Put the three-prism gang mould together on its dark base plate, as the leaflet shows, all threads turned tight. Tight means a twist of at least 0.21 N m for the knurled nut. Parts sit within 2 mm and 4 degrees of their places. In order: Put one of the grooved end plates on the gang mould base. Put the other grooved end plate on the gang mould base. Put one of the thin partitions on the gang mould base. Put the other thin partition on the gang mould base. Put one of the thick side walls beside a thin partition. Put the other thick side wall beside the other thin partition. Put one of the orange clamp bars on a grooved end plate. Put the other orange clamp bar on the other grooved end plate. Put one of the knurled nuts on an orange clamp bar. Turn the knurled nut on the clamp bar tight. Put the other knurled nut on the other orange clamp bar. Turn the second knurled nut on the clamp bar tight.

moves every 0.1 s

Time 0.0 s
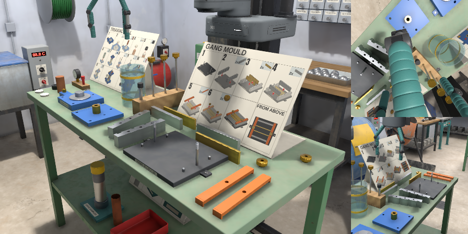C522 R453539522501600500435500576128e499441550

hold
B500504500
B500513500
B500526500
B500539500
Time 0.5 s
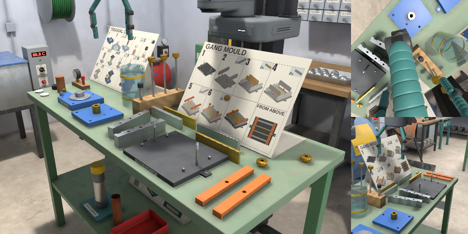C522 R457539517501600500435501576128e502441546

B500550501
B500557501
B500561500
B501563500
B501562501
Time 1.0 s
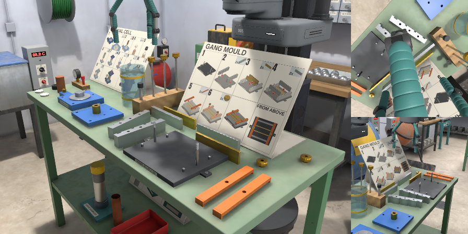C522 R478539491500600500434500576128e522441522

B500557501
B500549500
B500540500
B500529500
B500516500
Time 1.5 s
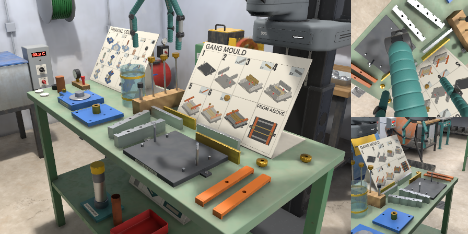C522 R493539474500600500434500575128e539441503

hold
hold
hold
hold
hold
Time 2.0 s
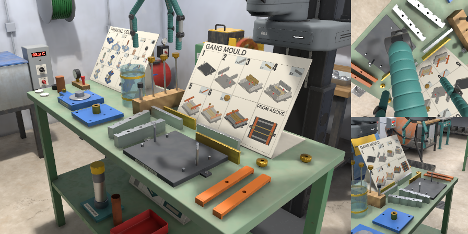C522 R493539474501600500434500576128e539441502

hold
hold
hold
hold
hold
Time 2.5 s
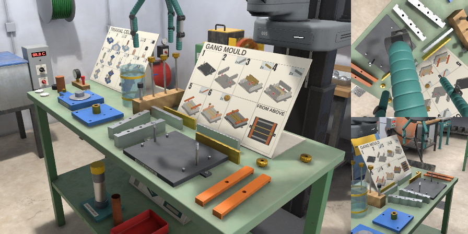C522 R493539474501600500434500575128e540441502

R500502500
R500508500e500508500
R500516500e500517500
R500523500e500522500
R500526500e499522499
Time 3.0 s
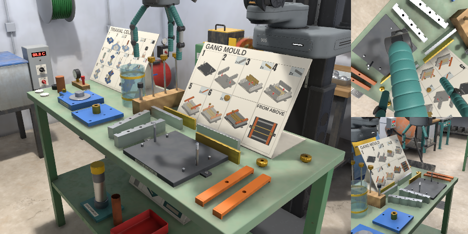C522 R493547474500600500434500575128e539447502

R500525500e499521499
R500520500e500520500
R500515500e502519501
R500508500e502513502
hold
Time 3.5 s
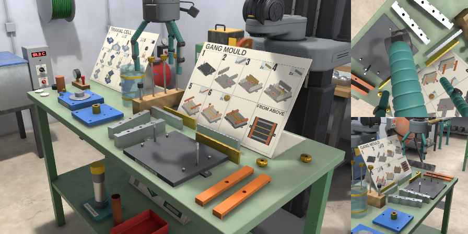C522 R493555474500600500434500575128e540458502

hold
hold
hold
R494505505500502500460
R488510511500506500460
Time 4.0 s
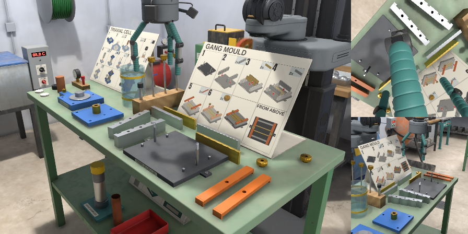C522 R492556475500600500435500576128e539458502

R479517519500511500460
R473523524500517500460
R469529528500523500460
R467532529499527501460
R467535528499528501460
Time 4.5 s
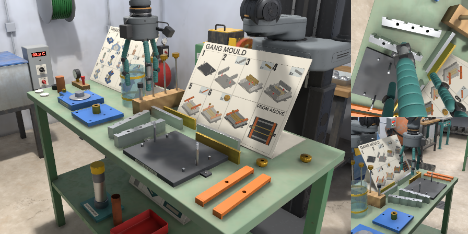C522 R476571489501600500471500596084e525466507

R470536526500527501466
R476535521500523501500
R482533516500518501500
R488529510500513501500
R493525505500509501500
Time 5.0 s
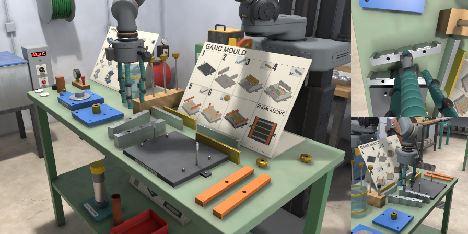C522 R466587498502600500505500600055e512479511

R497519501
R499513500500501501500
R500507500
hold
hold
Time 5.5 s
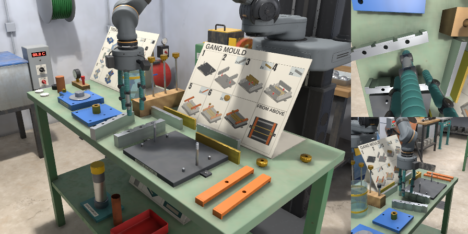C522 R466594499501600500509500600055e510483511

hold
hold
hold
R493500499
R485500498
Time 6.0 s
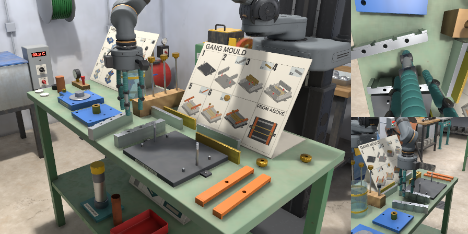C522 R465594498500600500509500600055e510484510

R478500497499499500500
R473500497499499501500
R475502497
R480505497
R486507498
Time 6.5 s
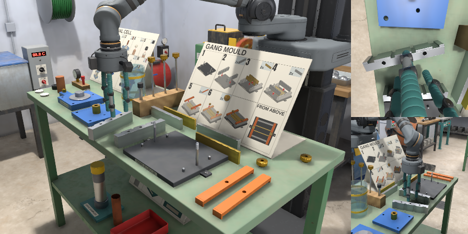C522 R452595497500600500507500600055e503494512

R492507499
R497505500
R499501500499499501500
R500500500
hold
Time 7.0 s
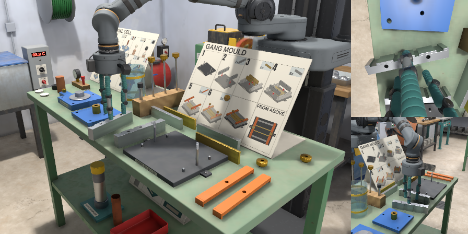C522 R451597497500600499507501600055e502497512

R499501500
R498506499501500500500
R496513499
R497518499
R498519500500501500500
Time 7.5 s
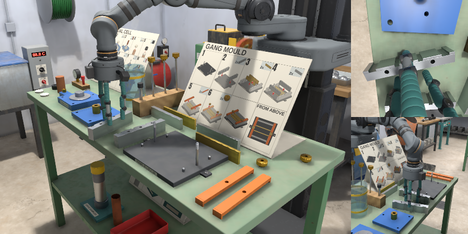C522 R449602496500600500507500600055e501502512

R499515500
R500510500500500501500
R500505500
hold
hold
R500500500500500500471
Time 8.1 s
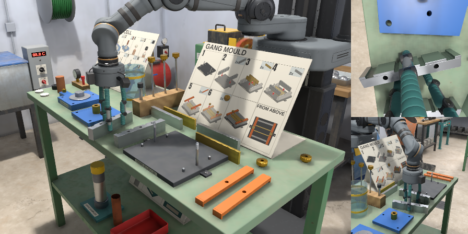C522 R449606496499600500507500600055e500505511

hold
hold
hold
hold
hold
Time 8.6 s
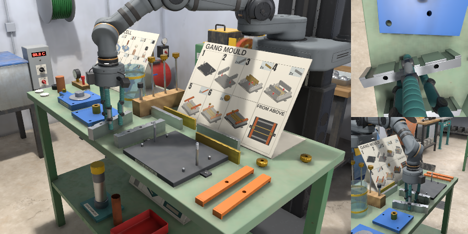C522 R449606496499600500507500600037e500505511

hold
hold
hold
hold
R500492500500498500500
R500482500500494500500
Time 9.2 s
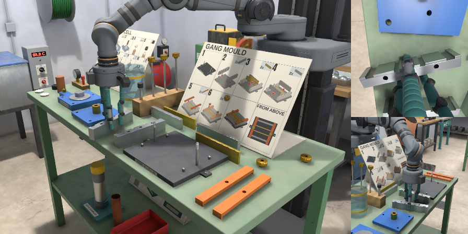C522 R450606496500600500505500600036e500505511

R500471499500486501500
R502466499500478501500
R505464498500473500500
R505468496501470500500
R507473494500470501500
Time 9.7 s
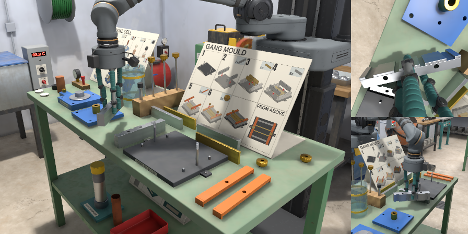C522 R451591495500600500459500591036e503494512

R510477493500470500500
R511478493500470500500
R511481492500470500500
R512484491500471501500
R513486490501471501500
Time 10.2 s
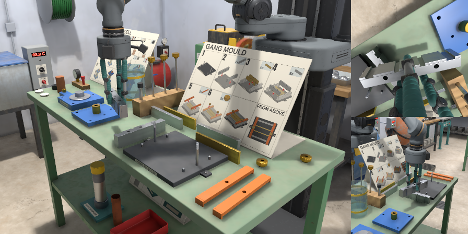C522 R457583490499600499416500554036e507485511

R515488490501470500500
R515489490500470500500
R514491490500470500500
R515492490500470500500
R515494490500471500500
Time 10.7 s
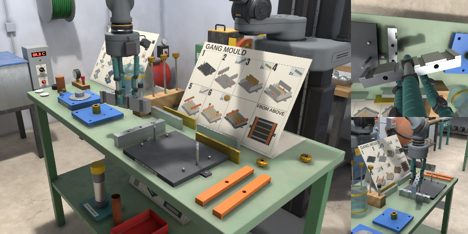C522 R464580485500600500400500504036e512479508

R515494490500471500500
R516495489500471500500
R516495488500470500500
R517495488500470500500
R517495488500471501500
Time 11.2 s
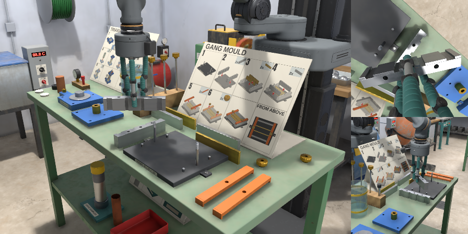C522 R472580479500600500414500448036e516475505

R518496488500471500500
R519496487500471500500
R518496487500474500500
R518497487499476500500
R517498488499480499500
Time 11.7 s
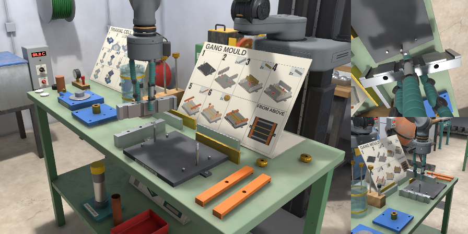C522 R481580472499600500452499412036e521473502

R514500490500485500500
R509503494500491500500
R504505498500496500500
R501503501
R500498501
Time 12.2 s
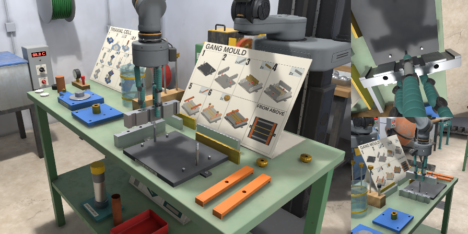C522 R485584469500600500466500406036e522474499

R501495501499500500500
hold
hold
hold
R501495500500499500500
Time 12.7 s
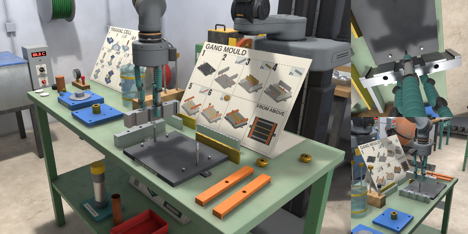C522 R485584469500600499466499406036e522473499

R501496500
R501497500
R502498501500500499500
R502499502501500499500
R501499502
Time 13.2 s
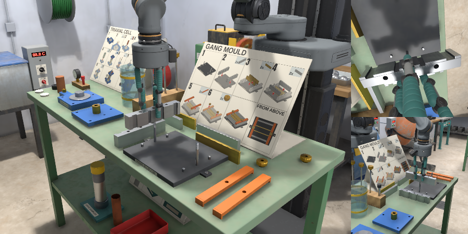C522 R486585469501600501467501405036e522474499

R501500500
R501500500
R501501501
R501501500
R501501501
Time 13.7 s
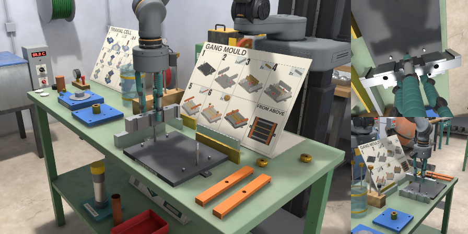C522 R486588469501600501467501406036e521476498

R501501501
R501501501
R501501500
R501500500
R501500500
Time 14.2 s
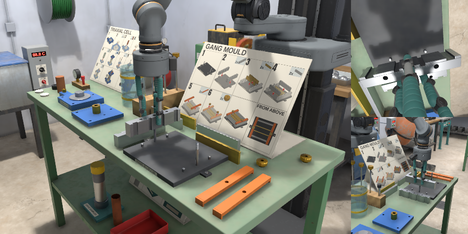C522 R486591469501600501467501406036e520477497

R501501501
R501501501
R500501501
R500501500
R501501500
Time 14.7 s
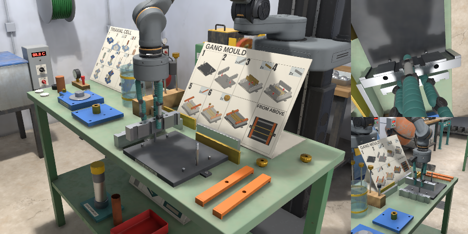C522 R486594469501600501467501406036e519479496

R501500500
R501500501
R501501501
R501501501
R500501500
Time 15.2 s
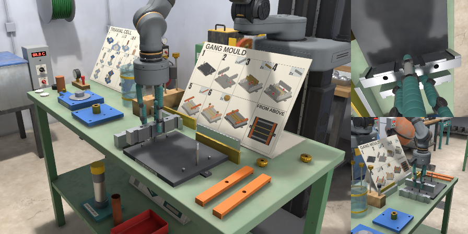C522 R486597469501600501467501406036e518481496

R500501500
R501501501
R501500501
R501500500
R501501500
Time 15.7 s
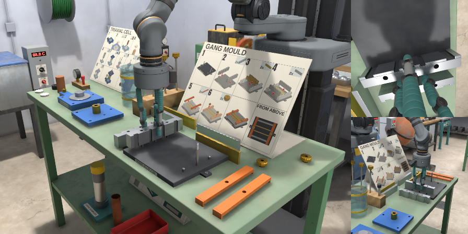C522 R486600469501600501467501406036e517483495

R501501500
R501501501
R500500501
R500500501
R500499500
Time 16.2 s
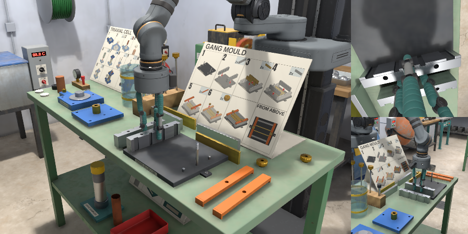C522 R486603469501600501467501406036e516485495

hold
hold
R501500500500500500512
hold
hold
hold
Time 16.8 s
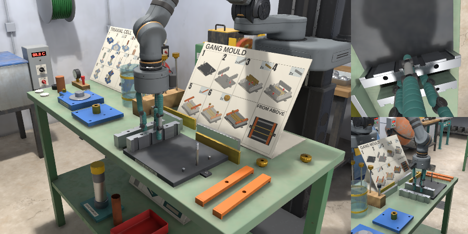C522 R486603469501600500467501406036e516485495

hold
hold
hold
hold
R500491501
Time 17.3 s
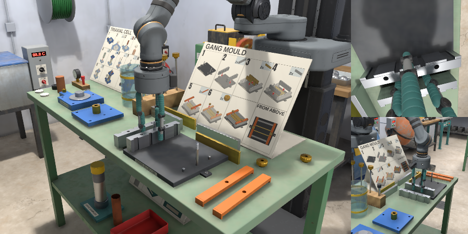C522 R486603469501600501467501405048e516485494

R500480501
R500471500
R500467501500501500500
R496472505500510500500
R490480511500520499507
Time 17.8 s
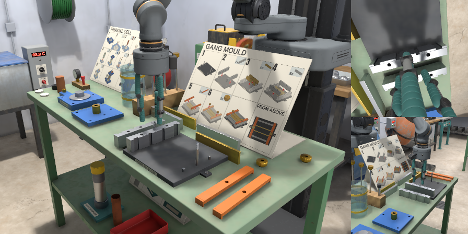C522 R485589470500600500462500408048e520476498

R486489514500529499500
R485497515501533500500
R486503514501533500500
R488506513500532500500
R490510511500530500500
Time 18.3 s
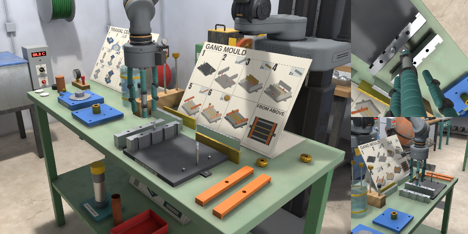C522 R478587477501600500417501444055e516477503

R492512507500526501500
R495514503500521501500
R498515502500516500500
R499514501500509500500
R500512501500504501500
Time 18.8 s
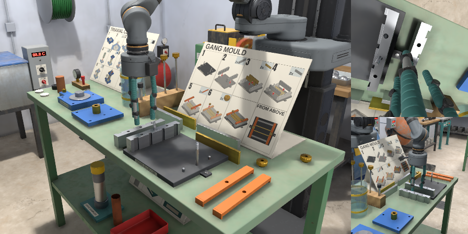C522 R476595480501600500403501477055e513481503

R500507500
hold
hold
hold
R500507500
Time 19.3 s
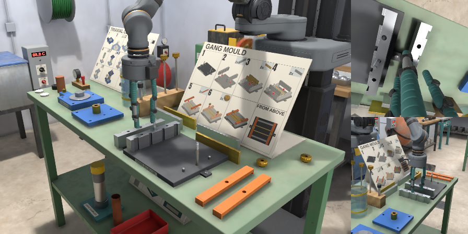C522 R476597480500600500402500478055e513482502

R500514500500500499500
R500518499
R500519500
R500516500
R500510500
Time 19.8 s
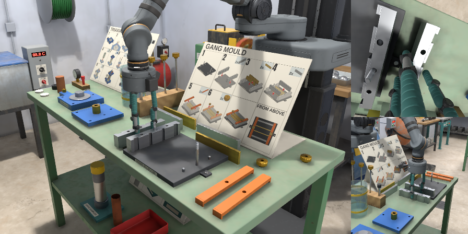C522 R476606480501600500402501478055e510488501

R500505500
hold
hold
R500500500500500500471
hold
hold
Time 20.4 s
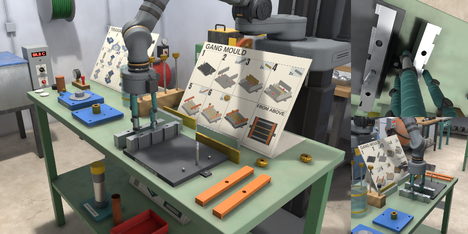C522 R476607480501600500402501478051e510489500

hold
hold
hold
hold
hold
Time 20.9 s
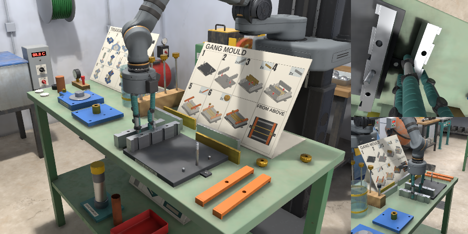C522 R476607480501600500402501478037e510489500

hold
hold
R500490500
R501478499
R503462495
R509448490
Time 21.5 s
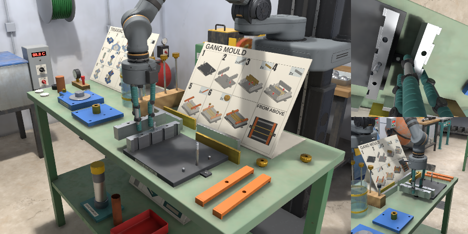C522 R476599479502600500402502478036e512484501

R517449480
R525457471
R533470464
R535478460500501501500
R537486459
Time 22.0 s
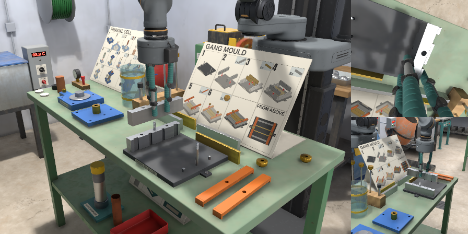C522 R490581464501600500402501480036e526472494

R537491458
R537495458
R536495459500501500500
R534495462
R530496467499500500500
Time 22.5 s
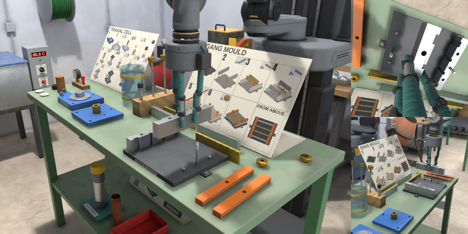C522 R511580439501600501402501481036e538472480

R525498473
R519501479
R511504488
R505506496
R501502501
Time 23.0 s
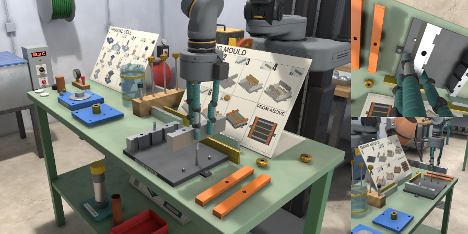C522 R518583431501600500402501481036e543475473

R500497501
hold
hold
hold
hold
R500495502
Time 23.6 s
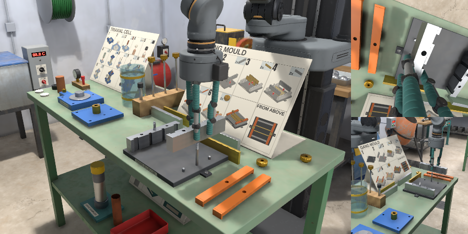C522 R518584431501600500402501481036e543475473

hold
R501495502
hold
hold
hold
R500497501
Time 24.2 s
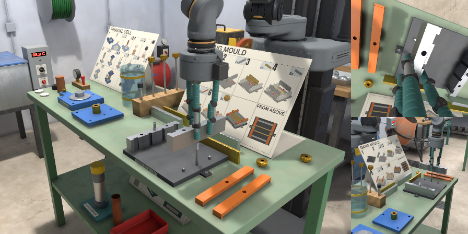C522 R518584431501600500402501481036e543475473

R500499501501501501500
R500501501
R501501500
R501501501
R501501501
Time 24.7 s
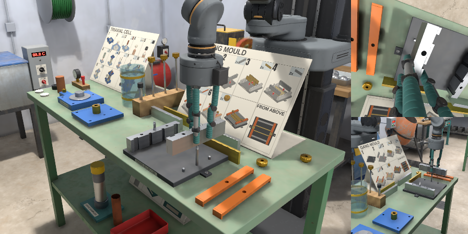C522 R518587432500600501402501482036e542477472

R501501501
R501501501
R500501501
R500501501
R500500500
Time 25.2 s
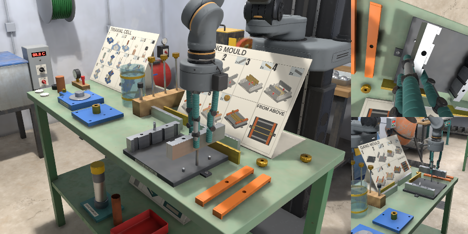C522 R518590432500600501402501482036e542478471

R501500501
R501501501
R501501501
R500501500
R500501500
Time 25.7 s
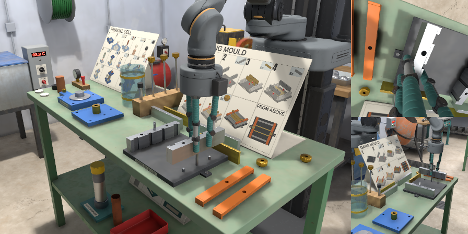C522 R518593432500600501402501482036e541480470

R501501501
R501500501
R501500501
R500501501
R500501501
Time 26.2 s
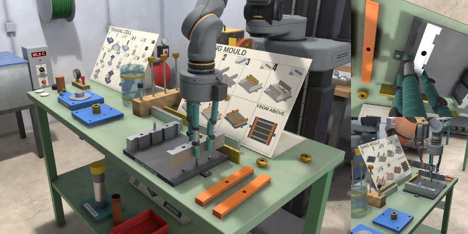C522 R518596432500600501402500481036e541482469

R501501501
R501501501
R501501501
R500501500
R500501500
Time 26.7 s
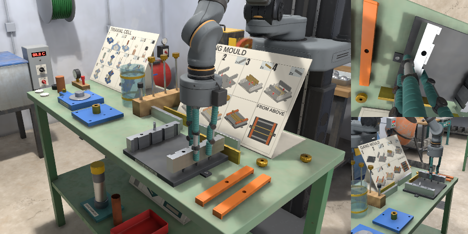C522 R518599432500600501402501482036e540484468

R500501501
R501500501
R501500501
R500501501
R500501501
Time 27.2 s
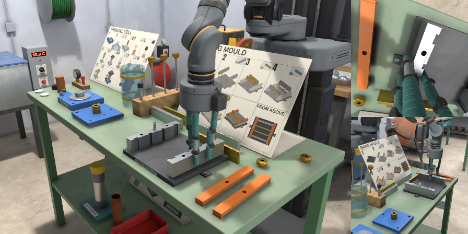C522 R518602432500600501402500482036e540486467

R500501501
R500499500
R501497500
hold
hold
R501500501500500500512
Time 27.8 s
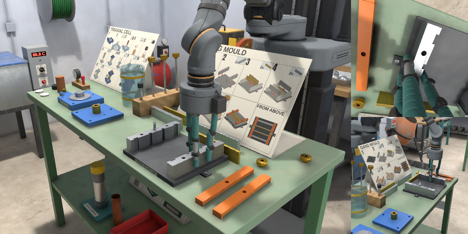C522 R518603432500600501402500482036e539487467

R500499501
hold
hold
hold
hold
hold
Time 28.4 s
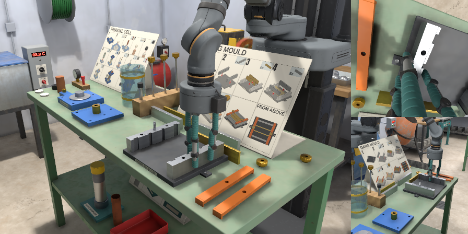C522 R518603432500600501402501482049e539487467

hold
hold
hold
R500500499
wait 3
R500491500
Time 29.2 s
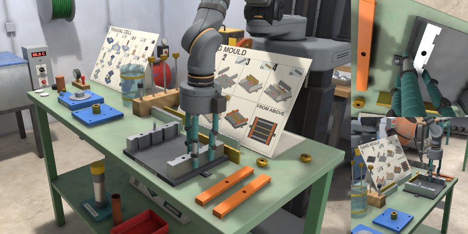C522 R518603432500600501402501482048e539487467

R500481500
R500471500
R501467503
R499471515500502500500
R496479530500504500500
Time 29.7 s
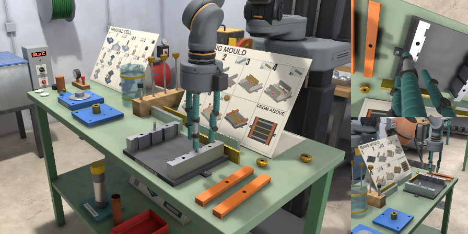C522 R518589434500600500402500483048e542477472

R493489545500507499500
R493496554500508499478
R493500558501510500500
R493500557501511500500
R493500557501512499500
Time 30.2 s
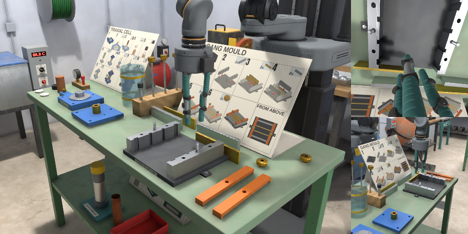C522 R514586462500600500400500499034e538465490

R492500558501512499500
R492500559500512499500
R493500557500512500500
R492502556501511500500
R492504554501510500500
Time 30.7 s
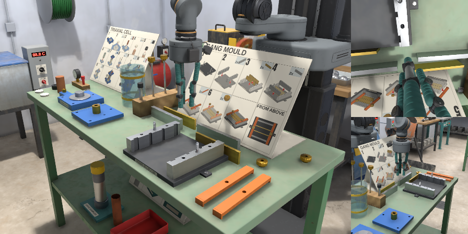C522 R510586490500600499402500519027e532459510

R494507548501508499500
R495510541501507499500
R496515530501505500500
R497519519501503500500
R499517509
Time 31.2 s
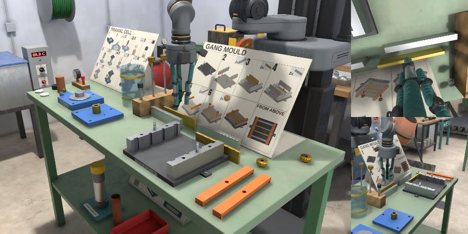C522 R507593513501600500405501532026e523462521

R500513502
R500507500
hold
hold
hold
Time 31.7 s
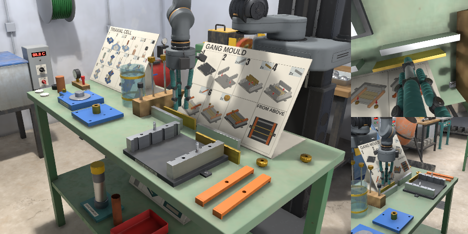C522 R507596514501600500405501532027e520465520

R499506499500501500500
R498512499
R498516499
R499515500
R499514500
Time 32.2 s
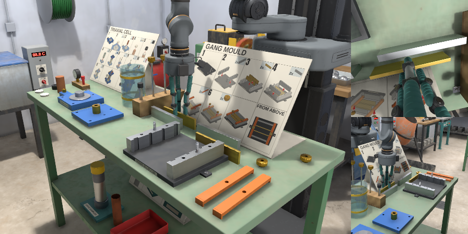C522 R506602513501600500406501533027e515470518

R499512500
R500507500
Re503502505
Re504500505
R501500500499501500481
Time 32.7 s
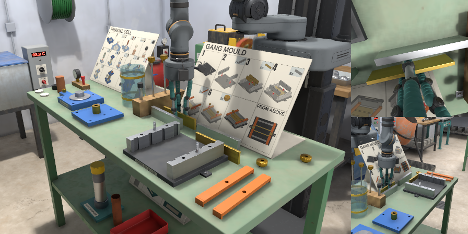C522 R506606513501600500406500533027e513473517

R500500500
Re504501505
R500500500500500500500
Re504501505
Re505500507
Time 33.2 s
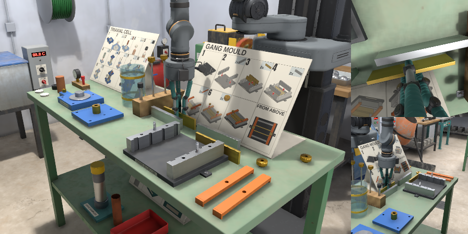C522 R506606513500600500406500534015e513473517

Re504501506
hold
hold
hold
R500490499
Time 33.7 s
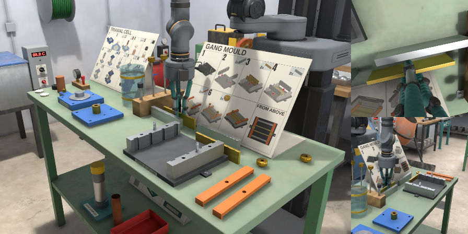C522 R506606513500600500406500534015e514473518

R500478498
R500466489
R501460478
R501465463
R501476452
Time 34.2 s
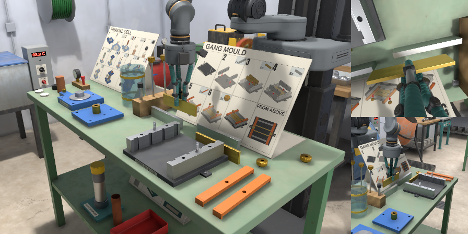C522 R506589504500600500406500534015e526461517

R501486446
R500493444
R501496443
R501498444
R501499448
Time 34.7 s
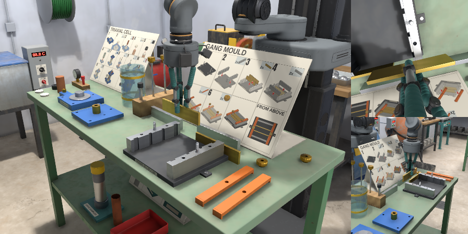C522 R507586477501600501406500534015e532465499

R500500453
R500501461
R500503470
R500507483
R500509493
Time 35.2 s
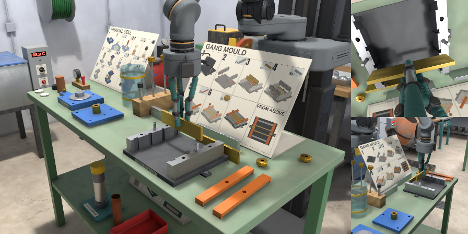C522 R507587456501600501406500534015e533472487

R500505499
hold
hold
hold
R500500500
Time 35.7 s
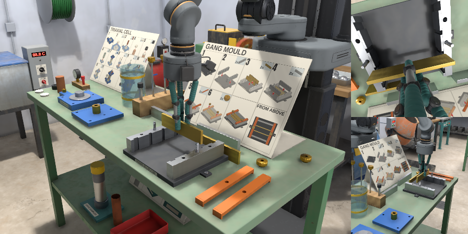C522 R507590455500600500406500534015e533472486

R499502500500499500500
R499503500
R499503501
R500504501500500500500
R501504500
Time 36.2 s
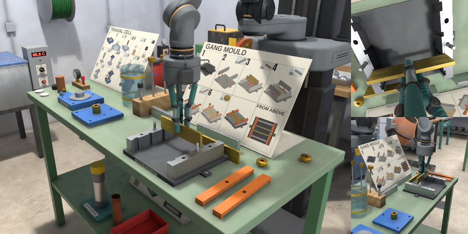C522 R507592455501600500406500533015e532474485

R500504500
R500504500
R500504500
R500504500
R501503500
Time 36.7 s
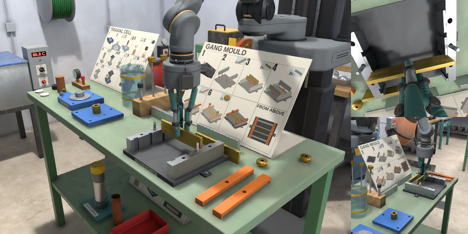C522 R507595455501600500406500533015e531476484

R501503500
R500504500
R500504500
R500504500
R500504501
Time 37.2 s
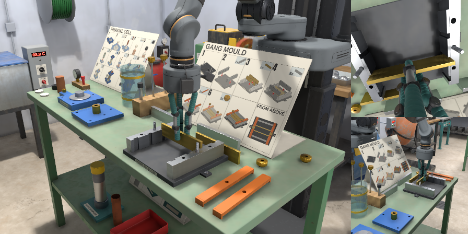C522 R507598455501600500406500533015e530478483

R500504500
R500503500
R500503500
R500504500
R500504500
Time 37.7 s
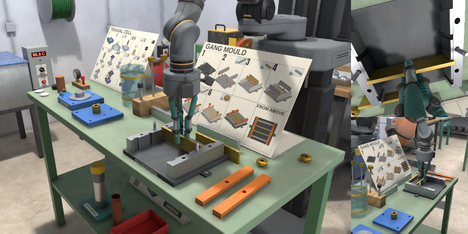C522 R507601455501600500406500533015e529480482

R500504500
R500503500
R500502500
hold
hold
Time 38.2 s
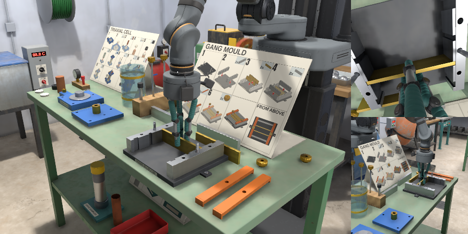C522 R507603455500600500406500533015e529481482

R500501501500500500512
R500500501
hold
hold
hold
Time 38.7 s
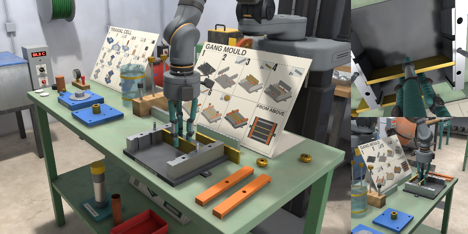C522 R507603455500600500406500533027e529481482

hold
hold
R501492500
R502483500
R508477500
R517476501500500499507
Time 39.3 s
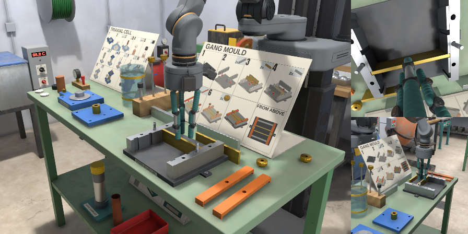C522 R509595455500600500406500533027e531476484

R531483500
R541493501
R542499501501500500500
R537501501
R529505501
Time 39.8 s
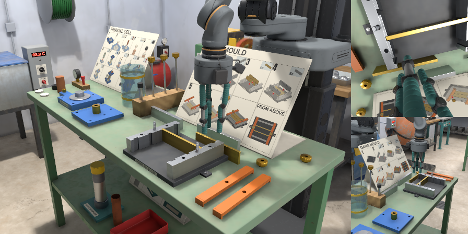C522 R529592456500600500406500533034e543468483

R522508501
R512509501
R504509500
R500506500
hold
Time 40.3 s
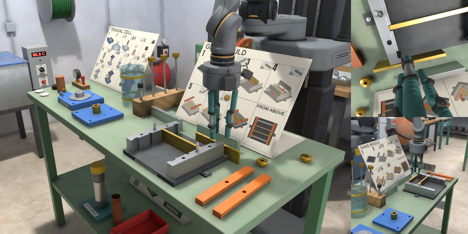C522 R534596456501600501406500533034e545469479

hold
R500500500
R500501500
R499507500
R498513501
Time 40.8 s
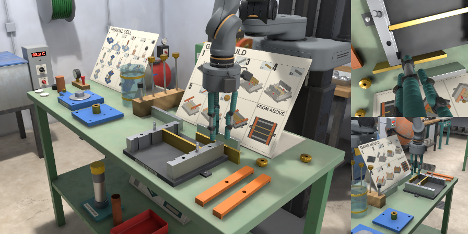C522 R533598456501600501406501533034e545470479

R498517501
R499518500
R500515499
R501510500
R501505500
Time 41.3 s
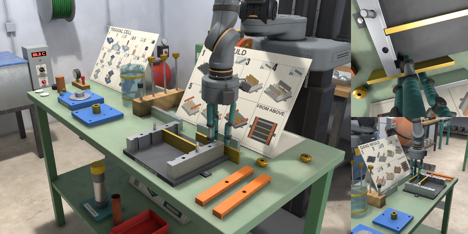C522 R533606456501600501406501533034e542476475

hold
hold
R500500500500500500474
hold
hold
hold
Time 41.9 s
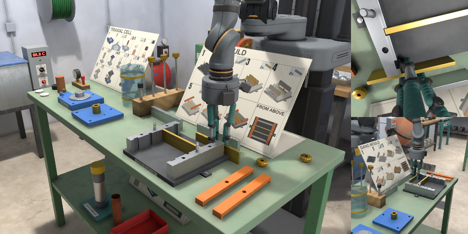C522 R533606456501600501406501533022e542477474

hold
hold
hold
hold
hold
hold
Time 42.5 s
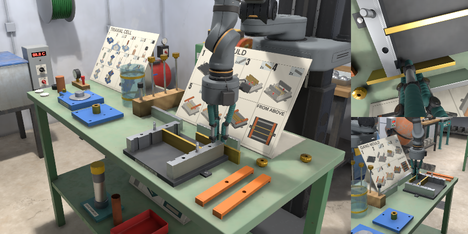C522 R533606456501600501406500533015e542477474

R500491500
R500481500
R500471500
R499465500
R494460499
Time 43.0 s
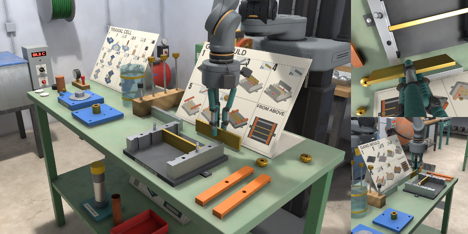C522 R533593456501600501406501533015e545468480

R486459497
R472466493
R459478490
R451489487
R450497487499500501500
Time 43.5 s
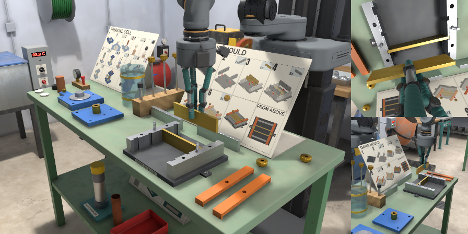C522 R514580451502600501406501533015e540466487

R455504489
R462509491
R473514493
R483517495
R492515497
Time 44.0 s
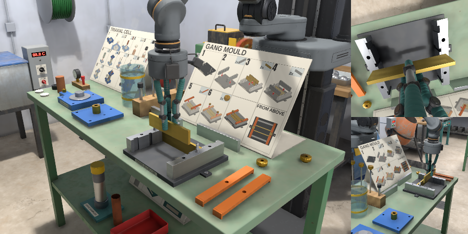C522 R498586448501600501406501533015e529478483

R498511498
R500505499
R501501500
hold
hold
hold
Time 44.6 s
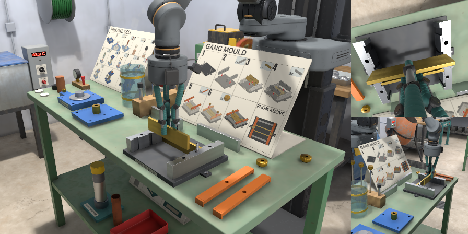C522 R498590447501600500406501533015e529480482

R500501500501500500500
R501503500
R501504499
R500504499
R500504500
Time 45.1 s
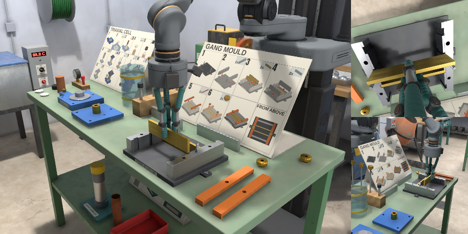C522 R498592447501600501406500533015e528481481

R500504500
R500504500
R500504500
R500503500
R501503500
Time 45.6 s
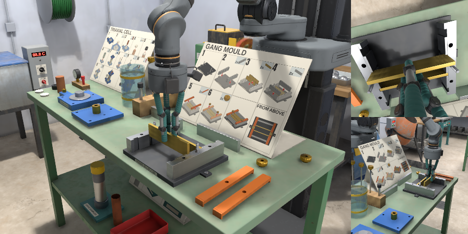C522 R498595447501600501406500533015e528483480

R500504500
R500505500
R500504500
R500503500
R501503500
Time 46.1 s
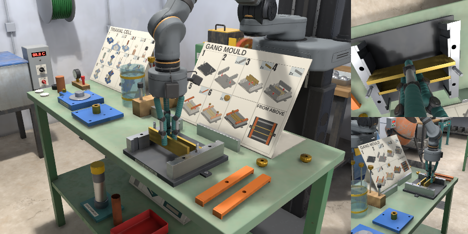C522 R498598447501600501406500533015e527485480

R500504500
R500504500
R500504500
R500504500
R500504500
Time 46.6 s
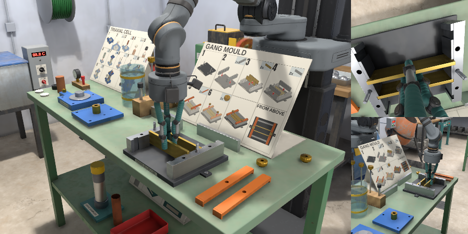C522 R498601447501600501406500533015e526487479

R500504500
R500503500
R500501500
hold
hold
R500500500500500500512
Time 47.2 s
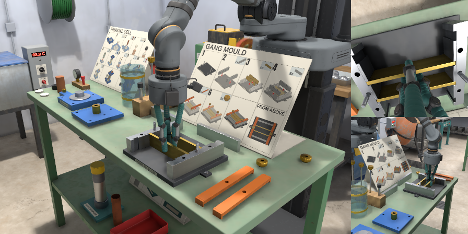C522 R498603447501600501406501533015e526488479

hold
hold
hold
hold
hold
hold
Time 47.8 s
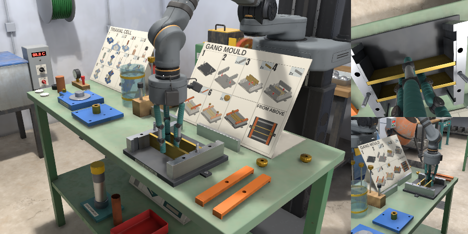C522 R498603447501600501406501533027e526488479

R500491500
R501481502
R504476511
R507477522500500500515
R509485537
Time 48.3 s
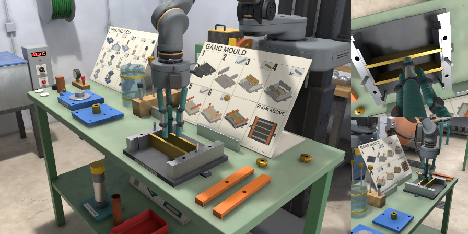C522 R500593453500600500406500533027e528479483

R509494550
R508498557500501499500
R505499557
R501500556
R497501556501501499500
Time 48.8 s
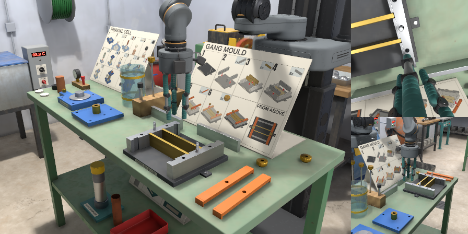C522 R503592483500600500406500534042e527468502

R493501555
R490500553501501500500
R489500547500501500500
R489501540
R489504531
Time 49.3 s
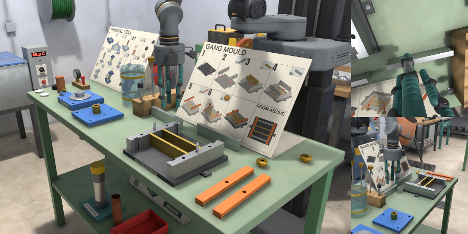C522 R497592509501600499406501535042e521465520

R491507523
R495510513
R498510505
R499506500
R500502499
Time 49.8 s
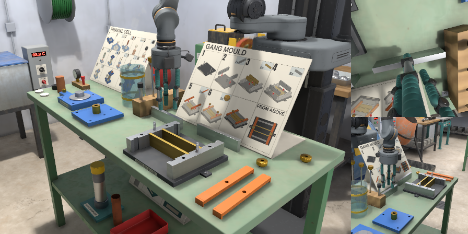C522 R495596514501600500406501535042e516468524

hold
hold
R499507500501501501500
R499514500
R500517500
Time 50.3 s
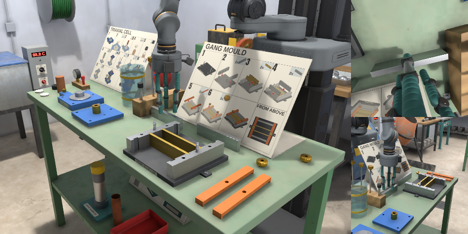C522 R495599514500600501407500536042e515470522

R499517500
R499514500
R500510500
R500505500
hold
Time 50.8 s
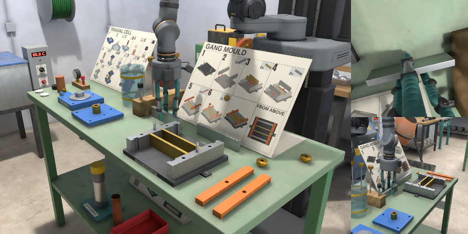C522 R495606514500600501407500536042e511475521

hold
R501500501500500500471
hold
R500500500
hold
hold
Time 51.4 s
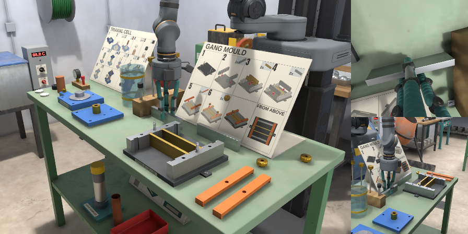C522 R495606514500600501407500536026e511475521

hold
hold
hold
hold
hold
R500491500
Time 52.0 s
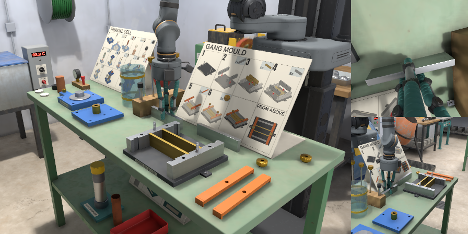C522 R495606514500600501407500536023e511475521

R500481500
R500471500
R501463498
R505464488
R511470476
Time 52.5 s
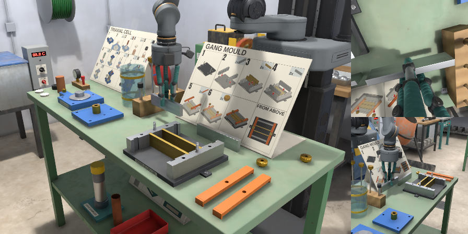C522 R496591512500600500407500536023e520464523

R517480463500499500500
R520488455e519496475
R521495451500499500500
R521497452
R521498452499499500500
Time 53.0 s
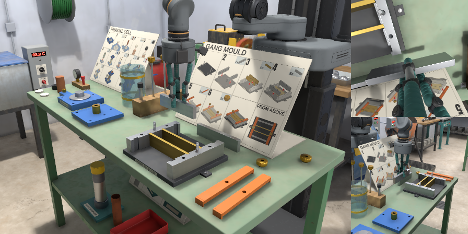C522 R505586491500600501406500535023e530462508

R520498453499498500500
R519498458
R516498463
R513500470
R511503477
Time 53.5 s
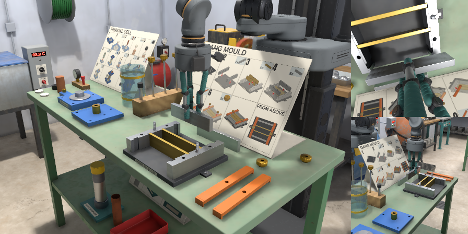C522 R515587467500600501406500533023e537465493

R506506487
R502507495
R500504500
hold
hold
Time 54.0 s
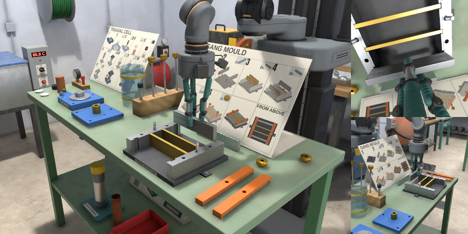C522 R517590463500600500406500533023e537467490

hold
R500498501
R500500501
R500502502500499500500
R500503501
R500503500500500500500
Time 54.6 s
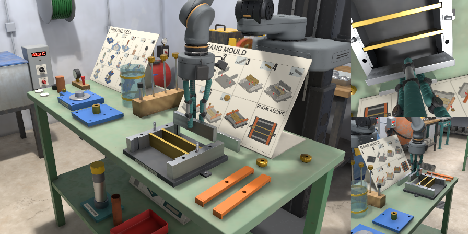C522 R517591464500600501405500533023e536468489

R500502500
R500502500
R501503501
R501503501
R501502501
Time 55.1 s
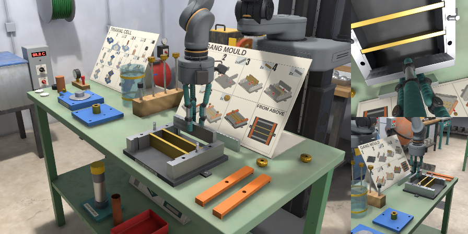C522 R517595464500600501406500533023e535470488

R500502500
R500503500
R501503500
R501502500
R500502501
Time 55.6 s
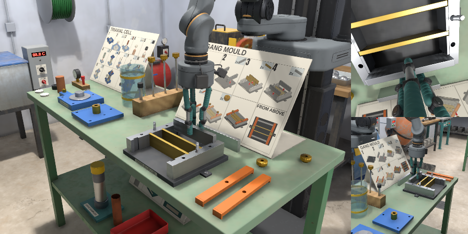C522 R517597463500600501406500533023e534472487

R500503501
R500503501
R501503500
R501502500
R501502501
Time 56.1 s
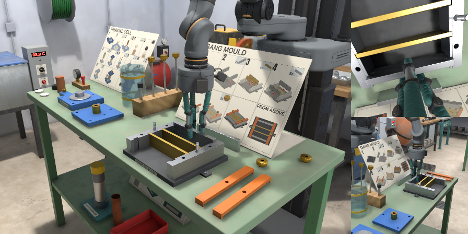C522 R517600463500600501406500533023e533474485

R500503501
R500503501
R501502500
R501500500
hold
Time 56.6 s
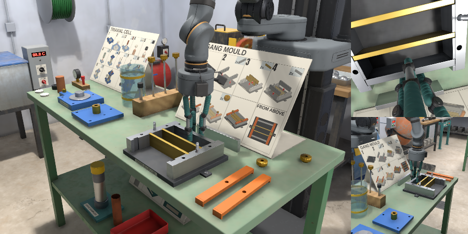C522 R517602463500600501406500533023e533475484

hold
R500500501500500499512
hold
hold
R500500500
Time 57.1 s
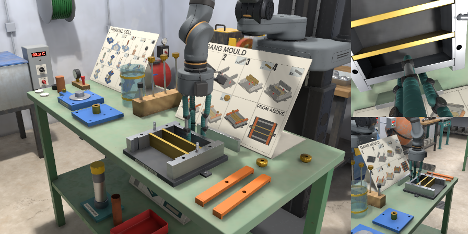C522 R517602464501600501406501533035e532475484

hold
hold
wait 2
R500490500
R502480501
R511476506500499501500
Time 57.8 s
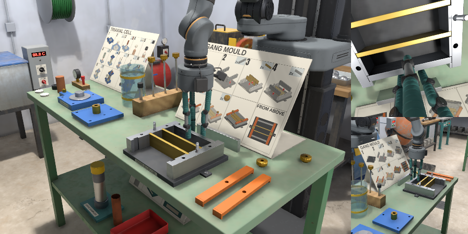C522 R517599464501600501406501533035e534472486

R522478512500499501507
R531486516
R535496519
R532503517
R525506513
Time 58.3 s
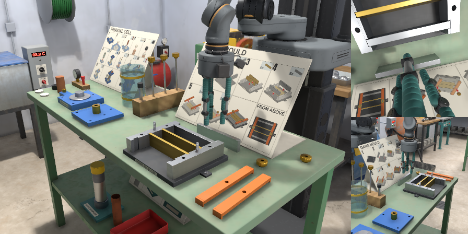C522 R532592472499600500405499532042e544463490

R515509507
R505511503
R501508501
hold
hold
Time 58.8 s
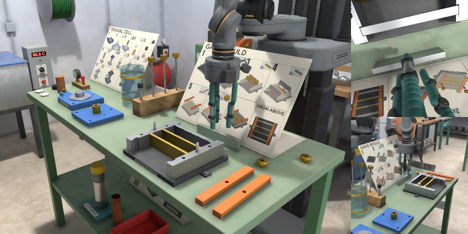C522 R536596474500600501405500532042e544465487

hold
R499507499
R498514499
R499518499e491514494
R500517500499500500500e493516495
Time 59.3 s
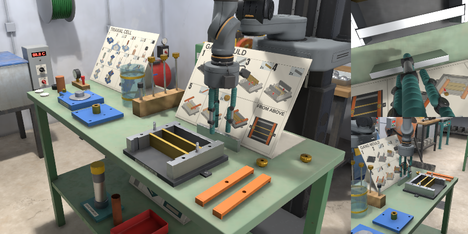C522 R536601474500600501405500532042e542469484

R500514501499499500500e494513496
R500510500e496508498
R500505499
R500501500
hold
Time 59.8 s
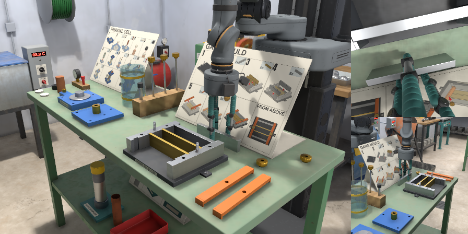C522 R536606474500600500405500532042e540474483

R500500500500500500471
R500500500
hold
hold
hold
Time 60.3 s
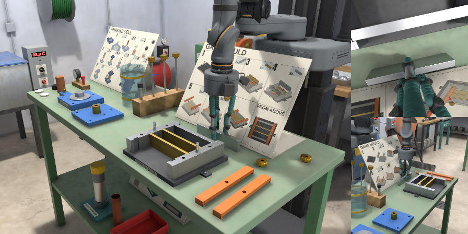C522 R536606474500600500405500532027e540474483

hold
hold
hold
hold
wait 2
R500491499
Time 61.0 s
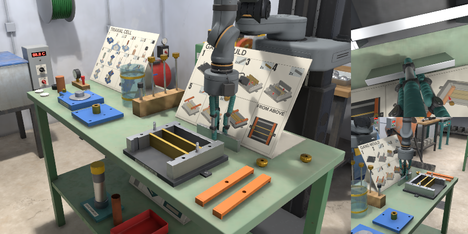C522 R536606474500600500405500532023e540474483

R499480499
R496466497
R491455494
R481455486
R472461479
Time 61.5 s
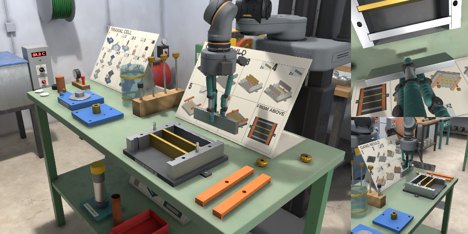C522 R533590472500600500405500532023e544461493

R464472473500501500500
R459482469
R457490468
R457495468
R457498468
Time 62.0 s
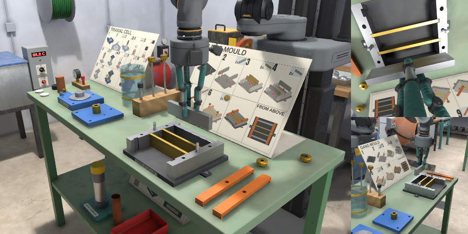C522 R510580455502600502405501532023e536467490

R457500468
R460504471
R465507474
R474511480
R482514486
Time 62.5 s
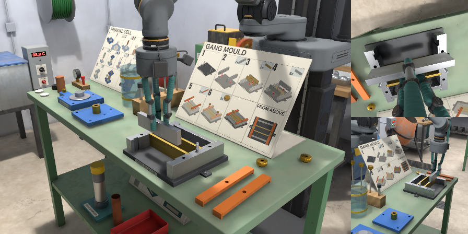C522 R491584441502600501405501533023e526486480

R491514493499500501500
R497510497
hold
R500498500
hold
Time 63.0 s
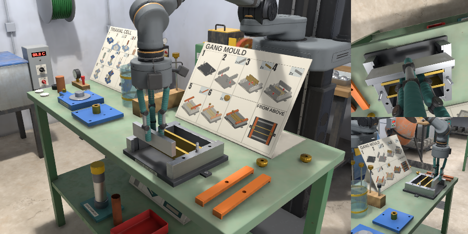C522 R489590439501600501405501532023e524491478

hold
R500499500500501500500
R500501500
R500503500
R500503500
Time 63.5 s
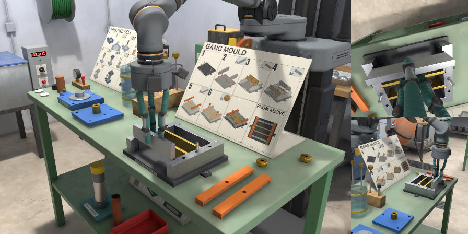C522 R488592439502600501406501533023e524492478

R500502500
R500502500
R501502500
R501503500
R501503500
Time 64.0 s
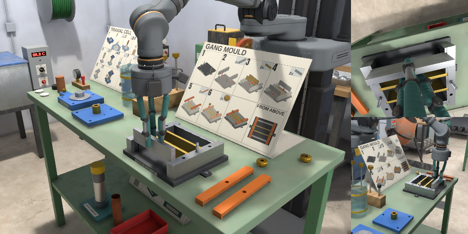C522 R489595439501600501406501533023e524494477

R500503500
R500502500
R500502500
R500502501
R501503501
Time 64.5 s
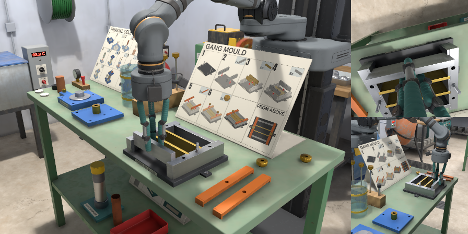C522 R488598439501600501406501533023e523496477

R501503501
R500502500
R500502500
R500502500
R500503500
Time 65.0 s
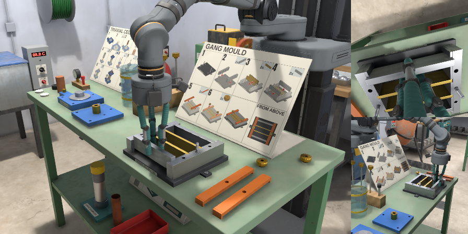C522 R488600439501600501406501533023e523498477

R500503501
R501503501
R501502500
R500501500
hold
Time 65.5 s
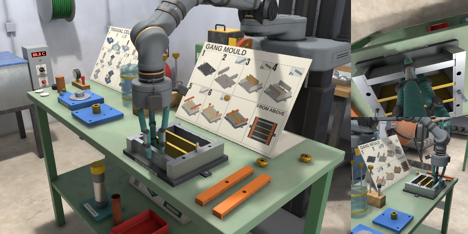C522 R488603439501600501406501533023e522499476

hold
R500501500500500500512
R500500500
hold
hold
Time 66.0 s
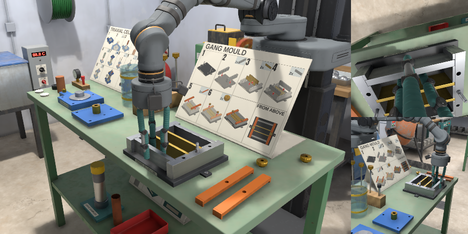C522 R488602439501600501406501533035e522499476

hold
hold
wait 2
R500490500
R502480499500501500500
R509476489500507500500
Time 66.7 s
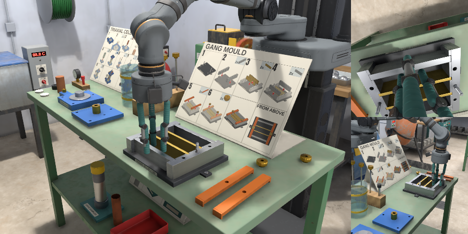C522 R489597438501600500406501535035e523496477

R519479477500514500520
R530487465500524500500
R537495460500532500500
R540500462500536500500
R539500466500537500500
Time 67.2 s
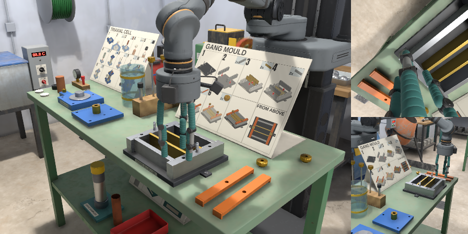C522 R505592421501600500432501573055e535495466

R539500471500536500500
R540500473500536500500
R542500475500536500500
R544500477500536500500
R544502481499532500500
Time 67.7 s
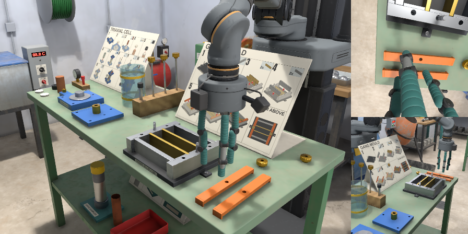C522 R530593406501600500500500600055e550494455

R542504485499526500500
R535508489500520500500
R526512492500514500500
R513515496500507500500
R504514499500503500500
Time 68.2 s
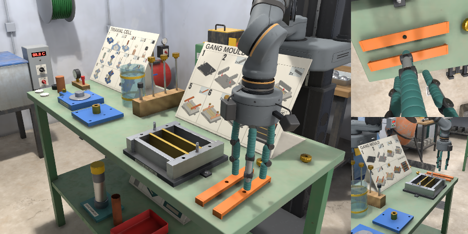C522 R544599401500600500528500596055e560494450

R500508500
hold
hold
R500506501
R500513501500499500500
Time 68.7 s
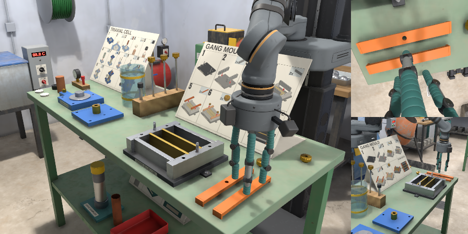C522 R544602402500600500528500596055e560496450

R500516501
R500515500
R500513500
R500510499
hold
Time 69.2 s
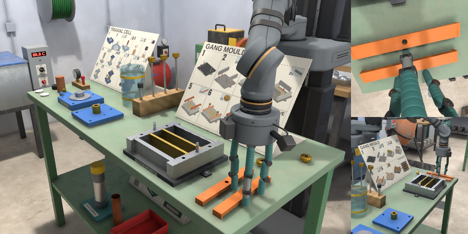C522 R544609402500600500527500596055e559501448

R500501500
hold
R500500500500499500471
hold
hold
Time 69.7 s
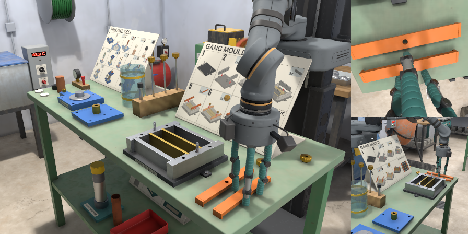C522 R544609402500600500527500596045e559502448

hold
hold
hold
hold
hold
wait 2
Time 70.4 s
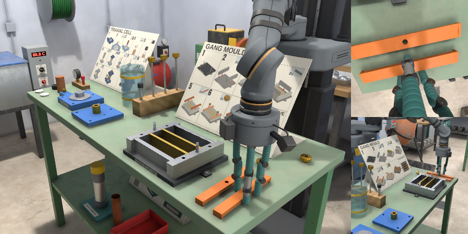C522 R544609402500600500527500596036e559502448

R500490500
R499478501
R496464504500501500500
R493455509500502500500
R485454518
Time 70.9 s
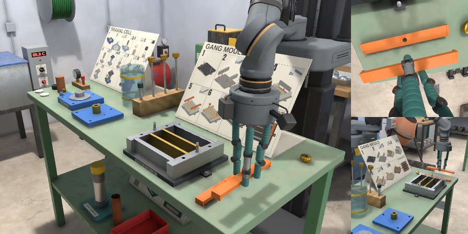C522 R542595403500600499528501596036e559491452

R477461528500502499500
R470475536
R466487540501502500500
R467496539501502500500
R471499536501502500500
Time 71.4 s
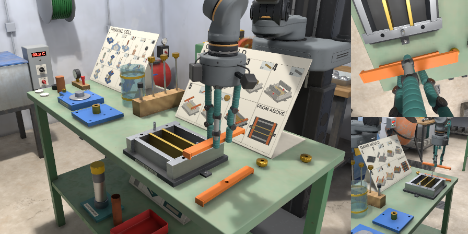C522 R527583421500600499531501595036e549477466

R476501530
R480503523501501500500
R489507513
R496510506
hold
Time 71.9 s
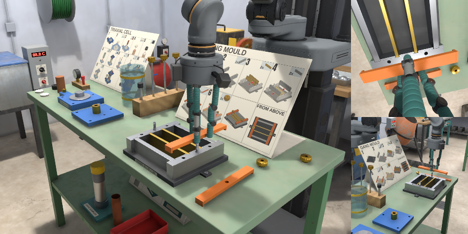C522 R518587432501600500532500595036e543476471

R500501500
hold
hold
hold
R501501500
R501504500500501500500
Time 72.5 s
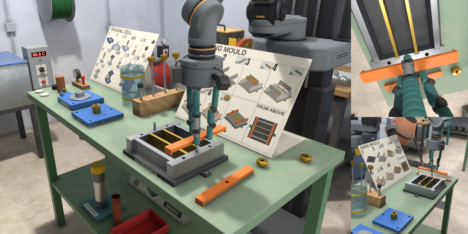C522 R518588432500600500532500595036e543476471

R500505500
R500504500
R500504500
R500504500
R500504500
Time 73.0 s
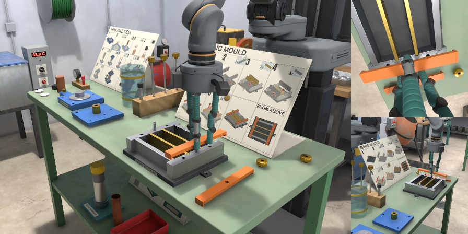C522 R518591432501600500533500594036e542478470

R500504500
R500504500
R500504500
R500505500
R500505500
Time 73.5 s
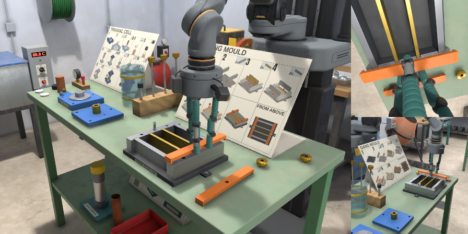C522 R518593432500600500533500594036e542480469

R500504500
R500504500
R501504501
R501504501
hold
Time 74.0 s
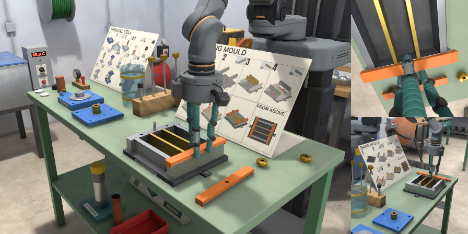C522 R518596432500600500533500594036e541482468

hold
R500501500500500500512
hold
R500500500
hold
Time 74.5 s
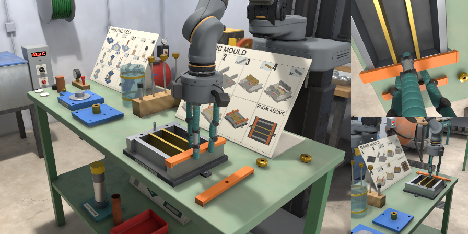C522 R518597432500600500533500594047e541482468

hold
hold
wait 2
R500491500
R501481499
R507476492
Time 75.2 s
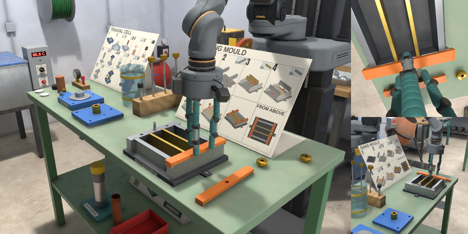C522 R518593432500600500533500594048e542479469

R514478483500499500507
R524487471501498500500
R531497463501498500500
R530510464500497500500
R524518472
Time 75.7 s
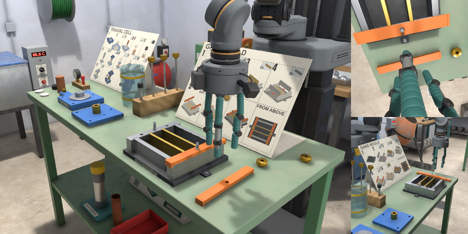C522 R531588416500600500530499595055e552481461

R514524483500498500500
R506525492
R501521497
R500514499
R499507500
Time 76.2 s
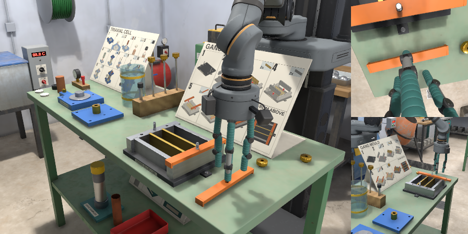C522 R535599412500600501528499596055e553490455

hold
hold
hold
R500506500
R500512500499500500500
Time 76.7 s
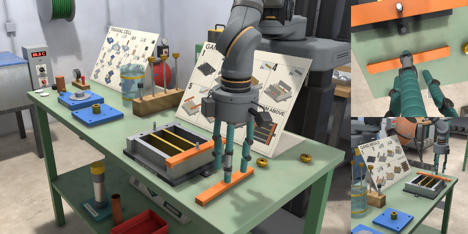C522 R535601412500600500528499596055e553491455

R500515500
R500516500
R500513499
R501509500
R500504500
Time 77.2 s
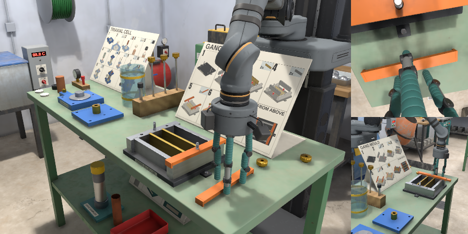C522 R535608412500600500528500596055e552496453

hold
hold
R500500500500500501471
hold
hold
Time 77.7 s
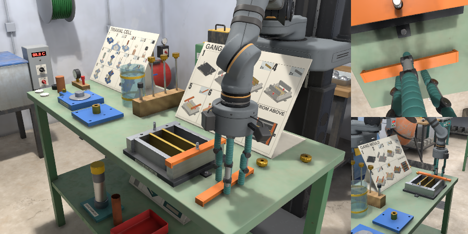C522 R535608412499600500528500596044e553496453

hold
hold
hold
hold
hold
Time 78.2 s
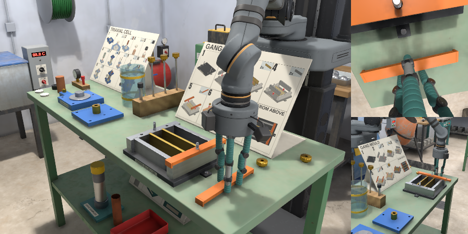C522 R535608412499600500528500596036e553496453

R500491500
R499481501
R496468504
R492459511e495473518
R483459520500501500500e489471524
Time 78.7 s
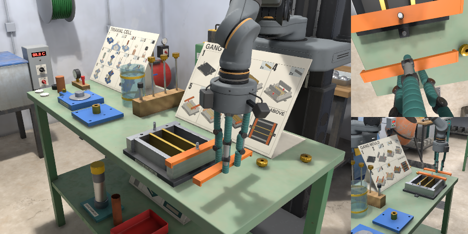C522 R533596413499600499528501596036e552487458

R475465529
R471474535501501499500
R469482538501501499500
R466489539501502500500
R465494540
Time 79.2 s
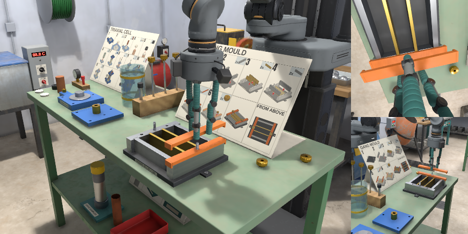C522 R516583434500600499531501595036e543475473

R465497541
R465498541500501500500
R466498540
R467499539501501500500
R470499535501501500500
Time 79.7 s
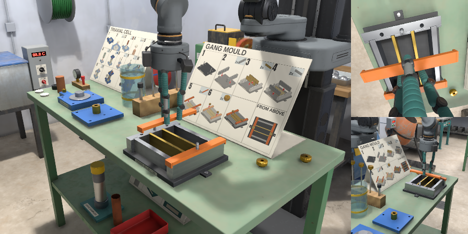C522 R497583456500600500532500595036e531472487

R473500531
R478502526500501500500
R483504521
R490507511
R496508504
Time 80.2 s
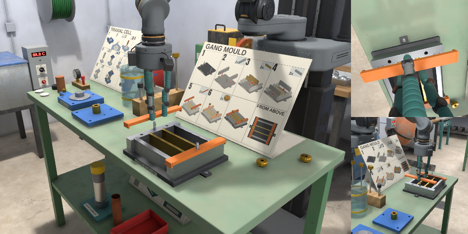C522 R488586466501600499533500594036e524473495

R500505500
hold
hold
hold
R500500500
R500503500500500501500
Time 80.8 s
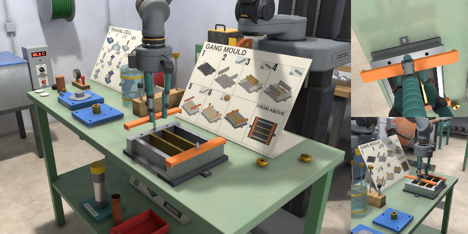C522 R488587466500600500533500594036e523474495

R500504500
R501504500
R500504500
R500504500
R500504500
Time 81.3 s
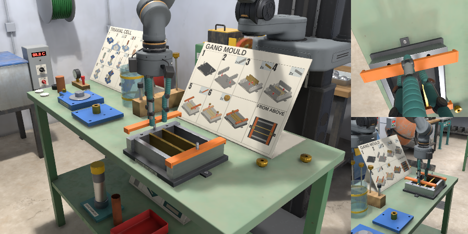C522 R488590466499600500533500594036e522476494

R500504500
R500504500
R500504500
R500504500
R501504500
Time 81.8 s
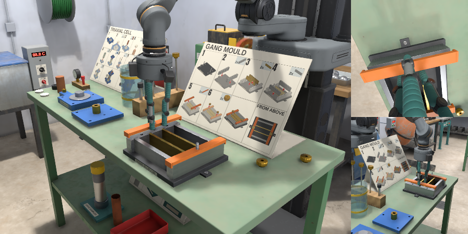C522 R488593466499600500533500594036e521477493

R500504500
R500505500
R500504500
R500504500
R500503500
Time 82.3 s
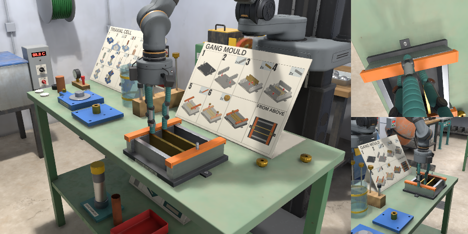C522 R488596466499600500533500594036e521479492

hold
hold
R500500501500500500512
hold
hold
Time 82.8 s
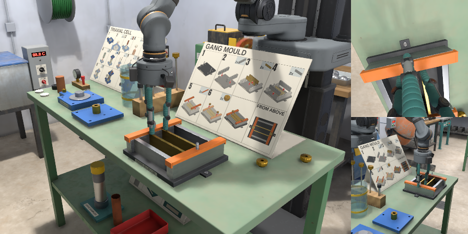C522 R488596466499600500533500594046e520479492

R500500500
hold
hold
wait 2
R500491500
R502481499
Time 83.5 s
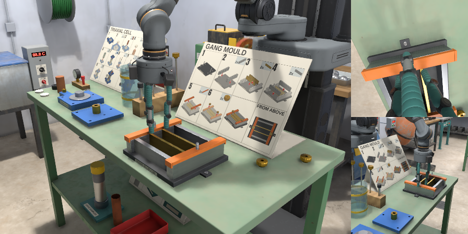C522 R488594466499600500533501594048e521479492

R511476496500497500500
R523478492500493500500
R538486485501488500500
R549495481501484499496
R554500478501480499500
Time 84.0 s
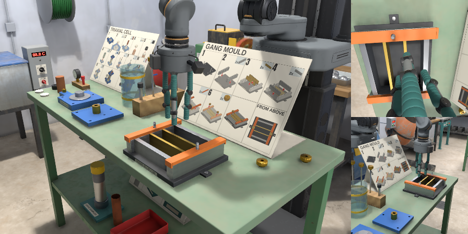C522 R506586459499600500513500599045e532469490

R554500479500478499500
R554500479500476499500
R553500480500475500500
R554501479500475500500
R554502479501475499500
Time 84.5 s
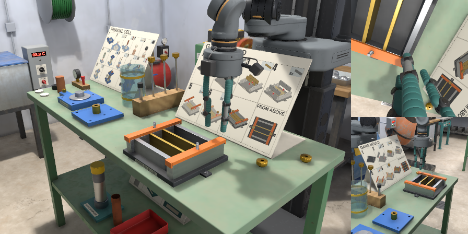C522 R535586448499600500467500594044e550464481

R553505479501477499500
R550508481500479499500
R544512483500483499500
R536515486500487499500
R524519490499491499500
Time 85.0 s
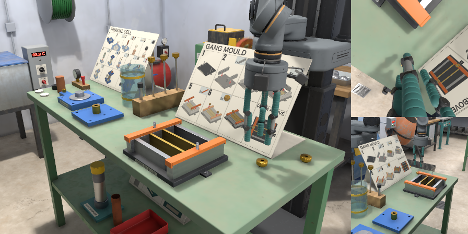C522 R559592439500600500438499579044e565467469

R514521494499493499500
R506518498
R502514499
R500507499
hold
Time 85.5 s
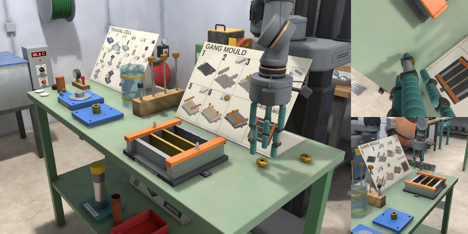C522 R561600438500600500435500576044e566473464

hold
hold
R499507500
R499513501
R499516501
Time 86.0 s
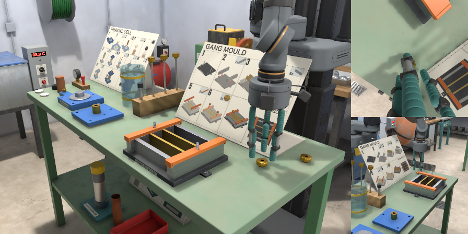C522 R561603438501600500435500576044e565475462

R500517500500500501500
R500514500
R500510499
hold
R500501500
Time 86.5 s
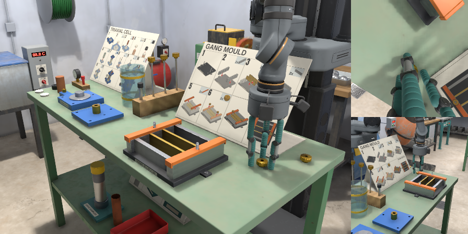C522 R561609438500600500435500576045e565480459

hold
R501500501500500500475
hold
R500500500
hold
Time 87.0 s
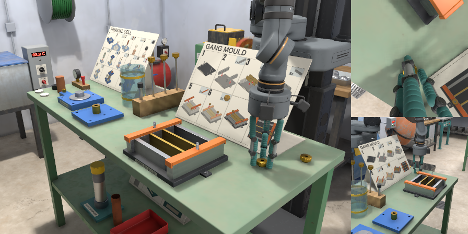C522 R561609438500600500435500576033e565480459

hold
hold
hold
hold
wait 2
R500491500500497500500
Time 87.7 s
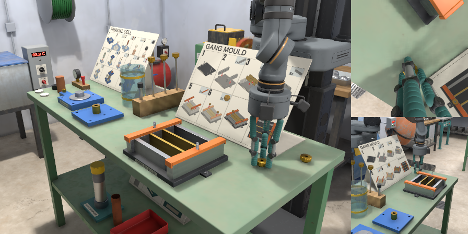C522 R561609438500600500435500576028e565480459

R499480500500492500500
R497469500500478500500
R494462500501464500500
R489463499501456500500
R484468498501452500500
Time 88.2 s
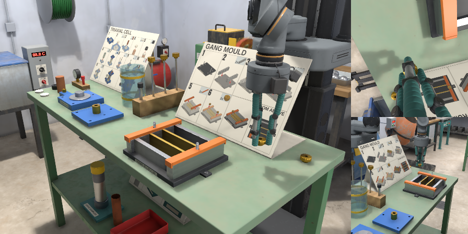C522 R558591437500600500404500527028e565468469

R479475498501452500500
R475480498501451500500
R473486497500451500500
R472490497500451500500
R471495497500451500500
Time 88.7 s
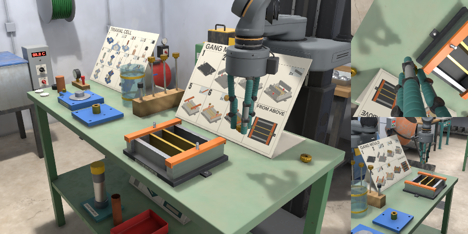C522 R544582436500600500420501440028e557466476

R470497496500451501500
R468499496500451501500
R467500497500451501500
R467501497500455500500
R468500497500460500500
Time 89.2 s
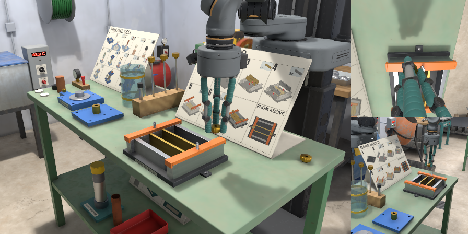C522 R526582434501600501496501400028e547472477

R470502497500467501500
R474505497499475501500
R484508498499485500500
R493510499499493500500
R498507499
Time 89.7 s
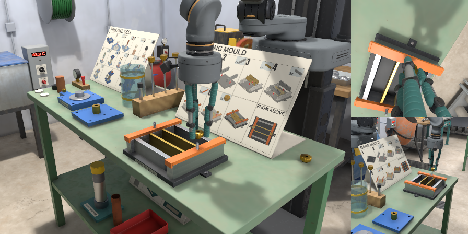C522 R517586433501600500529500404028e540478476

hold
hold
hold
hold
R500502500501500500500
R500504499
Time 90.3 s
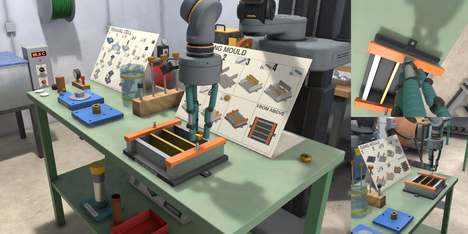C522 R517587433500600501529501404028e540478476

R499505499
R499505499
R500505500
R500505500
R500505501
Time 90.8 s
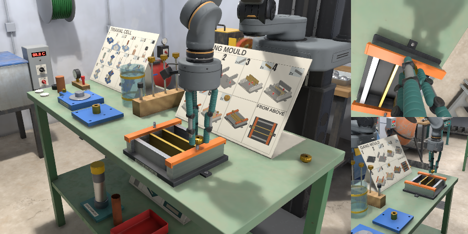C522 R517589433500600501529501404028e539480474

R500504500
R500504500
R500505500
R500505500
R500505500
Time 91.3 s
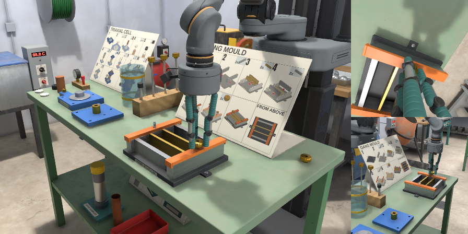C522 R517592433500600501529501404028e539482474

hold
R500500500
hold
hold
hold
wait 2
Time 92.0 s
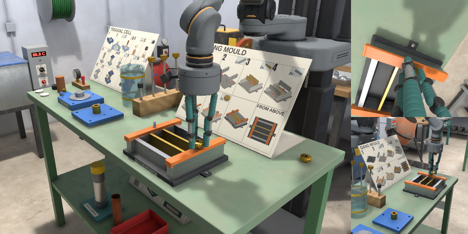C522 R517592433500600501529501404028e539482474

R500500500500522500500
R500500500500544500500
R500500500500552500500
R500500500500551500500
R500500500500552500500
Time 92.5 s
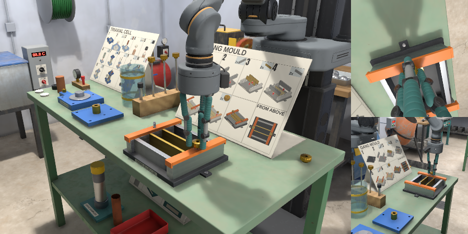C522 R517592433501600501450501413028e539481473

R500500500500552500500
R500500500500553500500
R500500500500553500500
R500500500500552501500
R500500500501552501500
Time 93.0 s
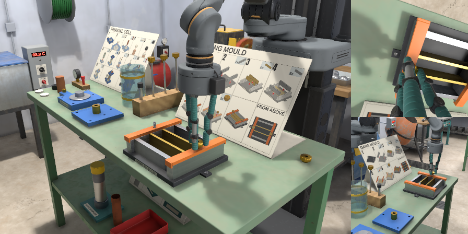C522 R517592433500600500400500494028e540480472

R500500500500552500500
R500500500500552500500
R500500500500552500500
R500500500500553500500
R500500500500552500500
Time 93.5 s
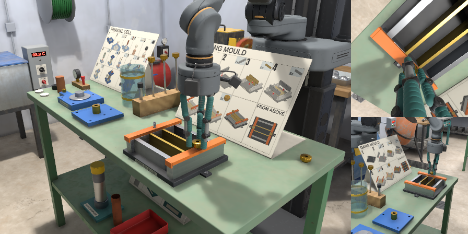C522 R517592433500600501433500574028e541480470

R500500500500552500500
R500500500500552500500
R500500500500553501500
R500500500500552501500
R500500500500552501500
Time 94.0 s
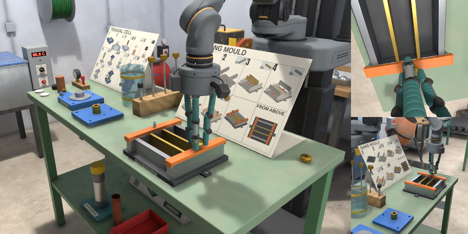C522 R517592433500600501534499594028e542479469

R500500500500552501500
R500500500500553501500
R500500500500553501500
R500500500500552501500
R500500500500552501500
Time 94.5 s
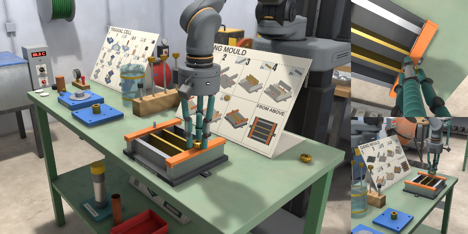C522 R517592433500600500597500522028e544479468

R500500500500553500500
R500500500500552500500
R500500500500549501500
R500500500500530500500
R500500500500511500500
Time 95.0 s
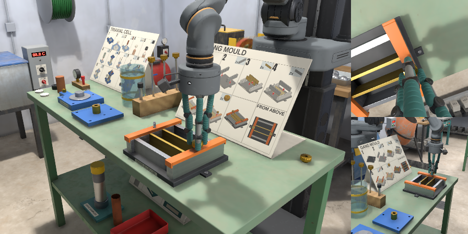C522 R517592433500600500586500449028e546480467

hold
hold
R500500500500500500510
hold
hold
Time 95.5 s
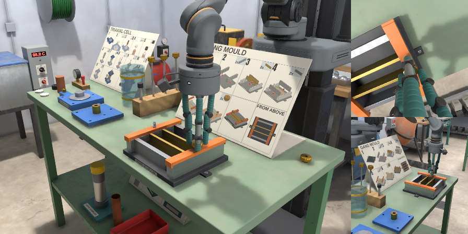C522 R517592433500600500586500448036e546480467

hold
R500500500500497500500
R500500500500478500500
R500500500500458500500
R500500500500449500500
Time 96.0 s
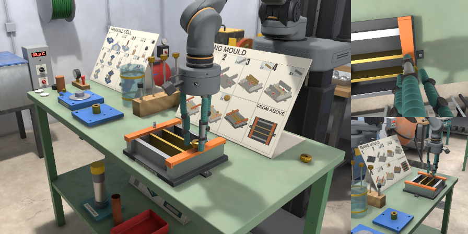C522 R517592433500600500599500488038e545479467

R500500501500448499500
R500500501501448499500
R500500500500448500500
R500500499500448500500
R500500500500447500500
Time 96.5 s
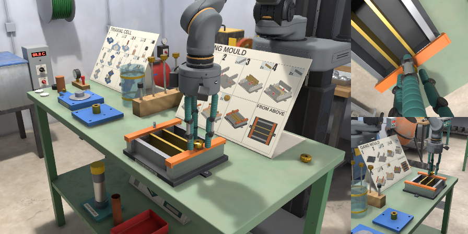C522 R517592433500600501572499570038e543479468

R500500500500448499500
R500500500500448499500
R500500500500448499500
R500500500500448499500
R500500500500448500500
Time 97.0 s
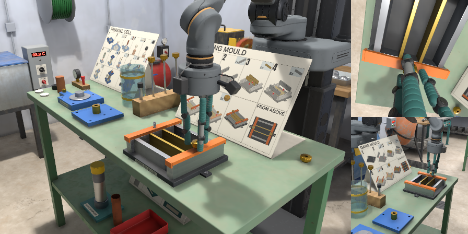C522 R517592433500600501472499596038e542479469

R500500500500448500500
R500500500500448499500
R500500500500447499500
R500501500500448499500
R500500500500448499500
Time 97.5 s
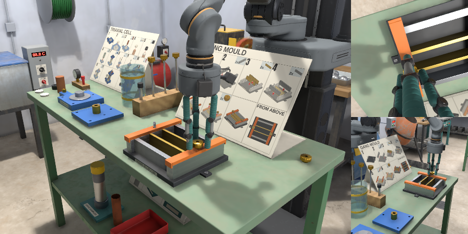C522 R517592433500600501404500529038e541480470

R500500500500448500500
R500500500500448500500
R500500500500448500500
R500500500500448499500
R500500500500448499500
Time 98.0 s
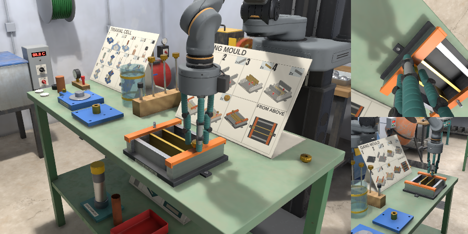C522 R517592433501600501423501436038e540480472

R500500500500448500500
R500500500500448500500
R500500500500450500497
R500500500500462500500
R500500500500478500500
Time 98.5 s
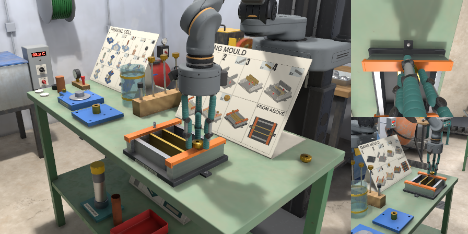C522 R517592433500600501496501400035e539481473

R500500500500490500500
hold
hold
R500500500500501500484
hold
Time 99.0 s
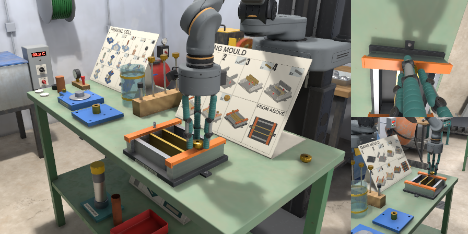C522 R517592433500600501501501400030e539481473

hold
hold
hold
hold
R500500500500503500500
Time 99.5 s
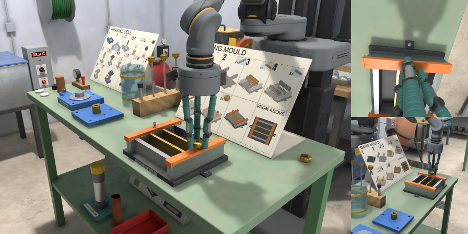C522 R517592433500600501500501400028e539481473

R500500500500523500500
R500500500500544500500
R500500500500553500500
R500500500500555500500
R500500500500555500500
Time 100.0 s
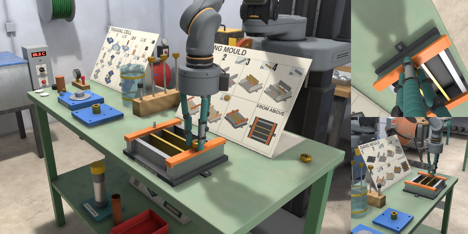C522 R517592433500600501432501427028e540481472

R500500500500555500500
R500500500500555500500
R500500500500555500500
R500500500500555500500
R500500500500555500500
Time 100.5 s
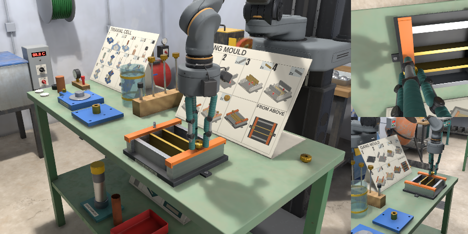C522 R517592433501600501405500532028e540480471

R500500500500555501500
R500500500500554501500
R500500500500555500500
R500500500500555500500
R500500500500555500500
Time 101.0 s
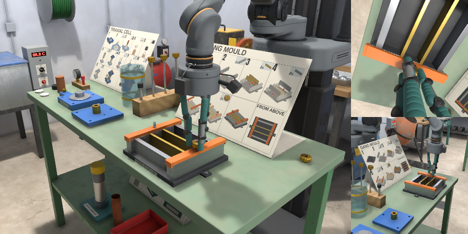C522 R517592433501600501479500598028e542479469

R500500500500555500500
R500500500500555501500
R500500500500555501500
R500500500500555500500
R500500500500555500500
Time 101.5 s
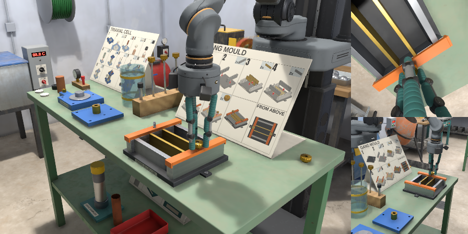C522 R517593433501600500574499567028e543479468

R500500500501555500500
R500500500500555500500
R500500500500555501500
R500500500501555501500
R500500500500555500500e501501499
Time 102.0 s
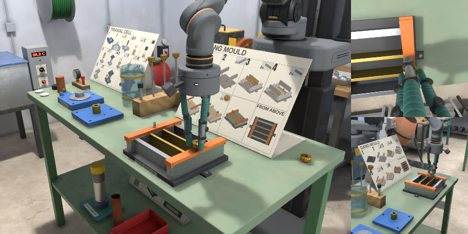C522 R517593433500600500596500470028e545480467

R500500500500551500500
R500500500501531500500
R500500500500511500500
hold
hold
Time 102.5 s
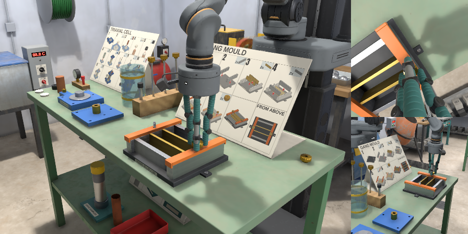C522 R517593433501600501577500436028e546480467

R500500500500500500510
hold
hold
hold
R500500500500496500500
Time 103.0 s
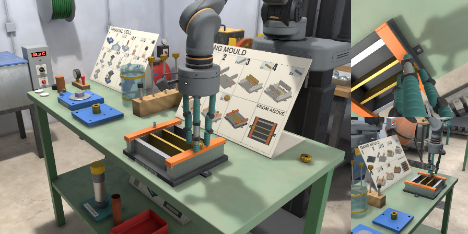C522 R517593433501600501578500437038e545480467

R500500500500477500500
R500500500500457500500
R500500500500448500500
R500500500500446500500
R500500501500446500500
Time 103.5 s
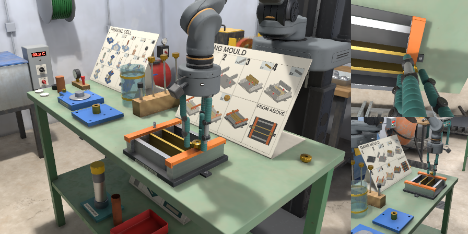C522 R517593433500600501600500505038e544479467

R500500501500446499500
R500500500500447499500
R500500500500446500500
R500500500500446500500
R500500500500447499500
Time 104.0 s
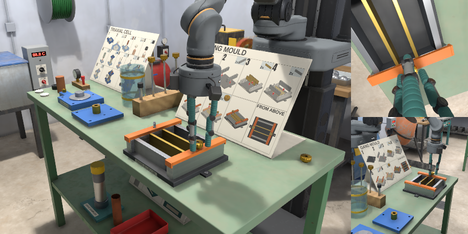C522 R517593433500600501539499592038e543479468

R500500500500447499500
R500500500500446499500
R500500500500446500500
R500500500500446500500
R500500500500447499500
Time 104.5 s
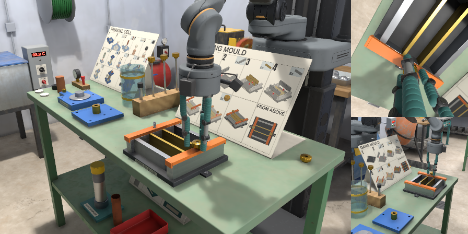C522 R517592433500600501442499581038e541479470

R500500500500447499500
R500501500500446499500
R500500500500446500500
R500500500500447500500
R500500500500446499500
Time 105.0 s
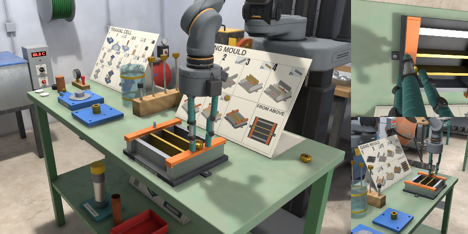C522 R517593433500600501400500494038e540480471

R500500500500446499500
R500500500500446500500
R500500500500446500500
R500500500500447500500
R500500500500447500500
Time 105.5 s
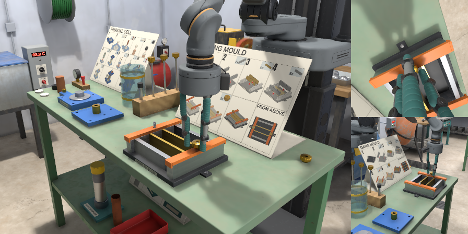C522 R517593433500600501453501412038e539481472

R500500500500449500497
R500500500500462500500
R500500500500477499500
R500500500500490500500
R500500500500497500500
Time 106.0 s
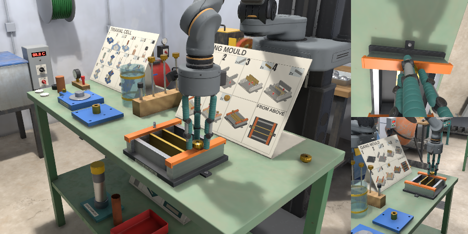C522 R517593433500600501501501400035e539481473

R500500500
R500500500500501500484
hold
R500500500500500500500
hold
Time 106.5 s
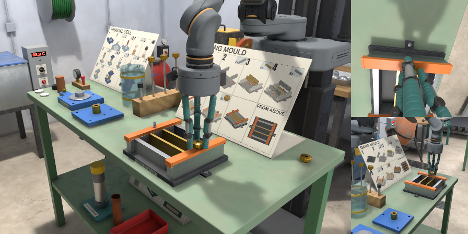C522 R517593433500600500501500400030e539481473

hold
hold
R500500500500504500500
R500500500500523500500
R500500500500544500500
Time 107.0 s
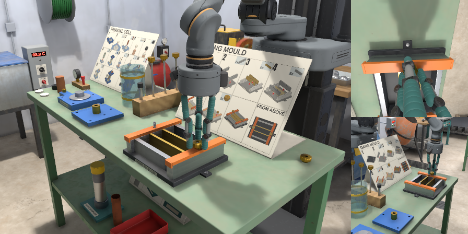C522 R517593433500600500477500403029e539481473

R500500500500553500500
R500500500500554500500
R500500500500555500500
R500500500500555500500
R500500500500555500500
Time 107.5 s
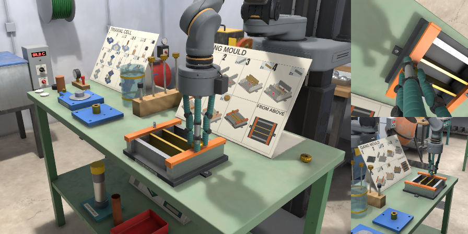C522 R517593433500600501408501460029e540481472

R500500500500555500500
R500500500500555500500
R500500500500555500500
R500500500500555500500
R500500500500555500500
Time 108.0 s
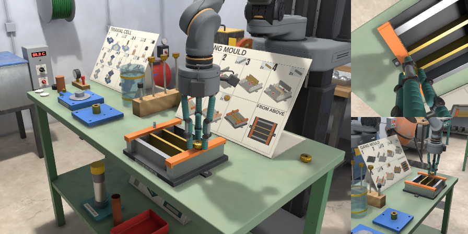C522 R517593433501600501419500559029e541480470

R500500500500555500500
R500500500500555500500
R500500500500555500500
R500500500501555500500
R500500500501555500500
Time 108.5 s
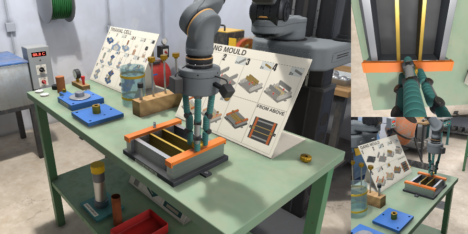C522 R517593433501600501520499598029e542479469

R500500500500555501500
R500500500500555501500
R500500500500555500500
R500500500500555500500
R500500500500555500500
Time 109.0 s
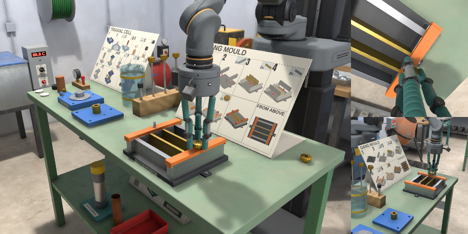C522 R517593433501600500591499542029e544479467

R500500500501555500500
R500500500501555500500
R500500501500555501500
R500500501500551501500
R500500500500532500500e499500500
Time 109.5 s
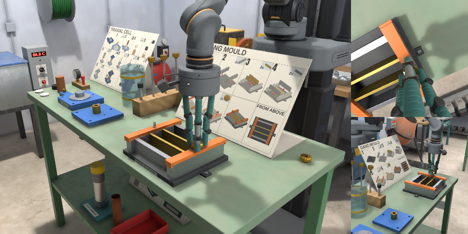C522 R517593433500600500583500445029e546480467

hold
hold
R500500500501500500500
hold
R500500501500500500500
hold
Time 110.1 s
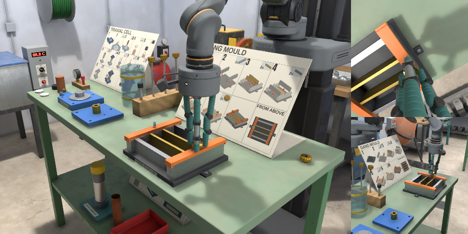C522 R517593433500600501577500436028e545480467

hold
R500500500500500500510
hold
hold
hold
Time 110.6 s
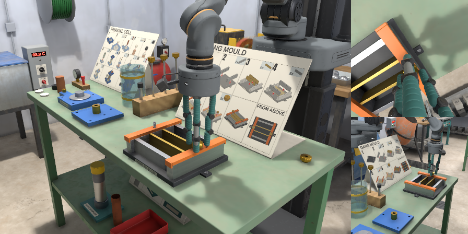C522 R517593433500600501577500436038e545480466

R500500500500496500500
R500500500500477500500
R500500500500457500500
R500500500500449500500
R500500500500447499500
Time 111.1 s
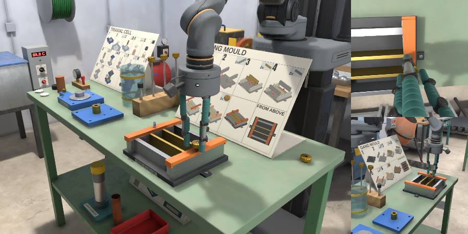C522 R517593433500600501599500485039e544480467

R501500500500446499500
R500500500500446500500
R500500500500446500500
R500500501500446499500
R500500500500447499500
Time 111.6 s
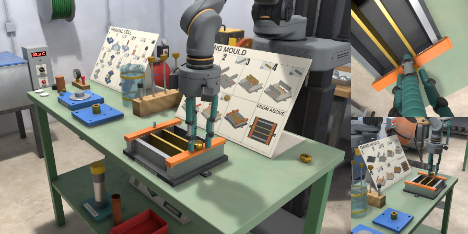C522 R517593433500600501556499583039e543479468

R500500500500447500500
R500500500500446500500
R500500500500446499500
R500500500500447499500
R500501500500446499500
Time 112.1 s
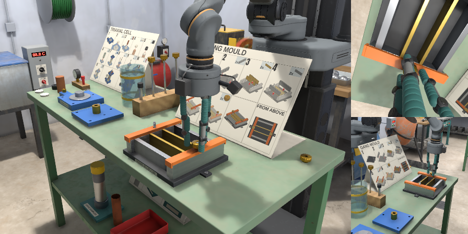C522 R517593433500600501469499595039e541480469

R500500500500446499500
R500500500500447500500
R500500500500447500500
R500500500500447499500
R499500500500446499500
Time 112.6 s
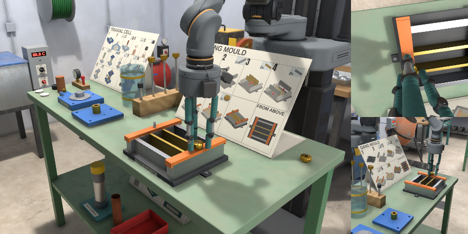C522 R517593433500600501401500514039e540480471

R500500500500446500500
R501500500500446500500
R501500500500447499500
R500500500500446499500
R499500500500446500500
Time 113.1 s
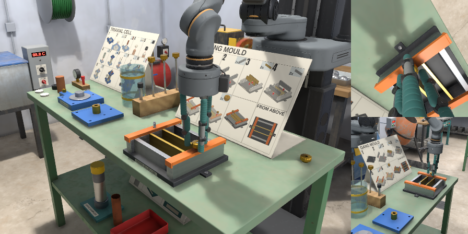C522 R517593433501600501436501423039e539481472

R500500500500446500500
R500500500500449500497
R500500500500462500500
R500500500500477500500
R500500500500490500500
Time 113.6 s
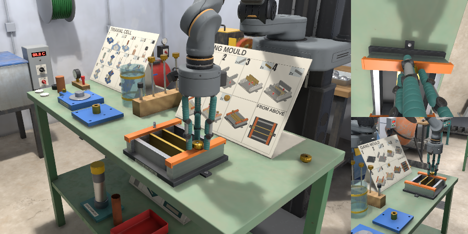C522 R517593433500600501501501400036e539482473

R500500500
hold
R500500500500501500484
hold
R500500500500500500500
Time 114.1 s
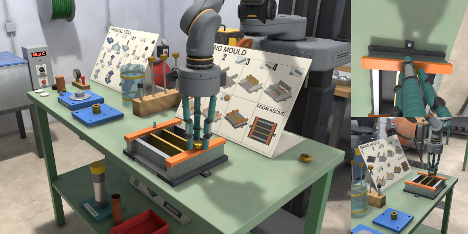C522 R517593433500600501501501400030e539482473

hold
hold
hold
R500500500500504500500
R500500500500523500500
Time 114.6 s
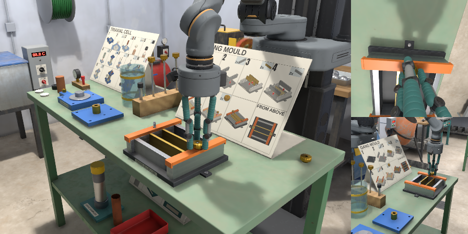C522 R517593433500600501494501400029e539482473

R500500500500544500500
R500500500500553500500
R500500500500554500500
R500500500500555500500
R500500500500555500500
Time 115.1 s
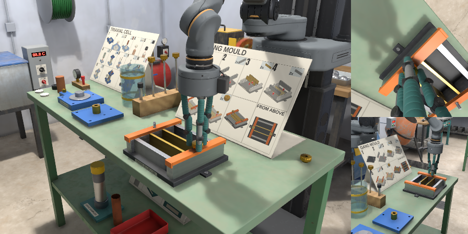C522 R517593433500600501413501451029e539481472

R500500500500555500500
R500500500500555500500
R500500500500555500500
R500500500500555500500
R500500500500555500500
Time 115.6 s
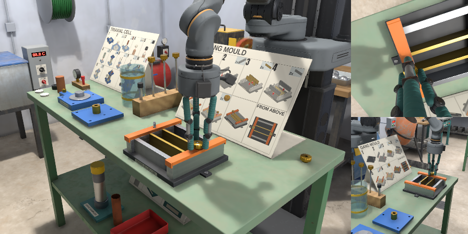C522 R517593433501600500413500550029e540480470

R500500500500555500500
R500500500500555500500
R500500500501555500500
R500500500501555500500
R500500500500555501500
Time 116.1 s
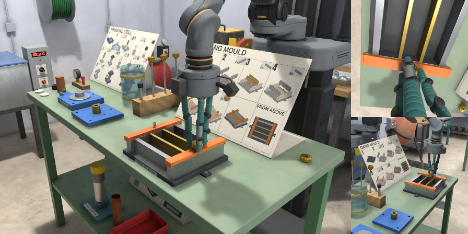C522 R517593433501600501490499599029e541480469

R500500500500555501500
R500500500500555501500
R500500500500555501500
R500500501500555501500
R500500501500555500500
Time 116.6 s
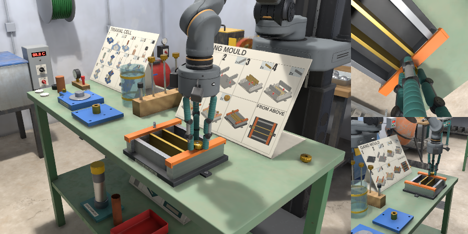C522 R517593433500600500586500551029e543479468

R500500501500554500500
R500500500501555500500
R500500500501555500500
R500500501500555500500
R500500501500551501500
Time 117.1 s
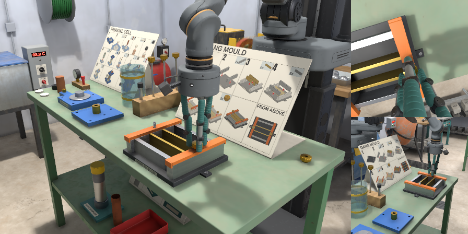C522 R517593433501600500588500452029e545480467

R500500501501533500500
hold
hold
R500500501500500500500
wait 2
R500500500500500500510
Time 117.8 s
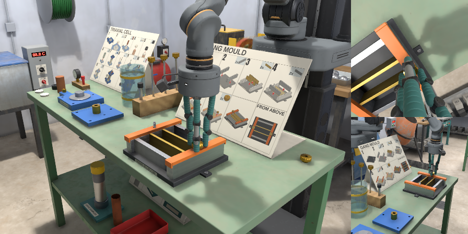C522 R517593433500600500577500436029e546480466

hold
hold
R500500500
R500500500500496500500
R500500500500478500500
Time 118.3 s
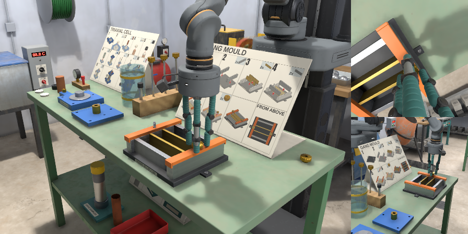C522 R517593433500600501581500441039e546480466

R500500500500458500500
R500500500500449500500
R500500500500447500500
R500500500500447500500
R500500500500448499500
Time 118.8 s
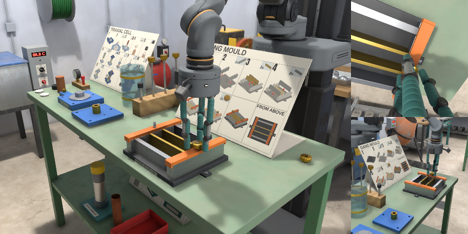C522 R517593433500600501597500523039e544480467

R500500500500448499500
R500500500500447500500
R501500500500447500500
R501500500500448499500
R500500500500448499500
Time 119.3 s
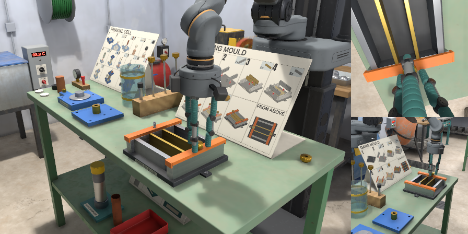C522 R517593433500600501525499597039e543480468

R499500500500448499500
R500500500500448500500
R500500500500448500500
R500500500500447499500
R500500500500447499500
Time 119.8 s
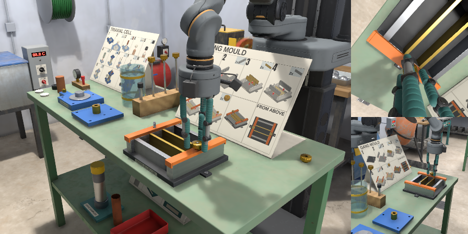C522 R517593433500600501432499573039e541480469

R500500500500448499500
R500500500500450500496
R500500500500463500500
R500500500500478500500
R499500500500490500500
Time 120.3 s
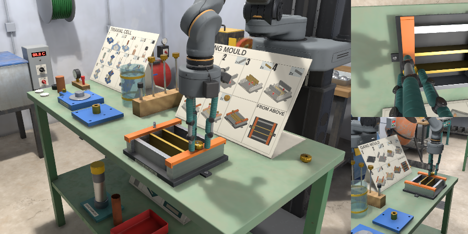C522 R517593433500600501401500514035e540480470

hold
hold
R501500500500500500484
hold
hold
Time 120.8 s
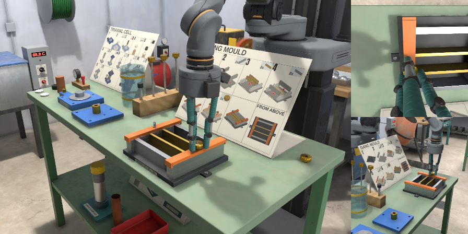C522 R517593433500600501401500513030e540480470

hold
hold
hold
R500500500500504499500
R500500500500523499500
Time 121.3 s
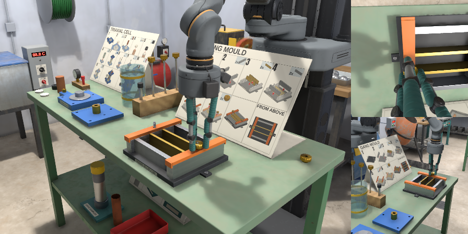C522 R517593433500600501402500520028e540480470

R500500500500543500500
R500500500500552500500
R500500500500554500500
R500500500500554500500
R500500500500554500500
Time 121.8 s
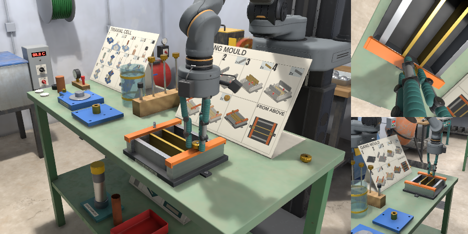C522 R517593433501600501462500592028e541480469

R500500500500555500500
R500500500500554501500
R500500500500554501500
R500500500500554500500e500500500
R500500500500554500500
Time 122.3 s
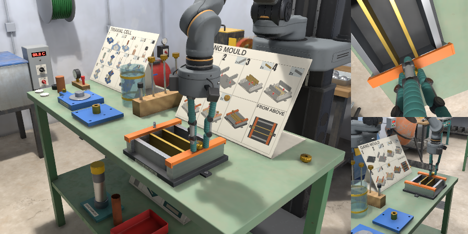C522 R517593433500600500551499586028e542480468

R500500500500554500500
R500500500500555500500
R500500500500554500500
R500500500500554500500
R500500500500551500500
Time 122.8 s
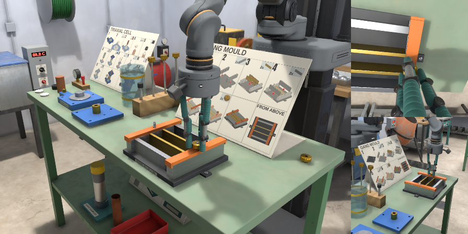C522 R517593433500600500600500491028e544480467

R500500500501536500500
R500500500501520500500
R500500501500513500500
R500500501500511500500
R500500500500511500500
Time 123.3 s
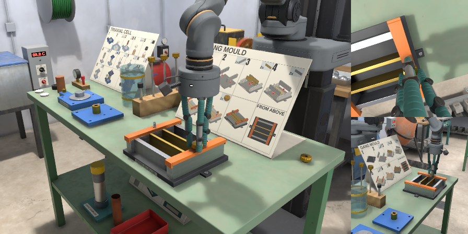C522 R517593433501600501591500458028e545480467

R500500500500511500500
R500500500500511500500
R500500501500512500500
R500500501500512500500
R500500500500511500500
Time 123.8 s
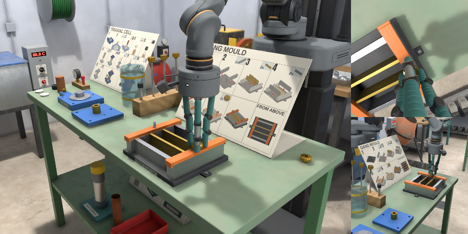C522 R517594433501600501580500440028e545480466

R500500500500507500500
hold
R500500500500502500500
hold
R500500500500502500513
hold
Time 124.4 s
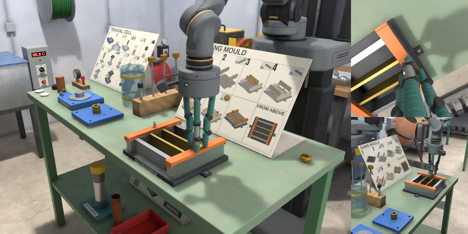C522 R517594433501600501578500437030e545480466

hold
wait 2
R500500500
hold
hold
R500491500
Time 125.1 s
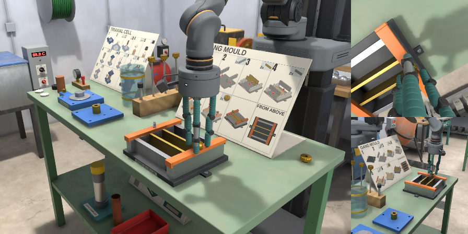C522 R517593433501600501577500436041e545480466

R503482501500500500503
R519482503
R537487505
R549493505
R555498507
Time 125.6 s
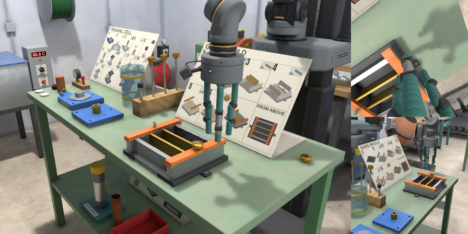C522 R533586435500600500577500436044e555471468

R557500508
R557500508501499500500e556495499
R558500507501497500500e556497502
R555500508501492501500e549496504
R543501507501481501500e535495502
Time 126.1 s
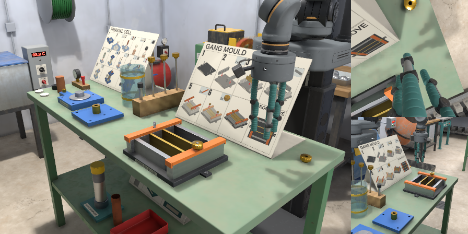C522 R564586439499600500583501444044e582466469

R533502505501471500500e522495500
R527503503501467499500e516496500
R525502502501466499500e513498498
R523502503501466500500
R521504503500465500500
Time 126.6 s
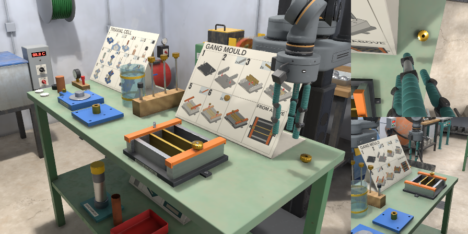C522 R578587441499600500600501504044e592464469

R521505503500465500500
R520505503500466500500
R520507503500467500500
R520509503500468500500
R518511502501471499500
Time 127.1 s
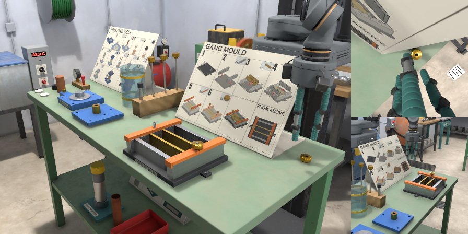C522 R589591442499600500578501562044e598464467

R515513502501475499500
R511515501500479500500
R507516501500484500500
R504515501500491500500
R501512500
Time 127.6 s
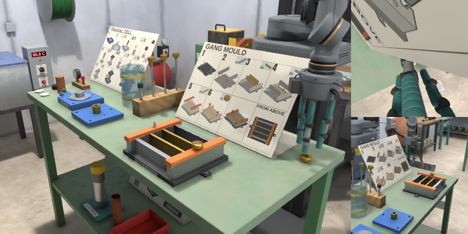C522 R593599443499600500557500583044e599469461

R500507500
R500502500500500500500
hold
hold
R500510501499500499500
R501519501
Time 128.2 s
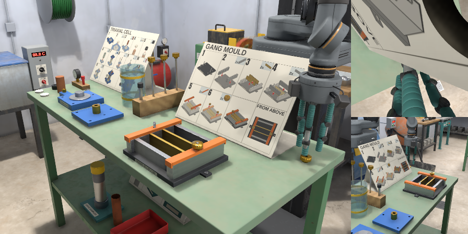C522 R593602443500600500556500583044e598471458

R500520501
R500515500
R500508500
hold
hold
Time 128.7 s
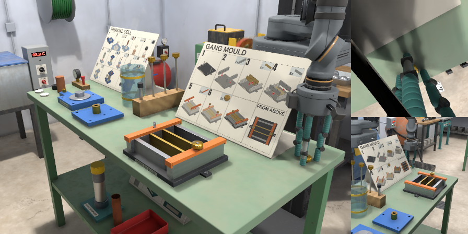C522 R593609443500600500556500583044e596477454

R500500500500500500475
hold
hold
hold
hold
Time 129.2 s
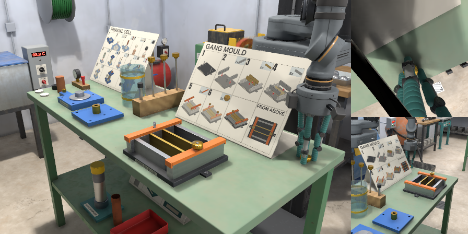C522 R593609443500600500556500583029e596477454

hold
hold
hold
R500489500500498500500
R498478500500494500500
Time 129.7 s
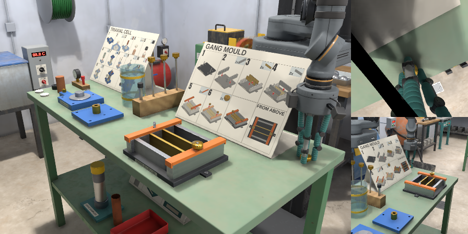C522 R593609443500600500556500583029e597475455

R490467501500484500500
R479460501501473500500
R465463501501464500500
R454470502501457500500
R449479503501452500500
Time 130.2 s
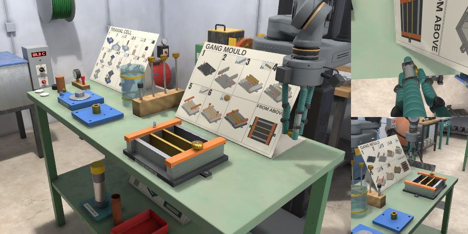C522 R582590444500600499513501599029e589461467

R447485504501449500500
R448490505501449500500
R451493506500449500500
R453496507500449500500
R453497508500449500500
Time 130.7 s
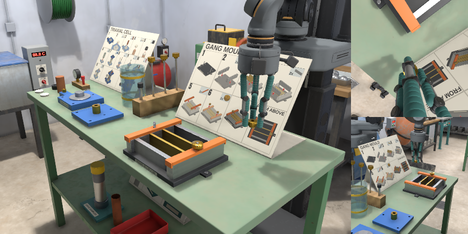C522 R552583447500600500420500561028e569460474

R454498509500449500500
R455498509500449500500
R454499511500449500500
R454500513500449500500
R453500514500449500500
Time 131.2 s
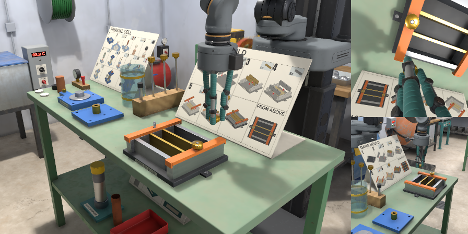C522 R530583452501600501402501479028e550463481

R451499515500449500500
R449499517499449501500
R448500519499451501500
R451500520500457500500
R455500519500465500500
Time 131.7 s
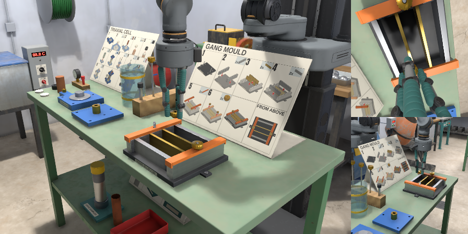C522 R500583462501600501465501406028e532469490

R463502516499474501500
R471504513499482501500
R483508507500489501500
R493510503500495501500
R499507500
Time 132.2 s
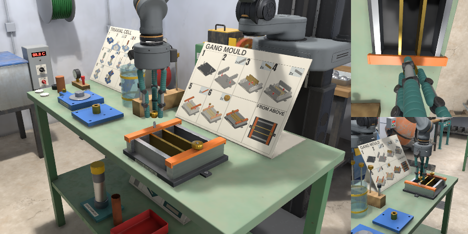C522 R487586468501600500496500400028e523474495

hold
hold
hold
hold
R500502499501499499500
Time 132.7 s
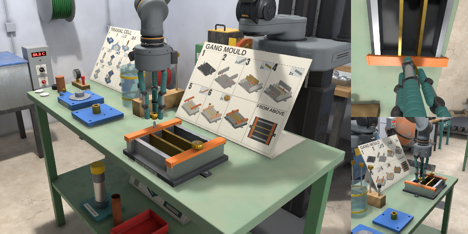C522 R487587468500600500496500400028e523474495

R500505499
R500506500
R499505500
R500504500
R500504500
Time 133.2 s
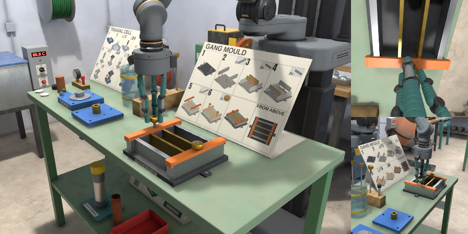C522 R487589468501600501496501400028e522476494

R500504500
R500504500
R500504500
R500504500
R500504500
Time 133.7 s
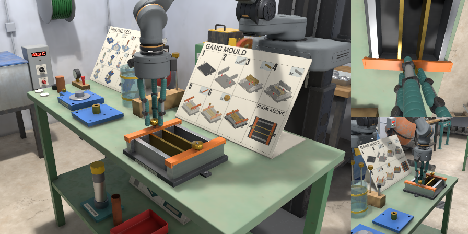C522 R487592468501600501496501400028e521478493

R500504500
hold
R500500500
hold
hold
hold
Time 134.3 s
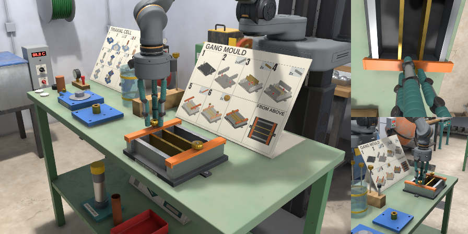C522 R487592468501600501496501400029e521478493

hold
hold
R499500500500522500500
R499500500500543500500
R499500500500551501500
R499500500500552501500
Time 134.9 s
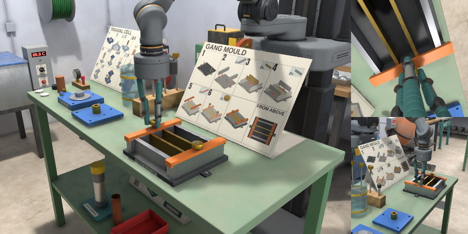C522 R487592468501600501440501420028e521478492

R499500500500552501500
R499500500501551501500
R499500500501551501500
R499500500500551501500
R499500500500552500500
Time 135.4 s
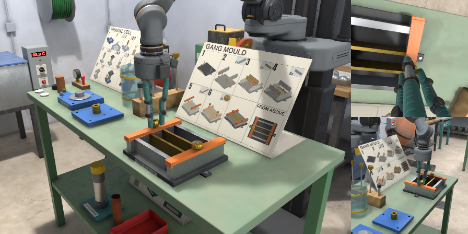C522 R487592468501600500400501506028e522478491

R499500500501552500500
R499500500501551501500
R499500500501552501500
R499500500500552501500
R499500500500552501500
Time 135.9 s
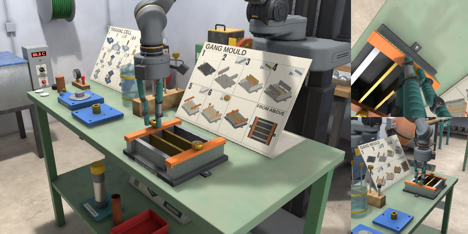C522 R487592468501600501449500586028e524479490

R499500500500552500500
R499500500500552501500
R499500500501551501500
R499500500501551500500
R499500500500552501500
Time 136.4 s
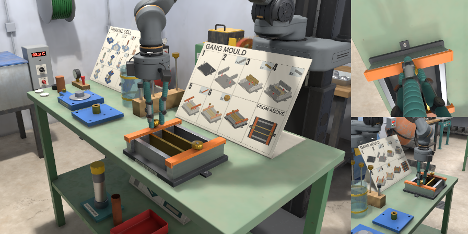C522 R487592468501600501543499590028e525480488

R499500500500552501500
R499500500501552501500
R499500500501551501500
R499500500501552501500
R499500500501551501500
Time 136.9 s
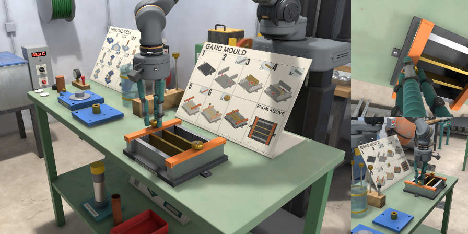C522 R487592468501600500597499524028e527482488

R499500500501551501500
R499500500501552501500
R499500500501552501500
R499500500501552501500
R499500500501551500500
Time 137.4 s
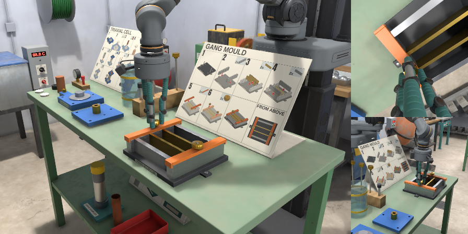C522 R487593468501600500567500426028e529484487

R499500500501548500500
R499500500501530500500
R499500500501511500500
hold
hold
R500500500
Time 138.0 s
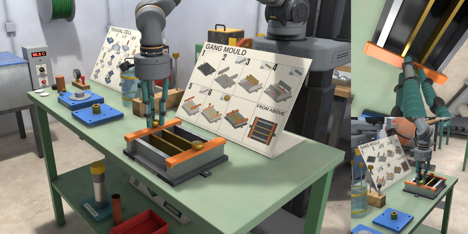C522 R487593468501600501536500407028e530485487

R500500500500499500510
hold
hold
hold
R501500500500496500500
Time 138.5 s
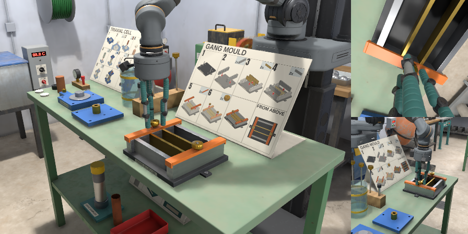C522 R487592468501600501537500407039e530485487

R501500500500477500500
R500500500500457500500
R500500500500449500500
R500500500500447499500
R500500500500446499500
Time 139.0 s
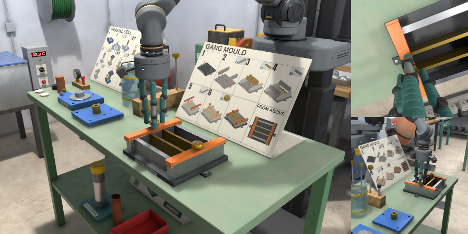C522 R487592468501600501589500455039e529483487

R500500500500446499500
R500500500499447500500
R500500500499446500500
R500500500500446499500
R500500500500446499500e498499501
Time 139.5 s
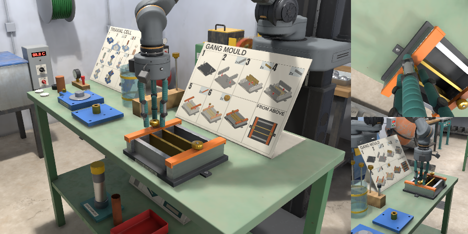C522 R487592468501600501579498562039e527481488

R500500500499446499500
R501500500499447499500
R500500500500446500500
R500500500500447500500
R500500500500446499500
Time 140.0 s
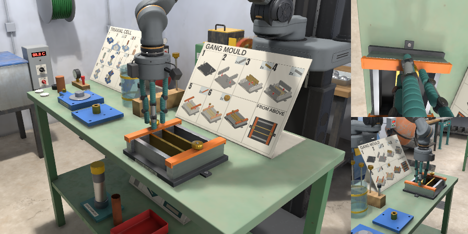C522 R487592468500600501500499600039e525479488

R500500500499446499500
R500500500499446499500
R500500500500447499500
R500500500500447499500
R500500500499446499500
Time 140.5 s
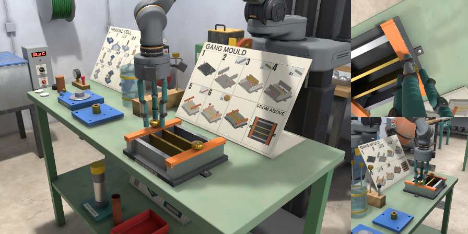C522 R487592468501600501410501543039e523479490

R500500500499447500500
R500500500500447500500
R500500500500446500500
R500501500500446499500
R500500500500446499500
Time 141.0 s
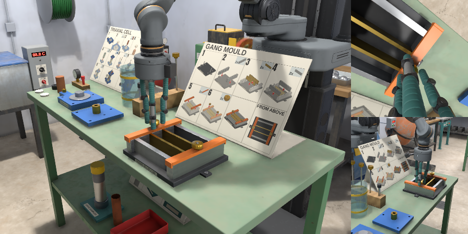C522 R487593468501600501416501446039e522478492

R500500500500449499497
R500500500499463500500
R500500500499477500500
R500500500500489500500
hold
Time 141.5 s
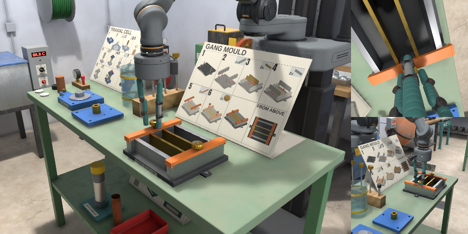C522 R487593468501600501453501412036e521478493

R500500500
R500500500500501500484
hold
hold
hold
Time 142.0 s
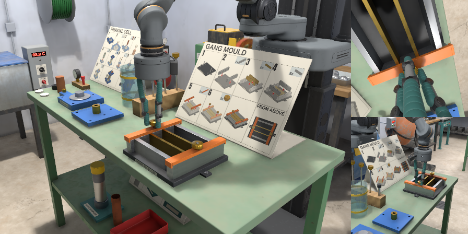C522 R487593468501600501452501412029e521478493

hold
hold
R500500500500504500500
R500500500500523500500
R500500500500543500500
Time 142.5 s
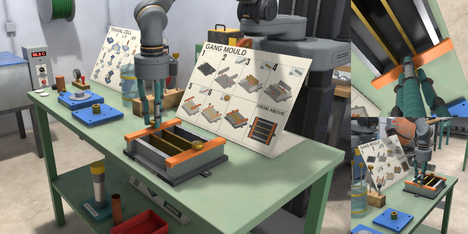C522 R487593468501600501432501426029e521478492

R500500500500553500500
R500500500500555500500
R500500500500555500500
R500500500501555500500
R500500500501555500500
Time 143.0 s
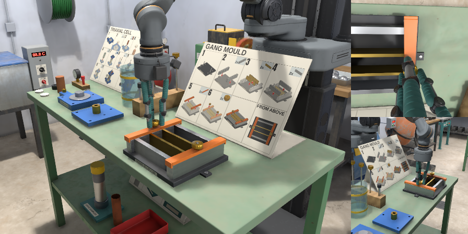C522 R487593468501600501401501510029e522478491

R500500500501555501500
R500500500500555501500
R500500500500555501500
R500500500500555500500e506503496
R500500500500555500500
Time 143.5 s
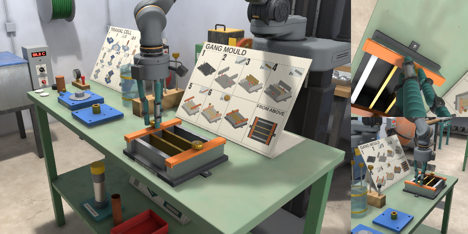C522 R487593468501600500458500591029e524479489

R500500500501555501500
R500500500501555501500
R500500500501555500500
R500500500500555500500
R500500500500555501500
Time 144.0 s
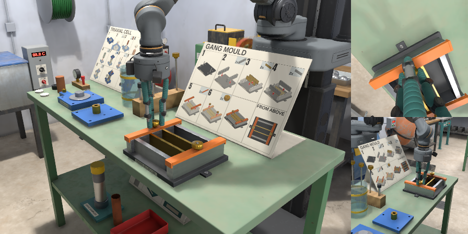C522 R487593468501600501557499582029e526481488

R500500500501555501500
R500500500501555501500
R500500500501555501500
R500500500501555500500
R500500500501555500500
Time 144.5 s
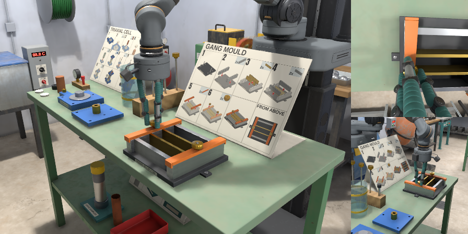C522 R487593468501600500598499481029e528483487

R500500500501555501500
R500500500501555501500
R500500500501555500500
R500500500500552500500
R500500500500532500500
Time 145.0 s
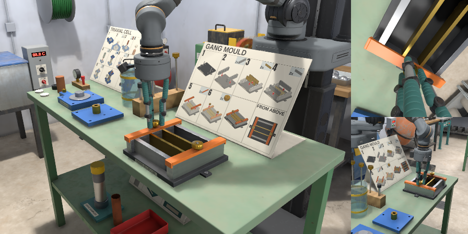C522 R487593468501600500546500411028e530485487

R500500500501511500500
hold
R500500500500500500500
hold
hold
R500500500500500500510
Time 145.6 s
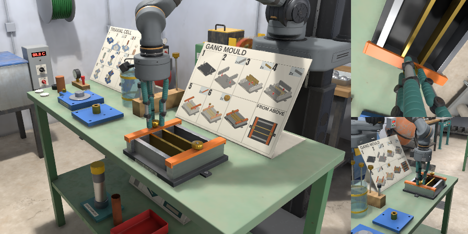C522 R487593468501600501537500407029e531485486

hold
hold
hold
R500500500500497500500
R500500500500478500500
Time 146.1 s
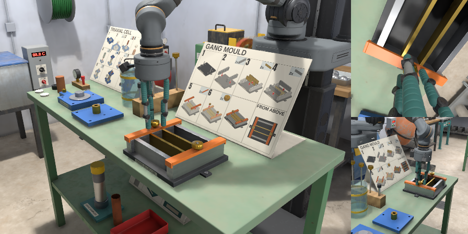C522 R487593467501600501538500408039e531485486

R500500500500457500500
R500500500500448500500
R500500500500446499500
R500500500499446499500
R500500500499446499500
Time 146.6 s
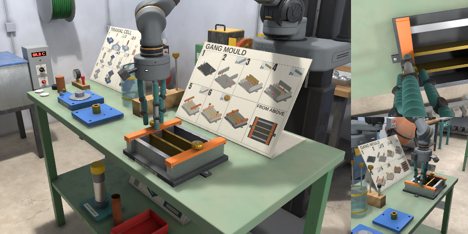C522 R487593467501600501597499475039e529483487

R500500500500447500500
R500500500500446500500
R500500500499446499500
R500500500499447499500
R500500501500447499500
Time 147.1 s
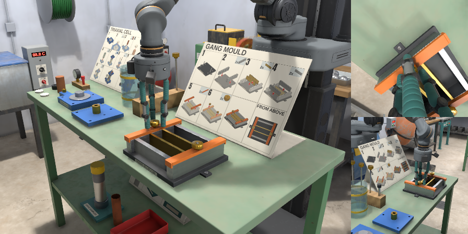C522 R487593468501600501565499576039e526481488

R500500500500446500500
R500500500499446499500
R500500500499447499500
R500500500500447499500
R500500500500446500500
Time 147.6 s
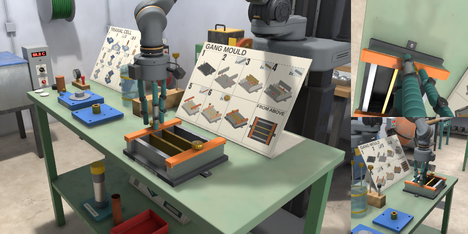C522 R487593468501600501470499595039e524479489

R500500500499446499500
R500500500499447499500
R500500500500447499500
R500500500500446500500
R500500500499446500500
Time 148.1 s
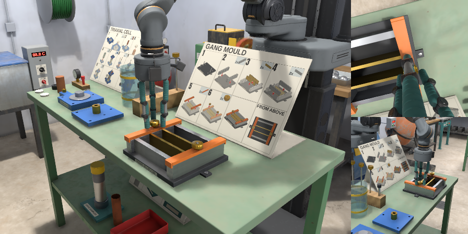C522 R487593468501600501406500534039e523478490

R500500500499446499500
R500500501500447499500
R500500500500447500500
R500500500500446500500
R500500500500449499497
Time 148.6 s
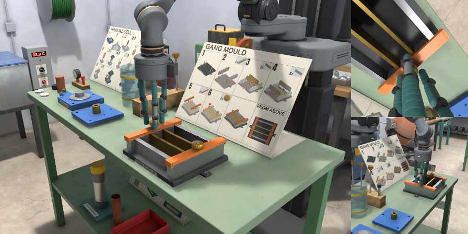C522 R487593468501600501428501431039e521478492

R500500500500462499500
R500500500500477500500
R500500500500489500500
R500500500
hold
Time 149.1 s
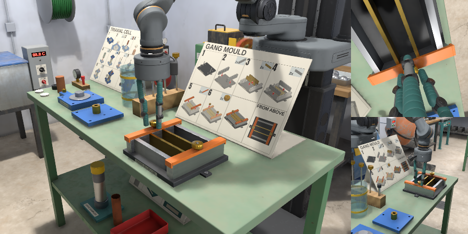C522 R487593468501600501453502412036e521478493

R500500500499501500484
hold
hold
R500500500
hold
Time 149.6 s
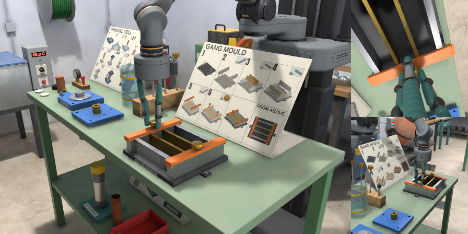C522 R487593468501600500452501412028e521478493

hold
R500500500501504500500
R500500500501523500500
R500500500500544500500
R500500500500553501500
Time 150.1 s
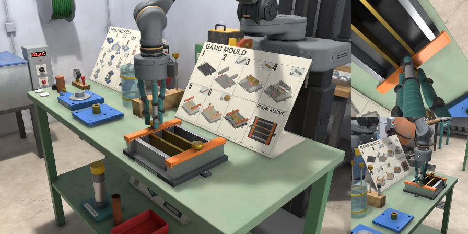C522 R487593468501600501425501434028e521478492

R500500500501554501500
R500500500501555500500e505501494
R500500500500555500500
R500500500501555501500
R500500500501555500500
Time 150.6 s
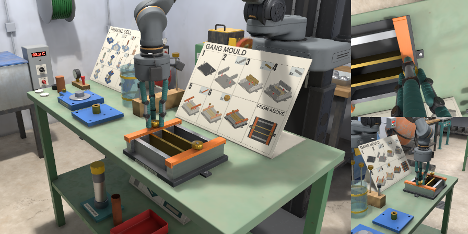C522 R487593468501600501408501540028e523479490

R500500500500555500500
R500500500500556501500
R500500500501556501500
R500500500501555500500
R500500500500555500500
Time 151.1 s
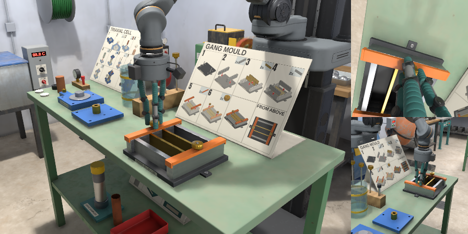C522 R487593468501600501478499598028e524480489

R500500500500555501500
R500500500501554501500
R500500500501555501500
R500500500501555501500
R500500500501555501500
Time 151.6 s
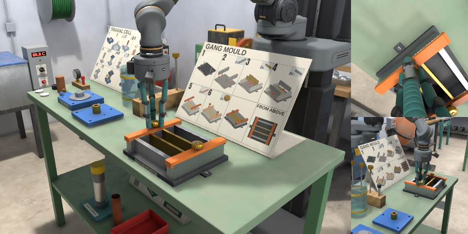C522 R487593468501600501573499568028e526481488

R500500500501555501500
R500500500501555501500
R500500500501555501500
R500500500501555501500
R500500500501555501500
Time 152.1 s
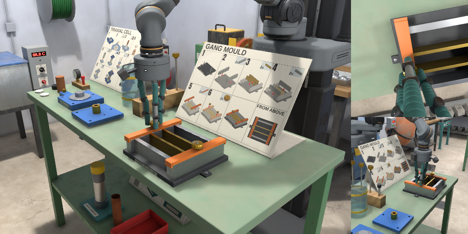C522 R487593468501600501596499471028e528483487

R500500500501555501500
R500500500501555500500
R500500500500551500500
R500500500500532500500
hold
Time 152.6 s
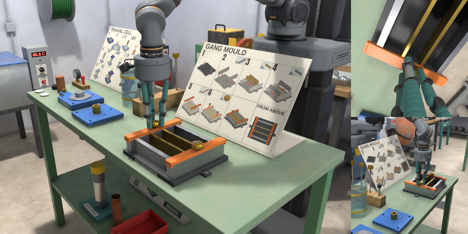C522 R487593468501600500536500407028e530485487

hold
hold
R500500500500500500510
hold
hold
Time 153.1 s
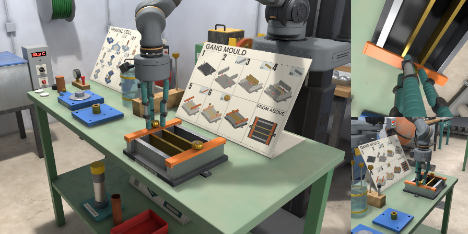C522 R487593468501600500536500407035e530485487

hold
R500500500500488500500
R500500500500466500500
R500500500500451500500
R500500501500447500500
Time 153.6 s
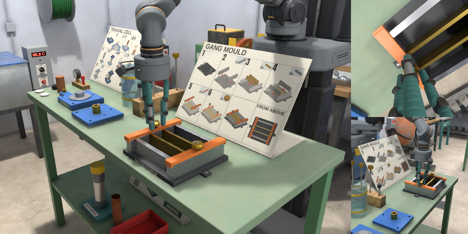C522 R487593468501600501579500439038e529484487

R500500500500447499500
R500500500500446499500
R500500500499446499500
R500500500499447500500
R500500500499447500500
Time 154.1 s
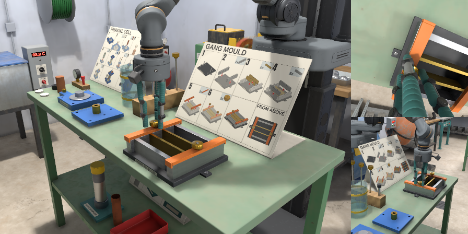C522 R487593468501600501594499535038e527482487

R500500500500446499500
R500500500500446499500
R500500500499446499500
R500500501499446500500
R500500501499447500500
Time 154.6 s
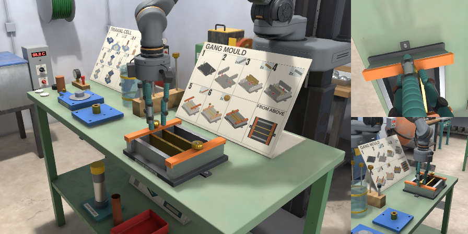C522 R487593468500600501519499598038e525480488

R500499499500447499500
R500500500500447499500
R500500500500447499500
R500500500499447499500
R500500500499446499500
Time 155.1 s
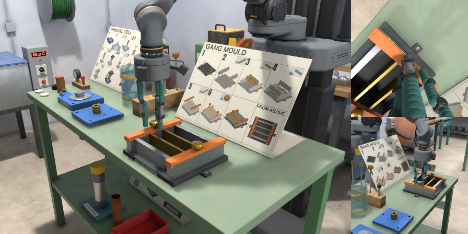C522 R487593467501600501435500576038e523479490

R500500500500446500500
R500500500500446500500
R500500500499446499500
R500500500499447499500
R500500500500447500500
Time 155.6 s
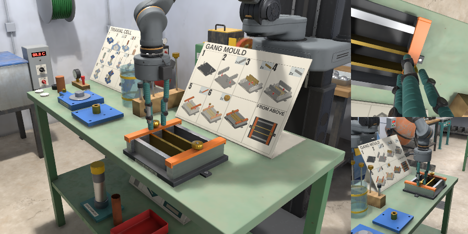C522 R487593468501600501403501474038e522478491

R500500500500446500500
R500500500500446499500
R500500500500455499497
R500500500500470500500
R500500500499484500500
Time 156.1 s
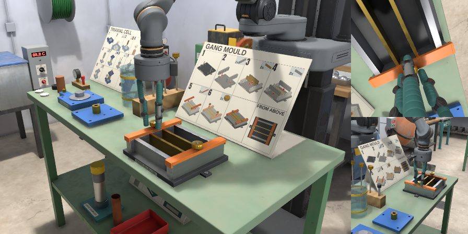C522 R487593468501600501450501414035e521478493

R500500500500494500500
hold
R500500500500500500500
R500500500500500500484
hold
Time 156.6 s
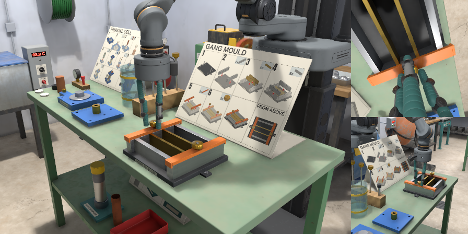C522 R487593468501600501452501412034e521478493

hold
hold
hold
hold
hold
hold
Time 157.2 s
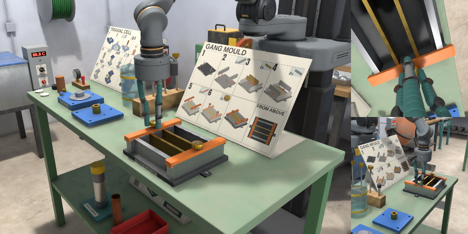C522 R487593468501600501452501412029e521478493

R500500500500513500500
R500500500500535500500e503499495
R500500500500550500500
R500500500500554500500
R500500500500554501500
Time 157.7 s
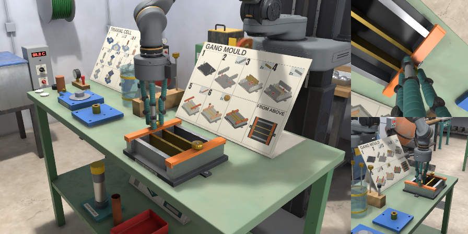C522 R487593468501600501409501459029e521478491

R500500500501555501500
R500500500501555500500
R500500500500555500500
R500500500500555500500
R500500500501555500500
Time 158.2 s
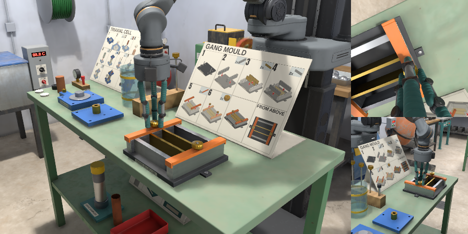C522 R487593468501600501419501558029e523479490

R500500500501555500500
R500500500501555501500
R500500500501555501500
R500500500500555501500
R500500500500555501500
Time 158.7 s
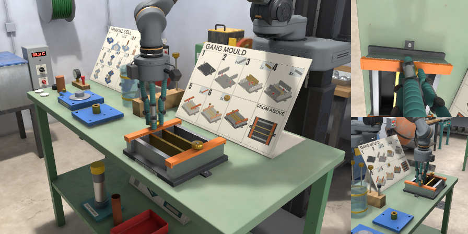C522 R487593468501600501509499600028e525480488

R500500500500555501500
R500500500501555501500
R500500500501555501500
R500500500501555501500
R500500500500555501500
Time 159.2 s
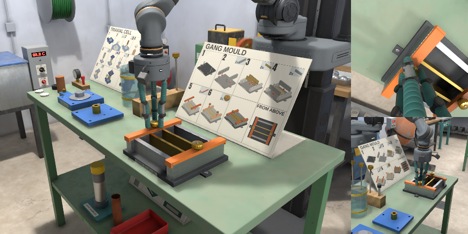C522 R487593468501600501591499542028e527482487

R500500500501555501500
R500500500501555500500
R500500500501554500500
R500500500501555501500
R500500500501555501500
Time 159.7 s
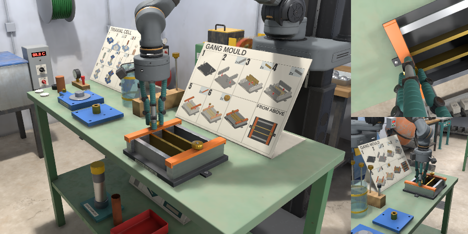C522 R487593468501600501588499452028e529484487

R500500500501554501500
R500500500500543500500
R500500500500521500500
hold
hold
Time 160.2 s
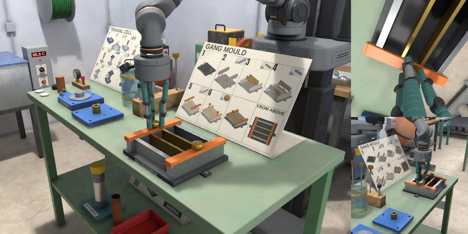C522 R487594468501600500536500407028e530485486

R500500500500499500510
hold
hold
hold
R500500500500497500500
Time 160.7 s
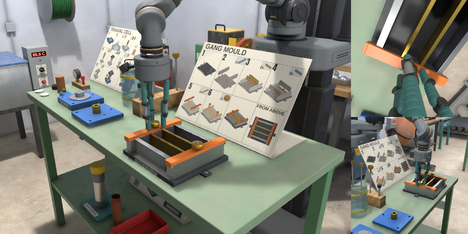C522 R487594468501600500537500407038e530485486

R500500500500478500500
R500500500500457500500
R500500500500448500500
R500500500500447500500
R500500500500446499500
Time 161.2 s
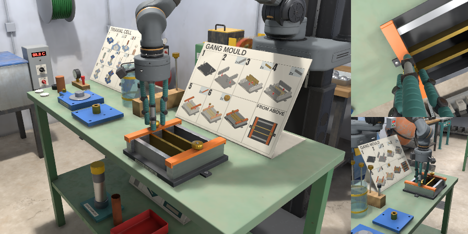C522 R487594468501600501589500455038e529483487

R500500500500446499500
R500500501499446499500
R500500500499447499500
R500500500499447500500
R500500500499447500500
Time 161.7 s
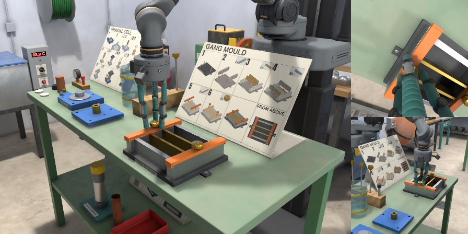C522 R487594468501600501585499553038e527481487

R500500500500447499500
R500500500500446499500
R500500500500446499500
R500500500499447500500
R500500500499447500500
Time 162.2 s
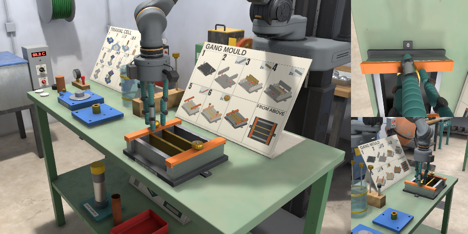C522 R487594467501600501500499600038e524480488

R500500501500450499497
R500500500500462499500
R500500500500477499500
R500500500500490500500
hold
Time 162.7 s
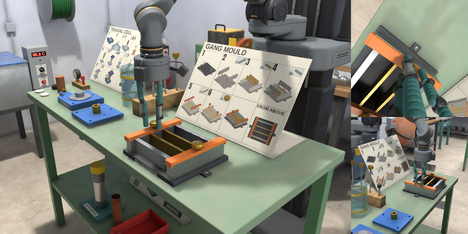C522 R487593468501600501444500583036e523479489

hold
R500500500500500500484
hold
hold
hold
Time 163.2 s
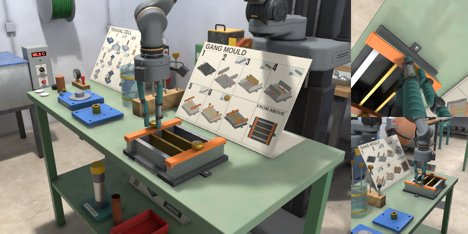C522 R487594468501600501443499582029e523479489

hold
hold
R500500500500504500500
R500500500500521500500
R500500500500539500500e505503497
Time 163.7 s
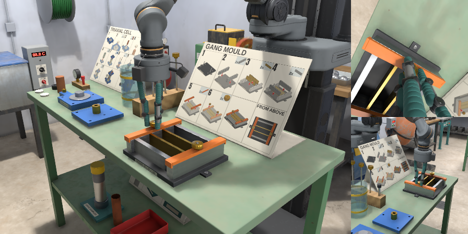C522 R487594468501600501462499593028e523479489

R500500500500547500500
R500500500500549500500
R500500500500548501500
R500500500501548501500
R500500500501549500500
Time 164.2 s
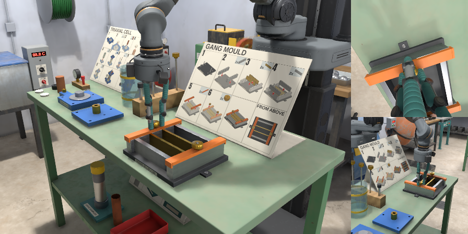C522 R487594468501600501550499586028e526481488

R500500500500549500500
R500500500500549501500
R500500500501549501500
R500500500501548501500
R500500500501548501500
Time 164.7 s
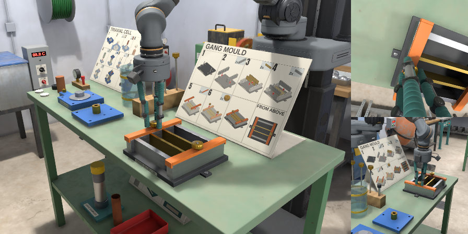C522 R487594468501600501599499512028e528483487

R500500500501549500500
R500500500501549500500
R500500500501549501500
R500500500501547501500
R500500500501533500500
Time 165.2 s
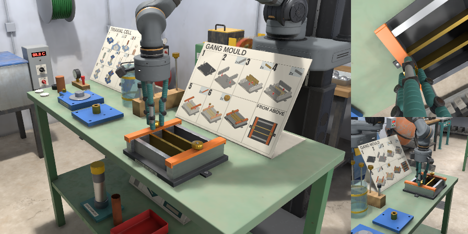C522 R487594468501600501572500431028e530485486

R500500500500518500500
R500500500500512500500
R500500500500511500500
R500500500500511500500
R500500500500511500500
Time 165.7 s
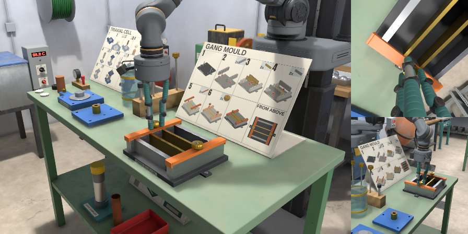C522 R487594468501600501556500417028e530485486

R500500500500512500500
R500500500500512500500
R500500500500511500500
R500500500500511500500
hold
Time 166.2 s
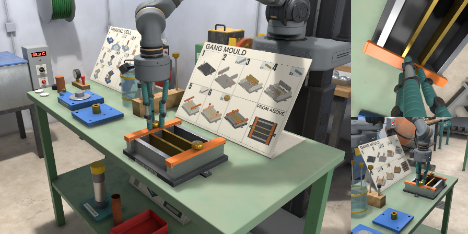C522 R487594468501600500538500407028e530486486

R500500500500503500500
hold
hold
R500500500500502500513
hold
hold
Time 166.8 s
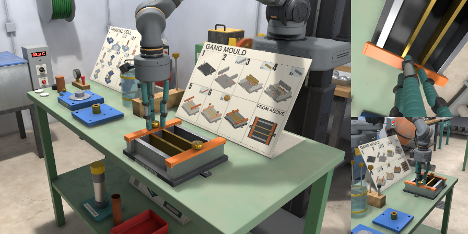C522 R487594468501600500536500407038e530486486

hold
hold
hold
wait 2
R500491500500500500540
R500480500500500500540
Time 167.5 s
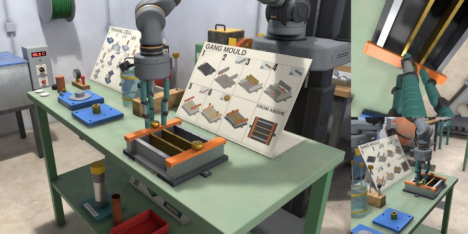C522 R487592467501600500536500407042e531485487

R501468501500500500540
R501460501501500500540
R500457500501499500540
R500459499500499500538
R500464500
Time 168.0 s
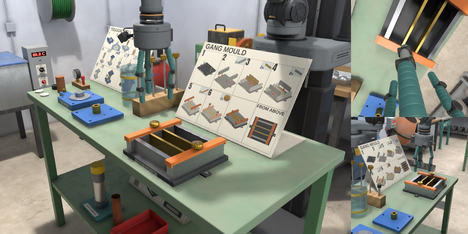C522 R487570468500600500537500407085e536474489

R500471500
R500479499
R500486500
R500493500
hold
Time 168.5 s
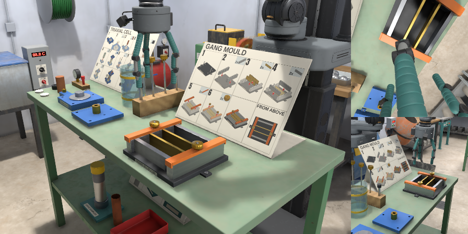C522 R487561468500600501537500407100e538470491

hold
hold
hold
hold
hold
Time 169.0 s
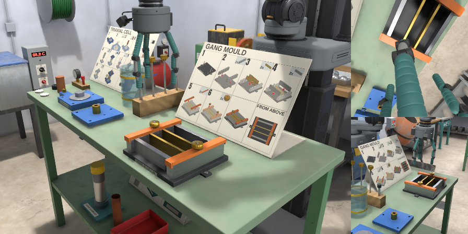C522 R487561468501600501537500407100e538470490

hold
hold
hold
hold
hold
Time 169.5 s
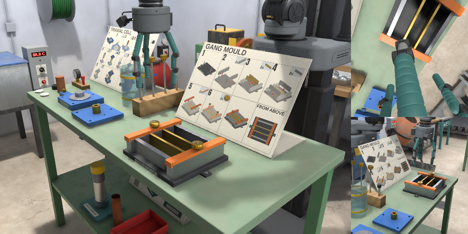C522 R487561467501600501537500407100e538470490

done
